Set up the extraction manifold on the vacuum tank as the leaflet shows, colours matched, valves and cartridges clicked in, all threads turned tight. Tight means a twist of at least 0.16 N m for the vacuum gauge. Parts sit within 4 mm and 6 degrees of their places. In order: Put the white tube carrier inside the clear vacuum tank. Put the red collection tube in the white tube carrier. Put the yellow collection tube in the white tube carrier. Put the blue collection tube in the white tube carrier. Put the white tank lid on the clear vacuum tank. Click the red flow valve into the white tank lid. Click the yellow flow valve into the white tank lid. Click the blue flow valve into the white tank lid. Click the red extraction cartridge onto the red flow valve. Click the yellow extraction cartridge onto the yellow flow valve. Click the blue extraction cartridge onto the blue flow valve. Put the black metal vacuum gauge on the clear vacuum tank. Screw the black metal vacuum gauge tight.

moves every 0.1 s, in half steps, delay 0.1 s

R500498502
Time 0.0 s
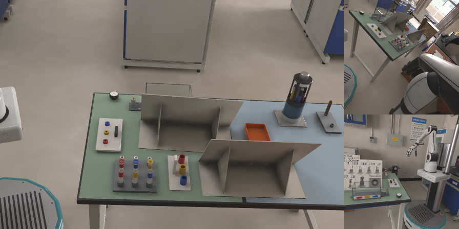C538 R365761490501600500593499536136t521485675i530648677m506649678r482650673l460647646e338665571

B503499495
B511498481
B522495464
B531493450
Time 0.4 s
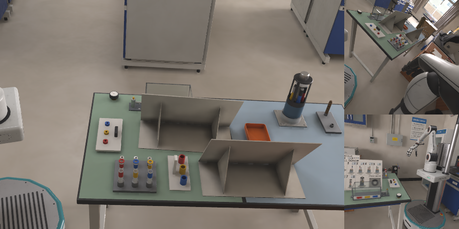C538 R363761489501600501595499532136t521484675i530648677m506649678r482650673l460647646e339665571

B537491440
B539491436
R500500502 B537491439
B532492446
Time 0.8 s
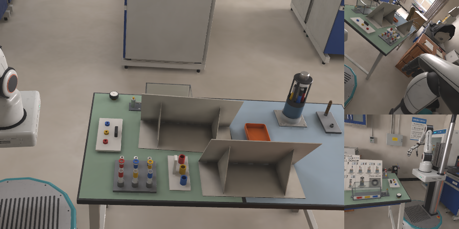C538 R359761485501600500599499515136t521484675i530648677m506649678r482650673l460647646e349665570

B523494460
B513497477
hold
hold
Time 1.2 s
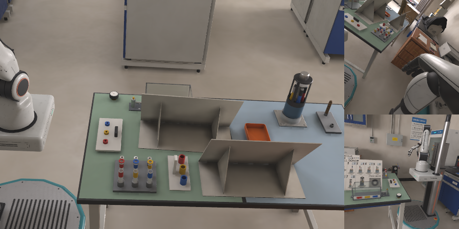C538 R357761483501600500600499504136t521484675i530648677m506649678r482650673l460647646e357665569

hold
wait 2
Rm500499500
Ri498500500m500483501r500491501l500499501
Ri495500500m501439481r500454496l502475509
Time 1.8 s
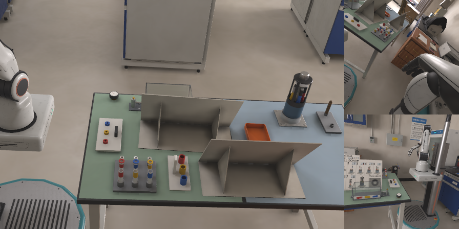C538 R356761484501600500600499504136t521484675i530648677m506649678r482650673l460647646e357665569

Ri493500499m502420447r502415462l507431500
Ri494500499m503442438r503427433l510414462
Rm502478457r503465432l506444435
Rr501493463l502484446
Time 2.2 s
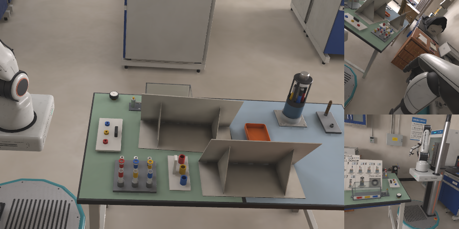C538 R356761484501600500600499504101t521484675i523648676m508566627r484563632l468572641e357665569

Rm500499492r501499489l501500479
Rm500500494r500500497l501500497
Rl501500497
R509500505500498500500t500503501i500490502l500501495
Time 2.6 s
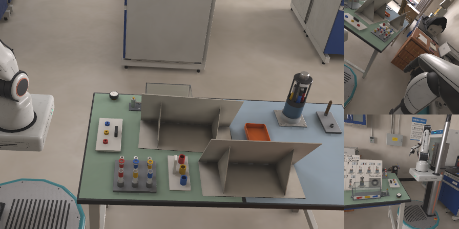C538 R357761484501600500600499504099t521484675i521648676m509561607r486557596l470554589e357665569

R546506524500488500500t500508501i500485502r500500499
R586512545500478500500t500511501i500483501l500500499
R608516557500474500500t500511500i500487500
R608516555500474500500t500512500i500488500
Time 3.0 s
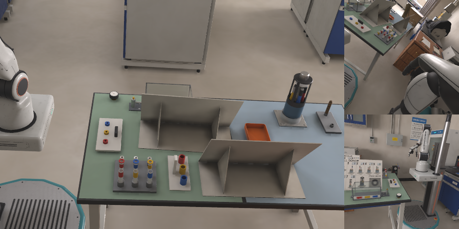C538 R363762487501600500599499510086t522491677i522635678m509561606r486557594l470555585e360664572

R607516553500474500500t500513500i500487500
R608516555499474498500t500513500i500487500
R605516554501474497500t500512500i500488500
R605516554501474497500t500511500i500488500
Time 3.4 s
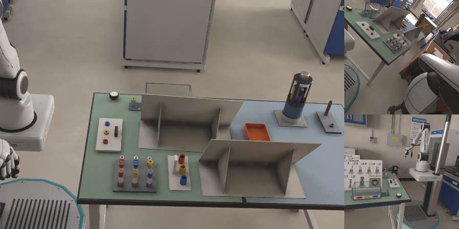C538 R389767500499600500595501532058t522509677i522615678m509561606r486557594l469555585e366661579

R607516553501474497500t500511500i500490500
R606516556500472496500t500510500i500495500
R605516554500474496500t500510500i500497500
R608516555501474497500t500499500i500499500
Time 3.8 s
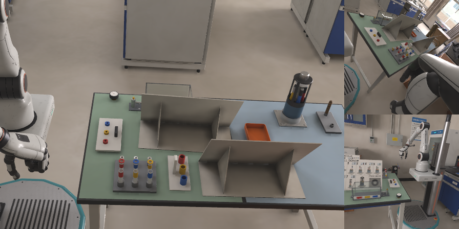C538 R411771511499600500586501551038t522523677i522603678m509561606r486557594l469555585e371661581

R607516553501474497500t501508499i501488498m500501498r500500498l501501498
R604516552500474496500t500502500i500499500m500501500r500501500l501500500
R605516554500474496500t499505500r500500501
R605516554500474496500t500508499i500495499m500499500r500500499l500500499
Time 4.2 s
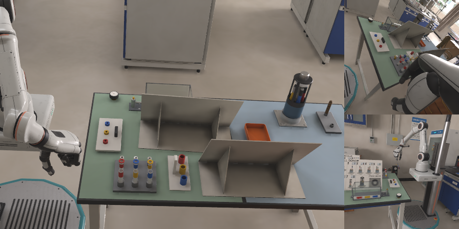C538 R434775523499600500574501567028t522530676i522596677m509562604r486557593l470556584e377661579

R608516557500474496500t501521496i502479495m500500495r500500496l500500497
R605516554500474496500t500502500i499499500m500500501r499500500l500500501
R604516552500474496500t499492501i498511502r500500502l500500502
R607516553503474497500t499488502m500500503
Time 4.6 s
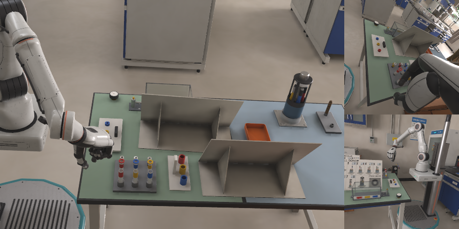C538 R457778535499600499559501581010t522543674i523587675m509562602r486557591l470555583e387664576

R608516555503474497500t500495501
R606518556500474496500
R605518554500474496500
R605516554500474496500
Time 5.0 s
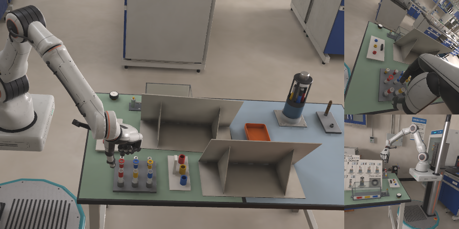C538 R480782546499600500541501591028t521532677i521600678m509562606r486557594l469556585e401670572

R608516555501474497500
R606516556501474497500
R604518552500474496500
R602516553500474496500
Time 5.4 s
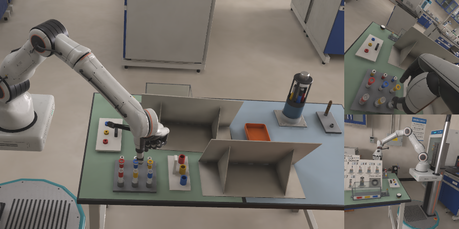C538 R503786558498600500522500598028t521532677i521601678m509562606r486557594l469556585e419681570

R600516552501474497500
R592516549501476497500
R574526539500482496500
R558542531500486496500
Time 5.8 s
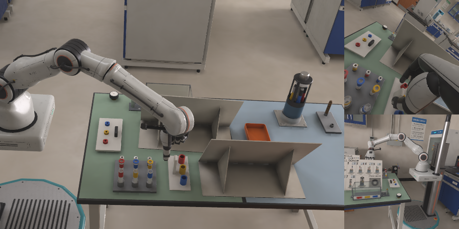C538 R522790568498600500505500600028t521532677i521601678m509562606r486557594l469556585e437698572

R534536518
R511514506
hold
hold
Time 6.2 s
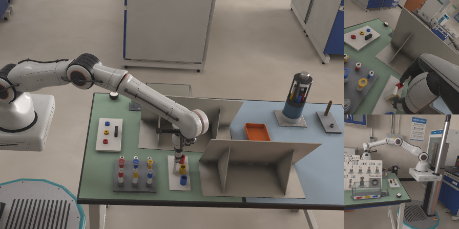C538 R533797573499600500496500600028t521532677i521601678m509562606r486557594l469556585e444710573

hold
hold
hold
R497496499500498500500
hold
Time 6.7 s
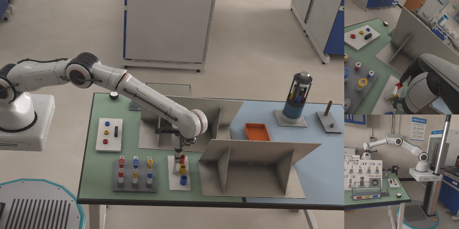C538 R533796573500600500497500600028t521532677i521601678m509562606r486557594l469556585e444709573

hold
R495512504
R492526508500498500500
R492532508
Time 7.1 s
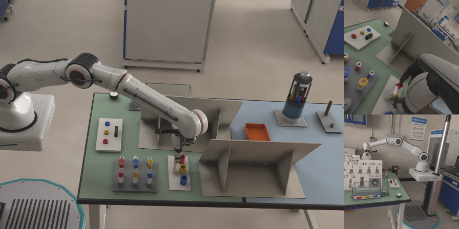C538 R532797573500600500496500600028t521532677i521601678m509562606r486557594l469556585e444709573

R497528503
R498524501
R498522501
R498514501
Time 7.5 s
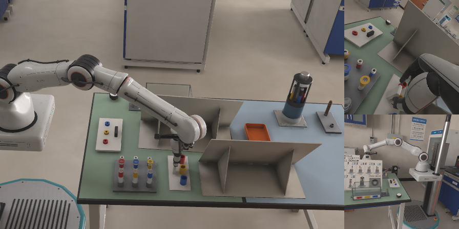C538 R532803574500600500495500600028t521532677i521601678m509562606r486557594l469556585e445711573

hold
hold
Rt500504500i500498500
Rt500507500i500496500
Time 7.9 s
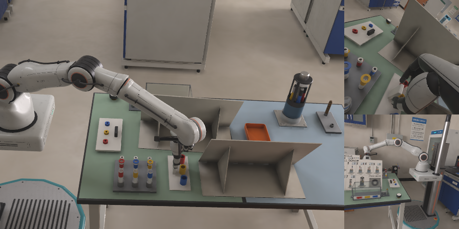C538 R532806574500600500495500600028t521532677i521601678m509562606r486557594l469556585e445712573

Ri500496500
Rt500505500i500496500
Rt500504500i500496500
Rt500499500i500496500
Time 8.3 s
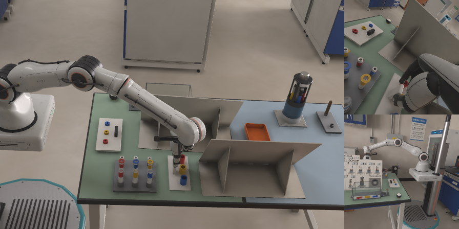C538 R532806574500600500495500600019t521539677i522596678m509562605r486557594l469556585e445712573

Ri500496500
Ri500496500
Ri500495500
Ri500495500
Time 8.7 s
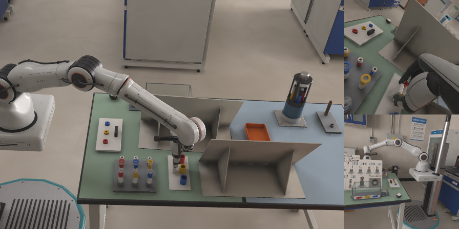C538 R532806574500600500495500600018t521538677i522592678m509562605r486557594l469556585e445712573

Rt501503499i500498499
Rt501512498i501491497m500500497r500500497l501500498
Rt502520495i503483494m500499495r500500496l501501496
Rt502524493i503478492m500500495r500500496
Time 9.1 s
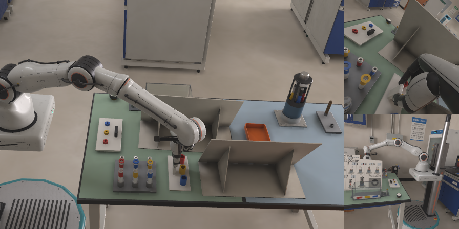C538 R532806574500600500495500600014t522540676i522589678m509562604r486557592l470556583e445712573

Rm500500495r500500496l501501496
Rt501523493i503477492m500500495r500500496l501501497
Rm500500496r500501496l501501497
Rm500500496r500501496l500501497
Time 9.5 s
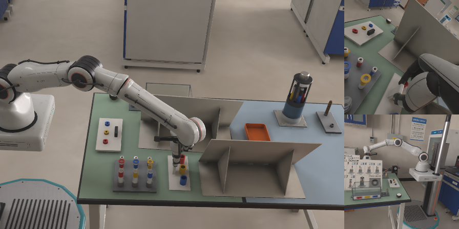C538 R532806574500600500495500600012t521541676i522588677m509562597r486557587l470557578e445712573

Rt502523493m500500496r500501496l500501497
R498492501m500500496r499501496l500501497
R498468501m500501496r499501497l500501497
R496440502500502500500
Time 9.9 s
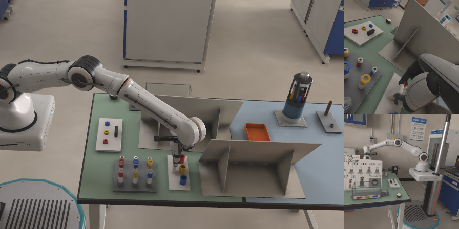C538 R532805574500600500495500600013t521541676i522588677m509562592r486558582l469559574e445712573

R498416510500518500500m500502498r500502498l500501498
R496404519500536500500
R499394531499548498500
R503392540499556498500
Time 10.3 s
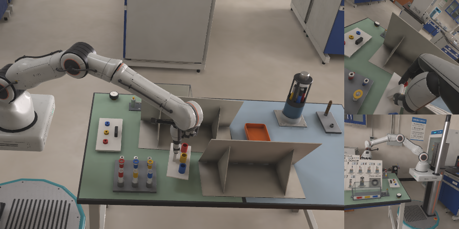C538 R532790576500600500508500600014t521541676i522588677m510564589r486560580l469560572e439700574

R506392543500558500500
R508394538501558497500
R505396531501558497500
R502400525501560497500
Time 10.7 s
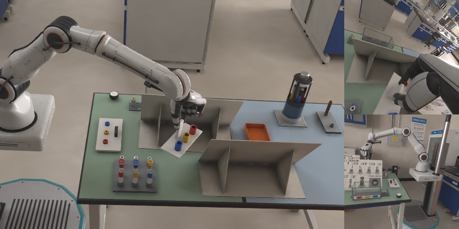C538 R533764585499600500554500584014t521541676i522588677m510564589r486560580l469560572e425681582

R498404521500560496500
R492408521498560496500
R486416528499556498500
R484422542499554498500
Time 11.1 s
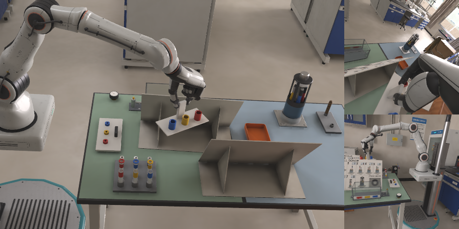C538 R533745590500600501586500551014t521541676i522588677m510564589r486560580l469560572e409669589

R481426561497550499500
R478430578497544499500
R477438591497538499500
R480444597497532499500
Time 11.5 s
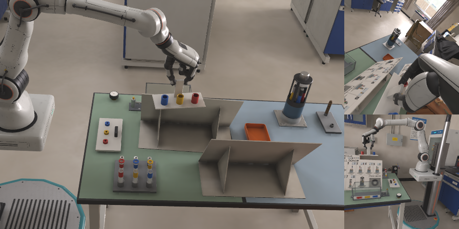C538 R528730604500600501599500517014t521541676i522588677m510564589r486560580l469560572e395663597

R486460572497522499500
R492480532
R497498503
hold
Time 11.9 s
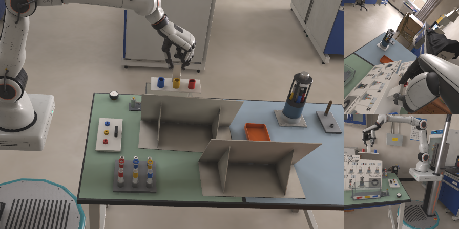C538 R526724617501600500600499503014t521541676i522588677m510564589r486560580l469560572e390661601

hold
hold
hold
R497498497
hold
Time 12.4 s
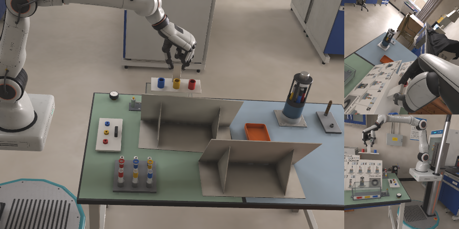C538 R526724616500600500600500504014t521541676i522588677m510564589r486560580l469560572e390662601

hold
hold
B500504500
B500514500
B500527500
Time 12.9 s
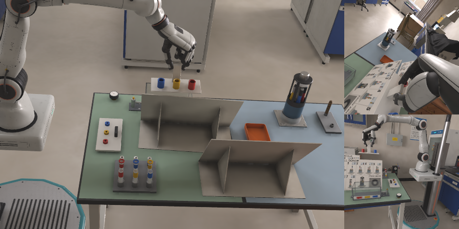C538 R526724616500600500600500504014t521541676i522588677m510564589r486560580l469560572e390662602

B500538501
B500548501
B500556501
B500561501
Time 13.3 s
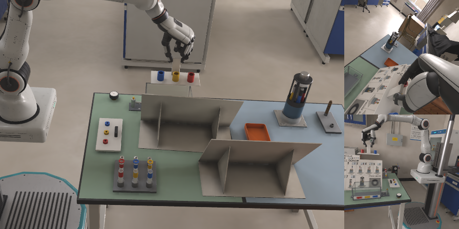C538 R526724632500600501600500504014t521541676i522588677m510564589r486560580l469560572e389662617

B500564502
B500563502
B500561501
B500555501
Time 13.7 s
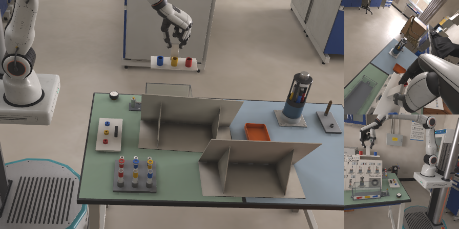C538 R524724661500600500600500505014t521541676i522588677m510564589r486560580l469560572e388662645

B500548501
B500539501
B500528501
B500516501
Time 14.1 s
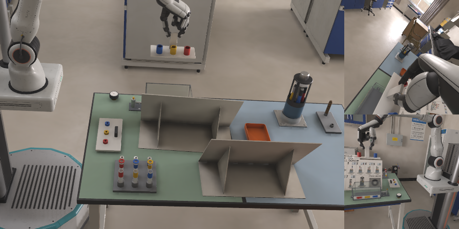C538 R523724683500600500600500505014t521541676i522588677m510564589r486560580l469560572e387662666

hold
hold
hold
hold
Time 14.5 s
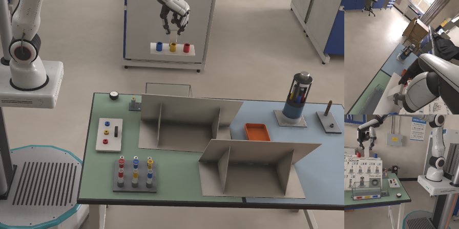C538 R523724686500600500600500505014t521541676i522588677m510564589r486560580l469560572e387661670

hold
hold
hold
R497500499
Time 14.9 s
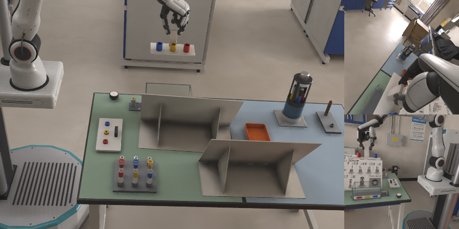C538 R523724687500600500600500505014t521541676i522588677m510564589r486560580l469560572e387662670

R497506499e500510500
R497518499e500522500
R497530499e500534500
R497540499e500540500
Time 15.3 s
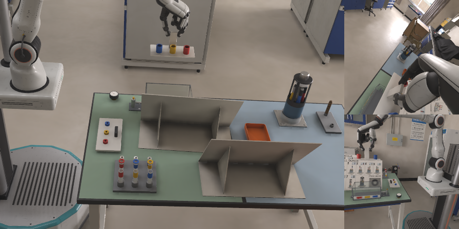C538 R523727687500600500600500505014t521541676i522588677m510564589r486560580l469560572e387664670

R497550499e500542500
R497548499e500542500
R497542499e500542500
R497536499e500542500
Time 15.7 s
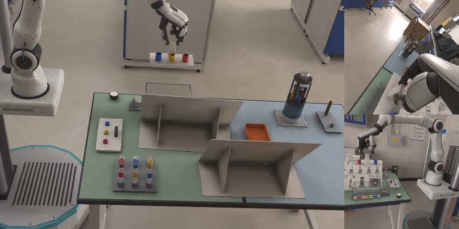C538 R523738687500600500600500505014t521541676i522588677m510564589r486560580l469560572e387673670

R497536497e500542500
R497538497e500542500
R497540499e500542500
R497540499e500542500
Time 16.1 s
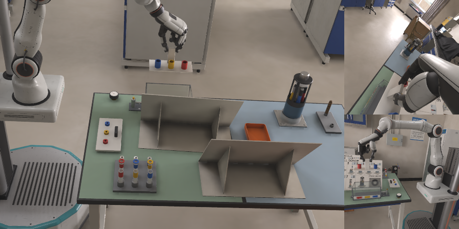C538 R523746687500600500600500505014t521541676i522588677m510564589r486560580l469560572e387682670

R497538499e500540500
R497538499e500542500
R497534499e500542500
R497536499e500542500
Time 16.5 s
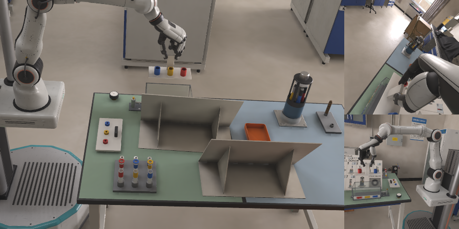C538 R523756687500600500600500505014t521541676i522588677m510564589r486560580l469560572e387691670

R497538499e500542500
R497540499e500542500
R497536499e500542500
R497528499e500542500
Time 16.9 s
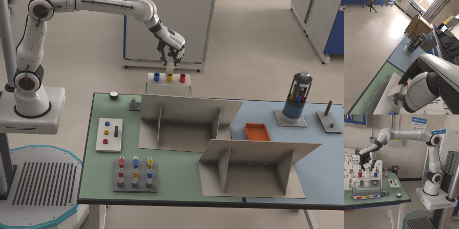C538 R523765687500600500600500505014t521541676i522588677m510564589r486560580l469560572e387700670

R497516499e500532500
R497504499
hold
hold
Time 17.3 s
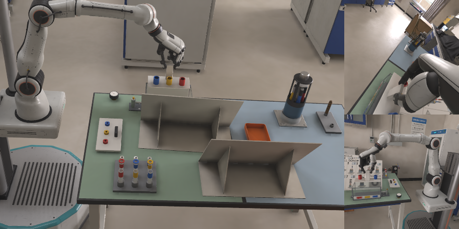C538 R523769687500600500600500505014t521541676i522588677m510564589r486560580l469560572e387706670

R499500498t501523493i504478493r499501499
hold
R497494499
R497476499
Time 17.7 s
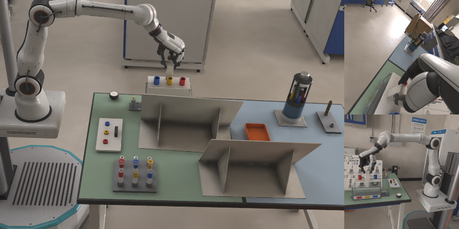C538 R523769687500600500600500505013t520542676i522589678m510564589r485561579l469560572e387706670

R497464499
R499482498
R500516496
R500540496
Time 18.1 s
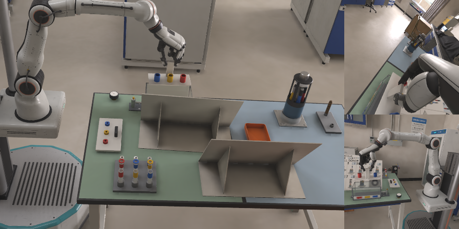C538 R523765687500600500600500505013t520542676i523589678m510564589r485561579l469560572e387706670

R499544498
R499528498
R497508499
hold
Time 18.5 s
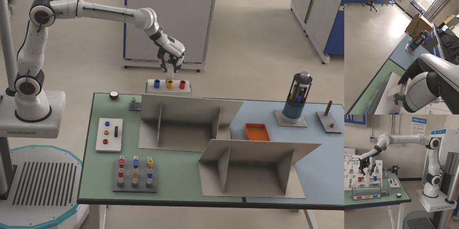C538 R524773686500600500600500505013t520542676i523589678m510564589r485561579l469560572e388706670

hold
Rt504523493
hold
hold
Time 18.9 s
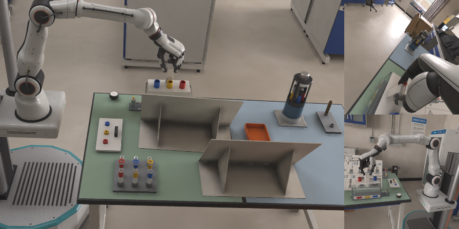C538 R523773686500600500600500505013t520542676i523589678m510564589r485561579l469560572e387706670

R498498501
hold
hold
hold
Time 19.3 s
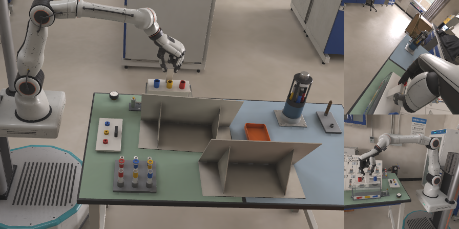C538 R523773686500600500600500505013t521542676i523589678m510564589r485561579l469560572e387706670

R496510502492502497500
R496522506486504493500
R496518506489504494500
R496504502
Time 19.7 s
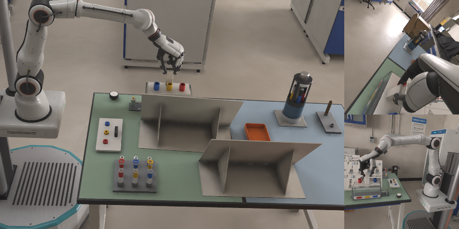C538 R523776687502600495600498503013t521542676i523589678m510564589r485561579l469560572e386706671

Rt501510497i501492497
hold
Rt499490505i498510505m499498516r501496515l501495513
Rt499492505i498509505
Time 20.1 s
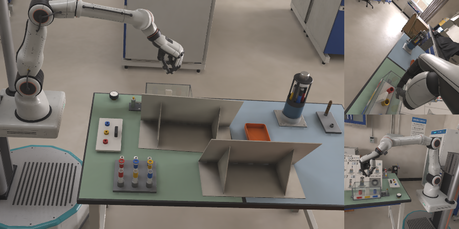C538 R523776687503600493600497503000t523557672i524574674m509564590r485560580l469560573e386706671

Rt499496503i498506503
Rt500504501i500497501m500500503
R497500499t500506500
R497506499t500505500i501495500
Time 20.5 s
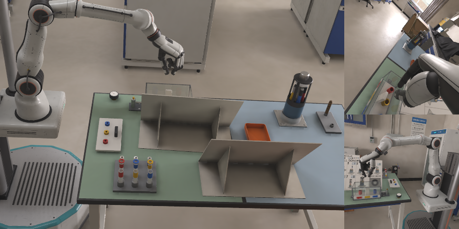C538 R523776687503600493600497503000t522552677i523581678m509562605r486557594l469555585e386706671

R497510499t500505500i501494500
R497510499t500503499i501495499
R499508498t501513496i502485495m500500497r500501497l501501497
R499508498t501515495i502485494m500499495r500500496l501501496
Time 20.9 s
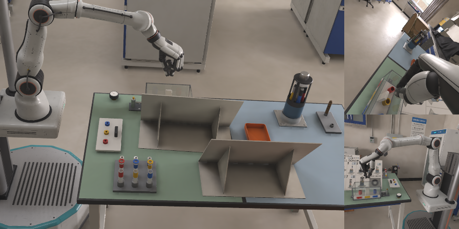C538 R523779687503600493600497503000t522556677i524573678m509562605r486557594l469555585e386706671

R497510499t500508498i500498499r500500496l501501496
R497508499t500504499i500503501m500500496r500500496l500501496
Ri500504501m500501499r499501499l500500499
R497500499t500504499m500501502r499500502l500499502
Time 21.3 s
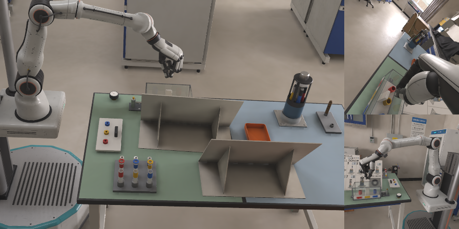C538 R523781687503600493600497503000t521555677i524572678m509561599r486557588l470557579e386706671

Rm500500504r500500504l500499504
Rm500500504
R497500499t500503499r500500502l501500502
R497518499m500500502
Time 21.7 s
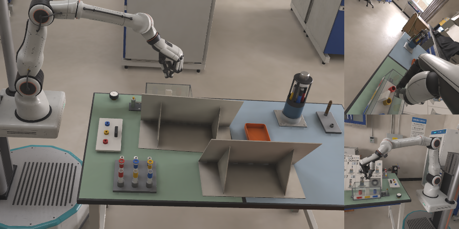C538 R523781687503600493600497503000t521555677i524572678m509562603r486557592l469556583e386706671

R497538499r500500501
R499550498
R499552498
R497552499
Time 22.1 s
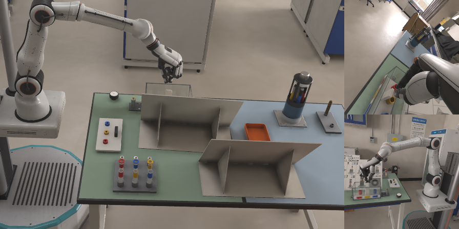C538 R523789687503600493600497503000t521555677i524572678m509562605r486557593l470556584e387706671

R497550499
R497542499
R497536499
R496534500t500505498i500502500
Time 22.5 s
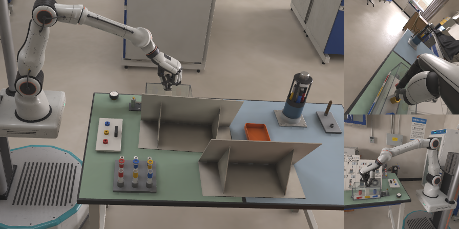C538 R523798687504600493600496503000t521554677i524571678m509562605r486557593l470556584e389707671

R496540500t500509497i500499499m500500499r500500499
R497542499t501516496i501492497m500500497r500500497l500501498
R497542497t503522494i502487495m500500495r500500496l500500496
Rt504530489i504478490m500500495r500500496l501500496
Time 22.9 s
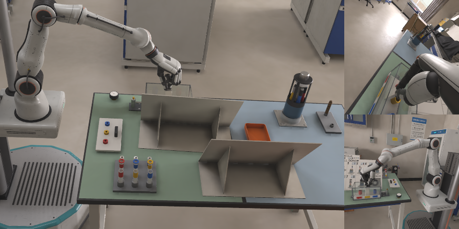C538 R523798687505600493600495503000t519555677i524570677m509562603r486557591l470556582e389707671

Rt505530489m500500495r500500496l501501496
R497540497m500500496r500500496l501501497
R496522495i504477490m500500496r500501496l500501497
R496500495t505531489m500500496r499501496l500501497
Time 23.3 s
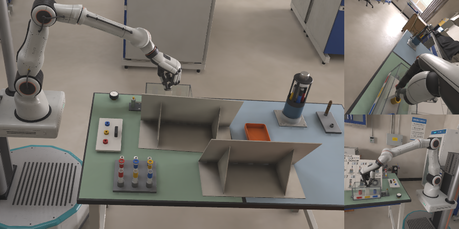C538 R523798687505600493600495502000t519555677i525570677m509562596r486557586l470557578e389707671

R498478496m500500496r499501496l500501497
R498454496t505526491i504478491m500501496l500501497
R499440498t503505499i500498500m500501501r500502501l500500501
R497442499t503503499i500501500m500500506r500500505l501499505
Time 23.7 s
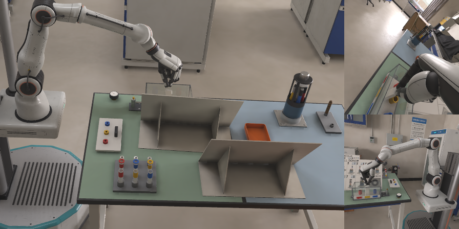C538 R523792687503600493600497503000t519558677i524572678m509562591r486558582l469558574e388707671

R497466499t503503499i500501500m500499509r500499508l501498507
Rm500499508r500499507l501498506
Rt502504499m500500506r500499505l500499504
Rm500500504r500500503l500500503
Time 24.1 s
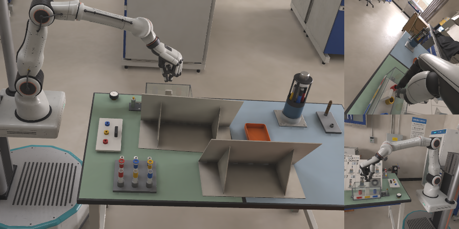C538 R523786687503600493600497503000t519555677i524572678m509561601r486558590l470556582e387706671

Rr500500502l500500502
Rt502503500i500502501m500500502
Rt501490502i499519504m499501512
Rt502478504i501545505m498512541
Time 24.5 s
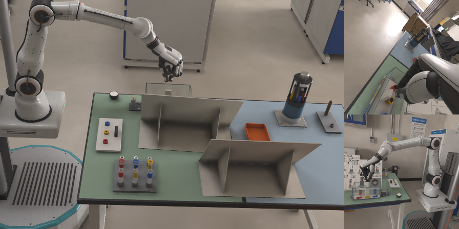C538 R523786687503600493600497503000t520555678i524574679m509561606r486557593l469556584e387706671

Rt501446501i504559500m499550564r500500501
Rt501444497i508547497m501582555
Rt501461495i508524496m502570526
Rt500479495i506515497
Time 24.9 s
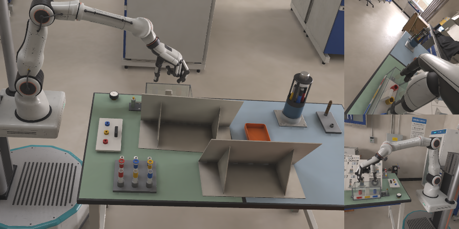C538 R523786687503600493600497503112t522498679i529635681m508628678r486557594l469556584e387706671

Ri503512497m501511499
hold
hold
hold
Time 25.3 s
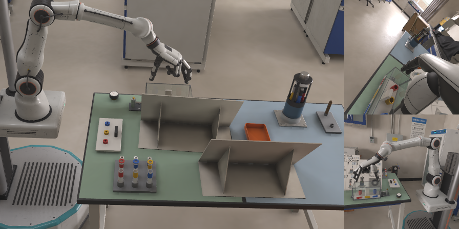C538 R523786687503600493600497503136t521484675i534648677m509649678r486557594l469556584e387706671

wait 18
R497494493t500504501i500498501m500499500
R485470461t500511502i500491501m500494500
R472444425502498499500t500515501i500486501m500488500
R464428407504498498500t500513500i500489500m500488500
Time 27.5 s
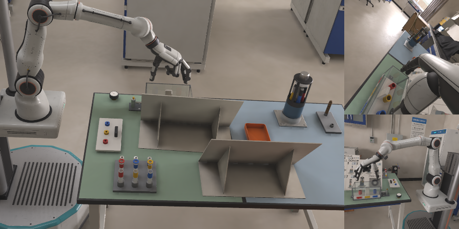C538 R521782682503600493600497503129t522493677i534641679m509645678r486557594l469556584e385706670

R463430405t500510499i500491499m500488500
R467434408502500499500t500511500i500490500m500488500
R468432407t500513500i500489500m500488500
R468432405501500502500t500514500i500488500m500488500
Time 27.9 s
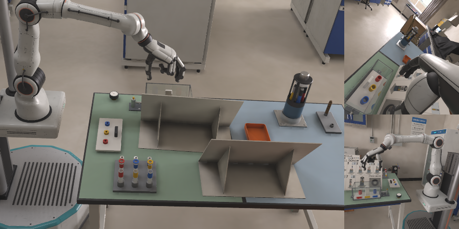C538 R515770664505600495600495504102t522506676i534628678m509630678r486557594l469556584e376704667

R466434406503498501500t500511500i500489500m500488500
R468436407t500510500i500488500m500488500
R470438404502500499500t500509500i500488500m500488500
R470444400t500508500i500488500m500488500
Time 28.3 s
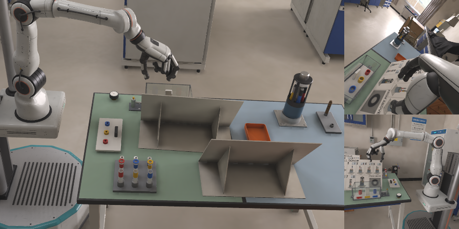C538 R508753642506600498600494505067t522523677i534611678m509612678r486557594l469556584e373704666

R468452396503498501500t500508500i500488500m500488500
R469470389503498501500t500509500i500487500m500488500
R469490389502498499500t500509500i500494500m500490500
R470516391502500499500t500509500i500495500m500495500
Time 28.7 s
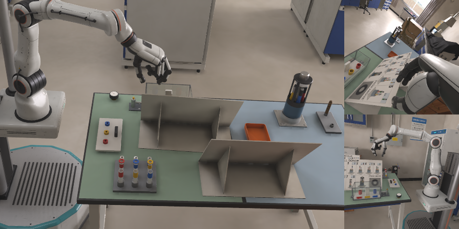C538 R501745619508600500600492506040t522534677i534594678m509596678r486557594l469556584e376704662

R473538396t500501499i500497499m500498499
R474556400501500502500t500508498i499493498m500494498r500500497l501500498
R475564406t500499500i500499500m499500500r500499500l501500500
R474570409t500508499i500497500m500497500r500500499l500500499
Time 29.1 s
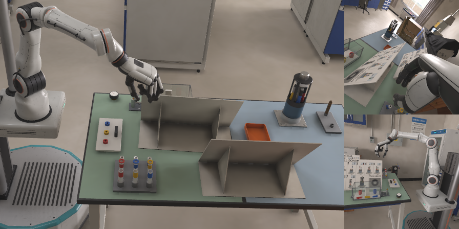C538 R497752599508600502599492507029t522540676i533590677m509591677r486557593l470556584e380706656

R473572412t501515496i499494498m500494498r500501496l500501497
R472570414t500498500i500502500m500501500r500500501l500500501
R471570412t499493502m500504501
R472566414i501506502m500505502
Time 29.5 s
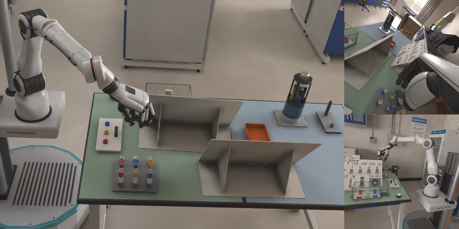C538 R490769577508600502599492507020t522547674i533588677m509589676r486557592l470556583e384708647

R471566412
R468566411
R470564415
R475564432
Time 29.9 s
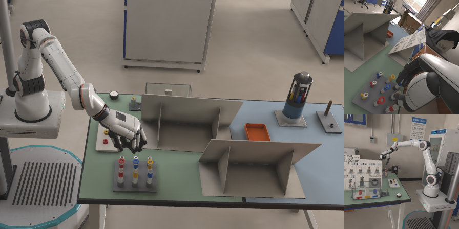C538 R484784557508600502599492507029t521541676i534592678m509592678r486557594l470556584e388713635

R483560451
R490538476
hold
hold
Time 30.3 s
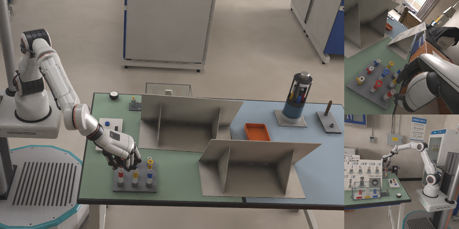C538 R481795548508600502599492507029t521541676i534592678m509592678r486557594l470556584e390718626

R499496503
hold
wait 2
R502498504
hold
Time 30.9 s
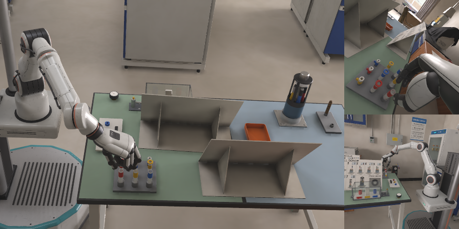C538 R481794548508600501599492506029t521541676i534592678m509592678r486557594l470556584e390718627

hold
hold
R493518505
R488538507
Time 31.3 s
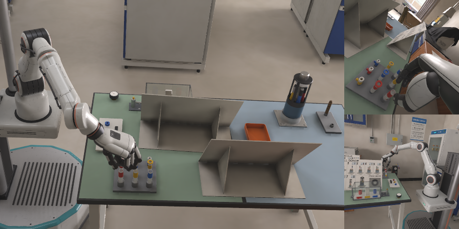C538 R481794548508600501599492506029t521541676i534592678m509592678r486557594l470556584e390718627

R489542505500502500500
R494530502
R499516503
R499504503
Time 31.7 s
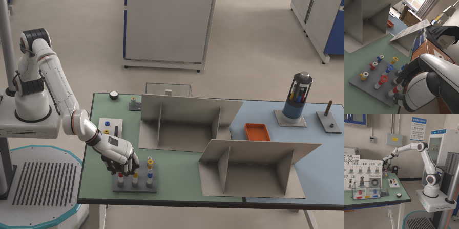C538 R480803549508600501600492506029t521541676i534592678m509592678r486557594l470556584e390718627

hold
Rt500503500i500497500m500497500
Rt500505500i500494500m500495500
Rm500495500
Rt500504500i500494500m500495500
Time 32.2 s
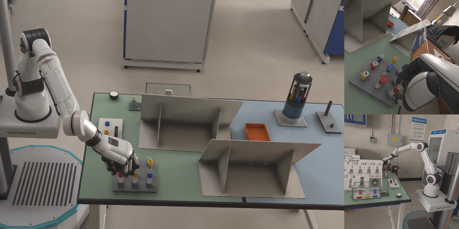C538 R480803549508600501600492506023t521544676i534589678m509589678r486557594l470556584e390718627

Rt500503500i500494500m500495500
Rt500503500i500494500m500495500
Rt500504500i500494500m500495500
Rt500499500i500498499m500495500
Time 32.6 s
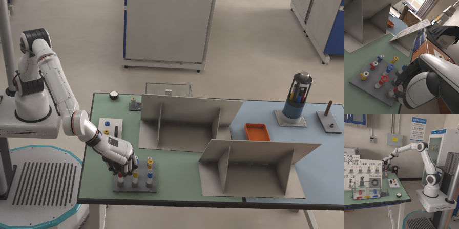C538 R480803549508600501600492506012t521548676i534581679m509582678r486557594l470556584e390718627

Rm500495500
Rt501504499i499497499m500499499
Rt501510498i499495500m500499499r500501498l500500498
Rt501512497i499494499m500498498r500500496l501501496
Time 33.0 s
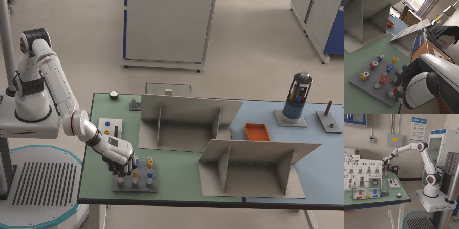C538 R480803549508600501600492506011t521547677i534579678m509578678r486557594l470556584e390718627

Rr500500496
Ri499493498m500496498r500500496l501501496
Rt501509498r500500496l501501497
Rr500500496l500501497
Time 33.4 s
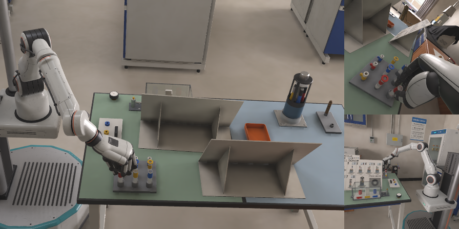C538 R480803549508600501600492506008t521550676i534579679m509579678r486557589l470557580e390718627

Rr500501496l500501497
R499494503
R499470503r499501496l500501497
R498440505
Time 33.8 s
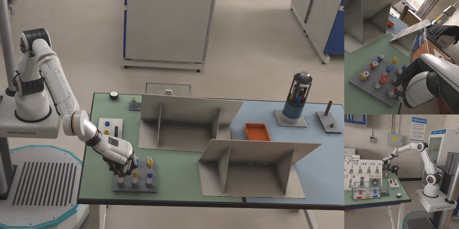C538 R480803549508600501600492506008t521549677i535578679m509579678r486558584l470558576e390718627

R495416518498498501500t501510497r499501497l500501497
R492408532500494500500
R490404548500492500500t502511497i498494497r500502498
R488406564501492502500t502512497i498493497m499495498r500502499
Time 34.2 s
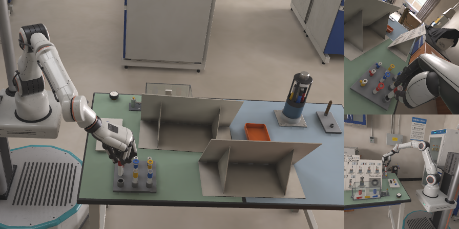C538 R479787552508600501599492508007t521550677i535578679m509579678r486559580l469559573e387714632

R487410580501492502500t502513496i498492497r500502499
R485420591501490502500
R486432600503490501500
R490440607503490501500
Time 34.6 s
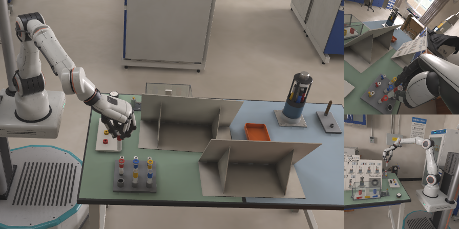C538 R476769568508600500599492514007t521550676i535578679m508578678r486561579l469559572e381709644

R490450609503490501500
R494454612503490501500
R495462615503490501500
R499468618503488501500
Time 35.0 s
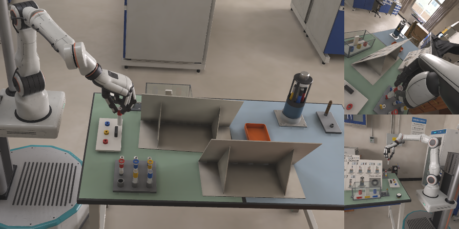C538 R474757591508600501598492520007t521551676i535579679m508578678r486561579l469559572e373704658

R503474618503488501500
R509480616503488501500
R520486618503486501500
R534492614503484501500
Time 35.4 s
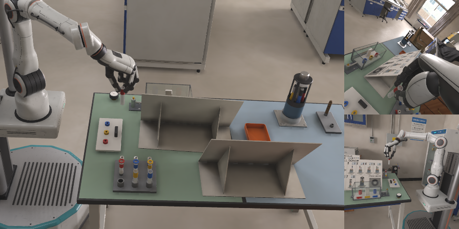C538 R475751616508600501596492528007t521551676i535579679m508578678r486561579l469559572e364704669

R551504602502484499500
R568512593504484498500
R583522582504486498500
R591530570504488498500
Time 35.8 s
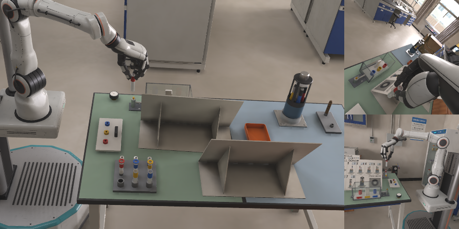C538 R485752639507600502592493539007t521551676i535579679m508578678r486561579l469559572e363704669

R594534562503492497500
R596538561503494497500
R593540560
R592544562
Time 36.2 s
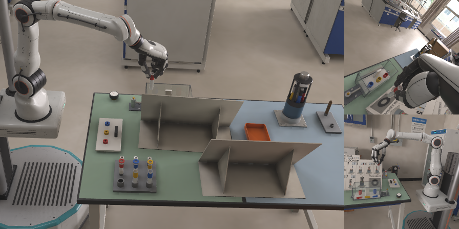C538 R505759653505600503589494545007t521551676i535579679m508578678r486561579l469559572e377704664

R589544564
R588546567
R586548568
R579552566
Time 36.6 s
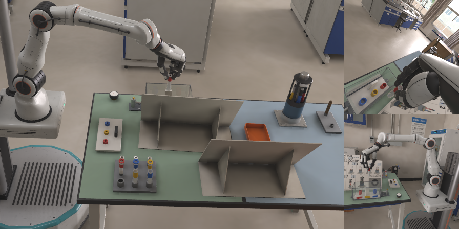C538 R522767665505600504589494546007t521551676i535579679m508578678r486561579l469559572e393708663

R558556549
R538562534
R517566514
R504566505
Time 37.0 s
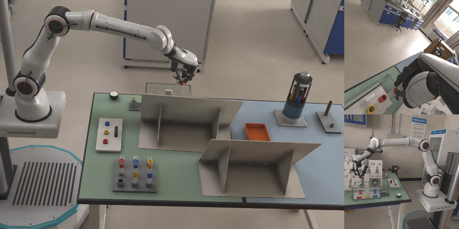C538 R537779677505600504589494546007t521551676i535579679m508578678r486561579l469559572e405713664

R499542498
R499512498
hold
R497500499i497491497
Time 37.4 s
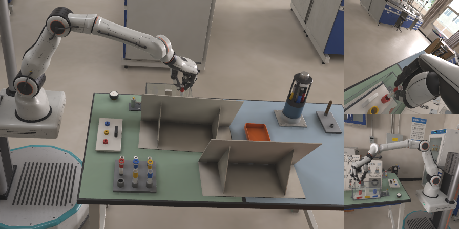C538 R539790679506600504589492546007t521551676i535579679m508578678r486561579l469559572e406713664

R497502499
R500508496503500501500
R501518493503500503500
R501526493503500503500
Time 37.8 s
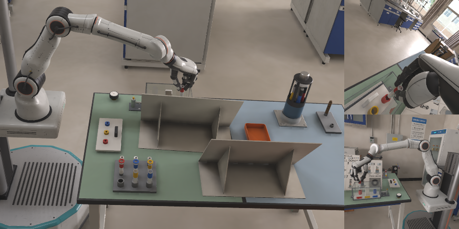C538 R539790678506600505589492546007t521550676i534579679m508578678r486561579l469559572e406714664

R501528497
R497528499
R496528502
R498522501
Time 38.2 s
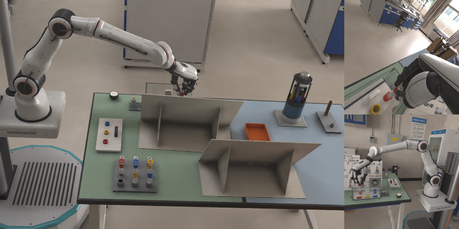C538 R539797678505600506589493545007t521550676i534579679m508578678r486561579l469559572e408715664

R498516501
R497516499m500498499
hold
hold
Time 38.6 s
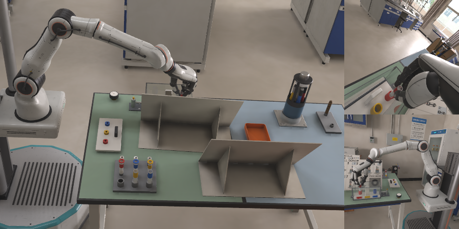C538 R539799678506600506589492545006t522549677i534578679m508575677r486561579l469559572e408715664

Rm500501500
R500500500500500500500
hold
hold
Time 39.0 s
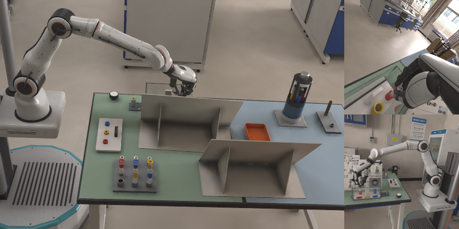C538 R539800678507600507589491545006t522549677i534578679m508576677r486561579l469559572e408714664

hold
R498498501500500500500
hold
R500498500
hold
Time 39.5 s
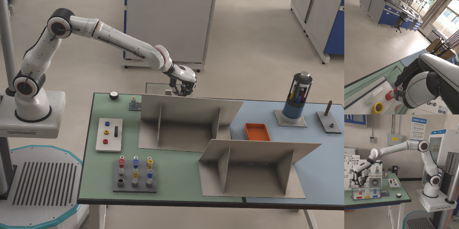C538 R539800678507600507589491545007t522549677i534578679m508576677r486561579l469559572e407714664

Rt500513496
Rt500506498i499496498
Rt501500500i500501500
Rt500499500m500501500
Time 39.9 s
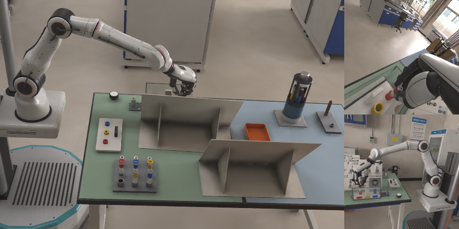C538 R539800678507600507589491545007t521549677i534578678m508576677r486561579l469559572e407714664

Rt500499500i500502500m500503500r501500500l499500500
Rt499499500i500502500m500504501
Rt500498500i500504500m500506501
Rt500496500i500507500m500512502r499497504l502497503
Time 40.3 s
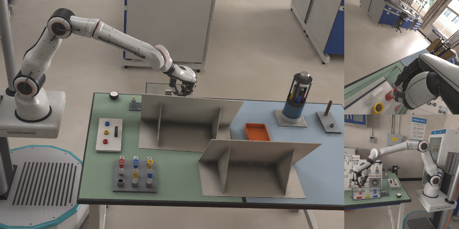C538 R539800678507600507589491545010t522546677i534580679m508575676r487561579l468559572e407714664

Rt500497500m501514503r499497509l501499504
Rt500501500i500503500m501516504r499497509l501498508
Rt500503500m501517505r500499504l501499505
R504486500500498504500m501517505r500500503l500500502
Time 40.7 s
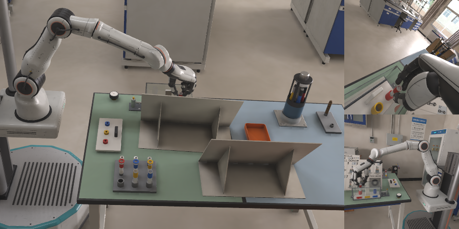C538 R538799678507600507589491545018t522543677i534587679m509579675r486557588l469557577e407714664

R506464498m501516505r500500503l500500502
R500442485t500496500i500504500m500516503
R489424465m500507500r500500503l501500502
R480418443m499497499l501500502
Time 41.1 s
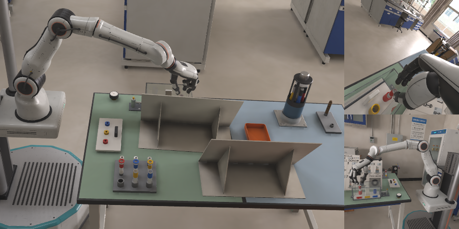C538 R539793677505600507588492546027t522545677i534588679m510598680r486557591l469556581e407714663

R473420427m500491498l501500502
R471420419r500500501
R469420418499502503500m500496499l500499501
R469418418499504503500l500499501
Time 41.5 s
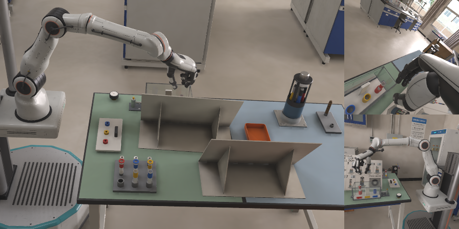C538 R534775662506600507588492546029t522542677i534591679m509593678r486557593l470556583e403712660

R470418419499508503500
R469420418498514501500
R466422417498520501500
R465426415498524501500
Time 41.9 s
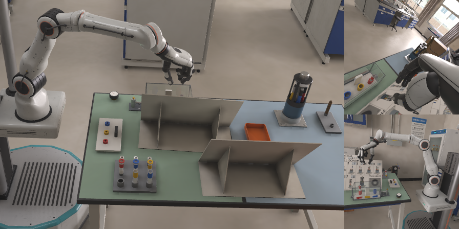C538 R528758644506600506591492540028t522542677i534591679m509592678r486557594l469555584e399711656

R466434410498526501500
R463454405498526501500
R461476395496528500500
R460502393496526500500
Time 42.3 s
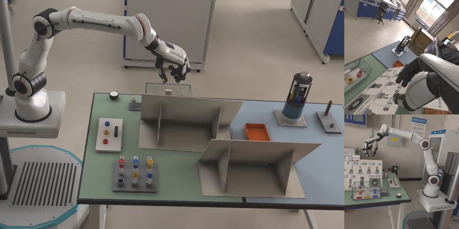C538 R521745625507600504597492522028t522542677i534591679m509592678r486557594l469555584e396710653

R462526397497522499500
R463548400498514501500
R466556406498506501500
R467562409
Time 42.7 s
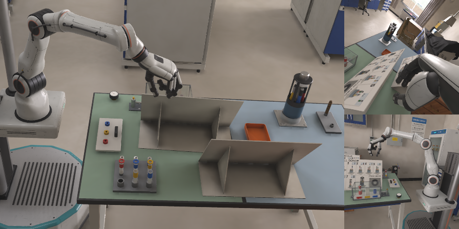C538 R513750602508600502599492507028t522542677i534591679m509592678r486557594l469555584e392710650

R465568408
R466568412
R467568414
R466568417
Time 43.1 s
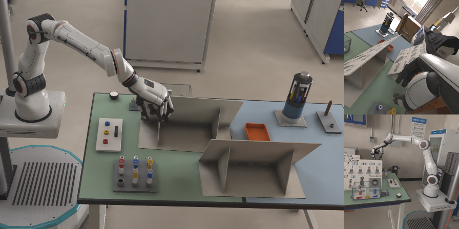C538 R506764582508600502599492506028t522542677i534591679m509592678r486557594l469555584e392712643

R465572413
R465570415
R466570417
R471570428
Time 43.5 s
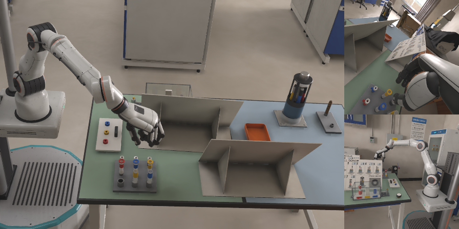C538 R499780563508600502599492506028t522542677i534591679m509592678r486557594l469555584e394716633

R478568444
R486550467
R494518492
hold
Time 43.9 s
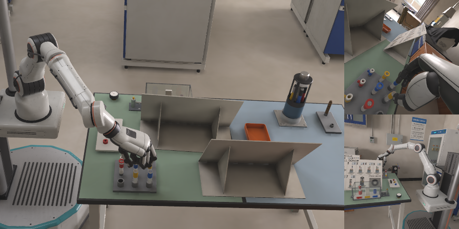C538 R495794550508600502599492506028t522542677i534591679m509592678r486557594l469555584e396721625

hold
R498502501
R496520500
R493538499
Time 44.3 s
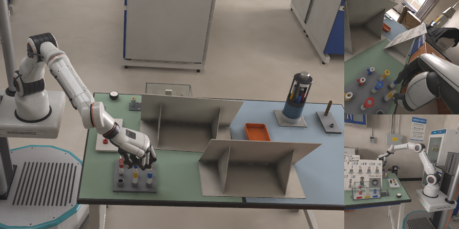C538 R495794550508600501599492506028t522542677i534591679m509592678r486557594l469555584e396721625

R494542501
R496532502
R497516503
hold
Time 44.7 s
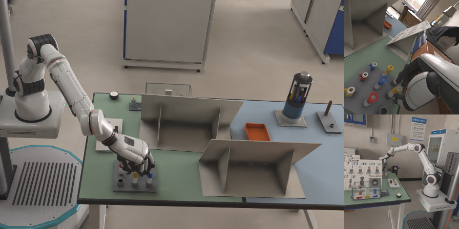C538 R494802549508600501599492506028t522542677i534591679m509592678r486557594l469555584e396722624

R499496503
Rt500504500i500495500m500497500
Rt500506500i500493500m500495500
Rt500506500i500493500m500495500
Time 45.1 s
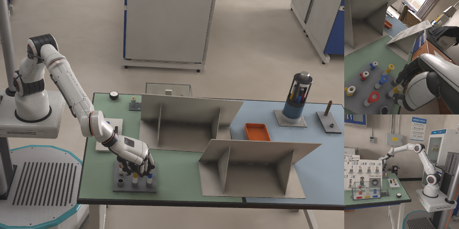C538 R494803550508600501599492506027t522543677i534590679m509591678r486557594l469555584e396722624

Rt500505500i500493500m500495500
Rt500505500i500493500m500495500
Rt500505500i500492499m500495500
Rt500500499i499498499m500495500
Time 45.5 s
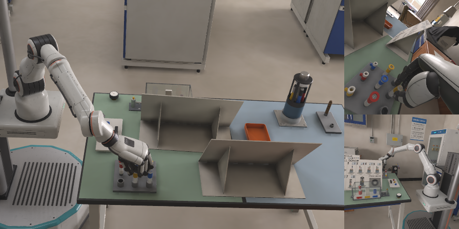C538 R494803550508600501599492506012t522549677i534581679m509584678r486557594l469555584e396722624

Rt500500499m500495500
Rm500494500
Rt501507499i500495499m500500499
Rt501512497i499493498m500500498r500501497l501501497
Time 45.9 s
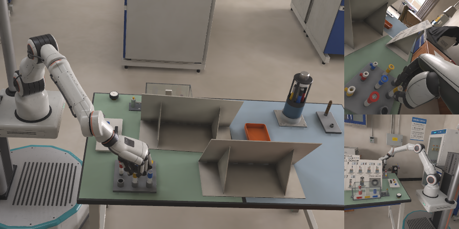C538 R494803550508600501599492506010t521548677i534580678m509578679r486557594l469555584e396722624

Rt501513497m500499498r500500496l501501496
Rt501510497m500496498r500500496
Rr500500496l501501496
Ri499493498r500500496
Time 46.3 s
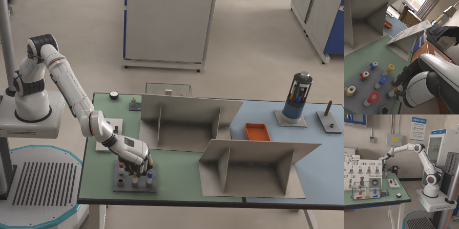C538 R494803550508600501599492506008t521551677i534579679m509580678r486557590l470556581e396722624

Rr500501496l500501497
Rr500501496l500501497
R499494503
R499468503t502511497r499501496l500501497
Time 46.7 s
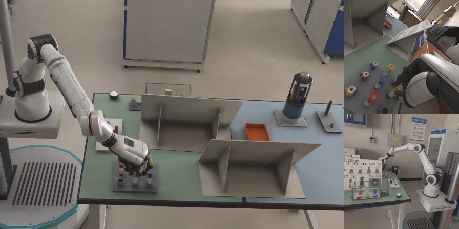C538 R494803550508600501599492506008t521550677i535579679m509580677r486558585l470558576e396722624

R496438506l500501497
R491418519t502512497i498493497m499495498r499501497
R485412537r500502498
R480406554t502513496i498492497l500500499
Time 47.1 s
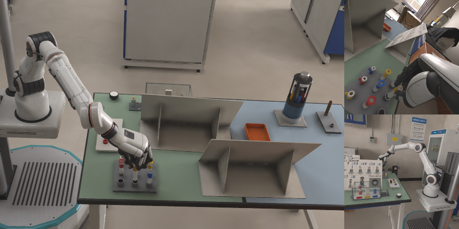C538 R493793551508600501599492506007t521551677i535579679m509580677r486558581l469559573e395720627

R474406566r500502499
R470412576501500502500
R468418588m500495498
R468428597
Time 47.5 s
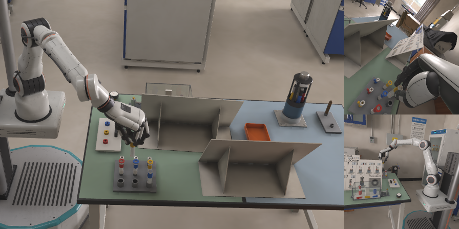C538 R489775562509600500599491506007t521551677i535579678m509579677r486560580l469559572e387711639

R467438599
R466446604
R468456608
R469462614503496501500
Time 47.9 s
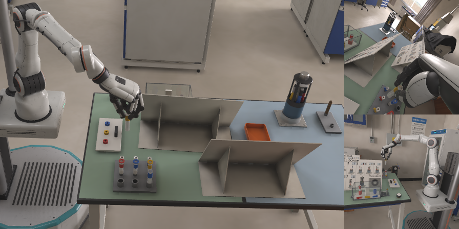C538 R481759585509600500599491506007t521551677i535579678m509579677r486561579l469559572e375705656

R471470615
R480478615501494502500
R491484621503490501500
R508492619503490503500
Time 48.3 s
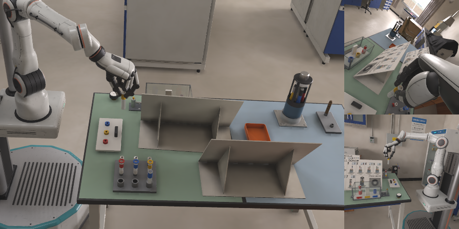C538 R475753610509600500599491508007t521551677i535579678m509579677r486561579l469559572e362704671

R526502615503490503500
R549512608503490501500
R565522596502490499500
R576530585502490499500
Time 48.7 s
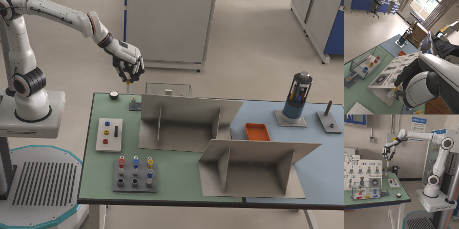C538 R479752632507600501599493514007t521551677i535579678m509579677r486561579l469559572e355704674

R582534578504492498500
R585538575503494497500
R586542574
R586544574503496497500
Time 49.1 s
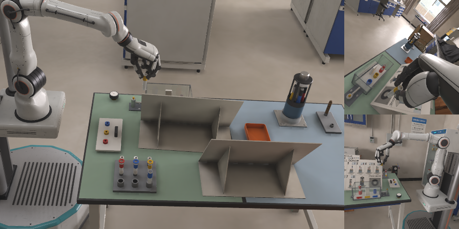C538 R497760652506600501598494521007t521551677i535579678m509579677r486561579l469559572e363704669

R582546574
R579550573500498496500
R575556572
R557562556
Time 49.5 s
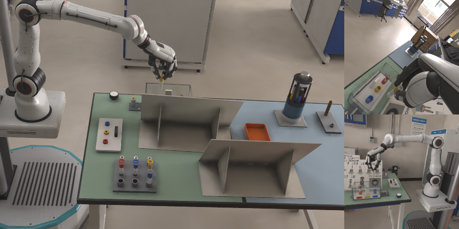C538 R515770668506600501597494523007t521551677i535579678m509579677r486561579l469559572e378704667

R537564536
R517566514
R504564505
R497540499
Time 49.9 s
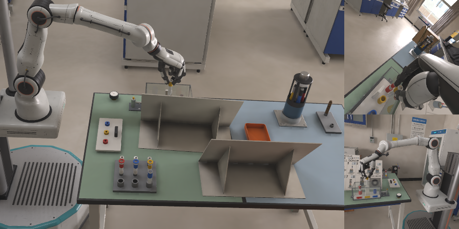C538 R524782677506600501597494523007t521551677i535579678m509579677r486561579l469559572e387706667

R497514499
hold
hold
Rt503513497i497491497
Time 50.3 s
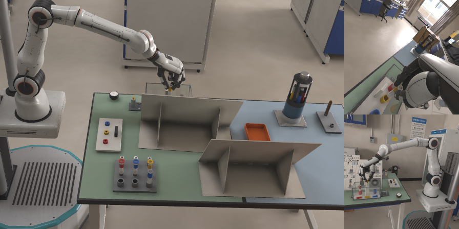C538 R525789677507600502597492523007t521551677i535579678m509579677r486561579l469559572e388706667

hold
R498498496
hold
hold
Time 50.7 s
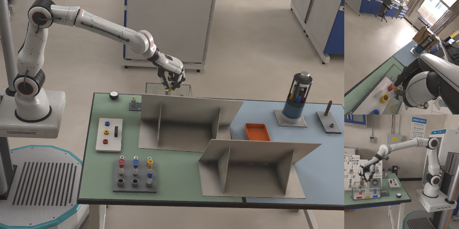C538 R525789677508600502597492523007t521551677i534579679m509579677r486561579l469559572e388706667

hold
R496510500502500504500
R496522500503500507500
R497530499
R497530499502500504500
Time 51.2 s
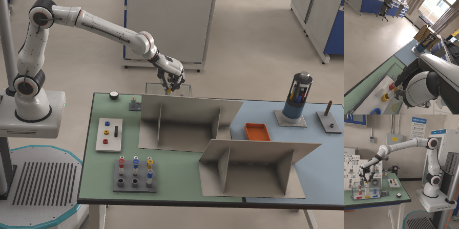C538 R524792677505600503597495523007t521551677i534579679m509579677r486561579l469559572e389707667

R496532500
R498532501
R498526501
R498518501
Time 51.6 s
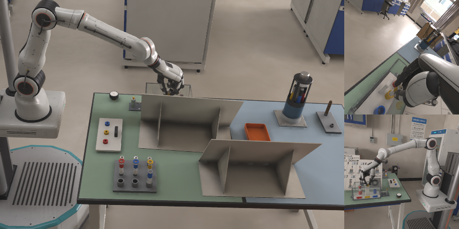C538 R524799677503600503597496523007t521551677i534579679m509579677r486561579l469559572e392708667

R497508499
hold
R497498499
hold
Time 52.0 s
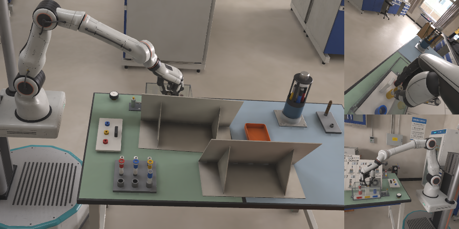C538 R524802677503600503597496523007t521551677i534579679m509579677r486561579l469559572e392708667

Rt501510497i498493498m500497499
Rt500503499i499498499m500499500
Rt500499500i500501500m500501500
Rt500499500i500501500
Rt500499500i500502500m500502500
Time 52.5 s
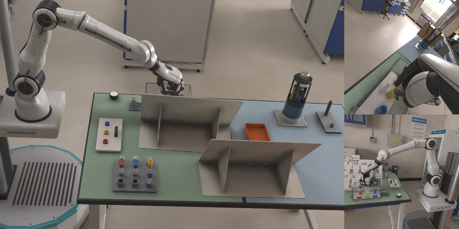C538 R524802677503600503597496523009t521549677i534580679m509580678r486561579l469559572e392708667

Rt500498500i500502500m500503500
Rt501495500i500507500m500506500r500499502l500499502
Rt501497499i500506499m500506500r500496505
Rt500499499i500503499m500503500r500498508l501497507
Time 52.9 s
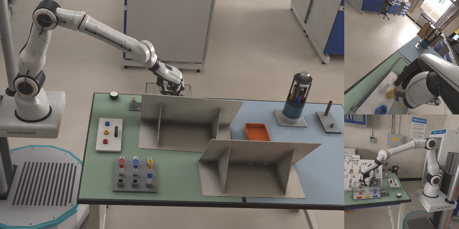C538 R524802677503600503597496523016t521547677i534584679m509584678r486560580l469559572e392708667

Rr500499506l501499505
R497494499t500501500r500500503l502497505
R497468499r500500503l501498504
R498438494t500497500i500503500m500504500r500500503l501499504
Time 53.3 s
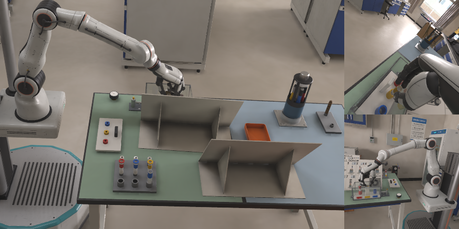C538 R524802677503600503597496523020t521546676i534587678m509587678r486558588l469556579e392708667

R493420475t500495500i500504500m500505500r500500503
R490416452r500500503l500501502
R486416432500498500500r500500503l500501502
R484414418
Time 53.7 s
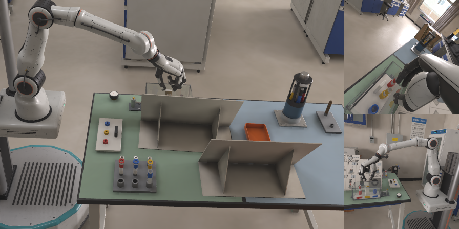C538 R523787672503600503597496522028t521542676i534591678m509591678r486557592l470555583e388707666

R482416414500498500500
R483414411500498500500
R483414411500498500500
R485412409498498501500
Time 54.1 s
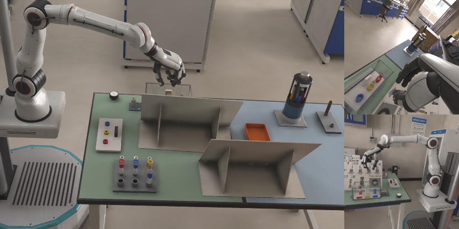C538 R520768655505600504597495524029t521541676i534591678m509592678r486558594l470556585e386706663

R487418410498498501500
R488422407498498501500
R487434399498496501500
R488450392500496500500
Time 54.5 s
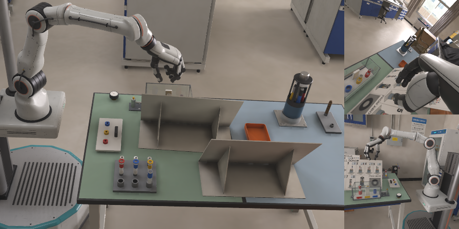C538 R517750635505600503596494526029t521541676i534591678m509592678r486558594l470556585e389708658

R489480383500496500500
R488512381
R488540386500498500500
R487556394
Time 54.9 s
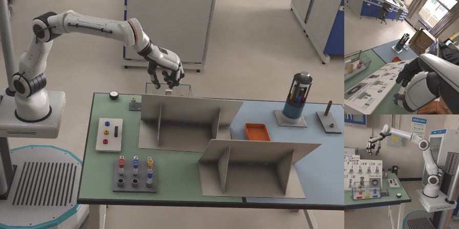C538 R515745610506600503596493529029t521541676i534591678m509592678r486558594l470556585e397712647

R488566396497498499500
R487572399
R487574405
R488574407500500500500
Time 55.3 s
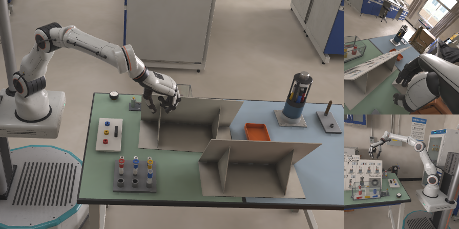C538 R513757591507600503595493530029t521541676i534591678m509592678r486558594l470556585e402718636

R487576410
R486580408
R488576412497498499500
R487578414
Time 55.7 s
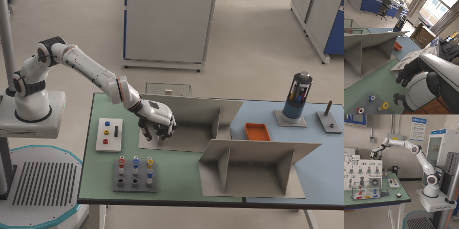C538 R511776567507600504595492531029t521541676i534591678m509592678r486558594l470556585e406727624

R488576431
R491568449
R496540476
hold
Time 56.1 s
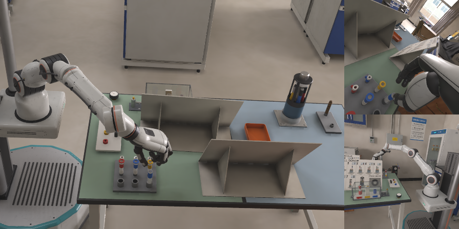C538 R509793552507600504595492532029t521541676i534591678m509592678r486558594l470556585e409738614

hold
hold
R498498501
hold
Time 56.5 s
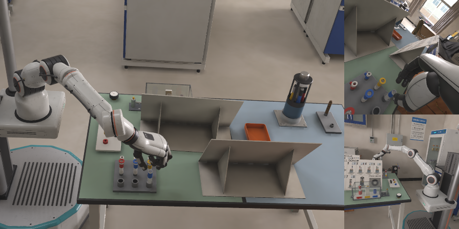C538 R509794551507600503595492531029t521541676i534591678m509592678r486558594l470556585e409738613

R496510500
R493530499
R493540499
R496536500
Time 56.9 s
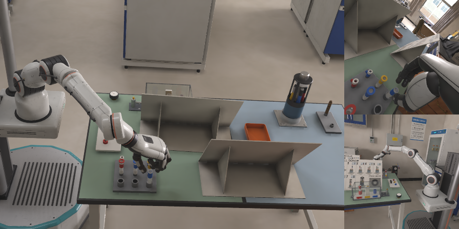C538 R508797550507600503595493531029t521541676i534591678m509592678r486558594l470556585e409738613

R498522501
R498510501
hold
hold
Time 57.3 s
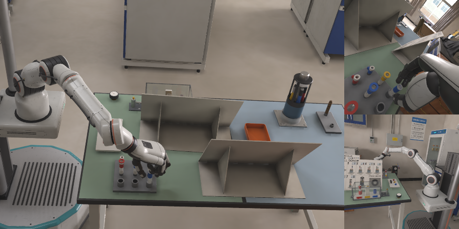C538 R508803550507600503595492531029t521541676i534591678m509592678r486558594l470556585e409738613

Rt500505500i500495500m500495500
hold
Rt500505500i500495500m500495500
Rt500504500i500495500m500495500
Rt500504500i500495500m500495500
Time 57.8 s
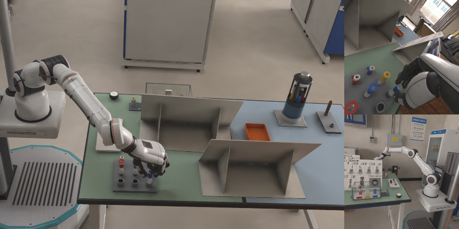C538 R508803550507600503595492531019t521546676i534586678m509587678r486558594l470556585e409738613

Rt500504500i500495500m500495500
Rt500504500i500494500m500495500
Rt500499500i499500500m500495500
Rm500495500
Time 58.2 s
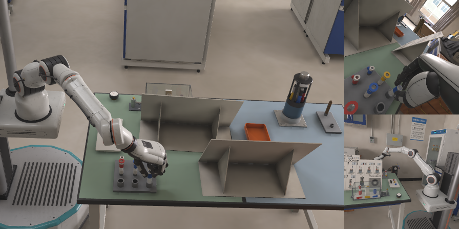C538 R508803550507600503595492531010t521549677i535581679m509579678r486558594l470556585e409738613

Rm500495500
Rt501507499i500495499m500500499r500500499l500500499
Rt501511497i500493498m500500498r500500496l501500496
Rt500509498m500500499
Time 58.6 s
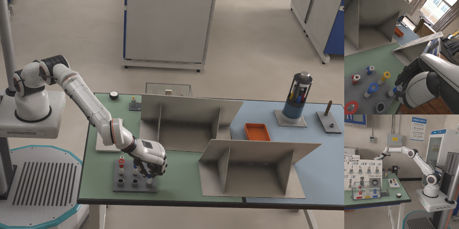C538 R508803550507600503595492531009t521548677i534581678m509576678r486558594l470556584e409738613

Rt501508498m500498499r500500496l501501496
Rt502509498i498494498m499497499r500500496l501501496
Rr500500496
Ri498493498r500501496l500501497
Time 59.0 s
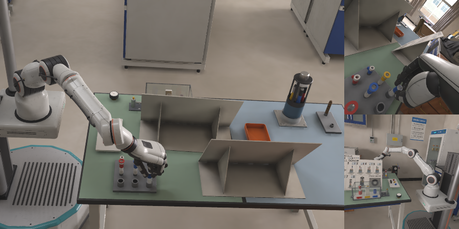C538 R508803550507600503595492531007t520551677i534581678m509577677r486557588l470557579e409738613

Rr499501496l500501497
R497498503t502509497r499501496l500501497
R498496505t502510497r500501496l500501497
Ri498492497r500501497
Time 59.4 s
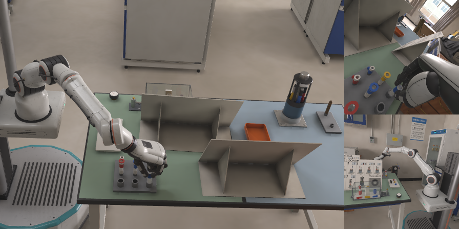C538 R508803550507600503595492531006t520551676i534581679m508576677r486558582l470558574e408738613

Rr500502498l500501498
Rt503510497m500497498
Rr499502499
R499494503t503511497i498491497m500497499
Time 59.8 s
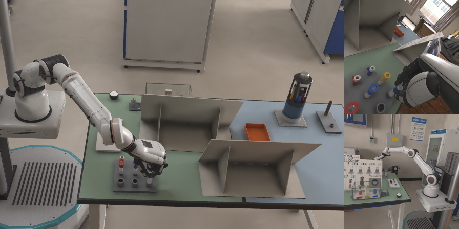C538 R508803550507600503595492531006t521551676i534581678m508576677r486560580l469559572e408737613

R497468503
R495440504
R489416509t503512497
R480406519
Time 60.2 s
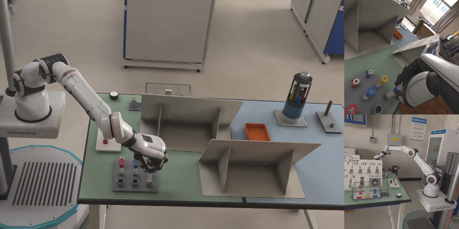C538 R507795551507600503595492531006t521551676i534581678m508576677r485561580l469559572e408737614

R470402537
R460406554
R455414572
R452424582
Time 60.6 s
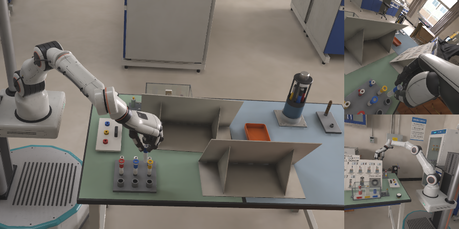C538 R502777557508600502595492531006t521551677i534581678m508576677r485561580l469559572e403727621

R451436589
R450444591
R449450594
R449452598
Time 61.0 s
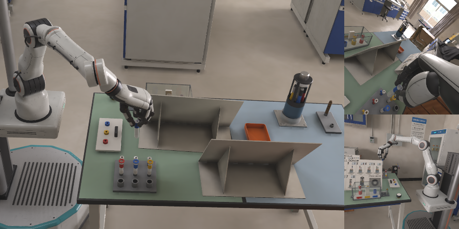C538 R490762578508600502595492531006t521551677i534581678m508576677r485561580l469559572e390713638

R452458601
R456464604
R457468608503500501500t503512496i498490497
R464474609
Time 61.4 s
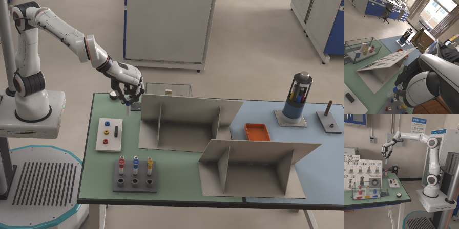C538 R480753600508600502595492531006t521551677i534581678m508576677r485561580l469559572e376705656

R477486612
R493498614
R515512611
R533524606
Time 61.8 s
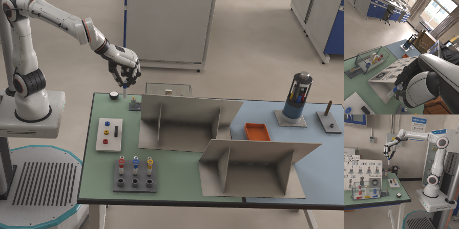C538 R476751624508600502595492531006t521551676i534581679m508576677r485561580l469559572e362704670

R548534601
R556540595i497489496m500498499
R560544589
R563546586
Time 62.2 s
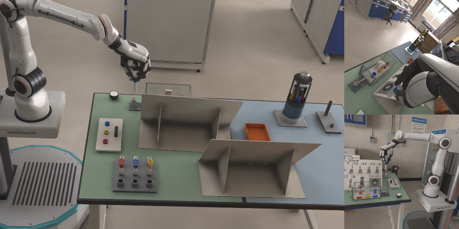C538 R487759646506600502595494531006t521551676i534581679m508576677r485561580l469559572e359704671

R563546586
R563548586
R562552584
R558556579
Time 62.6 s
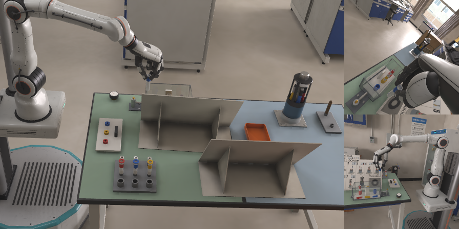C538 R500769664506600502595494531006t521551676i534581679m508576677r485561580l469559572e365703668

R544560562
R527562538
R512564519
R504564505
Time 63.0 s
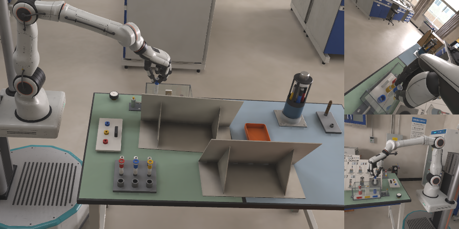C538 R509780676506600502595494531006t521551676i534581679m508576677r485561580l469559572e373704667

R499542498
hold
R497498499501500497500
hold
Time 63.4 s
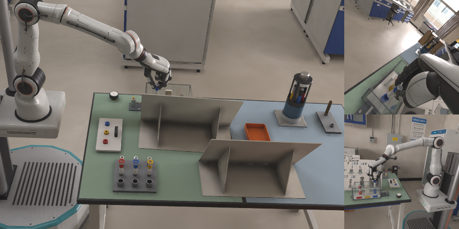C538 R509789676507600503595493531006t521551676i534581679m508576677r485561580l469559572e375704667

hold
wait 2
R499498498
R500500496
hold
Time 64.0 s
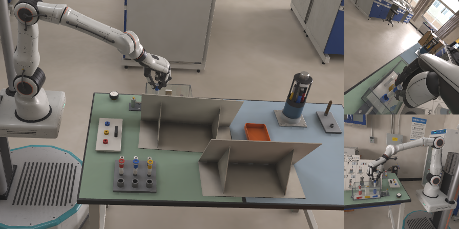C538 R509789676508600503595492531006t521551676i534581679m508576677r485561580l469559572e374704667

Rm501499500
hold
hold
R497508499503500501500
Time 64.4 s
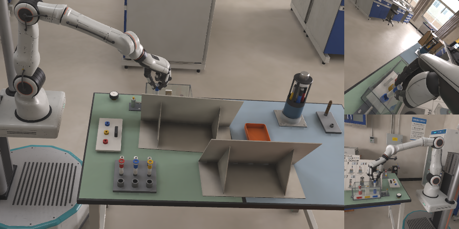C538 R509790676507600503595492531006t521551676i534581679m509576678r485561580l469559572e375704667

R496520500
R497528499503500501500
R498530501
R497532499
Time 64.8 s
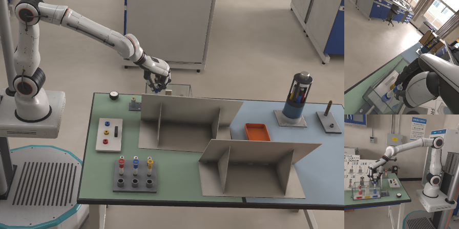C538 R509792676507600504595492531006t521551676i534581679m509577678r485561580l469559572e376704667

R497530499
R498524501
R498518501
hold
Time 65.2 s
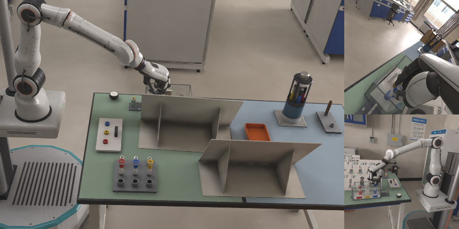C538 R509800676507600505595492531006t521551676i534581679m509576678r485561580l469559572e378704667

hold
R497498499
hold
Rt503508498i498491497
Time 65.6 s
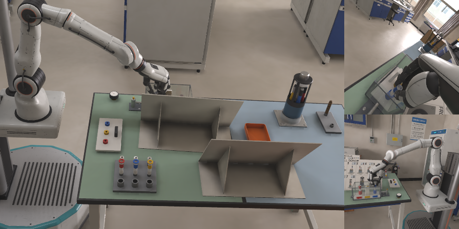C538 R509801676507600505595492531006t521551676i534581679m509576678r485561580l469559572e378704667

Rt501503499i499497499m500499500
Rt500499500i500501500m500501500
Rt500499500m500502500
Rt500499500i500502500m500503500
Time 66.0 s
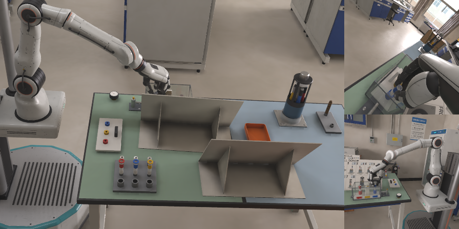C538 R509801676507600505595492531009t521549677i534582679m509577678r485561580l469559572e378704667

Rt500498500i500502500m500503500
Rt500495500i500506500m500507500r500499502l500499502
Ri500504499m500508500
Rt500496500i500502499r500497508l501497507
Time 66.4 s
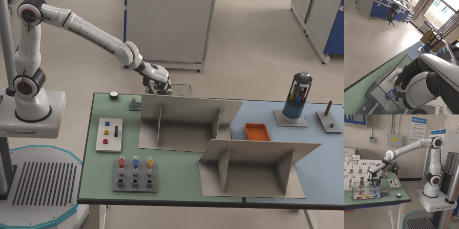C538 R509801676507600505595492531017t521547676i534587679m509583678r486560581l468559573e378704667

Rt500496500r500498506l501499504
R497496499t501495501i500499500l501498507
R497472499r500500503l501499506
R491448495t501491501i500503500m500503500
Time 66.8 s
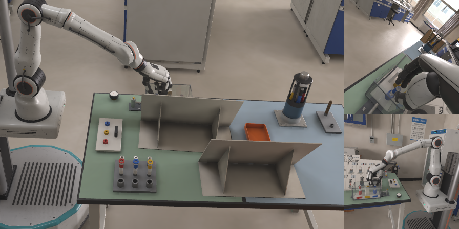C538 R509800676506600505595492531020t521546676i534587678m509587678r486558587l469556581e378704667

R468448481500502500500t500495500r500500503
R442464466500506500500t499500500r500500503l501500501
R421486453500510500500t500503500r500500503
R409502446500510500500t500503500
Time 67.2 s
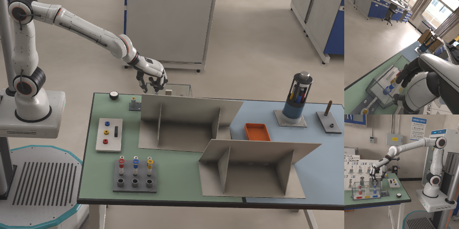C538 R503792672507600504595492529029t521539677i534590678m509590678r486558591l470555584e369704668

R403512442499510503500r500499502
R406512438499512503500
R413514431497512503500
R421516423497512503500
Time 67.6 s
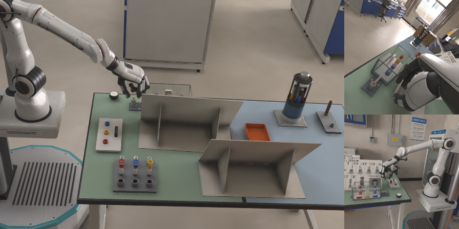C538 R481793658509599504598490519027t522542677i534590678m509590678r486557594l470555584e350705672

R435518410497512503500
R453518402498510505500
R474520394498510505500
R490522396497510503500
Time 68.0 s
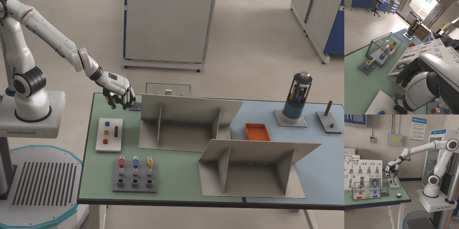C538 R469796641509600503599490512026t522542677i534590678m509590678r486557594l470555584e345706680

R497534416497508503500
R499544446497506503500
R499532472
hold
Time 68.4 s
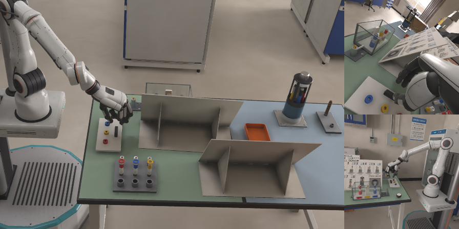C538 R468804623508600502599492506026t522542677i534590678m509590678r486557594l470555584e356704676

hold
hold
hold
hold
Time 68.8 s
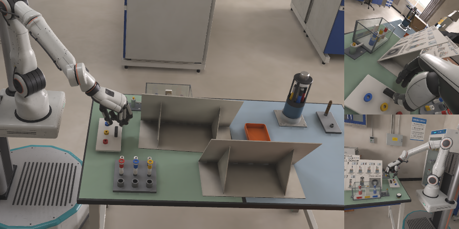C538 R468804623508600501600492506026t522542677i534590678m509590678r486557594l470555584e356704675

R500502500
hold
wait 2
R500520504
R501538506
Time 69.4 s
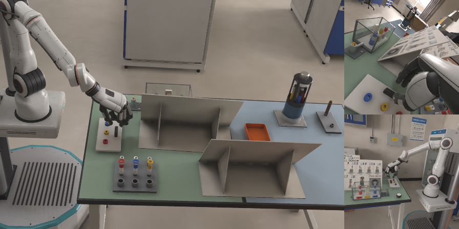C538 R468804623508600501600492506026t522542677i534590678m509590678r486557594l470555584e356704675

R500542504
R499534503
R499532503
R499528503
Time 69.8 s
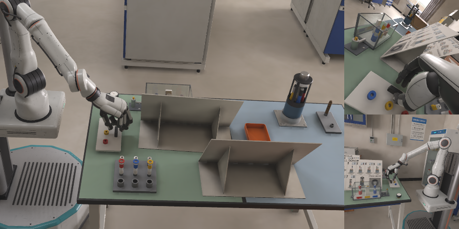C538 R468812623508600501600492506026t522542677i534590678m509590678r486557594l470555584e359704673

R500518500
hold
hold
Rt500501500i500497500m500498500
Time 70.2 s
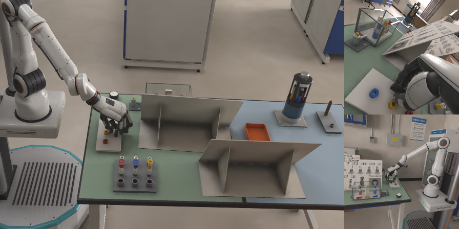C538 R468817624508600501600492506025t522544676i534590678m509590678r486557594l470555584e361704672

Rt500504500i500495500m500495500
Ri500495500
Rt500504500i500495500m500495500
Rt500503500i500495500m500495500
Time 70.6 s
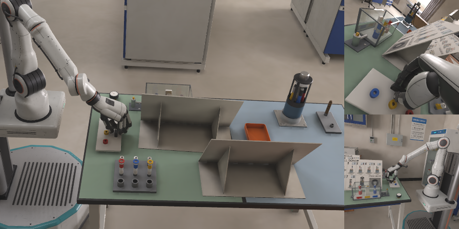C538 R468817624508600501600492506016t522548676i534585678m509585678r486557594l470555584e361704672

Rt500503500i500495500m500495500
Rt499504500i500499500m499500500
Rt500510497i499495498m499496498r500501498l500500499
Rt502521493i498490496m499490495r500500496l500500496
Rt503529488i497485494m499486493r500500496l501501496
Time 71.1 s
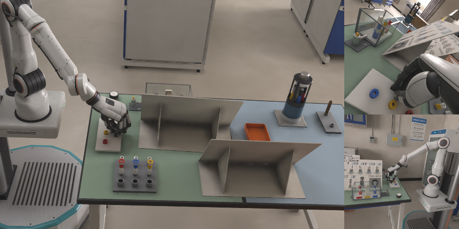C538 R468817624508600501600492506011t521550677i534582678m509582678r486557594l470555584e361704672

Rr500500496l501501496
Rt503528489i497484495m499485494r500500496l501501496
Ri497484494r500501496
Rr500501496l500501497
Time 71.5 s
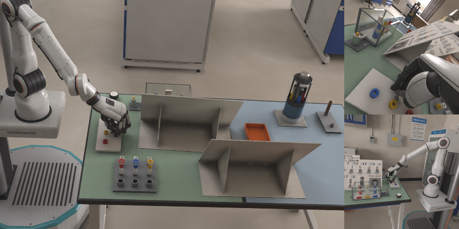C538 R468817624508600501600492506008t521552676i534581678m508581677r486557588l470557579e361704672

Rt503529489m500486493r500501496l500501497
R498494501
R498470501r500501497l500501497
R498442505500498500500
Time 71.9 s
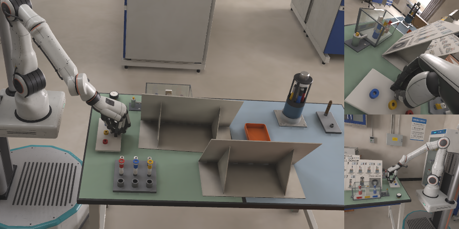C538 R468817624508600501600492506008t522551676i534580678m509580678r486558583l470558575e360704672

R488426527500482500500t503530488i497486495m498487494r499502498l500501498
R478422551500462500500
R472428571501452502500
R472432586501446502500r500502499
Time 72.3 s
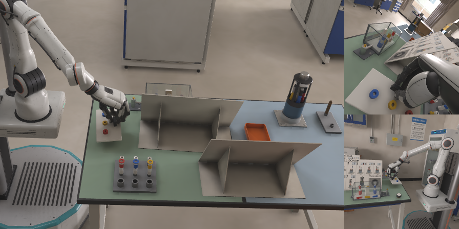C538 R465803630508600501598491519008t521551676i534580678m508580677r486560580l469559572e354705677

R477436597503442503500
R486436600503440503500
R502440600503440503500
R519446599503440503500
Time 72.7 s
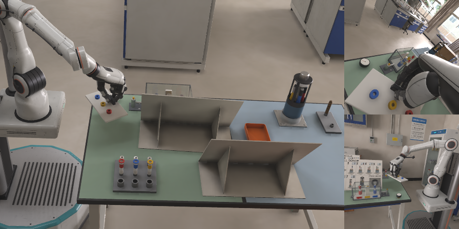C538 R461791647508600503584492553008t521551676i534580678m508580677r486561580l469559572e348706680

R540452594504438505500
R561460585504438505500
R579468573505440502500
R592478562504444500500
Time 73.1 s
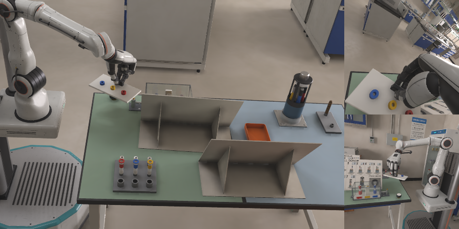C538 R468779670504600505548494588008t521551676i534580678m508580677r486561580l469559572e359704671

R598486549504450500500
R595494538504456500500
R593498529504462500500
R596502526502470499500
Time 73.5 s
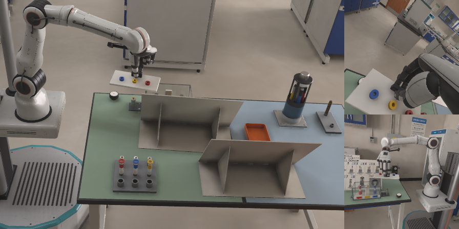C538 R485776680500600507515493599008t521551676i534580678m508580677r486561580l469559572e388707663

R598506521501480497500
R602510519501490497500
R600516515
R584528514
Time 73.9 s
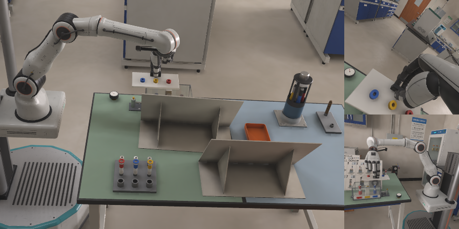C538 R510777686498600508494492599008t521551676i534580678m508580677r486561580l469559572e416720661

R560534509
R532522504
R509504501
hold
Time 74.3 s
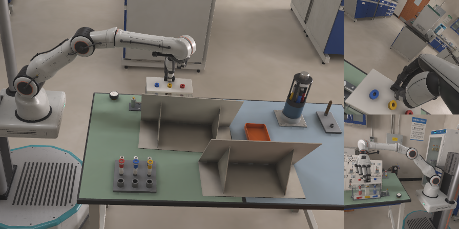C538 R524784688498600508494492599008t521551676i534580678m508580677r486561580l469559572e430732661

hold
hold
hold
hold
R497494499
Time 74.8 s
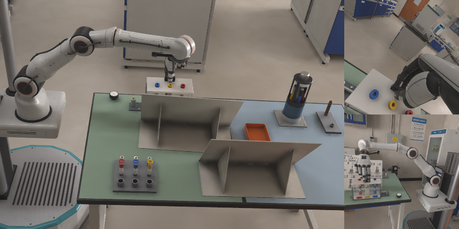C538 R524784688499600509494491599008t521551676i534580678m508580677r486561580l469559572e429731661

hold
hold
hold
R496508502491502500500
R493518505484504498500
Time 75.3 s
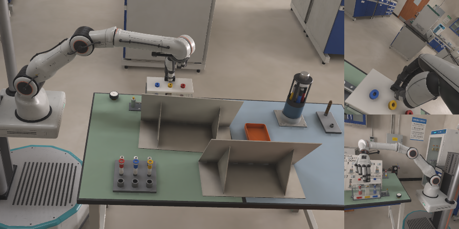C538 R524783688499600509494491599008t521551676i534580678m508580677r486561580l469559572e429731661

R494512507488504497500
R496498502495502498500
hold
hold
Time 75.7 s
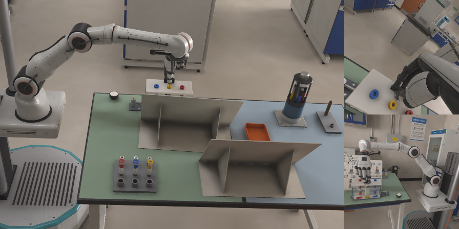C538 R523786688500600501497499600008t521551676i534580678m508580677r486561580l469559572e427729663

hold
R497502499
R497506499
R498508501
R498508501
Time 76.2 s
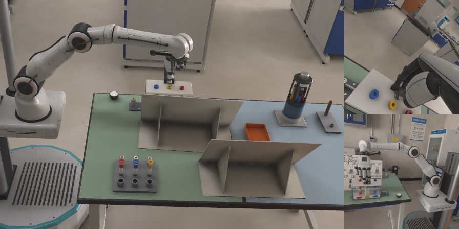C538 R523787688500600501497499600008t521551676i534580678m508580677r486561580l469559572e427728663

R497508499
R499506498
R499504498
hold
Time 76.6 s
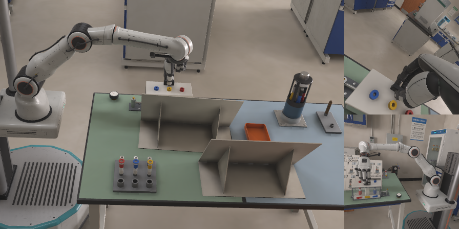C538 R523790689500600501497499600008t521551676i534580678m508580677r486561580l469559572e427728663

hold
R497496499t504531487i496485494m500488494
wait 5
R497498499500500500500t502516495i499493497m499494497
Rt500500501i500499500m500499500
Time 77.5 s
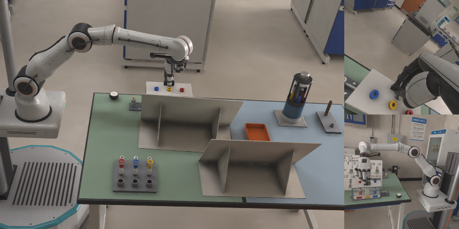C538 R523790688500600501497499600008t521551676i533580678m509580677r486561580l469559572e427729663

Rt500499500i500501500m500501500
Rt500499499i500502500m500502500
Rt500499499i500502500m500502500
Rt500498500i500502500m500502500
Rt500495500i500506500m500506500r500497504l501498504
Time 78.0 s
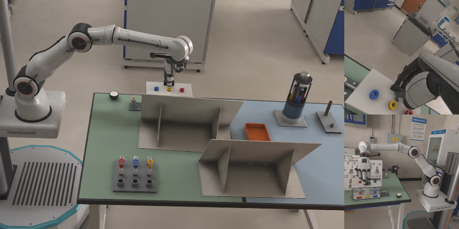C538 R523790688500600501497499600013t521548676i533582678m509583678r486561580l469559572e427729663

Ri500506500r500496505l500498505
Rt501498500r500498509l501498508
Rr500500506l501499506
R497482499r500500503l500500504
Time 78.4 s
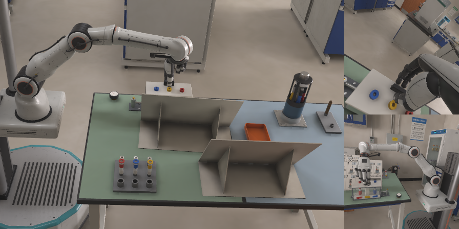C538 R523790688500600501497499600023t521544676i533588678m509588678r486558584l469557576e427729663

R498454494r500500503l500500502
R493434475500512500500t500498500i500502500m500502500l500500502
R487428440502532499500r500500503l501500502
R480430413504546498500r500499502
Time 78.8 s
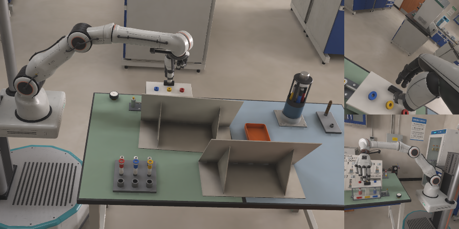C538 R523784688500600501498499600024t521544676i533589678m509589678r486558591l469556582e426728662

R476432404504550498500r500499502l501499501
R473434403502550499500
R470434404502548499500
R467434403502548499500
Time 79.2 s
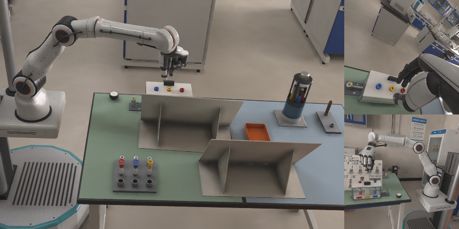C538 R519767666501600503536497593027t521542676i533591678m509591678r486557594l470555584e412718656

R467432403501550497500
R469434402499550498500
R469436402499550498500
R472446399499552498500
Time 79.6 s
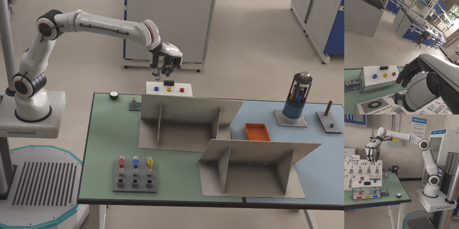C538 R512753645503600504568495573027t521542676i533591678m509591678r486557594l470555584e398711654

R471454393499554498500
R469474389499556498500
R469496387498558496500
R471526393497552497500
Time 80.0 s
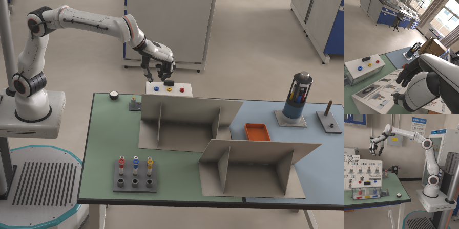C538 R506744622505600504591493540027t521542676i533591678m509591678r486557594l470555584e389708653

R472552401497544497500
R473574412497530499500
R473586422496516500500
R474596429496506500500
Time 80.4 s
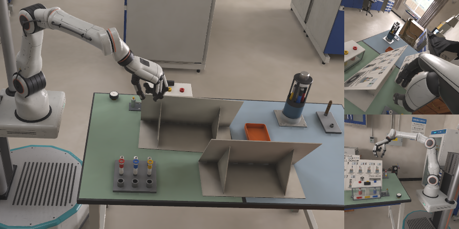C538 R501753600508600503599492508027t521542676i533591678m509591678r486557594l470555584e383706654

R473600438
R474604444498500501500
R474604450
R477602458
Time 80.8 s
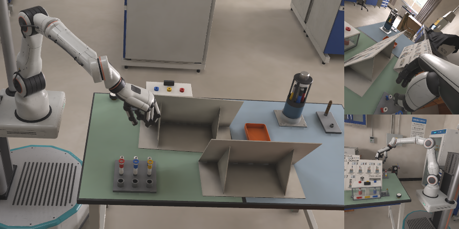C538 R496772587508600501599492506027t521542676i533591678m509591678r486557594l470555584e383707650

R482592469
R489568479
R494532492
hold
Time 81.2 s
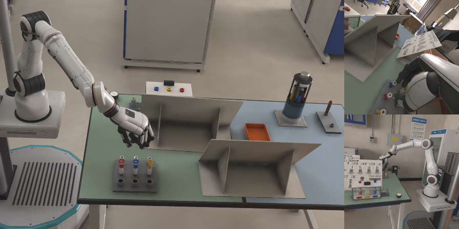C538 R492795578508600502600492505027t521542676i533591678m509591678r486557594l470555584e386709644

hold
hold
hold
R499498503
R500498504
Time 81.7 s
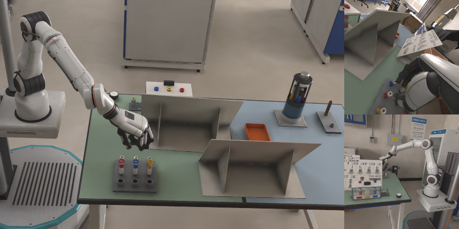C538 R491795578508600501600492505027t521542676i533591678m509591678r486557594l470555584e386709644

hold
hold
hold
R500518500
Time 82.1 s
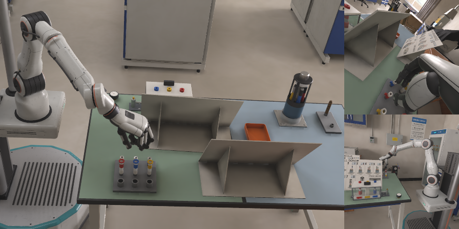C538 R491795578508600501600492505027t521542676i533591678m509591678r486557594l470555584e386709645

R500540500
R500550500
R498548501
R498542501
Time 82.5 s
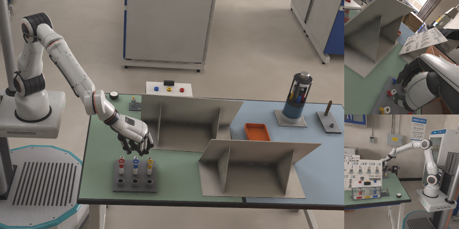C538 R492803578508600501600492505027t521542676i533591678m509591678r486557594l470555584e388710643

R500536500
R500530500
R499526503
R497514503
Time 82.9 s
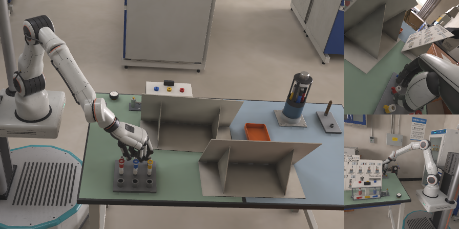C538 R492812578508600501600492505027t521542676i533591678m509591678r486557594l470555584e389711641

R498504501
hold
Rt500502500i500497500m500497500
Rt500504500i500495500m500495500
Ri500495500m500495500
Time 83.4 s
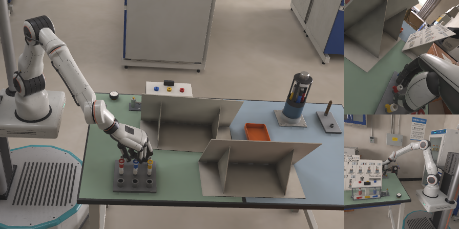C538 R492813578508600501600492505026t521542676i533590678m509590678r486557594l470555584e390712640

Rt500504500i500495500m500495500
Rt500503500i500495500m500495500
Rt500503500i500494500m500495500
Rt500503500i500494500m500495500
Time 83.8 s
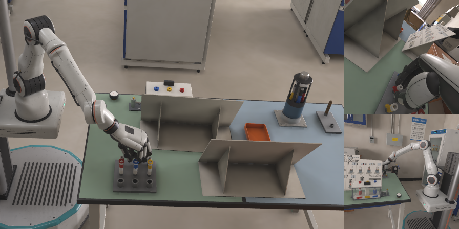C538 R492813578508600501600492505014t522547676i533583678m509583678r486557594l470555584e390712640

Rt500504500i500494500m500495500
Rt500499500i500499499m500495500
Rt500503499i500497499m500498499
Rt501512496i499493497m500496497r500501497l500501498
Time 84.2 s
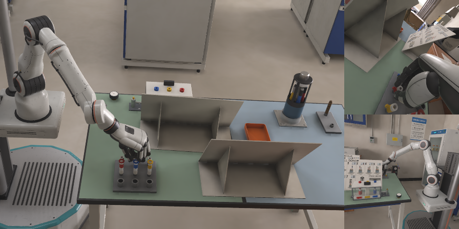C538 R492813578508600501600492505008t522549677i534578679m509578678r486557594l470555584e390712640

Rt501518495i498491498m499495497r500500496l501500496
Rt501513497i498493498r500500496l501501496
Rt502514496i498492497m499494497r500500496l501501496
Ri498491496m500494497r500500496l501501496
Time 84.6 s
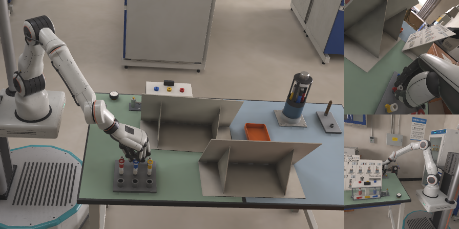C538 R492813578508600501600492505004t521552676i534578679m508577677r486557590l470556581e390712640

Rt503514495i498490496m500493497r500501496l500501497
Rr499501496l500501497
R499494503r499501496l500501497
R500468504
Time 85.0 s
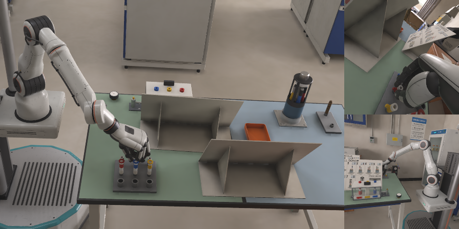C538 R492813578508600501600492505003t521552676i535577678m509577677r486558585l470558576e390712640

R503438507r500501497l500501497
R515414520t503516496i497490497m500493497r500502498
R525402533r500502498
R531394541t504518494i497488496m500492496r499502499
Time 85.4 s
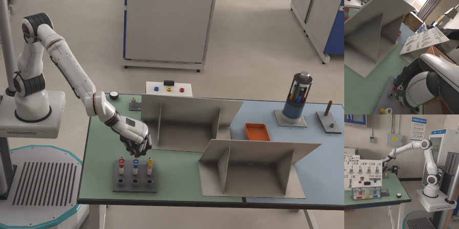C538 R493802579508600501600492505003t521552676i534577678m509576677r486559581l469559573e388710644

R529394542t504520493i496487495m499490496r499502499
R532394543
R532394543
R531394547t504520493
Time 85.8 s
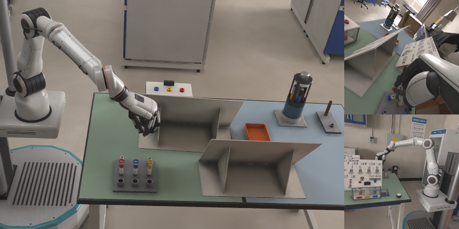C538 R500779588508600500600492505003t521553676i534577679m509576678r485561580l469559572e386708650

R529396546
R530398548
R532398554
R533408562
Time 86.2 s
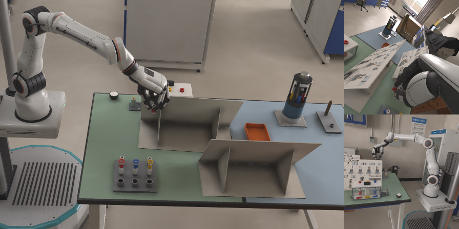C538 R507756599508600500600492505003t521553676i534577679m508576678r485561580l469559572e387708652

R534416573
R535442585
R537468600
R534504605
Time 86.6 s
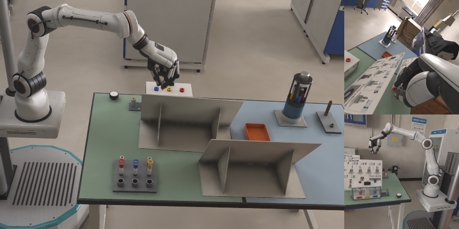C538 R514740612508600500600492505003t521553676i534577679m508576678r485561580l469559572e391708654

R535530607
R533550601
R530558596501500497500
R530564594
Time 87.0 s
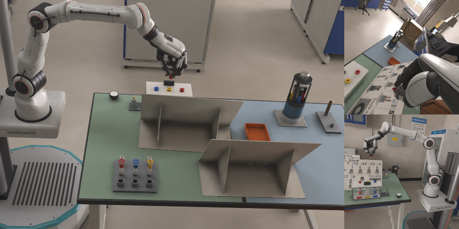C538 R523744637507600500600493505003t521553676i534577679m508576678r485561580l469559572e390707660

R532566593
R533570591
R533570591
R531570587
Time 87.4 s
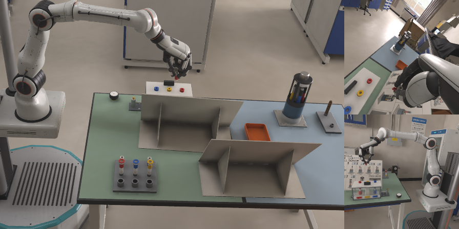C538 R530759657507600500600493505003t521553676i534577679m508576678r485561580l469559572e391707664

R530570585
R524570570
R517564549
R508540525i497486494
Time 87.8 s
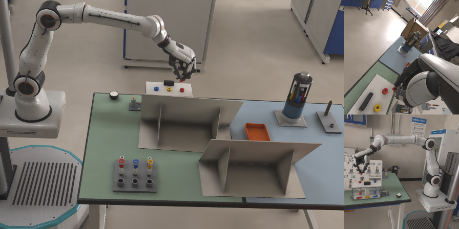C538 R536774675507600500600493505003t521553676i534577679m508576678r485561580l469559572e396709668

R501514506
hold
hold
hold
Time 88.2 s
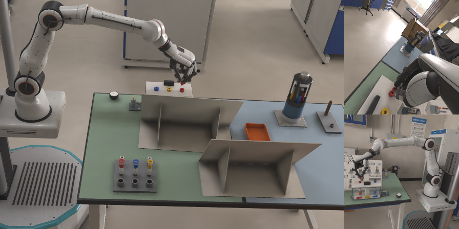C538 R538779678508600500600492505002t521553676i534576678m508576678r485561580l469559572e397709669

hold
R498498496
hold
R498498496
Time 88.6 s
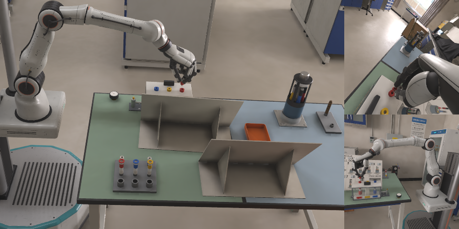C538 R538779678508600501600492505002t521553676i534576678m508576678r485561580l469559572e397709669

hold
hold
hold
R501504502497514503500
R503510503494528507500
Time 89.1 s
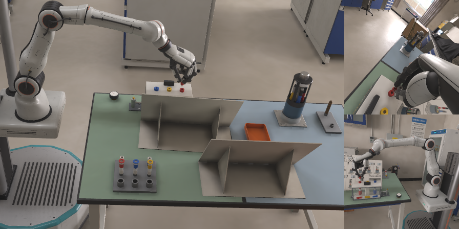C538 R538779678508600501600492505002t521553676i534576678m508576678r485561580l469559572e397709668

R507512506493534509500
R506510504493532509500
R503508501493520505500
R498508501
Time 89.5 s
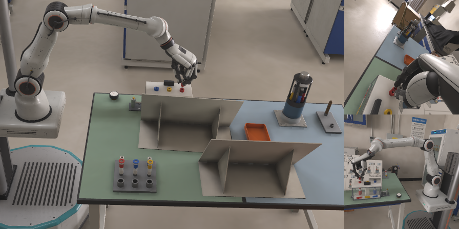C538 R539782678501600496599498483002t521553676i534576678m508576678r485561580l469559572e402711671

R497508499
R497510499
R499510498
R499506498
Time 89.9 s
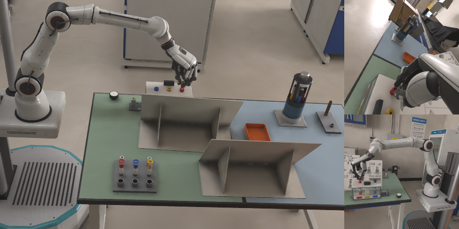C538 R539784678500600494598499480002t521553676i534576678m508576678r485561580l469559572e402712672

hold
R497500499
hold
hold
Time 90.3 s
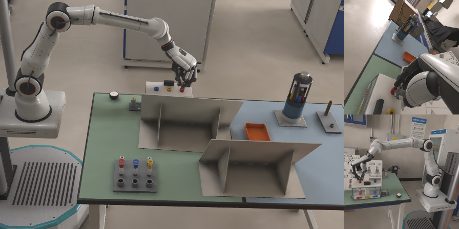C538 R539785678500600494598499480002t521553676i534576678m508576678r485561580l469559572e403712672

R498510501
R498522501
R499526498
R499532498
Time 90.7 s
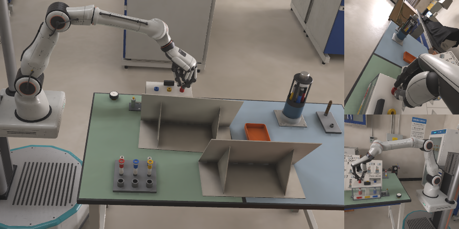C538 R539786678501600494598498480002t521552676i534576678m508575677r485561580l469559572e403712672

R497532499t502521493i497489496m500492496
R497526499
R498512501
R498498501
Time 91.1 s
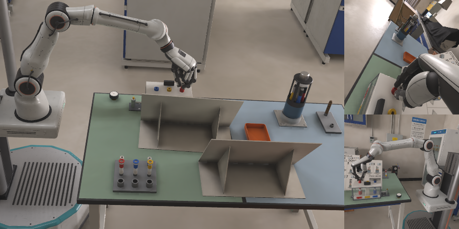C538 R539787678501600494598497480002t521552676i534576678m509575677r485561580l469559572e402712672

R500496500
hold
R497498499t502519494i497489496
Rt502514496i498491497m500494497
Rt501511497i498493498m500495498
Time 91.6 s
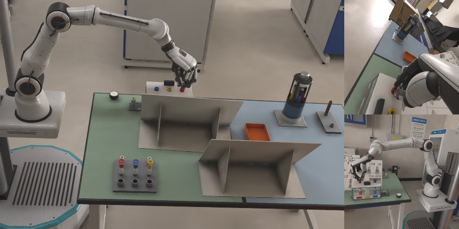C538 R539786678500600494598499480003t521552676i534576679m509576677r485561580l469559572e403712672

Rt500504499i499498499m500498499
Rt499500500i499500500m499500500
Rt500499500i500501500m500501500
Rt500498499i500501499m500502499
Rt500498499i500502499m500502499
Rt500494500i500507500m500508500r500499502l500499502
Rt500494501i500511500m500512501r500500505
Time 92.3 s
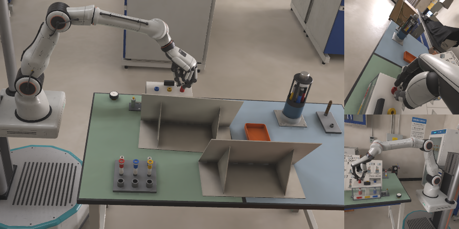C538 R539786678500600494598499480007t521550676i534579678m509578677r485561580l469559572e403712672

Rt500497501i499508500r500498505l501497507
Ri499503499m500503500r500497509l501499505
R497492497t500499500i500501500m500501500r500498507l501499503
R493468490t500497500i500502500m500502500r500499506l500500502
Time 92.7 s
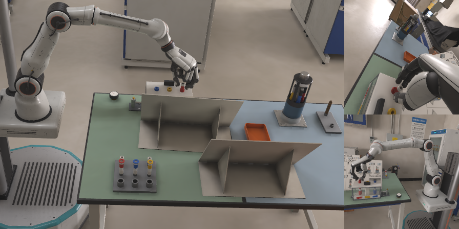C538 R539786678500600494598499480024t521544677i534589678m509589678r486559585l469556577e403712672

R487442480l500500502
R471428454r500500502l501500502
R456430428l501500502
R447430414502498499500r500500501l501500502
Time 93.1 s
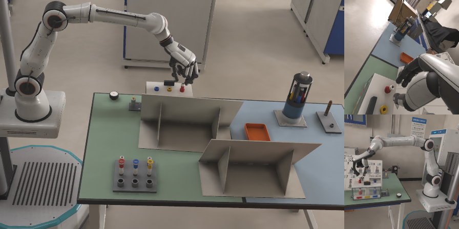C538 R537778675501600494598498480028t521542677i534591678m509591678r486557593l469556581e399710670

R449432411l500500502
R450432410501496502500l500500502
R453432411500494500500l500499502
R454434409500494500500l501499501
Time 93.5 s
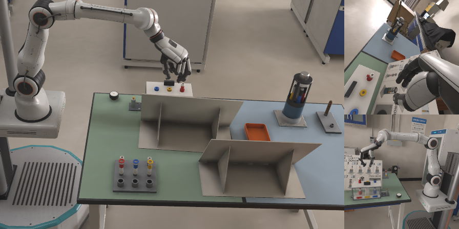C538 R525762655502600495598498482028t521542677i534591678m509591678r486557594l469556583e388707666

R456438408500496500500
R456444403500494500500
R455450400500494500500
R453464396502492499500
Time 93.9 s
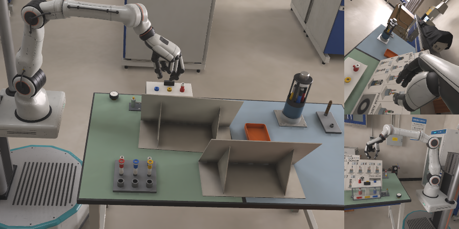C538 R516748635503600496599496487028t521542677i534591678m509591678r486557594l470555584e383705663

R453482396502492499500
R450510395502492499500
R449536402502490499500
R447560412502490499500
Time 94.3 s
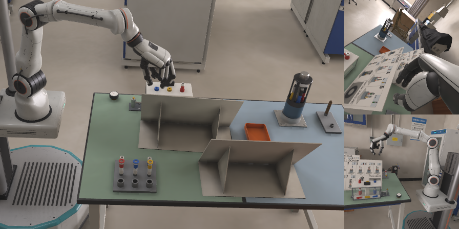C538 R506744612505600498600495494028t521542677i534591678m509591678r486557594l470555584e381705659

R448574425500492500500
R448584435500494500500
R450590441500494500500
R450592445500494500500
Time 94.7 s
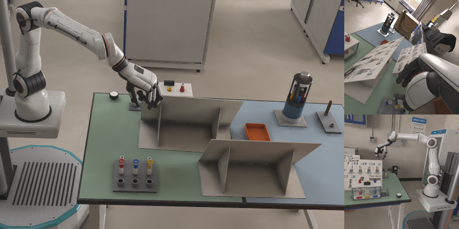C538 R495760595507600499600493501028t521542677i534591678m509591678r486557594l470555584e379705656

R449596448502496499500
R451592452500496500500
R452592453500496500500
R462586462
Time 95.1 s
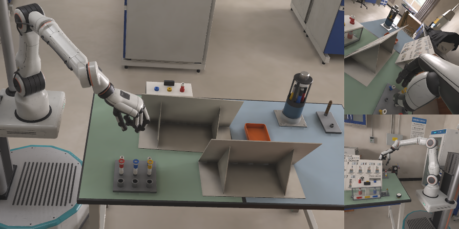C538 R485780583508600500600492505028t521542677i534591678m509591678r486557594l470555584e379706653

R471578473
R484548487
R494514496498500501500
hold
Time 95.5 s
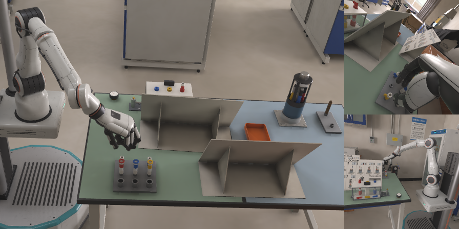C538 R479796577508600501599492505028t521542677i534591678m509591678r486557594l470555584e380707648

hold
hold
hold
R499498503
R500498504
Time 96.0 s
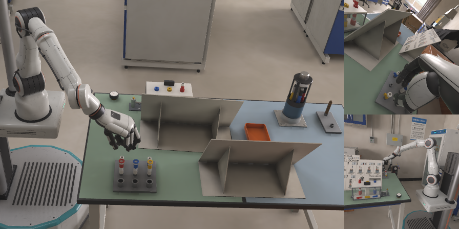C538 R479796577508600501600492506028t521542677i534591678m509591678r486557594l470555584e380707648

hold
hold
hold
R498526501
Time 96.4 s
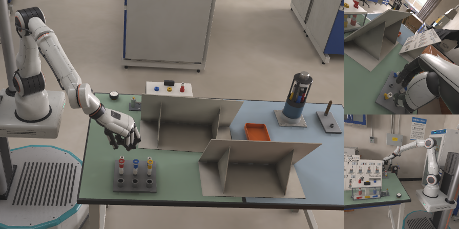C538 R479796577508600500600492506028t521542677i534591678m509591678r486557594l470555584e380707648

R496552500
R494564501
R496554500
R498546501
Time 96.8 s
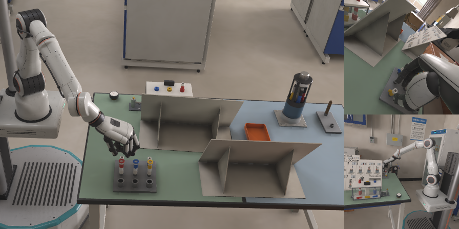C538 R478807577508600501600492506028t521542677i534591678m509591678r486557594l470555584e381708646

R498536501
R498518501
hold
R499498503
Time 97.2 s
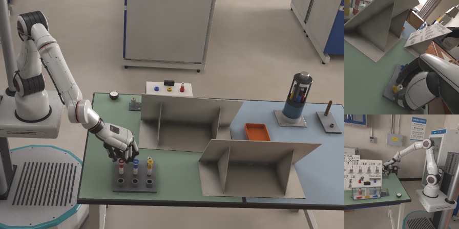C538 R478813577508600501600492506028t521542677i534591678m509591678r486557594l470555584e383709644

Rt500504500i500497500m500497500
Rt500506500i500495500m500495500
Rt500506500i500495500
Rt500505500i500495500m500495500
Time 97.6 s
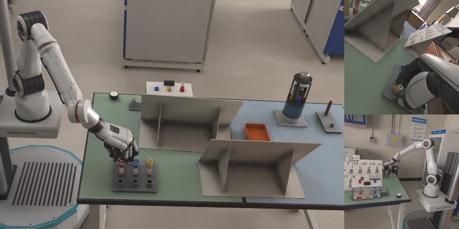C538 R478813577508600500600492506022t521545677i534588678m509589678r486557594l470555584e383709644

Rt500505500i500495500m500495500
Rt500505500i500495500m500495500
Rt500505500i500495500m500495500
Rt500501500i500499500m500495500
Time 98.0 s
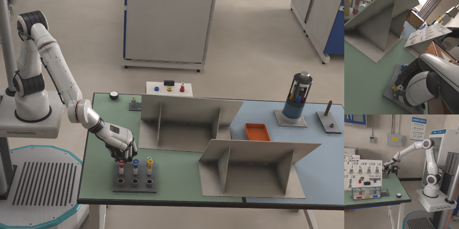C538 R478813577508600500600492506009t521552677i534582678m509582678r486557594l470555584e383709644

Rm500498500
Rt501510497i499495498m500497498r500500499l500500499
Rt502518494i498491497m500495497r500500496l501500496
Rt501516495l501501496
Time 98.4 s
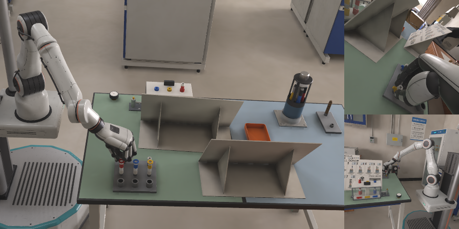C538 R478813577508600500600492506006t521553677i534581678m509579678r486557593l470555584e383709644

Rt502516495i498491497m500494497r500500496l501501496
Rr500500496l501501496
Rt502515495r500501496
Rr500501496l500501497
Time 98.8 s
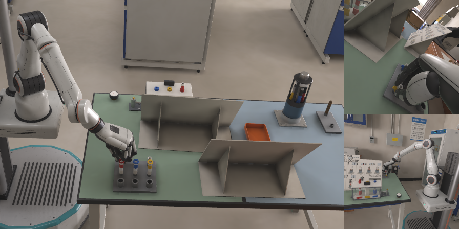C538 R478813577508600500600492506004t521554676i534581678m509579678r486557588l470557579e383709644

Rr500501496l500501497
R499494503
R496470506r500501496l500501497
R493442514
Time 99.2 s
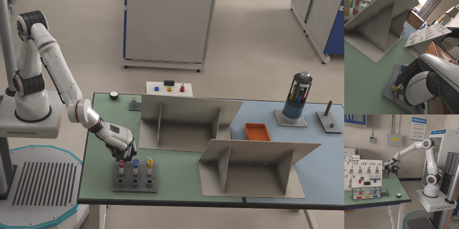C538 R478812577508600501600492506004t521555676i534581678m509579678r486558583l470558575e383709644

R477424538t502516495i498490497m499493497r499502498l500501498
R465422565t502517494i498489496r499502499l500501499
R460422583t502519493i498488496m500492496r499502499
R464424588t503521492m500491495r500502499
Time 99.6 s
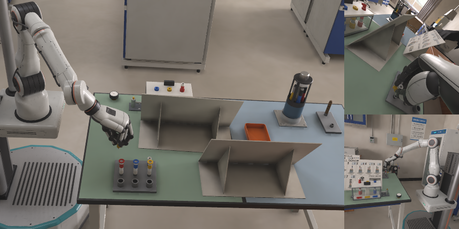C538 R473797587509600500599491506003t521555676i534580678m508579677r486560580l469559572e375705655

R470424591
R478426595t502520493i496488496
R491432595i496488495
R502436600
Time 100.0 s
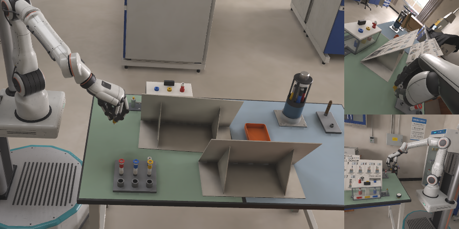C538 R467783604509600499599491505002t522556676i535580678m509579677r486561579l469560572e361704673

R518442603
R534452603
R549464603
R560476598
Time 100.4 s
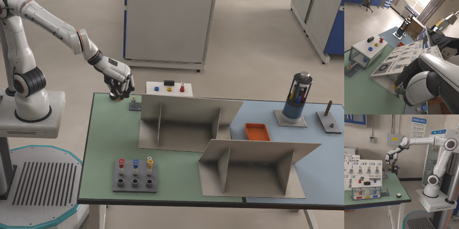C538 R472769629508600499600493505002t522556676i534580678m508578677r486561579l469560572e349706680

R574488595
R583498591
R587508585503500497500
R588514577
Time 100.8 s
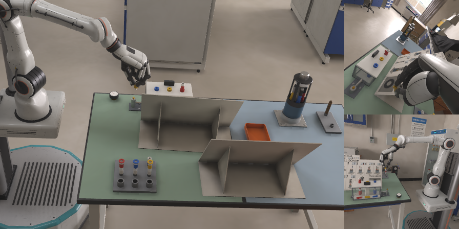C538 R487768649506600500600494505002t522556676i534581678m508578677r486561579l469560572e351705673

R592518576
R595524574
R596526572
R593528569
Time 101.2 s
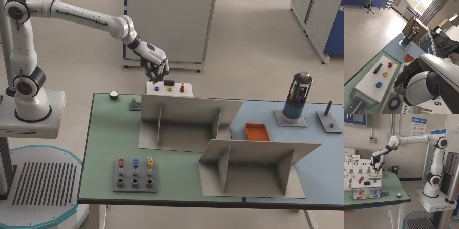C538 R507772665506600500600494505002t522556676i534581678m508578677r486561579l469560572e365703668

R577536558
R558542544
R532528523t501519493i497486495m500492497
hold
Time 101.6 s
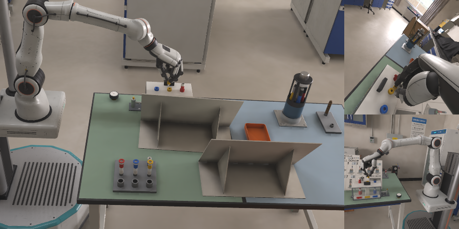C538 R522780677506600500600494505002t522556676i534581678m508578677r486561579l469560572e382705668

hold
Rt500513496i498490496m500495498
hold
Rt500513496
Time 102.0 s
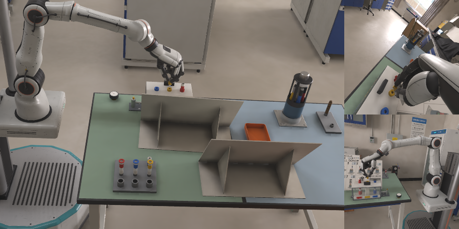C538 R523780677508600500600492505003t521555676i535580678m509579677r486561579l469560572e383705668

Ri497491497
R498500496
hold
hold
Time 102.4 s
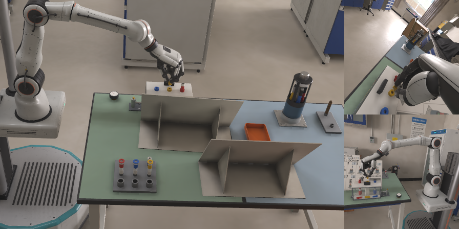C538 R523780677508600500600492505003t521555676i534580678m509579677r486561579l469560572e383705668

R497498499
hold
R497502499500502500500
R499508503500508500500
R500512504500510500500
R499510503t501515495i498490496
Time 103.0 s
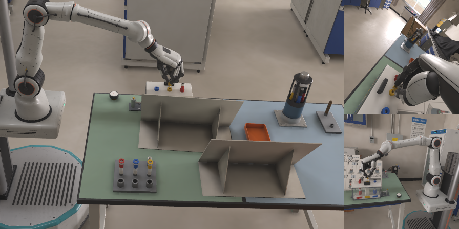C538 R523782677507600500600493501003t521555676i534580678m509579677r486561579l469560572e383705668

R497508499t502517494i497488496m500494497
R497508499t501513496i498490497m500495498
R497508499
R497508499
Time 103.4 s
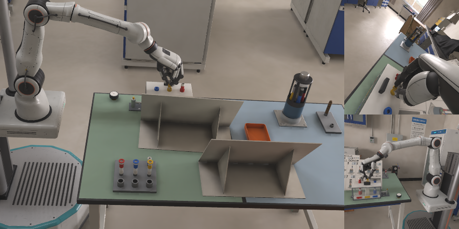C538 R523784677508600500600492500003t521555676i534580678m509579678r486561579l469560572e383705669

R497506499t501514495
Rt502515495m500494497
Rt502514495m500495497
hold
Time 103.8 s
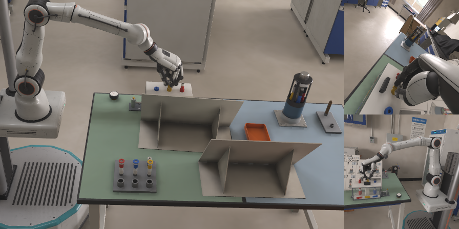C538 R523785677508600500600492500003t521555676i535579678m509579677r486561579l469560572e383705669

hold
hold
hold
R497496499
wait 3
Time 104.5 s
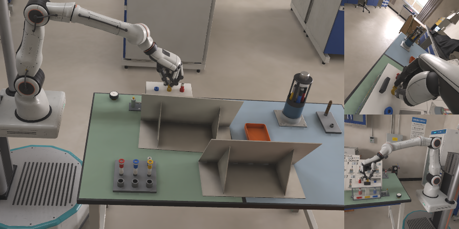C538 R523785677508600500600492500003t521555676i535579678m509579677r486561579l469560572e383705669

R498510501
R498522501
R497526499i497490496
R497528499t502517495i497489496m500494498
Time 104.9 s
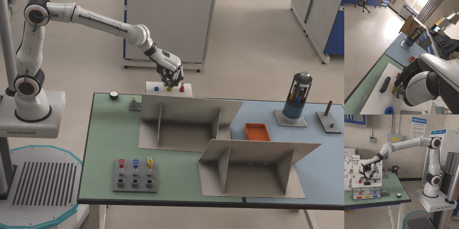C538 R523786677508600500600492500003t521555676i535579678m509579677r486561579l469560572e383705669

Rt502519493i497488495m500493497
R496524500t502522492i497490496m499492497
R497508499
R497494499
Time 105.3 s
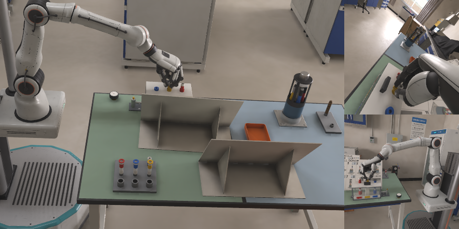C538 R523787677509600500600491500002t521555676i535579678m509578676r486561579l469560572e383705669

R497492499
hold
hold
hold
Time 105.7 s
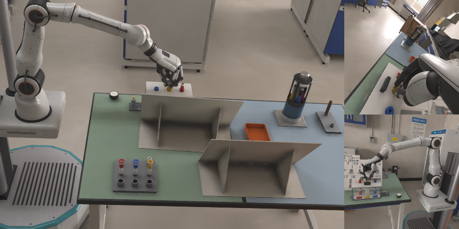C538 R523786677508600500600492500002t521555676i534579678m508578677r486561579l469560572e383705669

Rt502516495i498492497m500494497
Rt501505498i499497499m500498499
Rt500499500i500501500m500501500
Rt500499500i500501500m500501500
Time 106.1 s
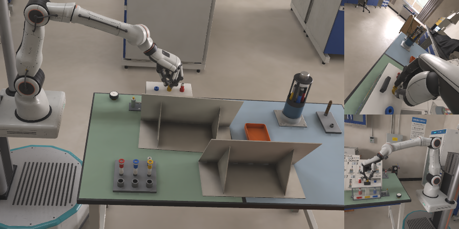C538 R523786677508600500600492500004t521554676i534580678m508579677r486561579l469560572e383705669

Rt500499500i500502500m500502500
Rt500498500i500502500m500502500
Rt500494500i499505500m500506500r500499502l500499502
Rt500493500i499507499m501509500r500500505
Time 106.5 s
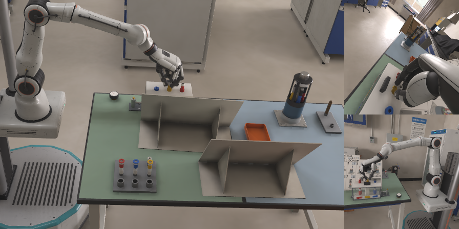C538 R523786677508600500600492500009t521552676i535583678m508582677r486561580l469560572e383705669

Rm501508500r500499506l501497507
Rt500497500i500502500m501502500r500495506l501498504
R499494498t501496500i500502500m500501500r500496506l501498507
R496468491m500501500r500499507l501499506
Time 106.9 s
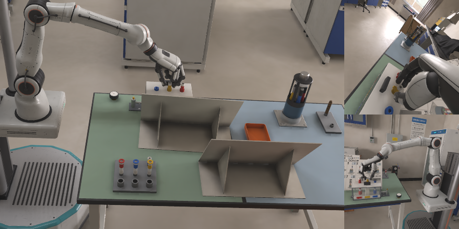C538 R523786677508600500600492500023t521546676i534589678m509589677r486557587l469556578e383705669

R492440477t500497500i500502500l501499505
R487426449r500500503
R481430421r500500501l500500501
R479430407
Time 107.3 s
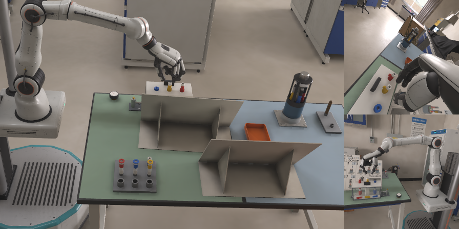C538 R521774670508600500600492500028t521542676i534591678m509591677r486557593l470555584e380705668

R481428406
R483428405498498501500
R485430404
R486432402
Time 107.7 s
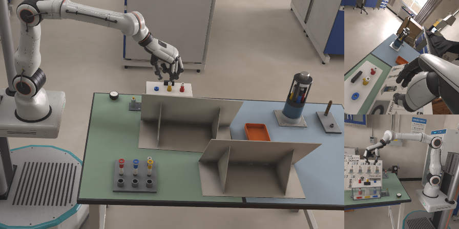C538 R517758649508600500600492502028t521542676i534591678m509591677r486557594l470555585e378704666

R487436399501498502500
R487444394
R489458394
R487484390498498501500
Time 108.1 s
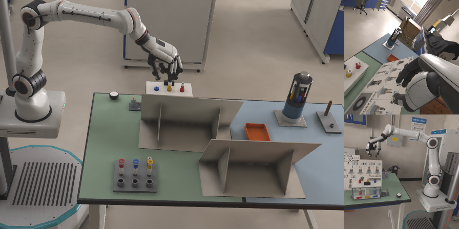C538 R515746630508600501600492503028t521542676i534591678m509591677r486557594l470555585e383706661

R487512390
R487542394
R486566406500498500500
R484584422
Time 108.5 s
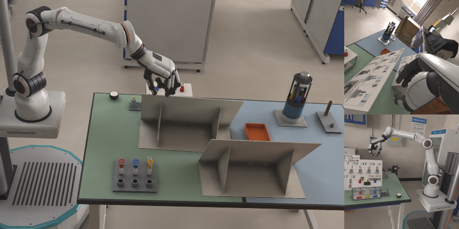C538 R512750604508600501600492505028t521542676i534591678m509591677r486557594l470555585e389708653

R485592430
R485596439
R483600446498500501500
R483604451
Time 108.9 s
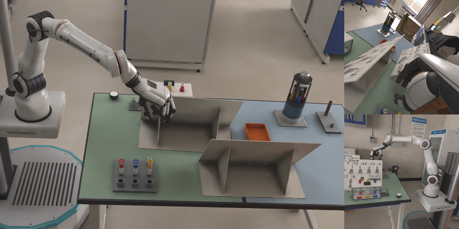C538 R509770589508600501600492505028t521542676i534591678m509591677r486557594l470555585e391710647

R487602455
R489596464
R490580476
R493544490
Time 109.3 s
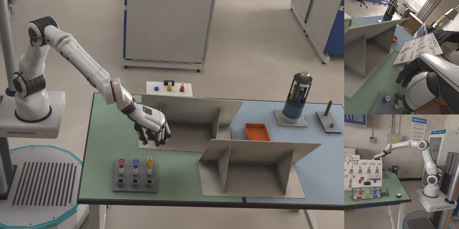C538 R507790580508600501600492506028t521542676i534591678m509591677r486557594l470555585e394713641

R497514497
hold
hold
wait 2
R499498503
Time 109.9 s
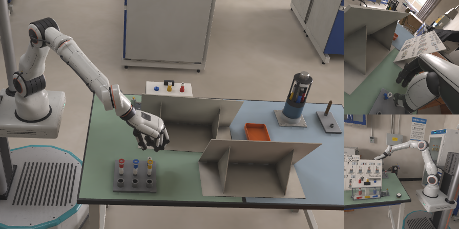C538 R507796579508600500600492505028t521542676i534591678m509591677r486557594l470555585e395713640

R500498504
hold
hold
hold
R496518502
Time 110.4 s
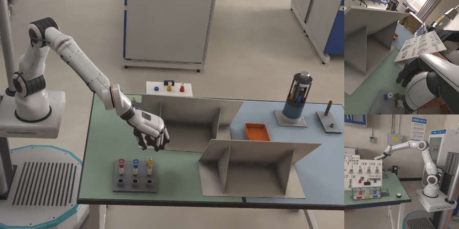C538 R507796579508600500600492505028t521542676i534591678m509591677r486557594l470555585e395713640

R496540500
R496548500
R495544498
R496538500
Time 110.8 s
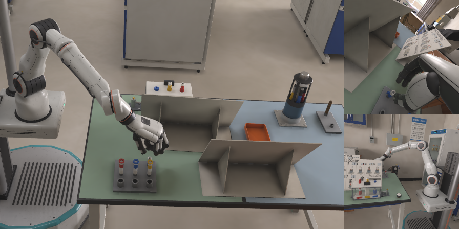C538 R506803579508600500600492505028t521542676i534591678m509591677r486557594l470555585e396714639

R496536500
R496530502
R498524501
R499512503
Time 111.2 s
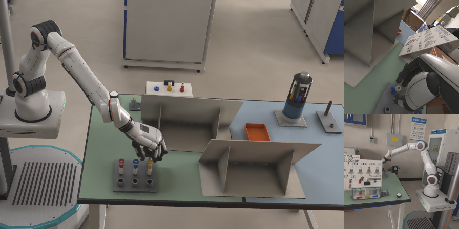C538 R506811578508600500600492505028t521542676i534591678m509591677r486557594l470555585e397715638

hold
hold
Rt500502500i500499500m500498500
Rt500504500i500496500m500496500
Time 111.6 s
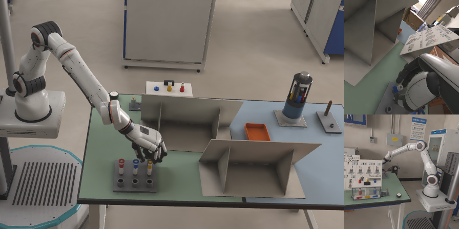C538 R506813579508600500600492505028t521542676i534591678m509591677r486557594l470555585e397715637

Rt500504500
Rt500504500i500496500m500496500
Rt500503500i500496500m500496500
Rt500503500i500496500m500496500
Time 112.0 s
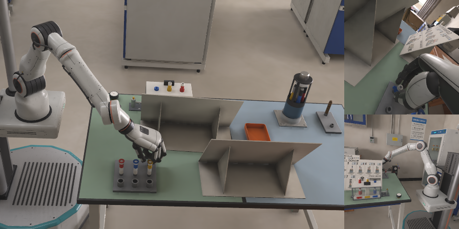C538 R506813579508600500600492505019t521546676i534587678m509587677r486557594l470555585e397715637

Rt500503500i500496500m500496500
Rt500503500i500496500m500496500
Rt500504500i500496500m500496500
Rt500504500i500496500m500496500
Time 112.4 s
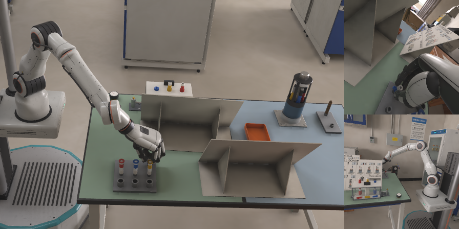C538 R506813579508600500600492505009t522550676i534582678m509581678r486557594l470555585e397715637

Rt499500500i499500500m500501500
Rt501508497i499497498m500497498r500500498l501500499
Rt502516494i498493497m500493496r500500496l501501496
Rt502521492i498489496m499490495r500500496
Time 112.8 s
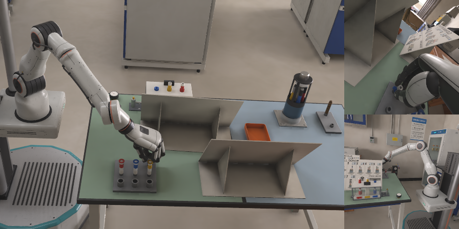C538 R506813579508600500600492505006t521552676i534581678m509580677r486557593l470555584e397715637

Rt502519493m499491496r500500496l501501496
Rr500500496l501501497
Rr500500496l501501497
Rr500501496l500501497
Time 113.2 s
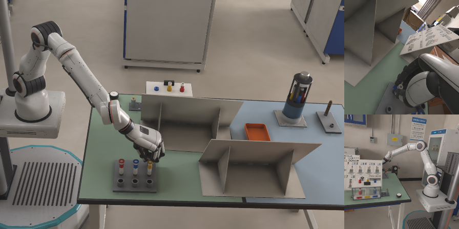C538 R506813579508600500600492505003t522555675i534581678m508577676r486557587l470557578e397715637

Rr500501496l500500497
R498494501r499501496l500501497
R493470503
R482442510r499501497l500501498
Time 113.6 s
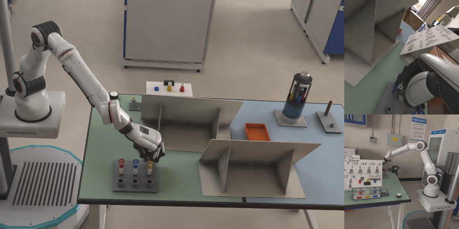C538 R506812579508600501600492505003t522555675i534581678m508577676r486558582l470558574e397715637

R454428524
R426432541t501518494r500502498l500501498
R411432551
R411436556501498502500
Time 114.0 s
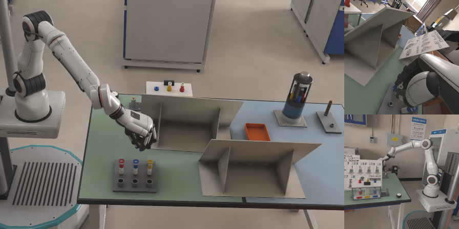C538 R494798585509600500599491505002t522555675i534581678m508576676r486560580l469559572e387709646

R415436561
R417436566
R427434573
R439436581
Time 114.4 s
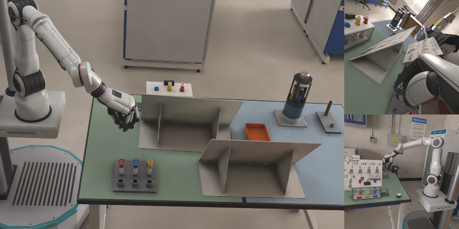C538 R476784598510600499599490506002t522556675i534581678m508576676r486560579l469560572e370704663

R457438593
R476442602
R505454607
R526464611
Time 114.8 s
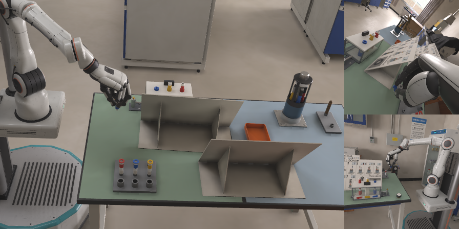C538 R468771618509600499599491506002t522556675i534581678m508576676r486560579l469560572e354705678

R548478610
R560488605
R568500601
R573506599503500497500
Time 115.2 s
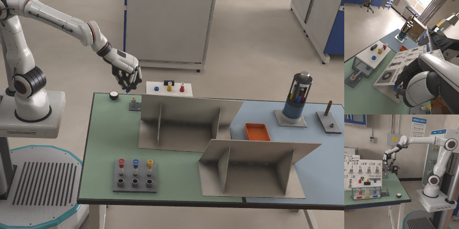C538 R479768641507600499600493506002t522556675i534581678m508576676r486560579l469560572e347706677

R576514596
R575518594i497488496m500495498r499501500
R575524594
R574530590
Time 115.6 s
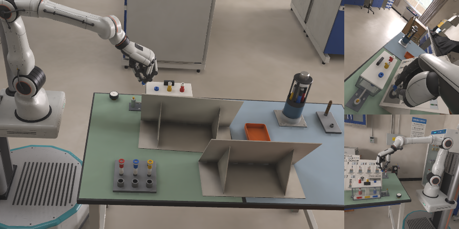C538 R495771662507600499600493505002t522556675i534582678m508577676r486560579l469560572e354704670

R564540573
R548544551
R526532526
R508512509
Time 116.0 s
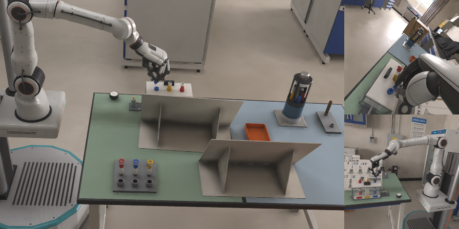C538 R506778675506600499600494505002t522556675i534582678m508577676r485561579l469560572e367704668

hold
hold
hold
Rt500516494
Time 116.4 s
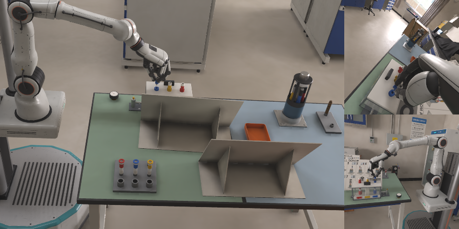C538 R508780677508600500600492505002t522556675i534582678m508577676r485561579l469560572e368704668

R500500496
R499500494
hold
hold
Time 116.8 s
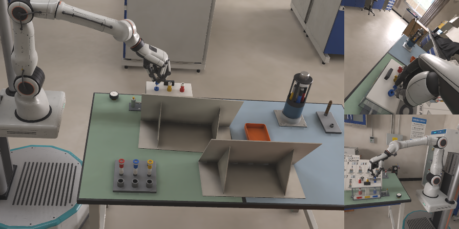C538 R508780676508600500600492505002t522556675i534582678m508577676r485561579l469560572e368704668

hold
R496506502504488494500
R492512501505480491500
R493512499503486492500
R497510499
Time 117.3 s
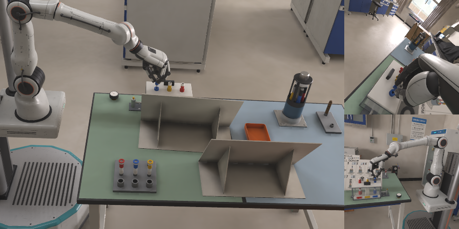C538 R507782676511599503599489513002t522556675i534582678m508577676r485561579l469560572e367704668

R500508500
R499510498
R497508499
R497508499
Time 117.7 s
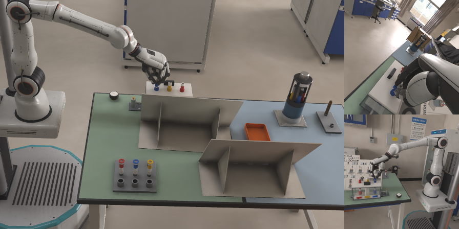C538 R507784676513599504598487515002t522556675i534582678m508577676r485561579l469560572e367704668

R498504501t499517494i497486495m500494498
hold
hold
hold
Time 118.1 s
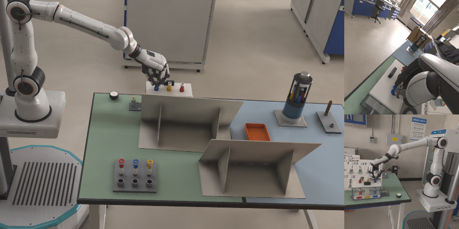C538 R507785676513599504598487515002t522556675i534581678m508577677r485561579l469560572e367704668

Rt499512496i498490496m500497499r500501499
hold
R498498501
Rt500512496i498490497
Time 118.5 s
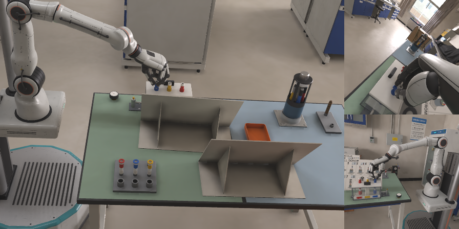C538 R507785676513599504598487515002t521555675i534581678m508577677r485561579l469560572e367704668

R498498501
hold
hold
R497512499
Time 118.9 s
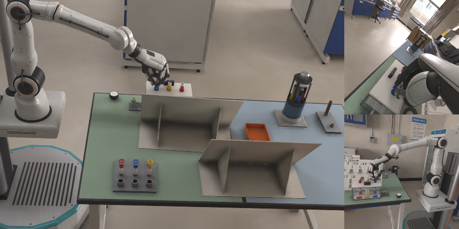C538 R507785677513599504598487515002t521555676i534581678m508577677r486561579l469560572e367704668

R497524499
R498524501t500513495
R497528499t501515495i498489496m500496498
R497528499t502518494m500493497
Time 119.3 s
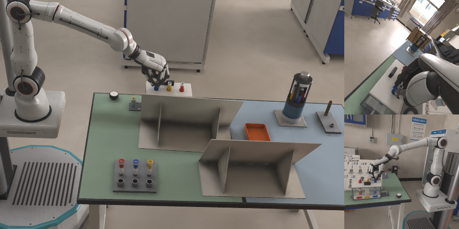C538 R507787677514599504598486515002t521555675i534580678m508577677r486561579l469560572e367703668

R497526499t502519494
R498510501m500493497
R498496501
R498494501
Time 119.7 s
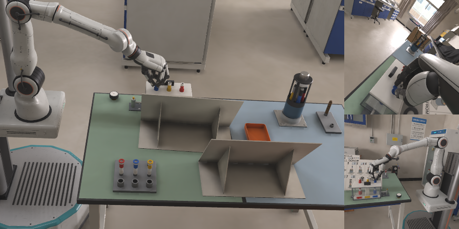C538 R507787676514599504598486515001t521556675i535581678m508577676r486561579l469560572e367703668

hold
Rt501511496i497491497m500495498
Rt502513495m500494497
Rt501511496i498492497m500495498
Rt500504499i500497499m500498499
Rt500499500i501500500m500501500
Ri500501500
Rt500499500i499502500m500502500
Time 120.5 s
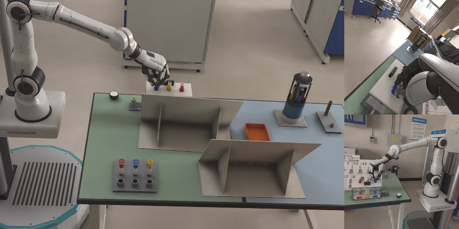C538 R507786677513599504598487515003t522555676i535582679m508577677r486561579l469560572e367704668

Rt500498500i499502500m500503500
Rt500494500i499505499m500507500r500499502l500499502
Rt500492500i499506499m500510500
Rt500494501i499505499m501510501r500497508l501497507
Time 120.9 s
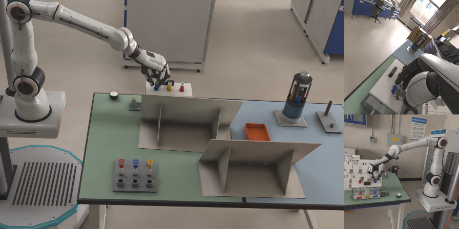C538 R507786677513599504598487515013t521550676i534587678m508583677r486560580l468559573e367704668

Rt500496501i500501500m501504501r500498506l502496506
R499494498t500495501i500502501m500503501r500497506l501498507
R496470491t500493500i500505500m500505500r500498505l501500505
R493444479500504500500l500501504
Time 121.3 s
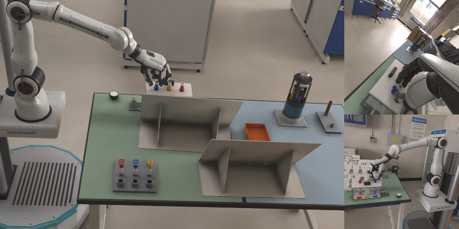C538 R507785676513599504598487515026t521543677i534591678m509591678r486557588l469555581e367704668

R484430453500510500500r500500503l501500503
R475430428501516502500r500501502
R473426413501520502500r500501502
R473430413499522503500
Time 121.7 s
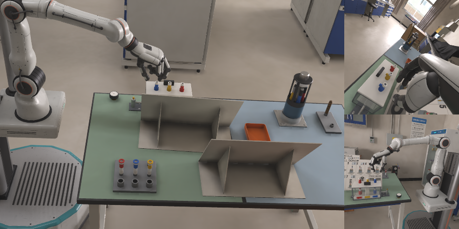C538 R503770665513599503599487506035t521539677i534595678m509595678r486557592l470556585e361704669

R473430413497524503500
R475428411497524503500
R475430413498526501500
R476434408499528503500
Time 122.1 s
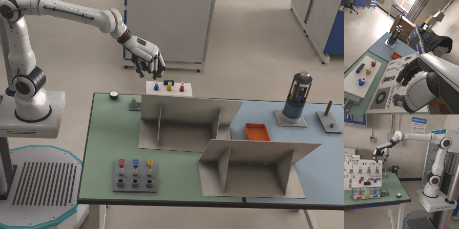C538 R498755646513599501599488489035t521539677i534595678m509595678r486557593l470556585e358704670

R475444402497532503500
R475458397497536503500
R474480394497540503500
R473506392497542503500
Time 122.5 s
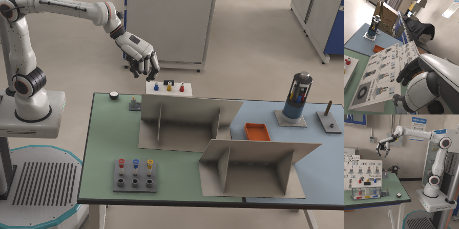C538 R493744625511599499593489464035t521539677i534595678m509595678r486557593l470556585e358704671

R475536397497540503500
R478556405497536503500
R481570410499530503500
R481576415499526503500
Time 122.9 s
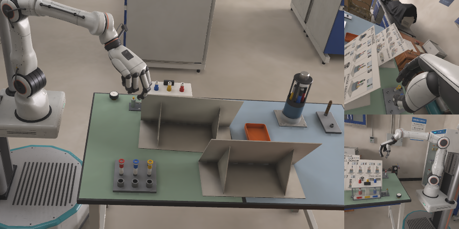C538 R488751606509600496581491442035t521539677i534595678m509595678r486557593l470556585e362704670

R480580419497524503500
R483582420496524502500
R483582420496522502500
R483580420498518501500
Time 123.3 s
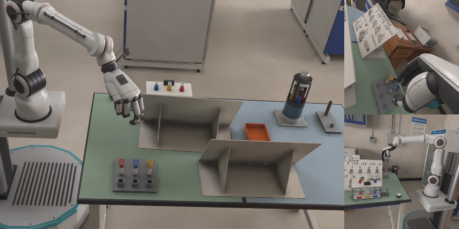C538 R484770585506600495567492426035t521539677i534595678m509595678r486557593l470556585e367704667

R484580418498518501500
R485580419498518501500
R487576436498514501500
R489572455498510501500
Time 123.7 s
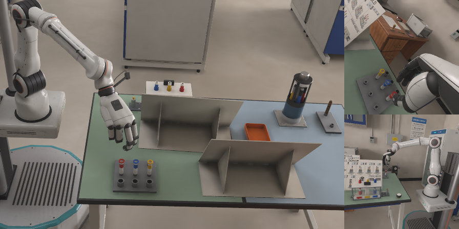C538 R480786568505600495557493418035t521539677i534595678m509595678r486557593l470556585e375704660

R494544476
R497516493
R498500501
hold
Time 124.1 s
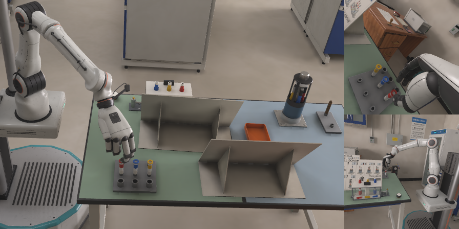C538 R479794563504600495555493417035t521539677i534595678m509595678r486557593l470556585e378705656

hold
hold
R496520502
R493542503
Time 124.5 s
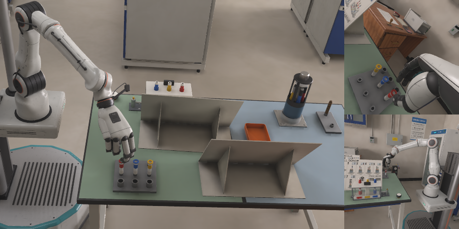C538 R479795563505600494555493417035t521539677i534595678m509595678r486557593l470556585e378705657

R494544502
R496534502
R498530501
R498528501
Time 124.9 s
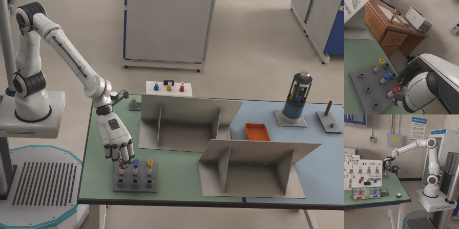C538 R478804564504600494555493417035t521539677i534595678m509595678r486557593l470556585e380706655

R498516501
hold
hold
Rt500503500i500498500m500498500
Rt500505500i500496500m500495500
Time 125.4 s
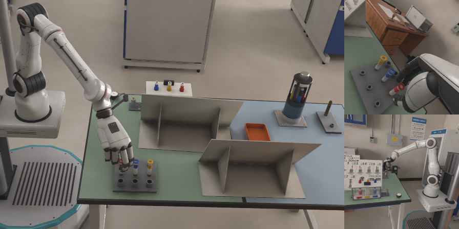C538 R478807563504600494555493417035t521539677i534595678m509595678r486557593l470556585e381706655

hold
Rt500504500i500496500m500495500
Rt500504500i500496500m500495500
Rt500504500i500496500m500495500
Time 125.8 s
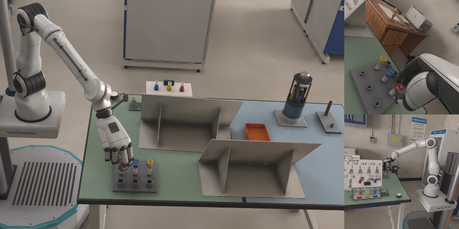C538 R478807563504600494555493417026t521543677i534591678m509590678r486557593l470556585e381706655

Rt500504500i500496500m500495500
Rt500504500i500496500m500495500
Rt500504500i500496500m500495500
Rt500504500i500496500m500495500
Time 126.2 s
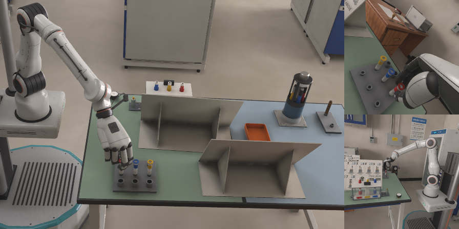C538 R478807563504600494555493417014t522549677i534585678m509583678r486557593l470556585e381706655

Rt500504500i500496500m500495500
Rt500499500i499500500m500495500
Ri500501500m500495500
Rt501510497i499495498m500498498r500500499l500500499
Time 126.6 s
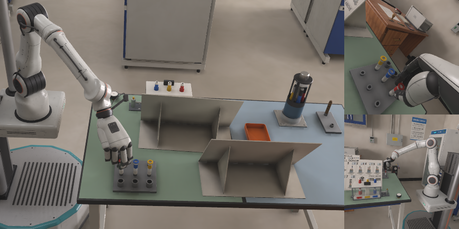C538 R478807563504600494555493417007t521551677i534582678m509578678r486557593l470556585e381706655

Rt501518495i499492498m499496497r500500496l501500496
Rt500511497i499494499m499498498
Rt501510497i498492498m500496498r500500496l501501496
Rt502511496i498489496m500496498r500500496l501501496
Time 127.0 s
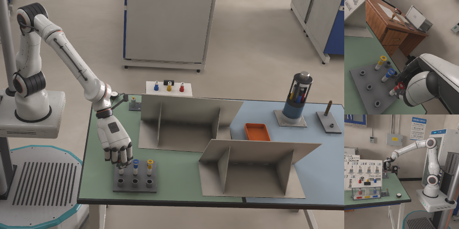C538 R478807563504600494555493417003t521555676i534583679m508575677r486557590l470556582e381706655

Rt502513496m500496498r500501496
Rt502514495i498489496m500496498r500501496l500501497
Rt503515495r500501496l500501497
R499494503t503516495i497489496r500501496l500501497
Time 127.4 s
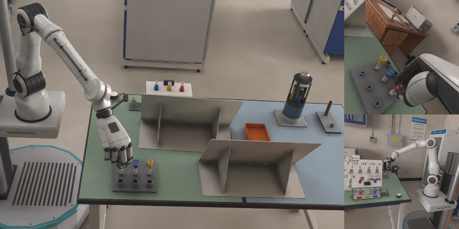C538 R478807563504600494555493417002t521555676i534582678m509574676r486557585l470557577e381706655

R498470505l500501497
R496444515t503516495i497488496m499496498r499502498
R489430546t503517494i497487495m499495498r499502498l500501498
R483432577t504519493i497486495
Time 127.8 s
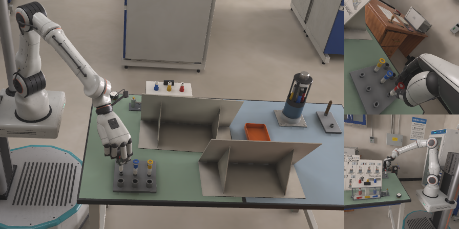C538 R478801565505600494555492417002t521555676i534582678m509573676r486559581l469558574e378705657

R480432594t504520493i497485495r500502499
R478434596500500500500
R479438598
R483438601i497484494
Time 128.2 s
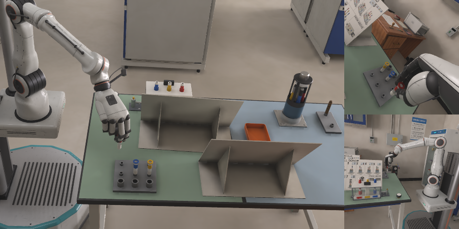C538 R474786583506600493554491417000t521556676i534583679m508572676r486561580l469559572e364703669

R486440600
R490438602
R495440600
R502442601
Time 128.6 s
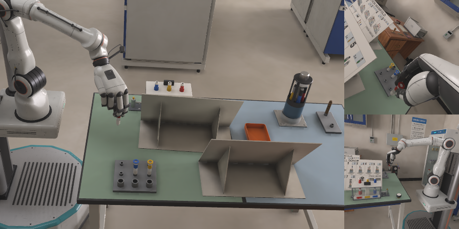C538 R471773604506599492554490417000t521556676i534582679m508572676r486561580l469559572e350705675

R513446601m500498499
R525450603
R541458600
R558466595
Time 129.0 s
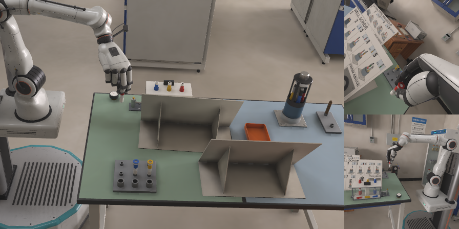C538 R473761626506600492554490417000t521556676i534582679m508572676r486561580l469559572e345706671

R576480585503496503500
R589490579503490503500t505519493i496483493
R596500570503476501500
R601506561502464499500
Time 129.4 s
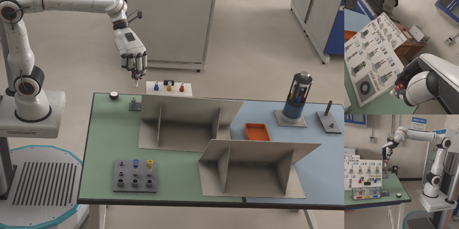C538 R488755645504600492557491418000t521556676i534582678m508572676r486561580l469559572e359704668

R603510556504458498500m500499500
R604514555504458498500
R600514555503460497500
R599516557502458495500
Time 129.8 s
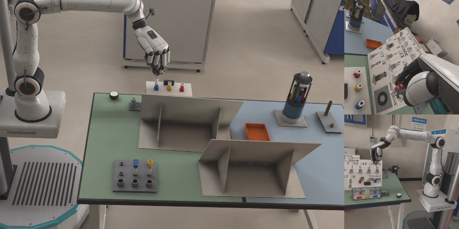C538 R510757658504600494578493437000t521556676i534582678m508572676r486561580l469559572e376704669

R596516561502456495500
R590516561503454497500
R572526556502460495500
R549532542502470495500
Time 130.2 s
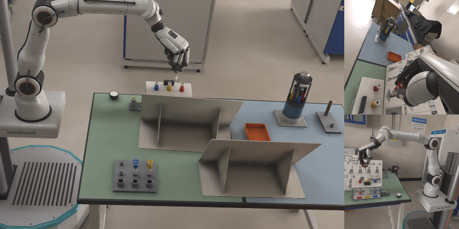C538 R531761672505600496594494466000t521556676i534582678m508572676r486561580l469559572e392708671

R524522525504482494500
R507506506
hold
hold
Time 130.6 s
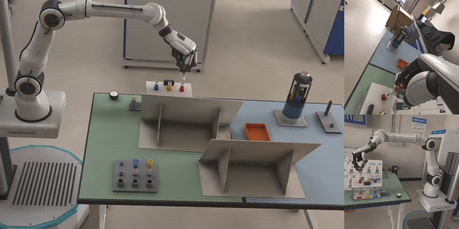C538 R538765678507600498598492480000t521556676i534582678m508572676r486561580l469559572e397709671

Ri496482493m501500500
hold
R497502499502500499500
R496510500505500496500
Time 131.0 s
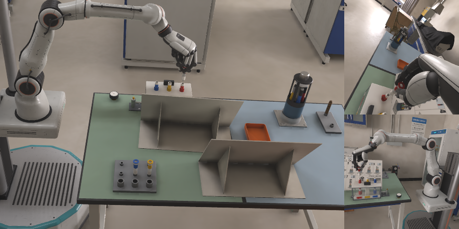C538 R538765678508600499598492479000t521556676i534583678m509572676r486561580l469559572e396709671

R494514501506500493500
R496512500
R498510501
R500508500
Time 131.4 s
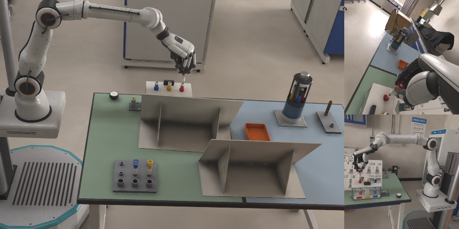C538 R537768678511599502597489479000t521556676i534583678m509572676r486561580l469559572e394708670

R497508499
R497508499
R497508499
hold
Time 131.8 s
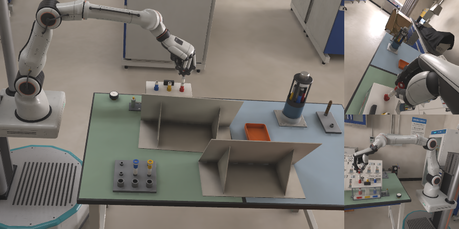C538 R537770678511599502597489479000t521556676i534583678m509572676r486561580l469559572e394708670

Rt505519493m500501501
hold
hold
R498516501
R498528501
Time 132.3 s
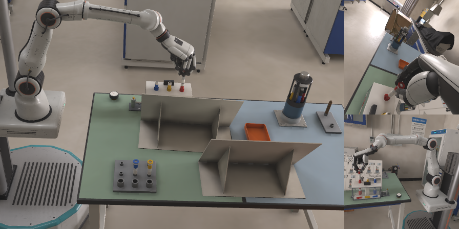C538 R537770678511599502597489479000t521556676i534583678m509572676r486561580l469559572e394708670

R497532499
R499534498
R497528499
R498524501500500504500t502519493i498487496m499495497
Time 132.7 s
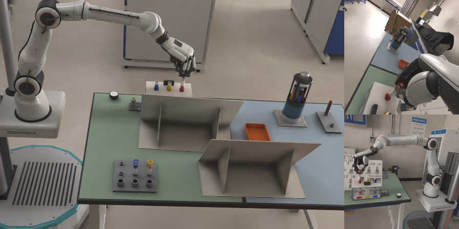C538 R537772678512599502597488479000t521557675i534583678m509572676r486561580l469559572e394708670

R498508501
R500494500
R499492498
R499494498i497485495
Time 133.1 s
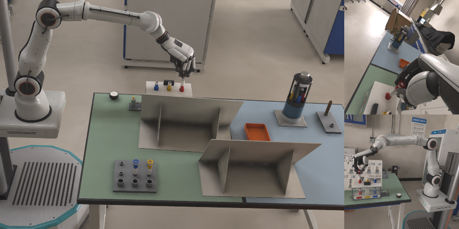C538 R537772679511599501597490479000t520558675i535584679m508571675r486561580l469559572e394708670

hold
Rt504517494i496484495
Rt503513496i497488496m500498499
Rt501504499i499496499m500499500
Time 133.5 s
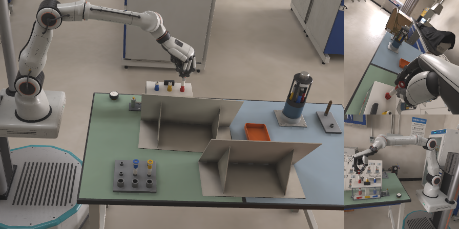C538 R537772678510599501597490479000t520559675i535584679m508570675r486561580l469559572e394709670

Rt500500499i500501500m500501500
Rt500499500i500501500m500502500
Rt500499500i500502500m500502500
Rt500498500i500502499m500503500
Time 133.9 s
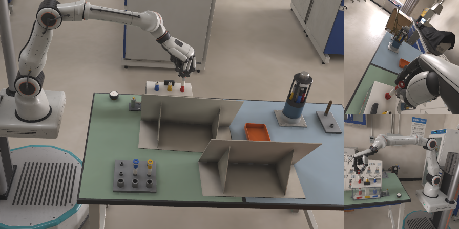C538 R537772678510599501597490479001t520557675i535586680m508572675r486561580l469559572e394708670

Rt500494500i499504499m500509501r500499502l500499502
Rt501487501i499509499m501519502r500500505
Ri499507499m501521502r500498505l501497507
Rt501492501i499502500m501511502r500497509l501499504
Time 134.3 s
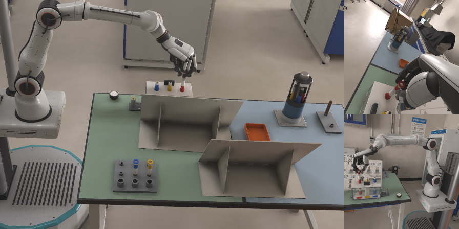C538 R537772678511599501597490479016t520550676i534591678m508582676r486560582l469558574e394708670

Ri499497500m500501501l501497505
Ri500497500r500499507l501498504
R497494499m500498500r500500503
R497470497r500500502l501500502
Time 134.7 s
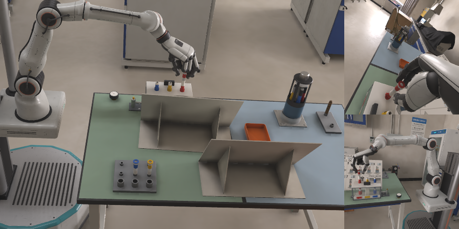C538 R537772678511599501597490479029t521542676i534592678m509592678r486557591l470555581e394708670

R494444487t500497500i500502500m500503500l500501502
R490430461500494500500
R484436433500488500500t500497500i500502500l500501502
R478440409500484500500
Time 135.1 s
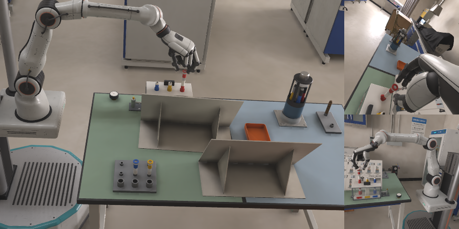C538 R537762675511599501598490481033t521540677i534594678m509594678r486557593l470555584e393708670

R474448400500482500500
R474454396501482502500
R476458393499482503500
R475464391498482501500
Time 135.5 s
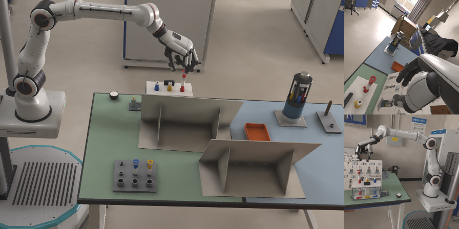C538 R533752657511599503599490492035t521538677i534594678m509595678r486557593l470556585e391708664

R474470389498480501500
R474480389499478503500
R474488389499478503500
R474498385498476501500
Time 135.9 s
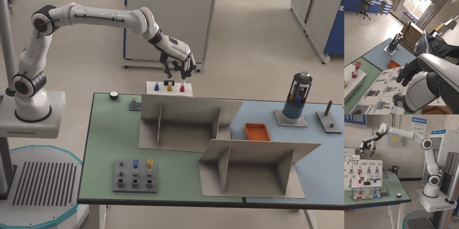C538 R528744634510599503599490508035t521538677i534594678m509595678r486557593l470556585e395710656

R474508389500474500500
R475526391499470503500
R474542396499468503500
R477560406499466503500
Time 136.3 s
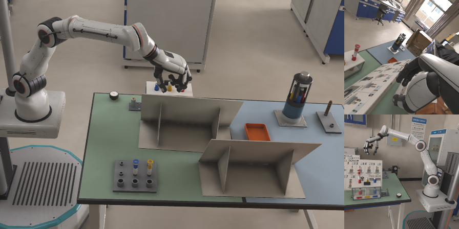C538 R522746607509599504595490530035t521538677i534594678m509595678r486557593l470556585e403716643

R476574414499466503500
R477586427499466503500
R476592434499466503500
R474594439500468504500
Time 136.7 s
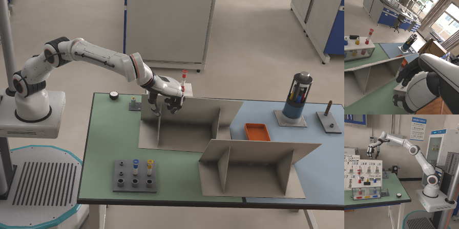C538 R517760588508600505584490553035t521538677i534594678m509595678r486557593l470556585e412729627

R471594438500472504500
R469590437499478503500
R468586435499482503500
R473580447499488503500
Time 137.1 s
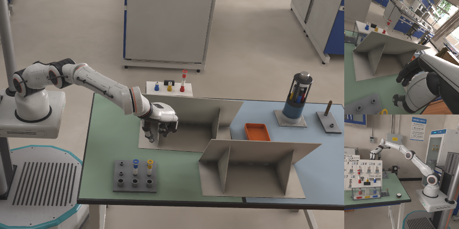C538 R511780573507600506571491570035t521538677i534594678m509595678r486557593l470556585e417744614

R480572463499494503500
R487542484
R494514496499500503500
hold
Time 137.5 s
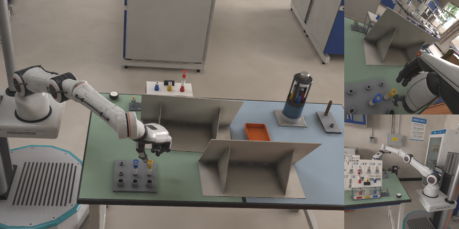C538 R507794564506600506566491574035t521538677i534594678m509595678r486557593l470556585e418754608

hold
hold
hold
hold
R497496503
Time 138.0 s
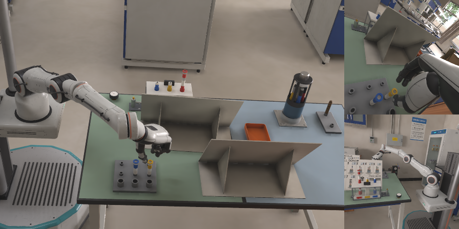C538 R507795564505600506567492574035t521538677i534594678m509595678r486557593l470556585e418755608

hold
hold
hold
R498520501
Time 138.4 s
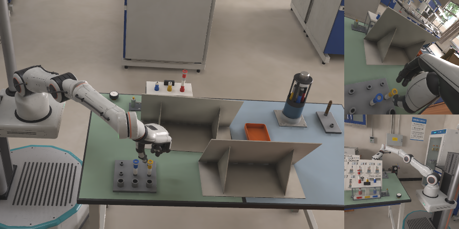C538 R507794564505600506567492574035t521538677i534594678m509595678r486557593l470556585e418754608

R497538499500498500500
R498540501
R498530501
R498526501
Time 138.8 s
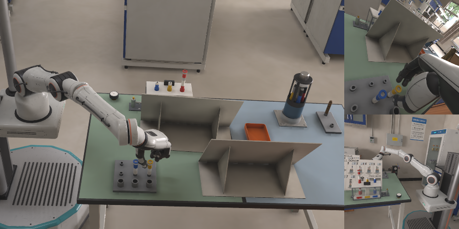C538 R507802564505600506566492575035t521538677i534594678m509595678r486557593l470556585e417753608

R498524501
R498514501
hold
hold
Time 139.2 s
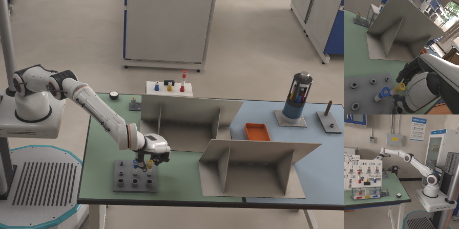C538 R507806564505600506566492575035t521538677i534594678m509595678r486557593l470556585e417752609

Rt500503500i500497500m500497500
Rt500505500i500495500m500495500
Rt500505500i500495500m500495500
Rt500504500i500495500m500495500
Rt500504500i500495500m500495500
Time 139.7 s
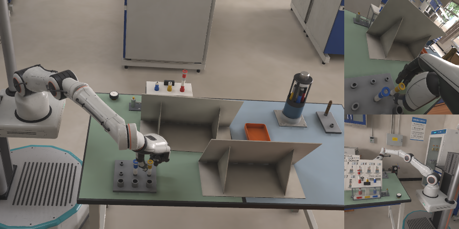C538 R507806564505600506566492575025t521543677i534589678m508590678r486557593l470556585e417752609

Rt500504500i500495500m500495500
Rt500504500i500494500m500495500
Rt500504500i500494500m500495500
Rt500504500i500494500m500495500
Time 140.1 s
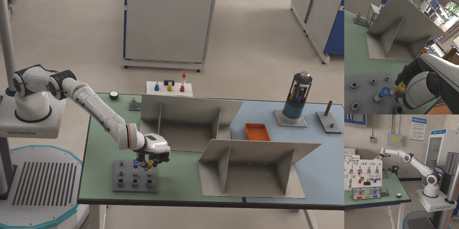C538 R507806564505600506566492575013t521548677i534582678m508583678r486557593l470556585e417752609

Rt500504500i500494500m500495500
Rt500502500i500494500m500495500
Rt500504499i499497499m500498499
Rt501513495i498495497m500495496r499500497l500500497
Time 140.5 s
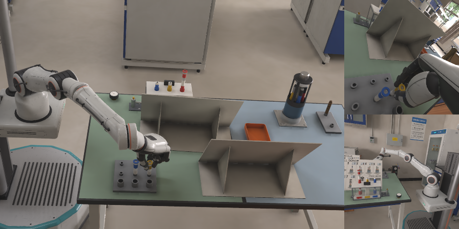C538 R507806564505600506566492575007t521550677i535576679m509578679r486557593l470556585e417752609

Rt502522492i497492496m500492495r500500496l501500496
R497498503t502522492i497490496m500490495r500500496l501501496
Rt502520493r500500496l501501496
Rr500500496
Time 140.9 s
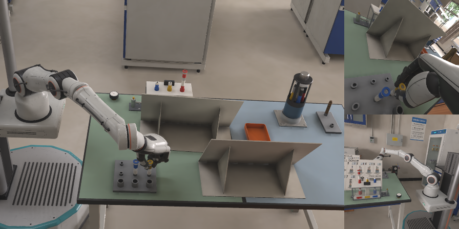C538 R507806564505600506566492575004t522553676i534577678m509578677r486557589l470556580e417751609

Rr500501496l500501497
Rr500501496l500501497
R498492501
R498470505r499501496l500501497
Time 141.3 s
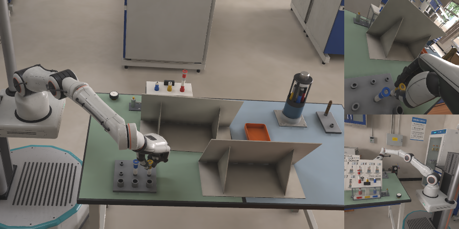C538 R507806564505600506566492575004t522553676i534577678m509578677r486558584l470558576e417751609

R493444514
R482430538500496500500r500502498l500501497
R472428560500494500500
R457432573500492500500r500502499
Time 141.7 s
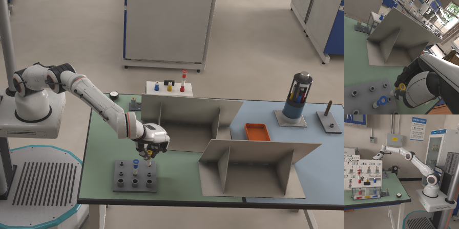C538 R505795569505600506565492576004t522553676i534577678m509578677r486559581l469559573e415746611

R443434575500490500500
R430438574501490502500
R424444570501490502500
R419448570503490503500
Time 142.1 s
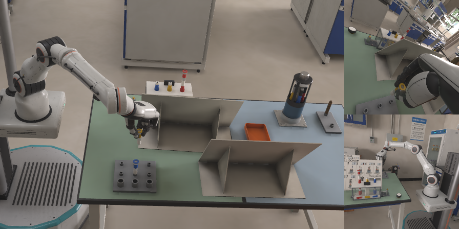C538 R492782585506600505560492580004t522553676i534577678m509578677r486560580l469559572e404725625

R417448571503490503500
R426450576502488504500
R434448585502486504500
R457450593504486505500
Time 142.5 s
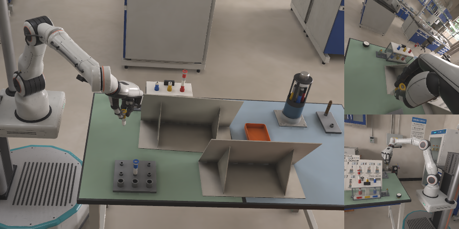C538 R476771600506600505553492584004t522553676i534577678m509578677r486560580l469559572e390712640

R482452599504488505500
R508456605502490504500
R530460605502492504500
R547468599
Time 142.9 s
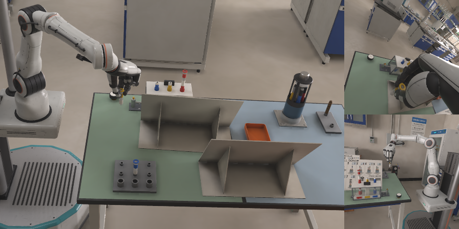C538 R473761622504600506547493588004t522553676i534577678m509578677r486560580l469559572e382707652

R561474596
R569480594
R573486588503500497500
R576490585
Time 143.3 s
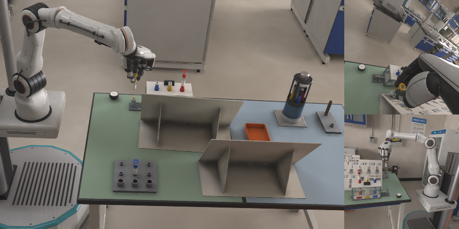C538 R487756642502600506545494589004t522553676i534577678m509578677r486560580l469559572e385707656

R580494583
R584502584
R585510581
R583518577
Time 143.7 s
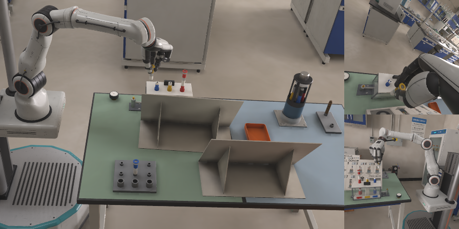C538 R504755660502600506545493589004t522553676i534577678m509578677r486560580l469559572e394709657

R585524575
R572536565
R554546549
R531532526
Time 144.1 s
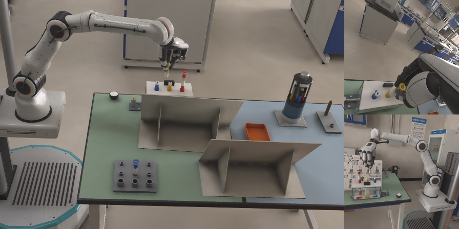C538 R520762675502600506545494589004t522553676i534577678m509578677r486560580l469559572e408715659

R511512510
hold
hold
R499500498
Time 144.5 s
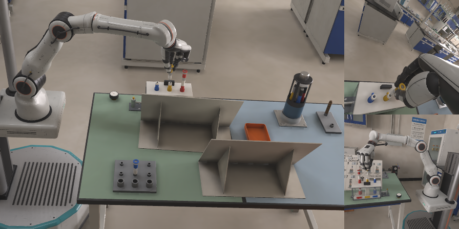C538 R523765677503600507545492589004t522553676i534577678m509578677r486560580l469559572e410716659

hold
R499500498
R500500496
hold
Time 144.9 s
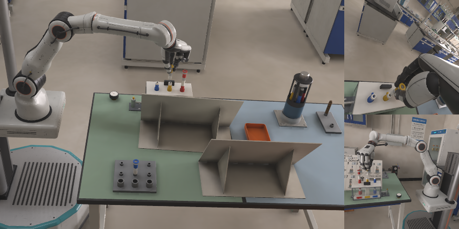C538 R523765677504600507545492589004t522553676i534577678m509578677r486560580l469559572e409716659

hold
hold
R502504504497500499500
R503512507496500500500
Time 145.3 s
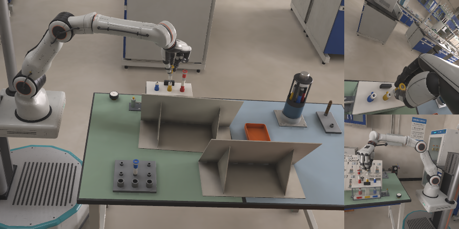C538 R523766677504600507545492589004t522553676i534577678m509578677r486560580l469559572e410716659

R502512506496500502500
R498510501
R497508499
R497506499
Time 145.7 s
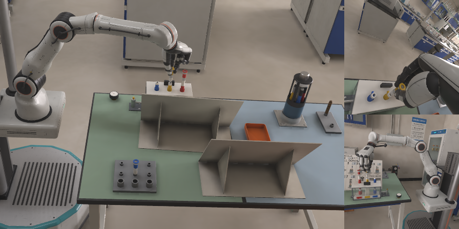C538 R524769678503600505545494589004t522553676i534577678m509578677r486560580l469559572e410716660

R498508501
R498508501
hold
hold
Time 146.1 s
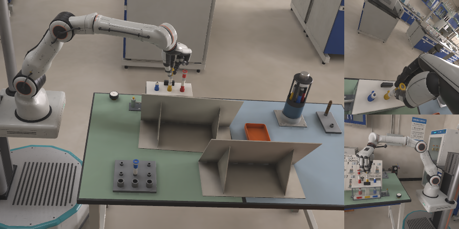C538 R524770678503600505546494589003t522553676i534577678m509578677r486560580l469559572e410716660

hold
R497516499
R497528499t501519494i498490496r499501499
R497532499
R499532498
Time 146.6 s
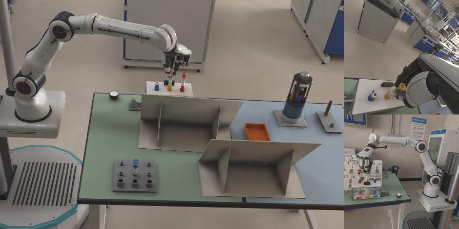C538 R524771678504600505546494589003t522553676i534577678m509578677r486561580l469559572e410716660

R499526498t502520493
R499522498
R499508498
R499494498
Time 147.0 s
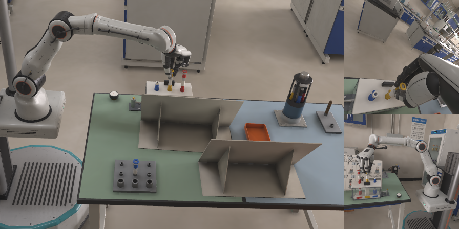C538 R524772678504600505546494589003t521553676i534576677m509577676r485561579l469559572e410716660

R497492499
hold
hold
hold
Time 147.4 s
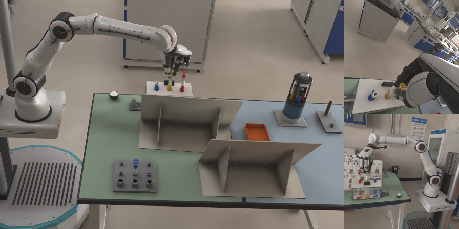C538 R524772678503600505546494589003t521552676i534576678m509578677r485561579l469559572e410716660

Rt501510497i499495498m499495498
Rt500499500i500499500m500499500
Ri500501500m500501500
Rt500499500i500502500m500502500
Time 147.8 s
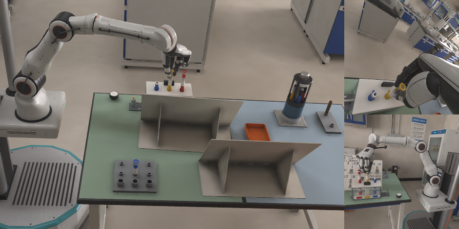C538 R524772678503600505546494589006t521550676i535577678m509578677r485561579l469559572e410716660

Rt500499500i500503500m500502500
Rt500498500i500503500m500503500
Rt500491500i500512500m500510500r500497504l501498505
Rt500491500i499512500m500511500r501495505l500498505
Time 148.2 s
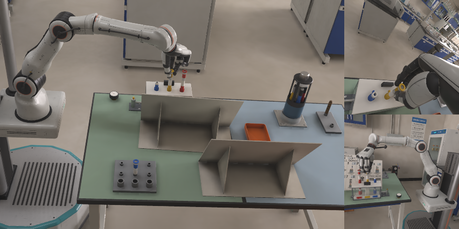C538 R524771678503600505546494589012t521548676i535581678m509582677r485561580l469559572e410716660

Rt500495500r500500507l501498508
Rr500499505l501499506
R499482498l500500504
R498454494r500500503l500500502
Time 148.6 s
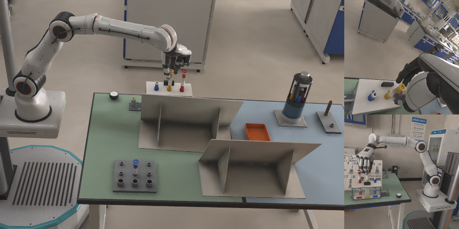C538 R524771678503600505545494589029t521541676i534592678m509592677r486558588l469556581e410716660

R491432474500502500500t500497500i500503500m500503500r500500503l501500502
R481432436500508500500r500500503
R474438404500516500500r500500503l501499502
R468446392500524500500
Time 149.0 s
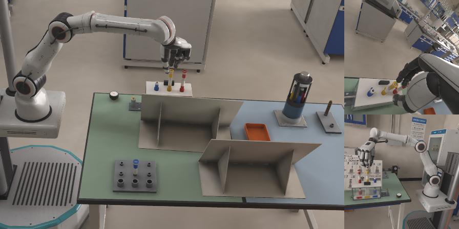C538 R522758668504600505549494587034t521539676i534594678m509594677r486557592l470556583e410716658

R468454392501528502500r500500502
R467458388501530502500
R467464388500530500500
R468464385500532500500
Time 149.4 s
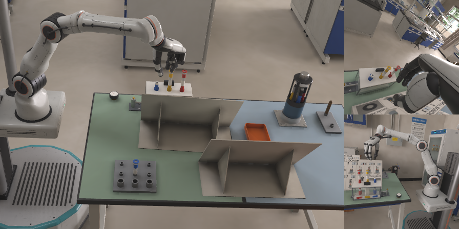C538 R515748644505600505566493575035t521538676i534595678m509595677r486557594l470555585e403714652

R469470383498534501500
R470480380498538501500
R472500386499540498500
R473522387497542499500
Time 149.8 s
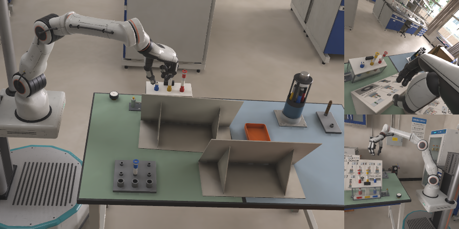C538 R509743619506600505584492554035t521538676i534595678m509595677r486557594l470555585e398713647

R474546396498538501500
R476566404498534501500
R476580408497530499500
R475586417497524499500
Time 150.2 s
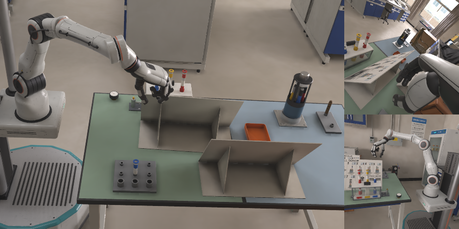C538 R504754596507600504595493529035t521538676i534595678m509595677r486557594l470555585e393711645

R473588422497520499500
R471592423497518499500
R469590424497516499500
R469592422497514499500
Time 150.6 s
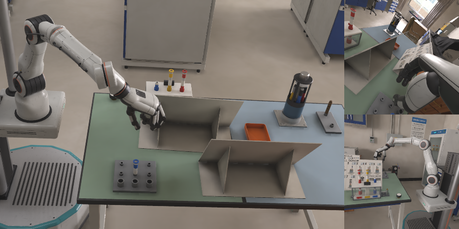C538 R500771581508600503598492516035t521538676i534595678m509595677r486557594l470555585e390711642

R472590431497512499500
R480584450498508501500
R487562471498504501500
R493530488497502499500
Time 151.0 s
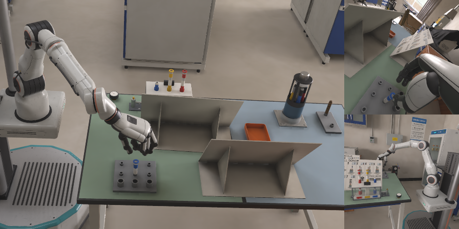C538 R494792565508600502599492507035t521538676i534595678m509595677r486557594l470555585e391714636

hold
hold
R499500503498500501500
R498512501
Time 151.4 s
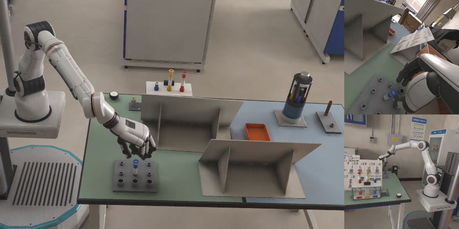C538 R493794564508600501599492506035t521538676i534595678m509595677r486557594l470555585e391714635

R496532500
R496542500
R496536500
R496530502
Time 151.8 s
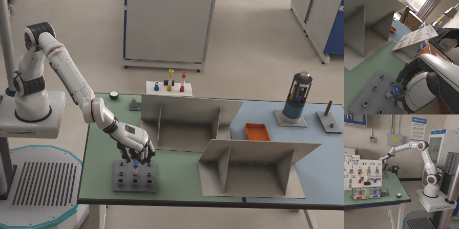C538 R493801563508600501599492506035t521538676i534595678m509595677r486557594l470555585e392715634

R498526501
R499522503
hold
hold
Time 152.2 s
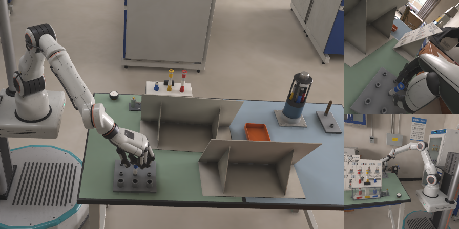C538 R493807563508600501599492506035t521538676i534595678m509595677r486557594l470555585e393716633

hold
Rt500504500i500495500m500496500
hold
Rt500504500i500495500m500496500
Rt500504500i500495500m500496500
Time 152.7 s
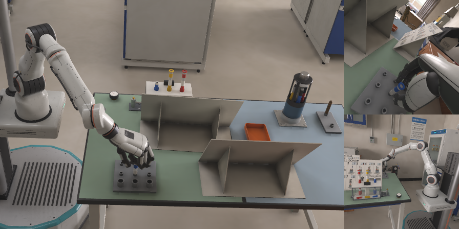C538 R493806563508600501599492506029t521541676i534591678m509592677r486557594l470555585e393716633

Ri500495500m500496500
Rt500503500i500495500m500496500
Rt500504500i500495500m500496500
Ri500495500m500496500
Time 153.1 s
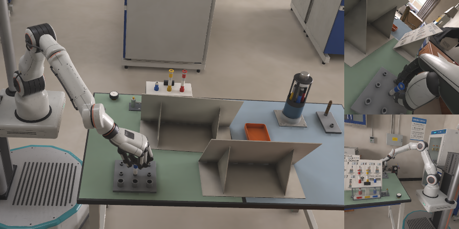C538 R493806563508600501599492506019t521545676i534585678m509587677r486557594l470555585e393716633

Rt500504500i500495500m500496500
Rt500504500i500495500m500496500
Rt500499500m500496500
Ri500500499m500496500
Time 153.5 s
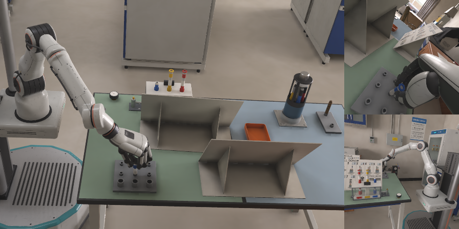C538 R493806563508600501599492506010t521549677i534580679m509582678r486557594l470555585e393716633

Rm500496500
Rm500496500
Rm500496500
Rt501508498i499497499m500498498r500500498l500500499
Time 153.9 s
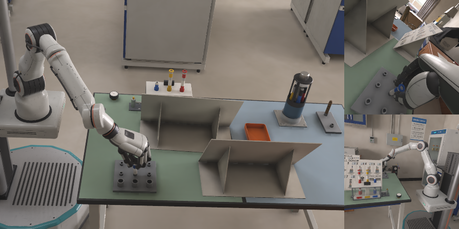C538 R493806563508600501599492506009t521547677i534579678m509577678r486557594l470555585e393716633

Rt501514496i498494498m500497497r500500496l501500496
Rt500510498i499496499m500498499r500500496
Rt501510497i499494498m499496498r500500496l501501496
Rt501511497i499493498m499495498r500500496l501501496
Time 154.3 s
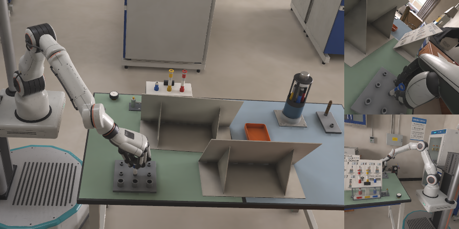C538 R493806563508600501599492506005t521551676i534579678m509576677r486557590l470555581e393716633

Rt501513496i498492497m499494497r500501496
Rt501513496i498491497r500501496l500501497
Rt502514496m500494498r500501496l500501497
Ri498490497r499501496l500501497
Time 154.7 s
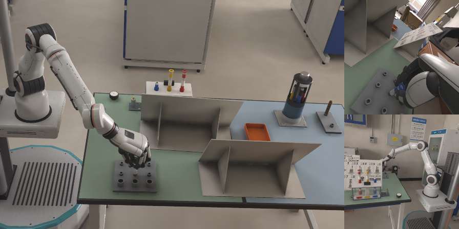C538 R493806563508600501599492506004t521552676i534579678m508574676r486558585l470557577e393716633

Rt502515496r499501497l500501497
R497496503t502516495m500494497r499501497
Ri497490496r500502498l500501498
Ri497489496l500501499
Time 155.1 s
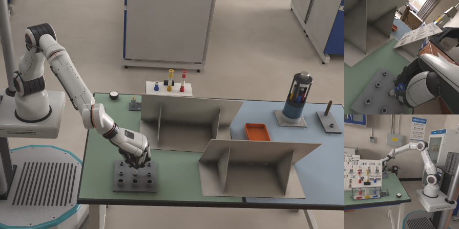C538 R493806563508600501599492506003t521552676i534579678m509574677r486558581l469558573e393716633

Rt502517494r500502499
hold
R499494503t502518494i498488496
R498470505i497487495m499493497
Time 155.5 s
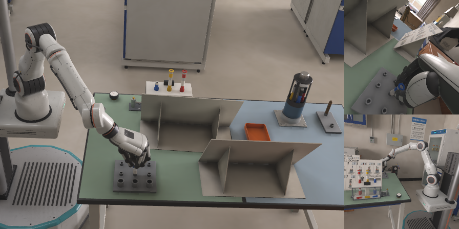C538 R493806564508600501599492506003t521552676i534579678m509574677r486560579l469559572e393715633

R497440512500504500500t502518494
R486422539500518500500t503519493m499493496
R477418567500530500500
R468418582498532501500
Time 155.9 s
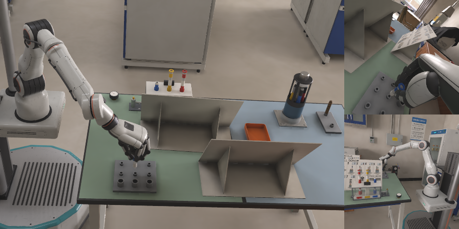C538 R492796567508600501600492500003t521552676i534579678m508573677r486561579l469559572e389712639

R463418581498530501500
R462418578500528500500i497486495m500495498
R463418575501524502500
R465418574501520502500
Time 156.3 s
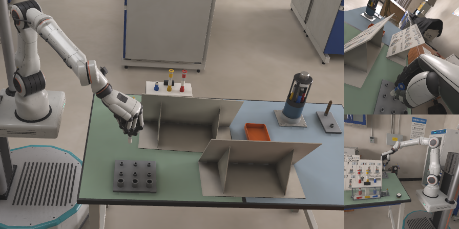C538 R484779584509600498597491477002t521553676i534579678m508573676r486561579l469559572e373704660

R468422577501520502500
R473422584501520502500
R482428589502518504500
R492436597502516504500
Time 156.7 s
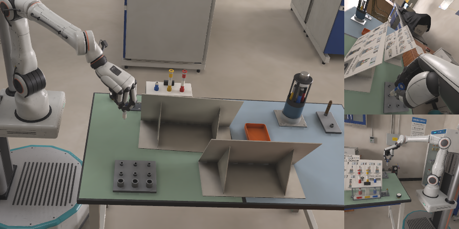C538 R478764599509600496592490463002t521553675i534579678m508573676r486561579l469559572e357704674

R502448601501516502500
R516460607501516502500
R527474608503514503500t503518494i497485494m500495498
R540488607503512503500
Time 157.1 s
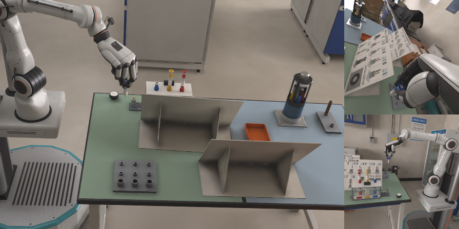C538 R476751620508600495586490451002t521553675i534579678m508573676r486561579l469559572e346706676

R546500606501510502500
R554512605501510502500
R557518602503508501500
R561526596503506501500
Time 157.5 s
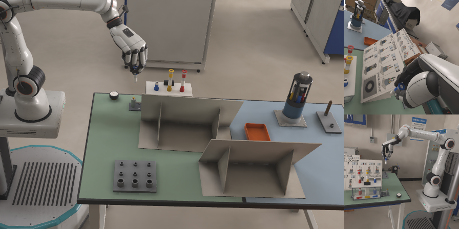C538 R486749645507600494580491441002t521553676i535578678m508573677r486561579l469559572e350705669

R562532593503506501500
R565536590502506499500
R563538586502506499500
R552546571502504499500
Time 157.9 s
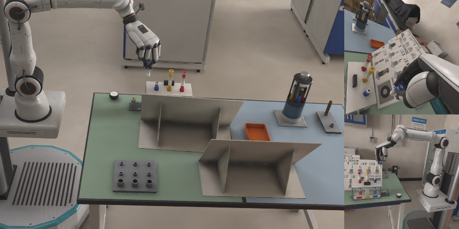C538 R498755663506600494577492437002t521553676i535578678m508573677r486561579l469559572e366703668

R537548550504504498500
R517530525
R502508506
Rt504518494i496485494m500496498
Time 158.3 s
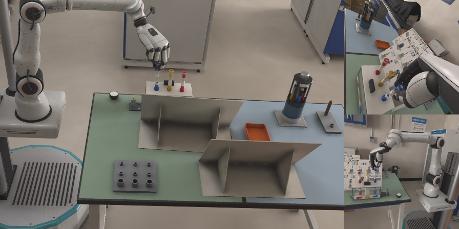C538 R508765678506600494574492434002t521553676i535578678m508573677r486561579l469559572e377704671

hold
hold
hold
R498500496
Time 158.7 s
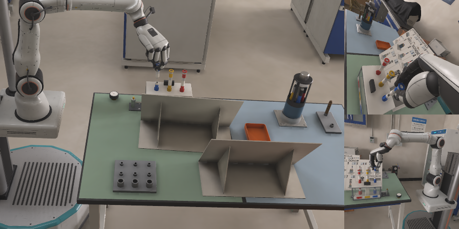C538 R508765678506600495575492434002t521553676i534578678m509573677r486561579l469559572e376704671

hold
hold
hold
R498504496i496484493
R500510496
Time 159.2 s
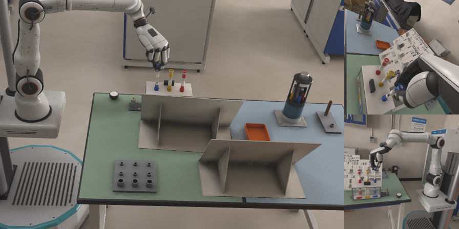C538 R508765677506600495575492434002t521552676i534578678m509573677r486561579l469559572e376704671

R500514496502500499500
R498512496
R498508496
R498508496499500498500
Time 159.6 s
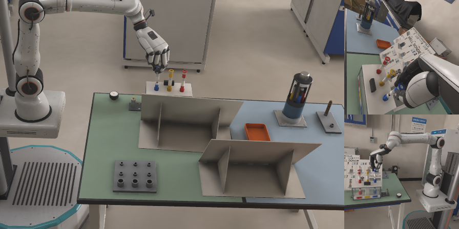C538 R508768677506600496575492434002t521552676i534578678m509573677r486561579l469559572e376704671

R499510498
R497508499
R497508499
R497508499
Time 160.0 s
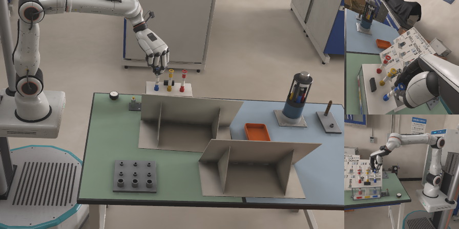C538 R508770676507600496575492434002t521552676i534578678m509573677r486561579l469559572e376704671

hold
Rt505519494
R499504498
hold
R499506498
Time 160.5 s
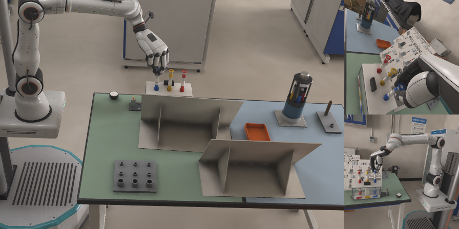C538 R508770676507600495575491434002t521552676i534578678m509573677r486561579l469559572e375704671

R499518498
R497528499
R497532499t506519494i495484493m500497499
R500532500
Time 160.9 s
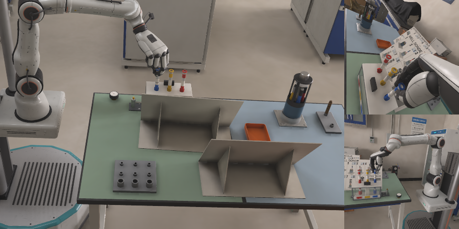C538 R508772676508600496575491434002t521552676i534578678m509573676r486561579l469559572e375704671

R497528499t503520493i497490496m499494496
R497524499
R499504498
R499488498i498487496m500497499
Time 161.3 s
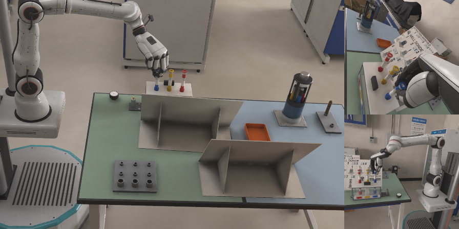C538 R508774677508600496575491434001t520553675i533579678m508571675r486561579l469559572e376704671

R499486498
hold
Ri496485495m500494498
hold
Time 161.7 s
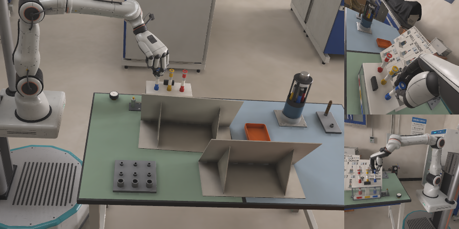C538 R508772677507600496575492434000t520554675i535580679m508571675r486561579l469559572e376704671

Rt502514496i497489496m500496498
Rt501505499i499496499m500499499
Rt500500499i500501500m500501500
Rt500500499i500502500m500502500
Rt500499499i500502499m500503499
Rt500498500i500502500
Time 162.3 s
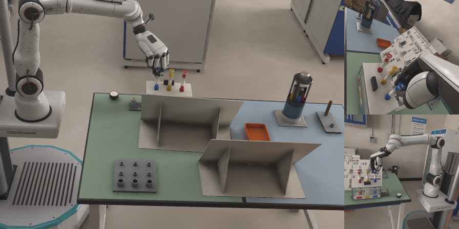C538 R508772677507600496575492434004t520551675i535582679m508573676r486561579l469559572e376704671

Rt500494500i500506499m500509500r500499502l500499502
Rt501489501i499511499m500518502r500496504
Rt501491501i499508499r500498508l501497507
Rt501497501m501508502r500499506l501499504
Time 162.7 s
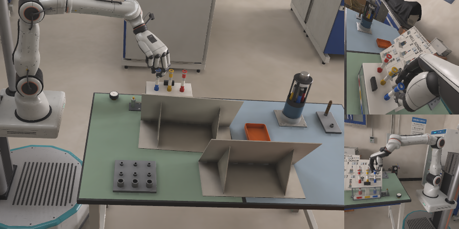C538 R508772677507600496575492434025t521543676i534590678m508587676r486558583l468558574e376704671

R497496499r500500504l501498507
R497478499t500501500r500500503l501499506
R499456498r500500503l501498504
R499446498r500500503l501500502
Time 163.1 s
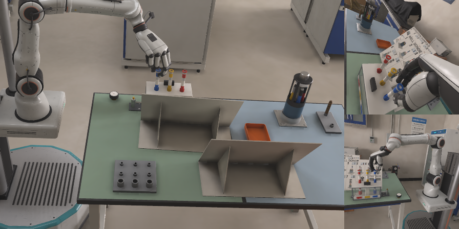C538 R508769677507600496575492434029t521542676i534592678m509591678r486557589l470555583e376704671

R497450499r500500503
R497470499r500500503
R499490498
R499500498
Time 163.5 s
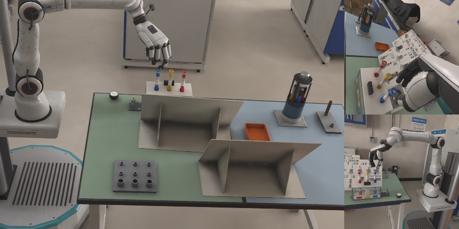C538 R508760677507600496575492434029t521542676i534592678m509591678r486557593l470555584e375704671

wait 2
Rt500494502i500508503m499495497
Rt500477504i497527505m498479480
Rt500461502i492542501m499471455
Rt501457498i493541496m500482445
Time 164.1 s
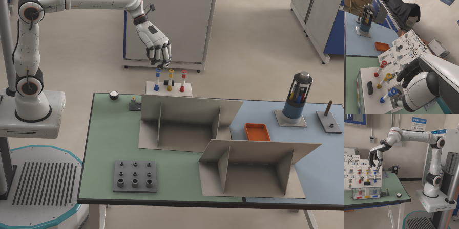C538 R508761676507600496575492434039t521532679i533605682m508581670r486557594l470555584e376704671

Rt500466495i492527494m502494454
Ri495512496m501501477
Rt500493498m501499491
hold
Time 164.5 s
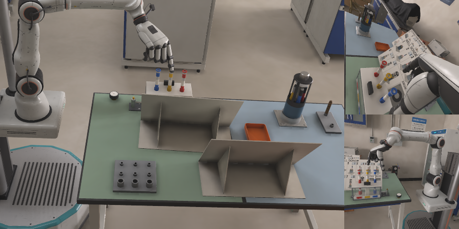C538 R508761677507600496575492434097t521486676i523647677m509562608r486557594l470555584e376704671

hold
R464526511503514501500t500501500i499495501
R427554523503530503500t500506501i499487502
R411566530503536503500t500511501i500483501
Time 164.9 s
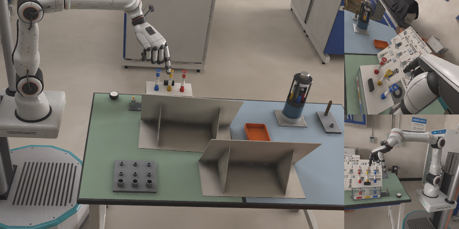C538 R503765678506600496570493428096t522486676i521644677m509561606r486557594l470556584e374704671

R413564527503536503500t500515501i500486501
R412568527504536505500t500513500i500488500
R413568527502536506500t500512500i500488500
R416566528502536506500t500512500i500489500
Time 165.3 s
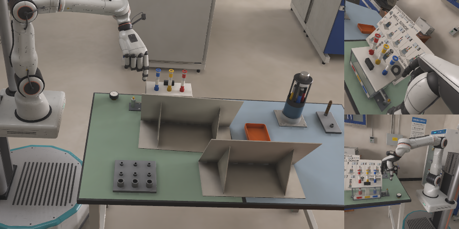C538 R484779684505600498548495412068t522503677i521624678m509561606r486557594l470556584e368704669

R412568529505538507500t500512500i500488500
R412566527505536507500t500511500i500489500
R417566525505534507500t500510500i500495500
R438566518503526507500t500510500i500496500
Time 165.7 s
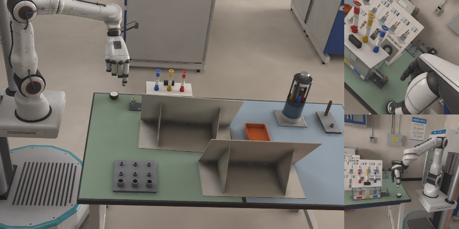C538 R465794690503600499522498403046t522518677i521609678m509561606r486557594l470556584e367704669

R461564510502516506500t500503499i500494499m500500499r500500499
R480540504502508504500t500499500i500498500r499500500
Rt500499500
Rt500509499i501493499m500500498r500500499l500500499
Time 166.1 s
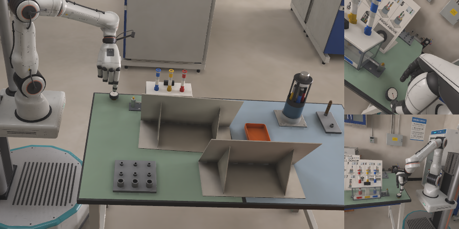C538 R458804693501600500511499401040t522522676i522605678m509561605r486557593l470556584e369704671

Rt500503500i500501500m500500501r500500501l500500501
R499504498t500501500r500500501l500500501
R497518499
R495532498
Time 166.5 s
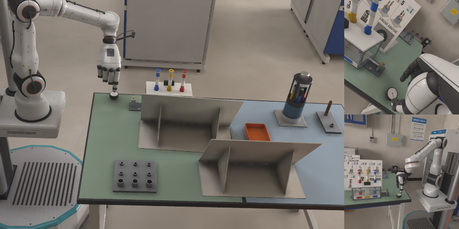C538 R458805693500600500511500401036t522526676i522606678m509561606r486557594l470555585e369704671

R494538496
R496536495
R497530499
R499528498
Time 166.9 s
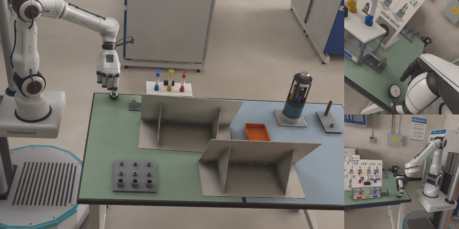C538 R457813692500600500511500401036t522526676i522607678m509561606r486557594l470556585e371704672

R499526498
R499524498
R497514499
hold
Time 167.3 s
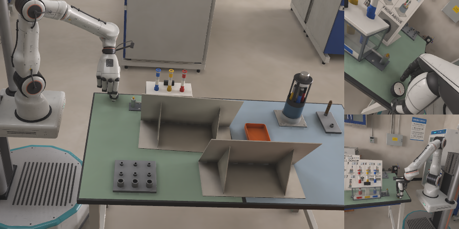C538 R457819692500600500511500401036t522526676i522607678m509561606r486557594l470556585e374704674

R499498498
Rt500502500i500497500
Rt500505500i500495500
hold
Rt500504500i500495500
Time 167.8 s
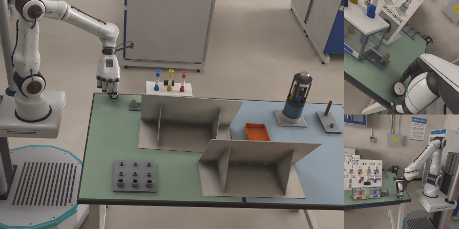C538 R457819692500600500511500401033t522528676i522604678m509561606r486557594l470556585e374704674

Rt500503500i500495500
Rt500503500i500495500
Rt500503500i500495500
Rt499503500i499495500
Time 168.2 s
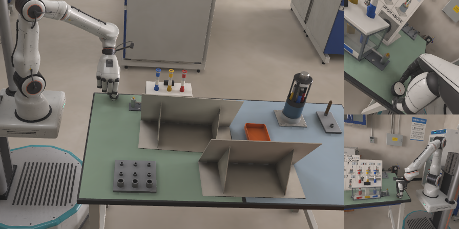C538 R457819692500600500511500401026t522533676i522598678m509561606r486557594l470556585e374704674

Rt499503500i499495500
Rt500504500i500495499m500500499r500500499l501500499
Rt501509498i502490497m500500496r500500496l501500496
Rt501514497i502486496m500499495
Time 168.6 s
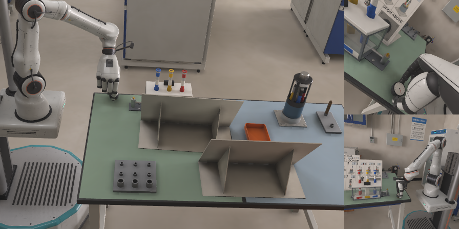C538 R457819692500600500511500401023t521534677i521595679m509561606r486557594l470556585e374704674

Rm500500495r500500496l501501496
Rt502516497i502486497m500500495r500500496l501501496
Rm500500495r500501496
Rm500500496r500501496l500501497
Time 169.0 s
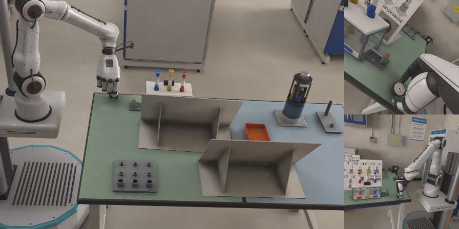C538 R457819692500600500511500401022t521535676i522594678m509561599r486557588l470556579e374704674

Rt501515497m500500496r500501496l500501497
R499494498m500500496r500501496l500501497
R501468497m500500496r500501496l500501497
R510442493500498500500
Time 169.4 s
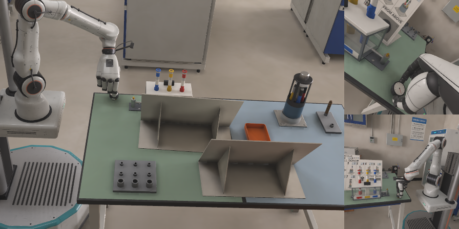C538 R457818692500600500511500401021t521535677i522594678m510561593r486558582l470558575e374704674

R535430480500488500500m500502498r499502498l500501498
R561434465500478500500
R580440452500474500500
R589446449500470500500t502515497m500501499r500502499
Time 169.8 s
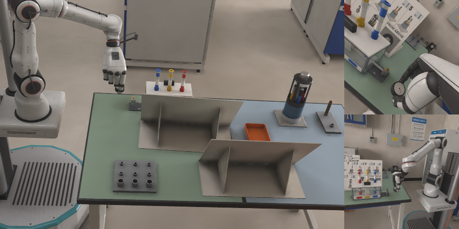C538 R466804687500600501523501403022t521535677i522594678m510563590r486560580l469559573e370704671

R575476457499474498500
R559500466498480496500
R531508480498490496500
R508502494
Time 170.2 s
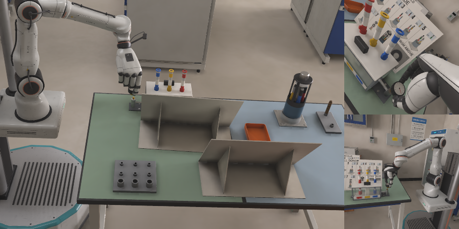C538 R481800679498600501538501408022t522536677i522595678m509564589r486561579l469559572e373704671

hold
hold
hold
hold
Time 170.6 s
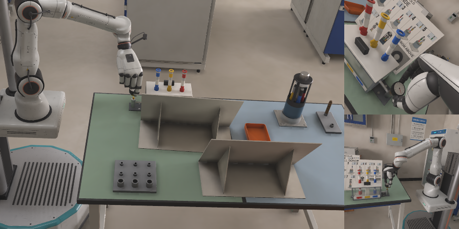C538 R482800679500600500539500408022t522536677i522595678m509564589r486561579l469559572e373704671

R499502498
R499506498
R498508496
R498510496503500501500
R499510498
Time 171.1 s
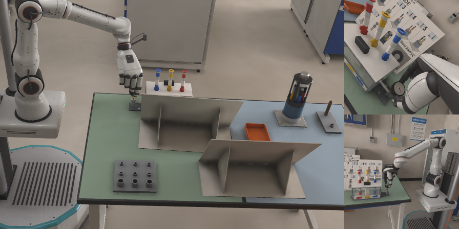C538 R482802678500600500539500408022t522536677i522595678m509564589r486561579l469559572e373704671

R500508500500500500500
R499508498
R497508499
R497506499
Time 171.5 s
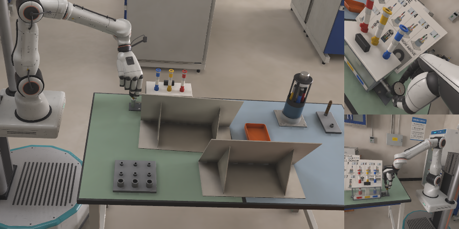C538 R482804678499600501539501408022t522536677i522595678m509564589r486561579l469559572e374704672

R498506501
R499506498
R499504498
R500498500
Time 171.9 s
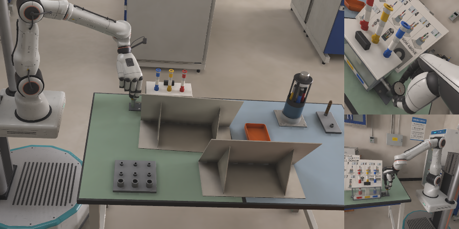C538 R482805678499600501539501408022t522536677i522595678m509564589r486561579l469559572e374704672

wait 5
Rt501510498i501490498m500500501r500500501l500500501
Rt500499500i500501500m500500502r500499502l500499502
Rt500495500i501505500m500499504r500499503l501499503
Rt494496500i506503500m500499504r500499503
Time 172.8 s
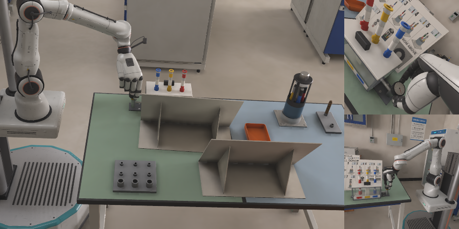C538 R482805678499600501539501408024t521535677i522597678m509564591r486561581l468559574e374704672

Rt485501500i515499500m500500503r500500503l501500502
Rt478508500i520492500m500500503r500500502l500500502
Rt481512500i518489500r500500502
Rt491511500i508490500m500500502l500499502
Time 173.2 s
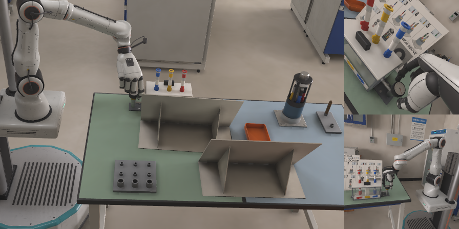C538 R482805678499600501539501408020t501537677i541594679m509563595r486560585l469558577e374704672

Rt502511500i498490499r500499502
Rt509512499i493489497m500500501l501500501
Rt510507500i493490497m500500501
Rt510505500i494491497m500500501l501500501
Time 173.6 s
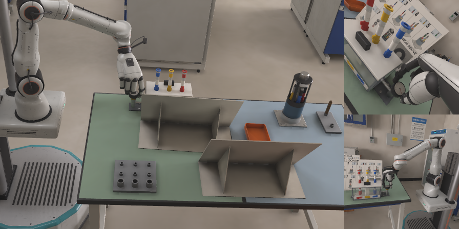C538 R482805678499600501539501408006t499547677i545586679m509563597r486559587l469557578e374704672

Rt511504500i493492497m500500501
Rt511504499i491493497r500500501
Rt513504499i490493497m500500501
Rt514505498i489493497
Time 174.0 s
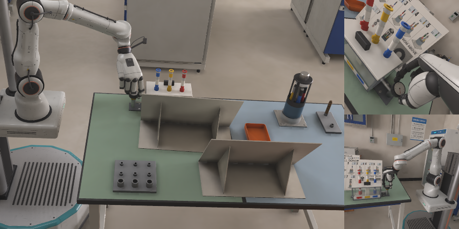C538 R482806678500600501539501408013t504543677i539590679m509563598r486559588l470557579e374704672

Rt515507498i489492497
Rt515508498i490491497
Rt513510497i493489497
Rt506500499i495500499
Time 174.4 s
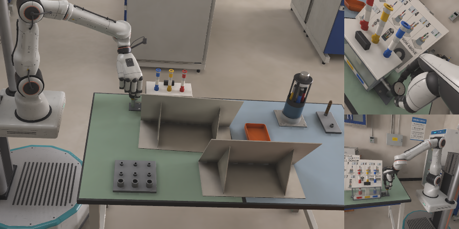C538 R482806678499600501539501408022t517536677i525595679m509563599r486559588l470557579e374704672

Rt503498499i498502499
Rt501496500i499504500
Rt498497500i503503500
Rt489500500i511500500
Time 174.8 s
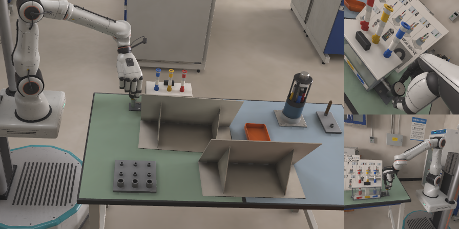C538 R482805678500600501539501408027t521533677i522598678m509563599r486559588l470557579e374704672

Rt481506500i519494500
Rt479511500i520490500
Rt487511500i512489500
Rt498511500i502490499
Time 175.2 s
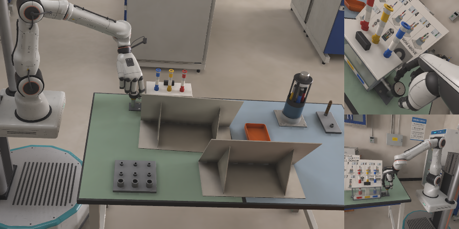C538 R482805678499600501539501408016t498539677i545591679m509563599r486559588l470557579e374704672

Rt507512500i495489498
Rt509511499i492488497
Rt509506500i493491498
Rt510505500i493492498
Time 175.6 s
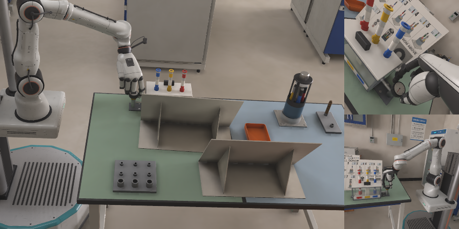C538 R482805678500600501539501408006t499547677i544586679m509563599r486559588l470557579e374704672

Rt511504499i492493497
R497500499t513504499i491493497
Rt514504498i489493496
Rt515506498i489492497
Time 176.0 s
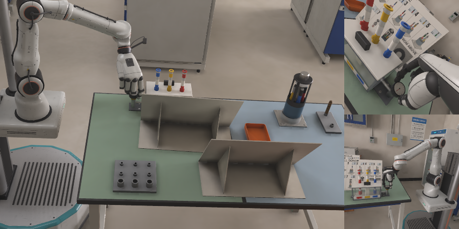C538 R482805678500600501539501408013t504542677i540590679m509563599r486559588l470557579e374704672

Rt515508498i489491497
Rt514510498i492490497
Rt511511497i494489497
Rt504499499i497501499
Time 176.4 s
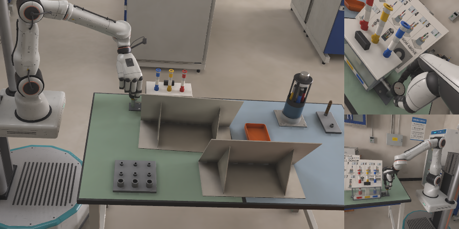C538 R482806678500600501539501408022t519536677i524595679m509563599r486559588l470557579e374704672

Rt502496499i499504500
Rt499496500i501504500
Rt492498500i507502500
Rt483503500i516497500
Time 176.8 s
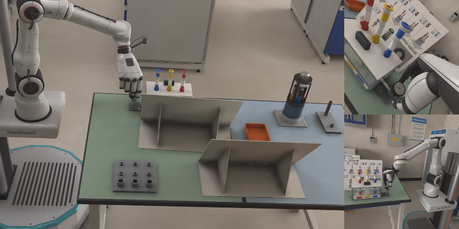C538 R482805678500600501539501408028t521532677i523599678m509563599r486559588l470557579e374704672

Rt479510500i521491500
Rt483512500i517489500
Rt493511500i506490499
Rt504511500i497489499
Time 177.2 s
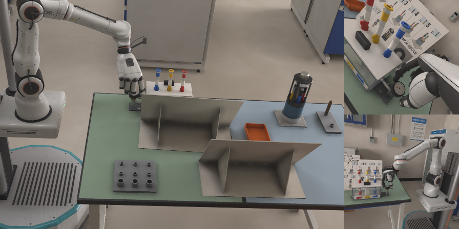C538 R482806678499600501539501408013t496542677i547589679m509563599r486559588l470557579e374704672

Rt509512500i493488498
Rt510506500i493490498
Ri493492497
Rt511504499i492493497
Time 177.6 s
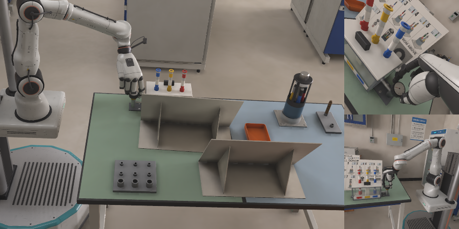C538 R482805678500600501539501408007t500547677i544586679m509563599r486559588l470557579e374704672

Rt512504499i491493497
Rt514504499i490493497
Rt515506498i489493496
Rt515507498i489492497
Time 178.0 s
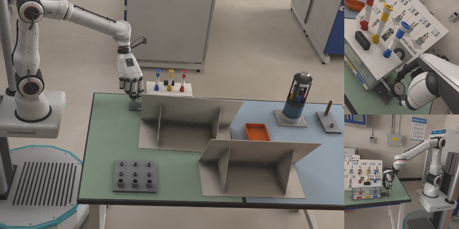C538 R482806678500600501539501408015t506541677i538591679m509563599r486559588l470557579e374704672

Rt514509497i490491497
Rt512511497i493489497
Rt506499500i496500500
Rt503497500i499503500
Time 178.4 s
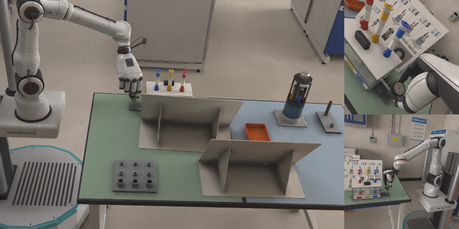C538 R482806678499600501539501408022t520536677i523595678m509563599r486559588l470557579e374704672

Rt501496500i500505500
Rt496497500i504503500
Rt487501500i513499500
Rt479507500i519493500
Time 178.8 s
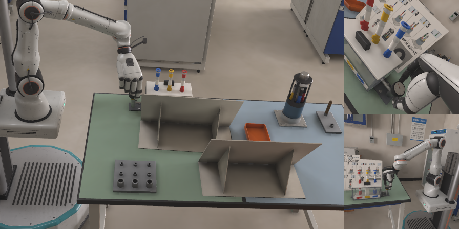C538 R482805678499600501539501408028t518532677i525599679m509563599r486559588l470557579e374704672

Rt480512499i519489499
Rt489511499i510489499
Rt500511500i501490499
Rt507511500i494489498
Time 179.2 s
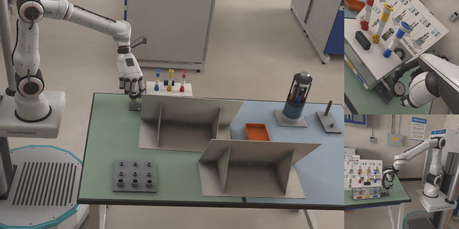C538 R482806678499600501539501408010t496544676i547587678m509563599r486559588l470557579e374704672

Rt509511500i492488498
Rt509505500i493491498
Rt510504500i492492497
Rt512504499i491493497
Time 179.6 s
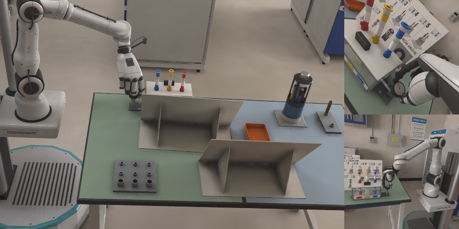C538 R482805678500600501539501408008t500546677i544587679m509563599r486559588l470557579e374704672

Rt513504499i490493497
Rt514505498i489493497
Rt515507498i490492497
Rt514508497i490491496
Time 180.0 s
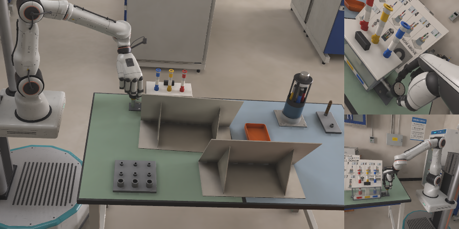C538 R482806678500600501539501408017t508540677i535592679m509563599r486559588l470557579e374704672

Rt513510497i492490497
Ri495489497
Rt504498500i498502500
Rt501496500i499505500
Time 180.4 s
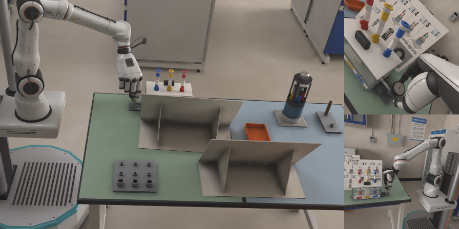C538 R482806678499600501539501408022t520536677i522595678m509563599r486559588l470557579e374704672

Rt499496500i502504500
Rt490499500i509501500
Rt482504500i518495500
Rt478510500i520490500
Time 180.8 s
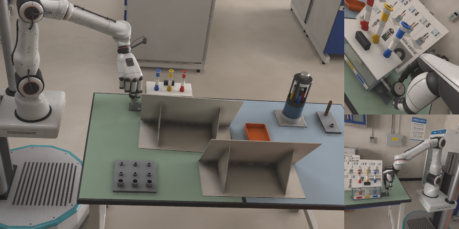C538 R482805678499600501539501408028t514532677i529599679m509563599r486559588l470557579e374704672

Rt485512500i514489500
Rt496511499i504490499
Rt505512499i496489498
Rt509511499i493488497
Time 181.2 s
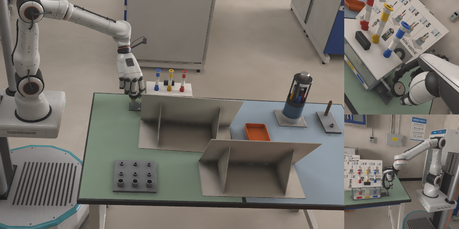C538 R482806678499600501539501408008t497546677i546587678m509563599r486559588l470557579e374704672

Rt509506501i493491498
Rt510504500
Rt511504500i492493497
Rt513504499i491493497
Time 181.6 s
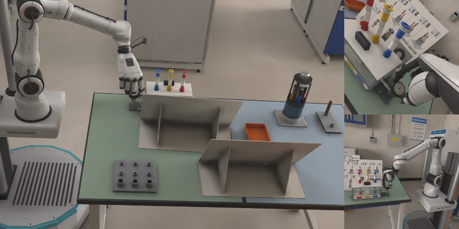C538 R482805678500600501539501408008t501546677i543587679m509563599r486559588l470557579e374704672

R498500501t514504498i489493496
Rt515505498i489492497
Rt515507498i489491497
Rt514509498i491490497
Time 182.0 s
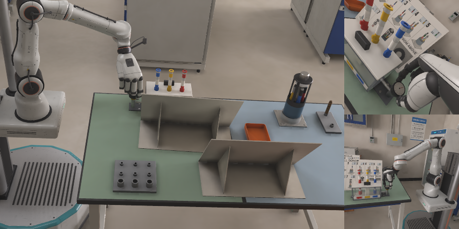C538 R482806678500600501539501408018t509539677i533593679m509563599r486559588l470557579e374704672

Rt512510497i494489497
Rt505499500i496501500
Rt503496500i499503500
Rt501496500i500504500
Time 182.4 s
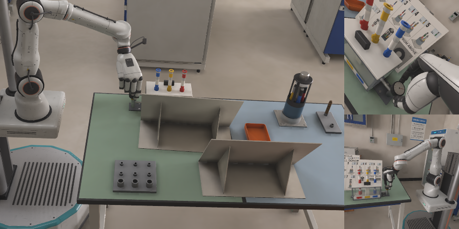C538 R482806678500600501539501408024t520535677i522596679m509563599r486559588l470557579e374704672

Rt495497500i506502500
Rt485502500i514498500
Rt479508500i520492500
Rt481512499i518489499
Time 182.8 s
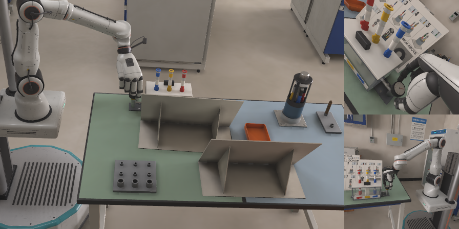C538 R482806678499600501539501408026t510533677i533597679m509563599r486559588l470557579e374704672

Rt491511499i509490499
Rt502511500i499490499
Rt508511500i493489498
Rt510507501i493490498
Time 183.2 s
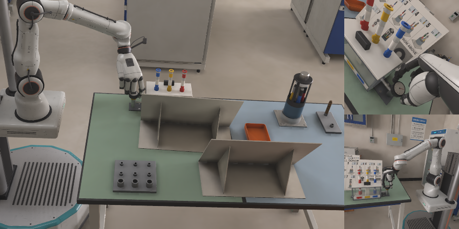C538 R482806678500600501539501408006t499547677i546586678m509563599r486559588l470557579e374704672

Rt509505500i493491497
Rt510504499i492492497
Rt511504499i491493497
Rt513504499i490493497
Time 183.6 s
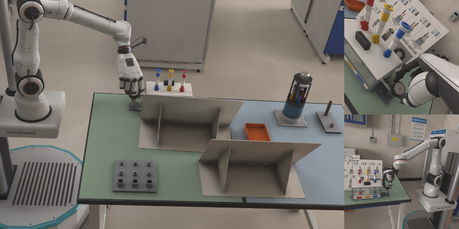C538 R482806678500600501539501408009t501545677i543588679m509563599r486559588l470557579e374704672

Rt514505498i489493496
Rt515507498i489492497
Rt514509498i490490497
Rt512510497i493489497
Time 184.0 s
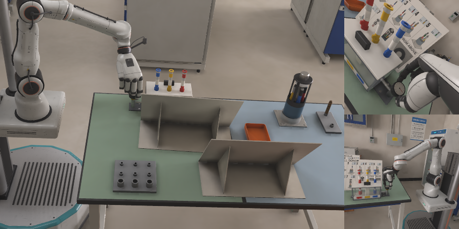C538 R482806678500600501539501408020t514537677i528595679m509563599r486559588l470557579e374704672

Rt506499499i495500499
Rt503497500i498502500
Rt502496500i500504500
Rt498497500i503503500
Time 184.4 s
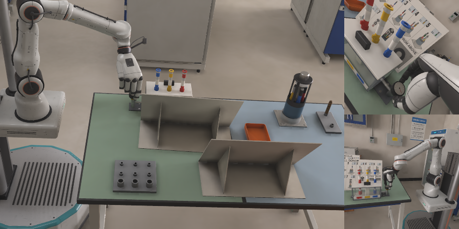C538 R482806678500600501539501408024t520535677i522597678m509563599r486559588l470557579e374704672

R499500498t489500500i511500500
Rt480506500i518494500
Rt479511500i520489500
Rt487511500i513489500
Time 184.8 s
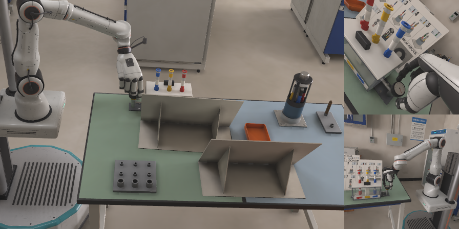C538 R482806678499600501539501408025t509534677i534597679m509563599r486559588l470557579e374704672

Rt498511499i503490499
Rt507511499i495489498
Rt509511499i492488497
Rt509505500i493491497
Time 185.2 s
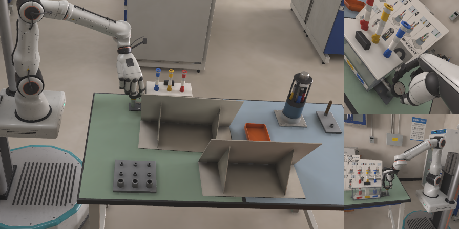C538 R482806678499600501539501408006t499548676i546586679m509563599r486559588l470557579e374704672

Rt510504500i493492497
Rt511504500i491493497
Rt513504499i490493497
Rt514504499i489493497
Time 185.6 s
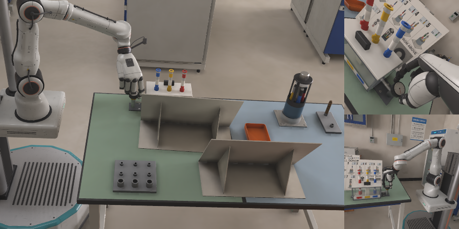C538 R482806678500600501539501408011t503544677i541590679m509563599r486559588l470557579e374704672

Rt515505498i489492497
Rt515507498i490491497
Rt513510497i491490497
Rt511511497i494489497
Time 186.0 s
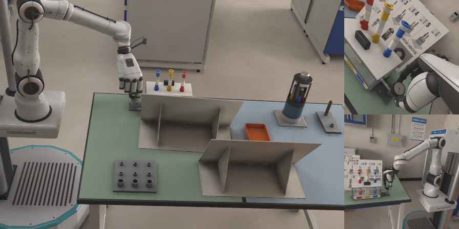C538 R482806678499600501539501408020t514537677i529594679m509563599r486559588l470557579e374704672

Rt504499499i496501499
Rt501496500i499504500
Rt499496500i501504500
Rt493498500i508502500
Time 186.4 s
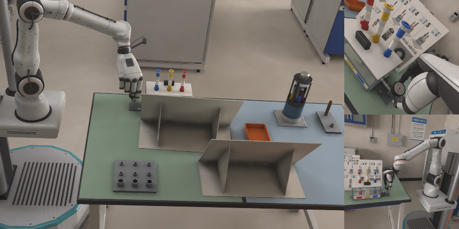C538 R482806678500600501539501408026t521533677i522598678m509563599r486559588l470557579e374704672

Rt483503500i516497500
Rt478509500i520491500
Rt482512500i516489500
Rt494511499i507490499
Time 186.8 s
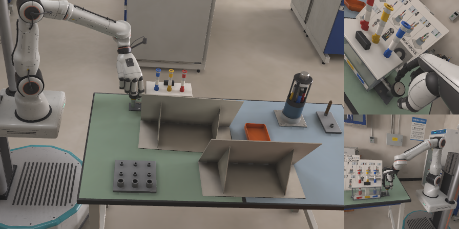C538 R482806678499600501539501408023t504535677i539595679m509563599r486559588l470557579e374704672

Rt504512499i497489498
Rt510512499i493488497
Rt510506501i493490498
Rt509504501i493492498
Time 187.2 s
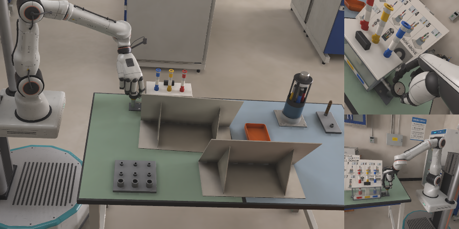C538 R482806678499600501539501408005t499548676i545586678m509563599r486559588l470557579e374704672

Rt511504500i492493498
Rt512504499i491493497
Rt514504498i490493496
Rt515505498i489492496
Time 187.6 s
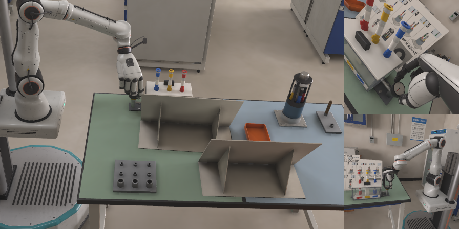C538 R482806678500600501539501408012t503544677i540590679m509563599r486559588l470557579e374704672

Rt515507498i489492497
Rt514508498i490490497
Rt512510497i493489497
Rt506499500i496500500
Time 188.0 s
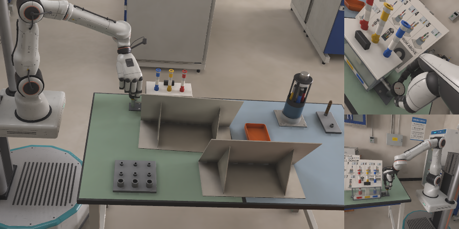C538 R482806678499600501539501408021t517536677i524595678m509563599r486559588l470557579e374704672

Rt503497500i499503500
Rt502496500i500504500
Rt496497500i504503500
Rt487501500i513499500
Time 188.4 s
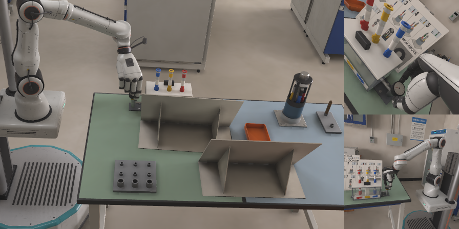C538 R482806678500600501539501408026t521533677i522598679m509563599r486559588l470557579e374704672

Rt479507500i519493500
Rt480511499i519489499
Rt489511499i510490499
Rt500511500i501490499
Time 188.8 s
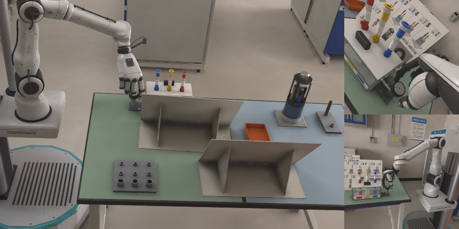C538 R482806678499600501539501408018t500538677i543592678m509563599r486559588l470557579e374704672

Rt507512500i494489498
Rt509511500i492488498
Rt509505500i493491498
Rt510504500i493492498
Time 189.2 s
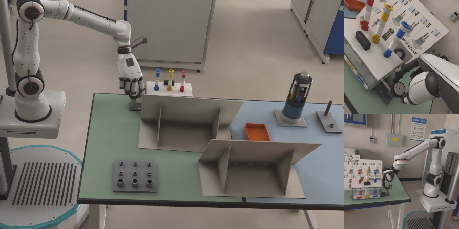C538 R482806678500600501539501408006t499547677i544586679m509563599r486559588l470557579e374704672

Rt512504499i492493497
Rt513504499i490493497
Rt514505498i489493496
Rt515506498i489492497
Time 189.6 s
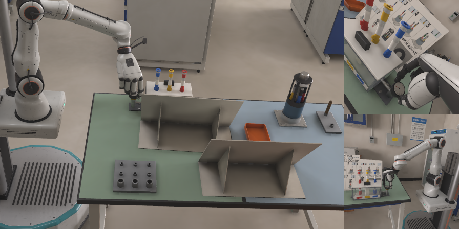C538 R482806678500600501539501408015t506541677i537591679m509563599r486559588l470557579e374704672

Rt515508498i490491497
Rt513510497i492490497
Rt510512497i495489497
Rt504498500i498502500
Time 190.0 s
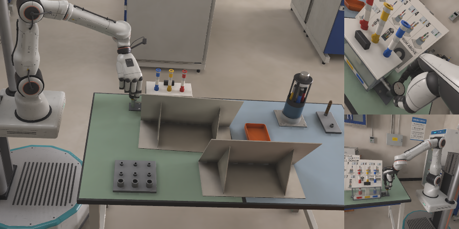C538 R482806678499600501539501408022t519536677i523595679m509563599r486559588l470557579e374704672

Rt502495500i500505500
Rt499496500i502504500
Rt490499500i509501500
Rt481505500i517496500
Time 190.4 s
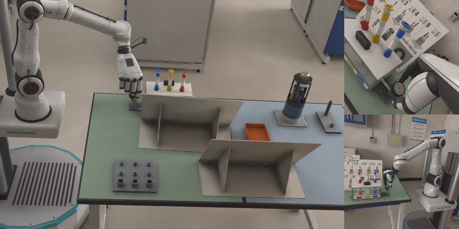C538 R482806678499600501539501408028t520532677i524599678m509563599r486559588l470557579e374704672

Rt478510500i520490500
Rt485512499i514489499
Rt496511499i504490499
Rt505511499i496490498
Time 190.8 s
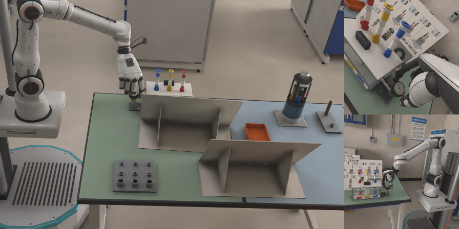C538 R482806678499600501539501408015t497541677i545590678m509563599r486559588l470557579e374704672

Rt509511500i493488498
Rt509506501i493490498
Rt510505500i493491497
Rt511504500i492492497
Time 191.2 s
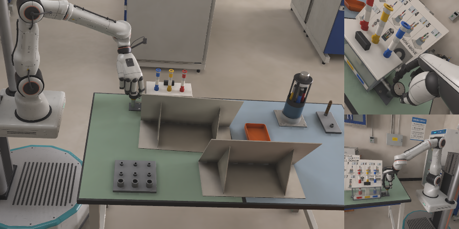C538 R482806678500600501539501408006t499547677i544586679m509563599r486559588l470557579e374704672

Rt513504499i491493497
Rt514504499i489493497
Rt515505498i489492497
Rt515507497i489491496
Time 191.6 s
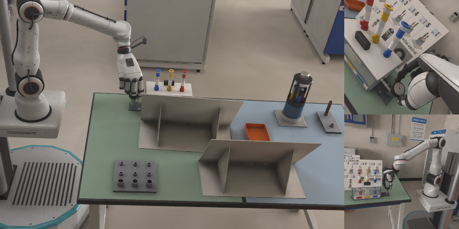C538 R482806678500600501539501408017t508540677i535593679m509563599r486559588l470557579e374704672

Rt514509497i491490496
Rt512511497i494489497
Rt505499500i497501500
Rt502496500i499504500
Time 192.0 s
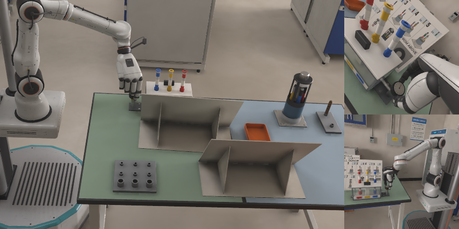C538 R482806678499600501539501408022t520536677i522595678m509563599r486559588l470557579e374704672

Rt500496500i500504500
Rt494498500i506502500
R499500498t485502500i515498500
Rt479508500i520492500
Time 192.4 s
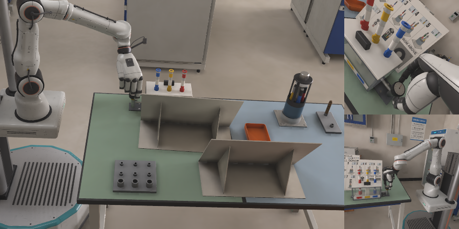C538 R482806678499600501539501408028t517532677i526599678m509563599r486559588l470557579e374704672

Rt481511500i518489500
Rt491511499i508489499
Rt502512499i499489498
Rt509512500i493489498
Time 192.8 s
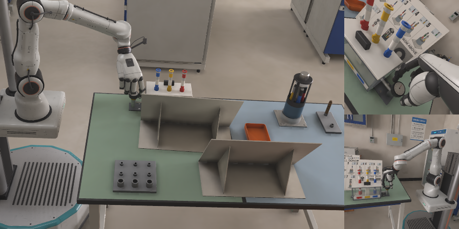C538 R482806678499600501539501408009t496544677i547587678m509563599r486559588l470557579e374704672

Rt510507500i493490498
Rt509505500i493492498
Rt511504500i493492498
Rt512504499i491493497
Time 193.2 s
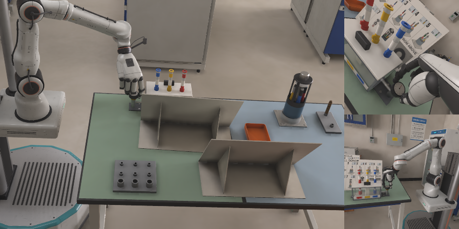C538 R482806678500600501539501408008t500546677i543587679m509563599r486559588l470557579e374704672

Rt514504499i490494497
Rt515505498i489493496
Rt515507498i489492497
Rt514509498i490491497
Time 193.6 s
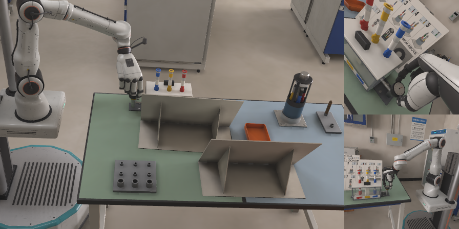C538 R482806678500600501539501408018t510539677i533593679m509563599r486559588l470557579e374704672

Rt513510497i493490497
Rt507499500i495501500
Rt504497500i498503500
Rt502496500i499505500
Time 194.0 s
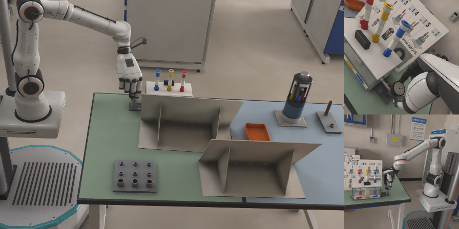C538 R482806678500600501539501408023t520535677i522596679m509563599r486559588l470557579e374704672

Rt498497499i503503499
Rt489500500i511500500
Rt480506500i518494500
Rt479511500i520489500
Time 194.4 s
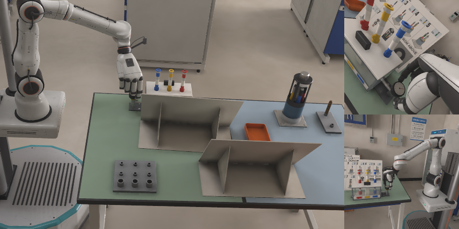C538 R482806678499600501539501408028t517532677i527599678m509563599r486559588l470557579e374704672

Rt487512500i513489500
Rt498511500i503490499
Rt506512499i494489498
Rt509511499i492488497
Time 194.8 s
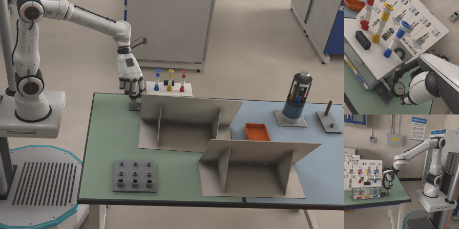C538 R482806678499600501539501408007t498546677i546586678m509563599r486559588l470557579e374704672

Rt509505500i493491498
Rt510504500i493492497
Rt512504499i492493497
Rt513504499i491493497
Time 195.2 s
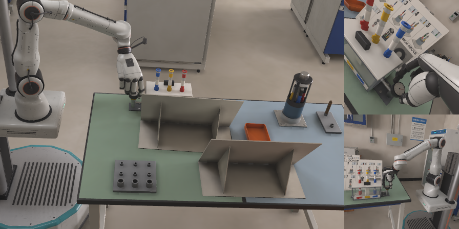C538 R482806678500600501539501408008t501546677i543587679m509563599r486559588l470557579e374704672

Rt514505498i489493497
Rt515506498i489493497
Rt515508498i490491497
Rt513510498i491490497
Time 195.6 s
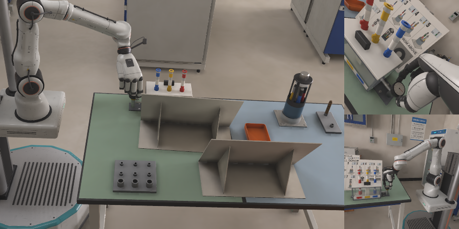C538 R482806678500600501539501408019t511538677i532593679m509563599r486559588l470557579e374704672

Rt511511497i494489497
Rt504499499i496501499
Rt501496499i499504500
Ri501505500
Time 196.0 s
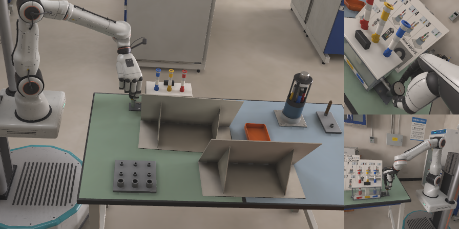C538 R482806678499600501539501408024t521534677i522596678m509563599r486559588l470557579e374704672

Rt493498500i508502500
Rt483503500i516497500
Rt478509500i520491500
Rt482512500i516489500
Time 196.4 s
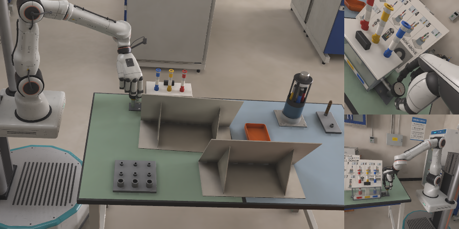C538 R482806678499600501539501408025t508533677i535597679m509563599r486559588l470557579e374704672

Rt494511500i507490499
Rt504512500i497489499
Rt510512500i493488498
Rt510506500i493490498
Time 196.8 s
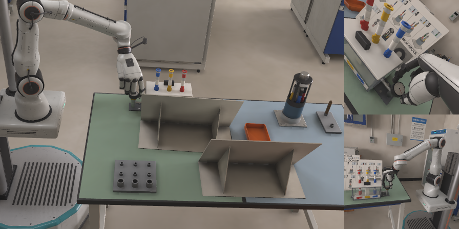C538 R482806678500600501539501408006t498547677i545586679m509563599r486559588l470557579e374704672

Rt510505500i493491497
Rt511504500i492492497
R498500501t512504499i491493496
Rt514504498i490493496
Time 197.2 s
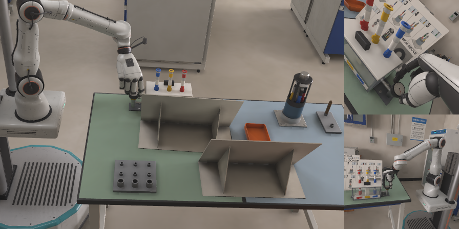C538 R482806678500600501539501408011t502544677i541588679m509563599r486559588l470557579e374704672

Rt515505498i489493497
Rt515507498i489492497
Rt514509498i490490497
Rt512511497i493489497
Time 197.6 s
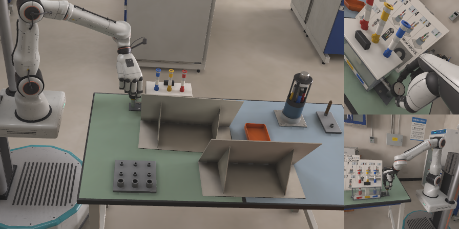C538 R482806678500600501539501408021t514537677i528595679m509563599r486559588l470557579e374704672

Rt506499500i496500500
Rt503497500i499503500
Rt501496500i500504500
Rt496497500i504502500
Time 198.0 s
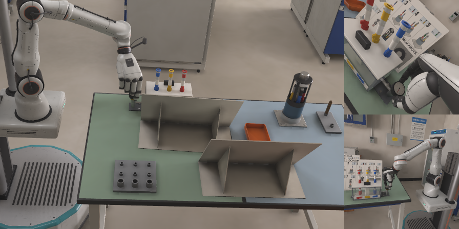C538 R482806678500600501539501408024t521534677i522597679m509563599r486559588l470557579e374704672

Rt487501500i513499500
Rt479507500i519493500
Rt480511499i519489499
Rt489511499i511490499
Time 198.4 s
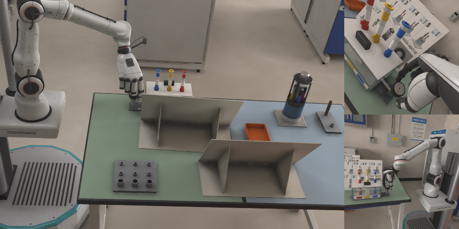C538 R482806678499600501539501408021t503536677i540594679m509563599r486559588l470557579e375704672

Rt500511500i501490499
Rt507511500i494489498
Rt509511500i492488498
R497500499t509505500i493491498
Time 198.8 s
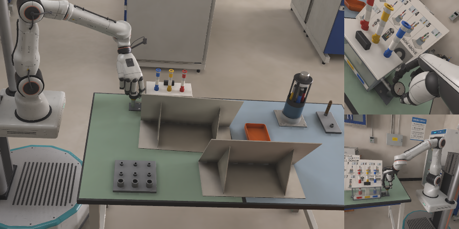C538 R482806678500600501539501408006t499547677i546586678m509563599r486559588l470557579e375704672

Rt510504500i492492498
Rt512504499i492493497
Rt513504499i490494497
Rt514505498i489493496
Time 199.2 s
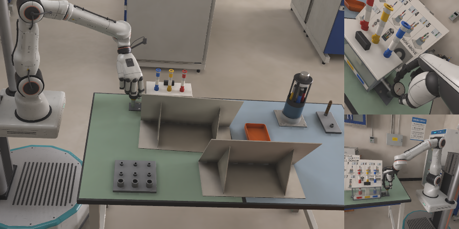C538 R482806678500600501539501408012t503543677i540589679m509563599r486559588l470557579e374704672

Rt515507498i489492497
Rt514509498i490491497
Rt513510497i492490497
Ri495489497
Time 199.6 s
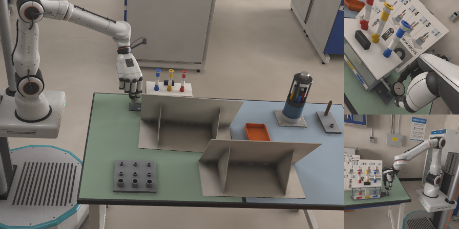C538 R482806678500600501539501408021t515537677i528594679m509563599r486559588l470557579e374704672

Rt503498499i497502499
Rt501495500i499505500
Rt499496500i502504500
Rt491499500i509501500
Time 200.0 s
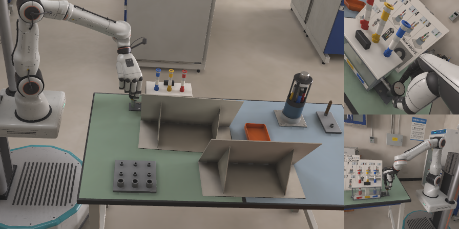C538 R482806678500600501539501408027t521533677i522598678m509563599r486559588l470557579e374704672

Rt482505500i518495500
Rt478510500i520490500
Rt485512500i514489500
Rt496511499i504490499
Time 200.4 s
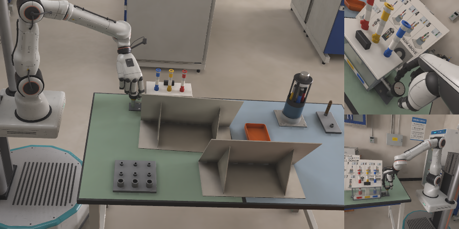C538 R482806678499600501539501408018t499538677i543592679m509563599r486559588l470557579e374704672

Rt505511499i496489498
Rt509511499i493488497
Rt509505501i493490498
Rt510504501i493491498
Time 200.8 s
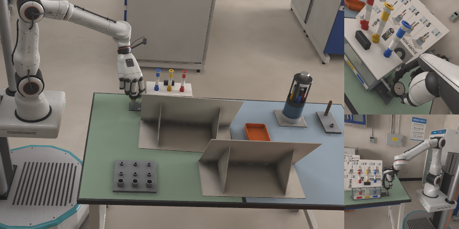C538 R482806678499600501539501408005t499548676i545586678m509563599r486559588l470557579e374704672

Rt511504500i492492497
Rt512503499i490493497
Rt514504498i489493496
Rt515505498i489492496
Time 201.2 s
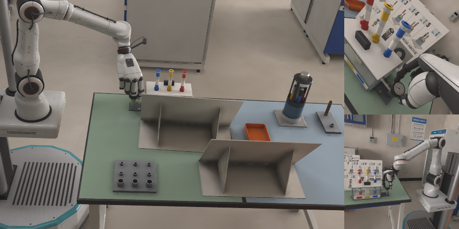C538 R482806678500600501539501408014t505542677i538591679m509563599r486559588l470557579e374704672

Rt515507498i490491497
Rt514509498i491490497
Rt512511497i493489497
Rt505499500i496500500
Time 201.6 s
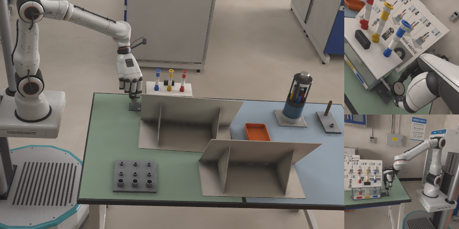C538 R482806678499600501539501408021t518536677i524595679m509563599r486559588l470557579e374704672

Rt502496500i499504500
Rt500496500i500504500
Rt495497500i506502500
Rt485502500i514498500
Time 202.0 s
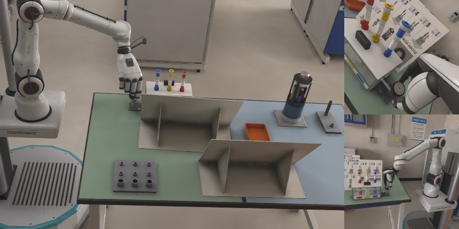C538 R482806678499600501539501408027t521532677i522599679m509563599r486559588l470557579e374704672

Rt479508500i520492500
Rt481512499i518489499
Rt491511499i509490499
Rt502511500i499490499
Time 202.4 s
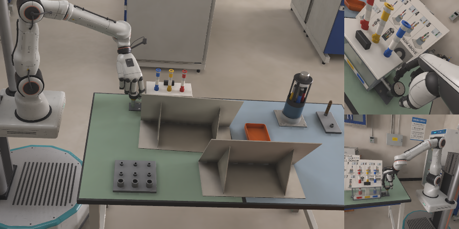C538 R482806678499600501539501408014t497541677i546589678m509563599r486559588l470557579e374704672

Rt508511500i493489498
Rt510507500
Rt509505500i493491498
Rt510504500i492492498
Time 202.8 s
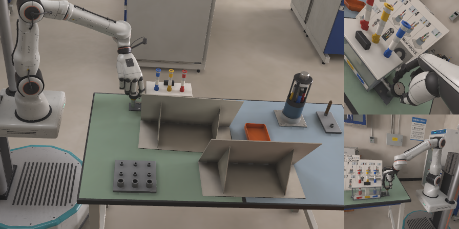C538 R482806678500600501539501408007t500547677i544586679m509563599r486559588l470557579e374704672

Rt512504499i491493497
Rt513504498i490493496
Rt515505498i490493496
Rt515506498i489491497
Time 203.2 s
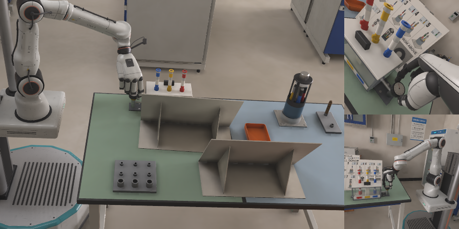C538 R482806678500600501539501408014t505542677i538591679m509563599r486559588l470557579e374704672

Rt514508498i490490497
Rt512510497i492489497
Rt506499500i495500500
Rt503498500i498502500
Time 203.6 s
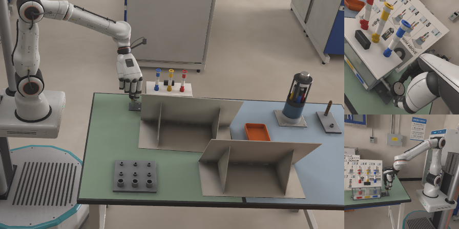C538 R482806678500600501539501408022t520536677i523595678m509563599r486559588l470557579e374704672

R500498500t501496500i500504500
Rt497497500i503503500
Rt489500500i511500500
Rt481506500i519494500
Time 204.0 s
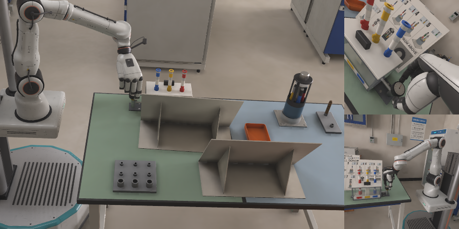C538 R482806678499600501539501408028t519532677i524599679m509563599r486559588l470557579e374704672

Rt479511500i520489500
Rt486511499i512489499
Rt498511499i502490498
Rt507511499i495489498
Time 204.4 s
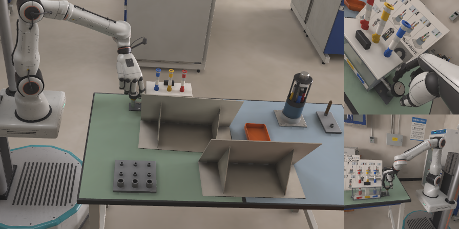C538 R482806678499600501539501408011t496543677i547588678m509563599r486559588l470557579e374704672

Rt509511500i492488498
Rt509505500i493491498
Rt510504500i493492497
Rt512504500i492493497
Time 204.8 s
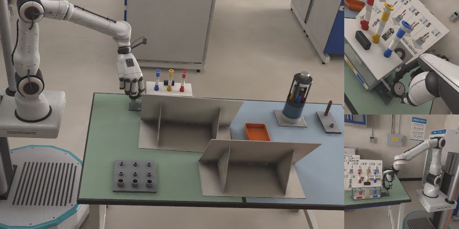C538 R482806678500600501539501408007t500546677i544586679m509563599r486559588l470557579e375704672

Rt513504499i491493497
Rt514504499i489493497
Rt515506498i488492497
Rt515508498i489491497
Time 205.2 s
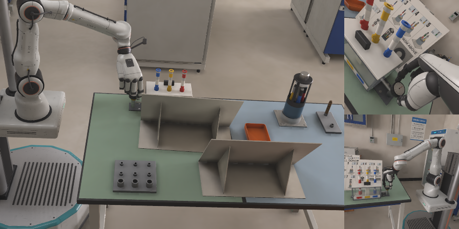C538 R482806678500600501539501408017t508539677i534593679m509563599r486559588l470557579e374704672

Rt514510497i492490496
Rt511511497i495489497
Rt504498499i497501499
Rt502496500i499504500
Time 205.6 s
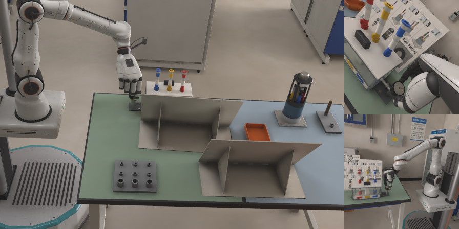C538 R482806678499600501539501408022t520536677i522595678m509563599r486559588l470557579e374704672

Rt500496500i501504500
Rt493498500i508502500
Rt483503500i516497500
Rt478509500i520491500
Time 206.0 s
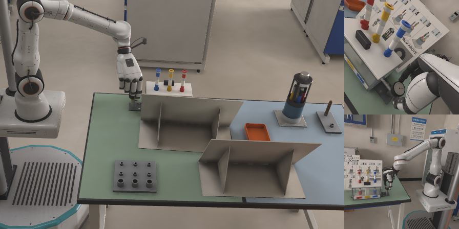C538 R482806678499600501539501408028t516532677i528599678m509563599r486559588l470557579e374704672

Rt482511500i516489500
Rt493511499i506490499
Rt504512499i497489498
Rt509512500i493488498
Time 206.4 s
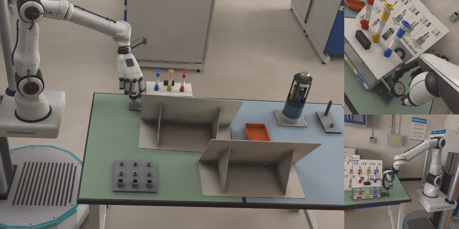C538 R482806678499600501539501408009t496545677i546587678m509563599r486559588l470557579e374704672

Rt510506501i493490498
Rt510504500
Rt511504500i492492497
Rt512504499i491493497
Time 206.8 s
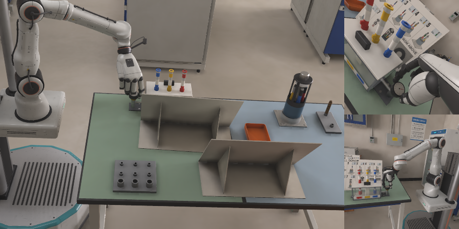C538 R482806678500600501539501408007t500546677i544587679m509563599r486559588l470557579e374704672

Rt513504499i489493497
Rt515505498i489493497
Rt515507498i489491497
Rt515509497i491490496
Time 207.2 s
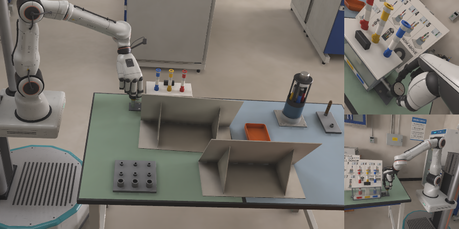C538 R482806678500600501539501408017t509539677i534593679m509563599r486559588l470557579e374704672

Rt512510497i493489497
Rt507499499i495500499
Rt505497500i498503500
Rt502496500i499504500
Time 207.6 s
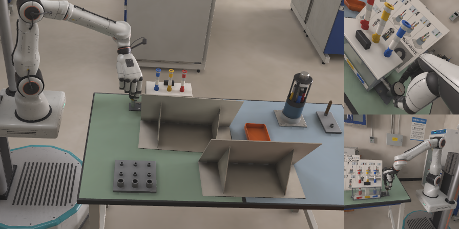C538 R482806678500600501540501408023t519535677i523595679m509563599r486559588l470557579e374704672

Rt496497500i504503500
Rt487501500i513499500
Rt480507500i520493500
Rt480511500i519489500
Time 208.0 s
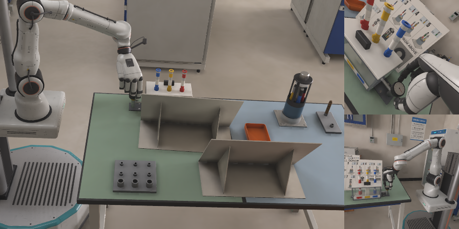C538 R482806678499600501539501408026t512533677i532598679m509563599r486559588l470557579e374704672

Rt489511500i510489499
Rt499511500i500490499
Rt507512500i494489498
Rt509511499i492488497
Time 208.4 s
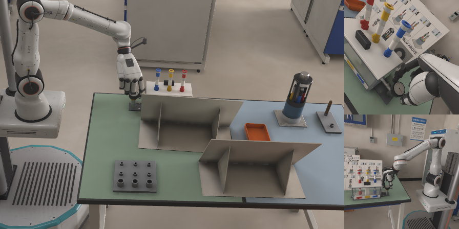C538 R482806678500600501539501408007t498547677i546586679m509563599r486559588l470557579e374704672

Rt509505500i493491498
Rt510504500i493492497
R497500499t512503500i491493497
Rt514503499i490494497
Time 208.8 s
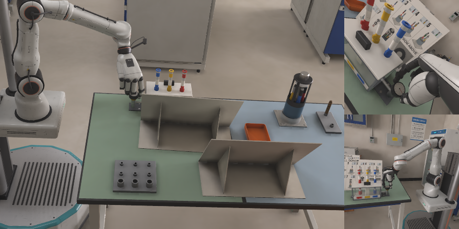C538 R482806678500600501539501408007t499547676i543587679m509563599r486559588l470557579e374704672

Rt517503499i489494497
Rt518504499i489493497
Rt518506499i489491497
Rt518507499i492490497
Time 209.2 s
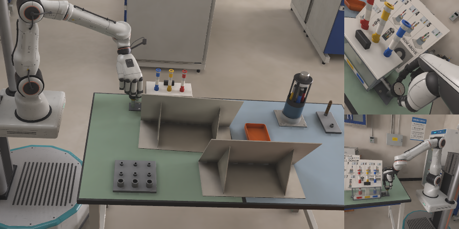C538 R482806678499600501540501408016t507541676i530594679m509563599r486559588l470557579e374704672

Rt516508498i494489497
Rt511505499i498493498
Rt509497500i499501499
Rt509493501i500506500
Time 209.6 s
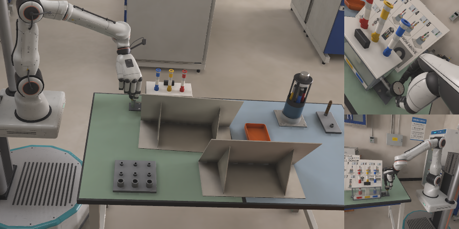C538 R481807678499600501540501408019t513538676i522594678m509563599r486559588l470557579e374704672

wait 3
Rt500499500
Rt500501500
Rt500501500m500500503r500499502l500500501
Ri499501500m499498506r500497505l501498504
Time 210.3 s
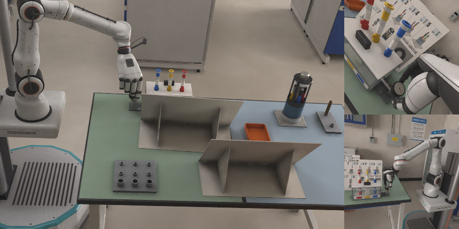C538 R482806678499600501539501408028t521532677i522600678m509563599r486559588l470557579e375704672

Rl501498504
Rt500505500i500494500m500500504r500499504l500499504
Ri500494500l500500502
Rt500501500i500494500
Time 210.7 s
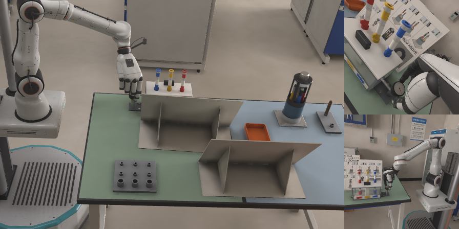C538 R482806678499600501539501408025t522534677i522599678m509561604r486556593l470555584e375704672

Rt500504499i500496499
Rt501513497i502487497m500500497r500501497l500500497
Rt502523494i503478493m500499495r500500496l501500496
Rt502526493i503475492r500500496l501501496
Rm500500495r500500496l501501496
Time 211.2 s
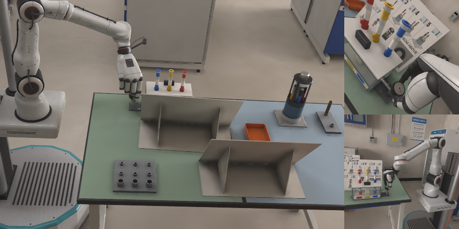C538 R482806678499600501539501408021t522536676i522595678m509562602r486557591l470556581e375704672

R499498498500502500500m500500495r499500496l501501496
R499498498500508500500m500500496r499500496
R499498498500512500500m500500496r500501496l500501497
R497498499500514500500m500500496r500501496l500501497
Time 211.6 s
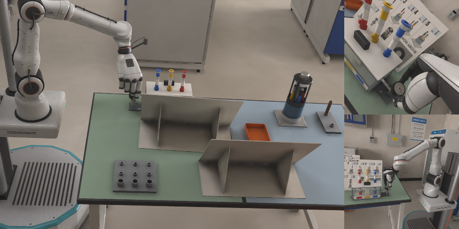C538 R482806678500600501536501407020t520536676i521594678m510562596r486557586l470557577e375704672

R497498499500514500500m500500496r500501496l500501497
R497498499500514500500t505525493m500501496l500501497
R497498499500514500500r499502498
R497498497500510500500t507525494m500502498l500501499
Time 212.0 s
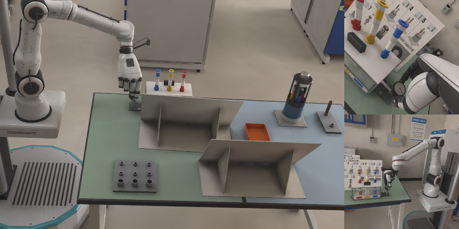C538 R482806678500600501527501404021t518537676i522594678m510562591r486558581l469558573e378705673

R497498497501508502500
R497498499500500500500t508525494r500502499
hold
Rt509526493r500502499
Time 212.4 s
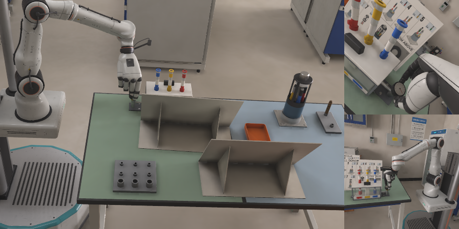C538 R482806678500600501524501403021t517536676i522594678m510564589r486560580l469559572e379705674

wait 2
Rt508523494i503479494
Rt503511498i501490498
Rt500499500i499500500
Rt500499500i500501500
Rt500498500i500501500
Rt500498500i500502500
Rt500496500i500503500
Rt502495500i500507500m500498507r500497504l501498505
Rt503496500m499499508r500498504l500498504
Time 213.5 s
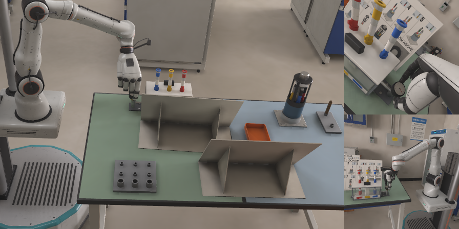C538 R482806678500600501525501403027t518532676i521598678m510564589r486561580l469559572e379705674

Rm499500508r500497509l501497508
R499498498m499500508r500499506l500499505
R499478498t501500500m500499507l500500504
R499450498m500500503r500500503l501500502
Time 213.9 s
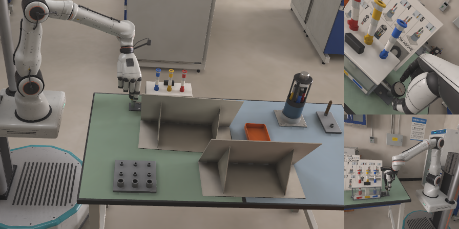C538 R482806678500600501525501403033t520529676i521604678m509563600r486558589l469556580e379705674

R495432498m500500503r500500503l501500502
R488432498m500500502r500500503l501500502
R475434498r500500502l500500502
R460434498r500499502
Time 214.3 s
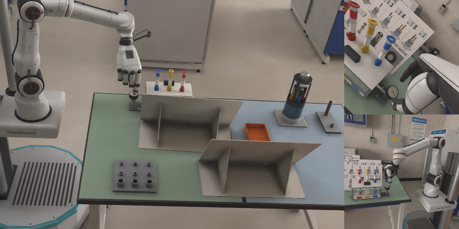C538 R481794678500600501525501403033t521529676i522605678m509562605r486558592l470556583e374704672

R448436496
R441438495
R439440496
R439442496
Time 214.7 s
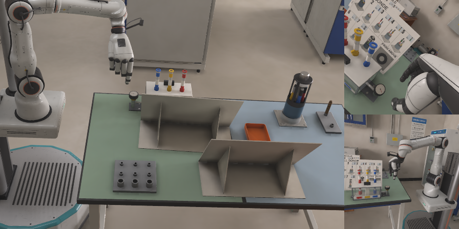C538 R471780678501600501525501403033t521529676i522605678m509562605r486557594l469556584e363704667

R456458495
hold
hold
R500502500
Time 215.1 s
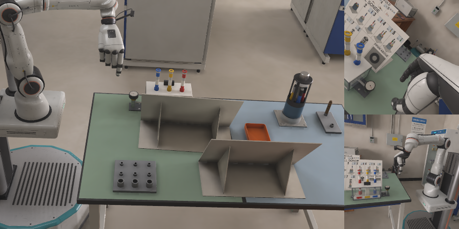C538 R462771677501600501525501403033t521529676i522605678m509562605r486557594l469556584e355704663

hold
hold
hold
hold
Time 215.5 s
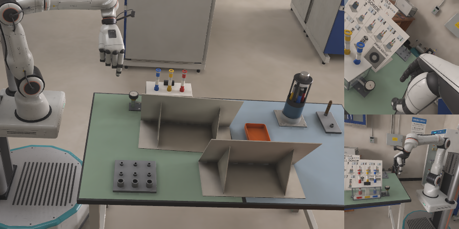C538 R462771677500600501525501403033t521529676i522605678m509562605r486557594l469556584e355704664

hold
hold
hold
hold
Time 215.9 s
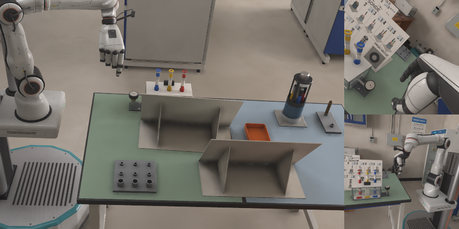C538 R462771677500600501525501403033t521529676i522605678m509562605r486557594l469556584e355704664

done
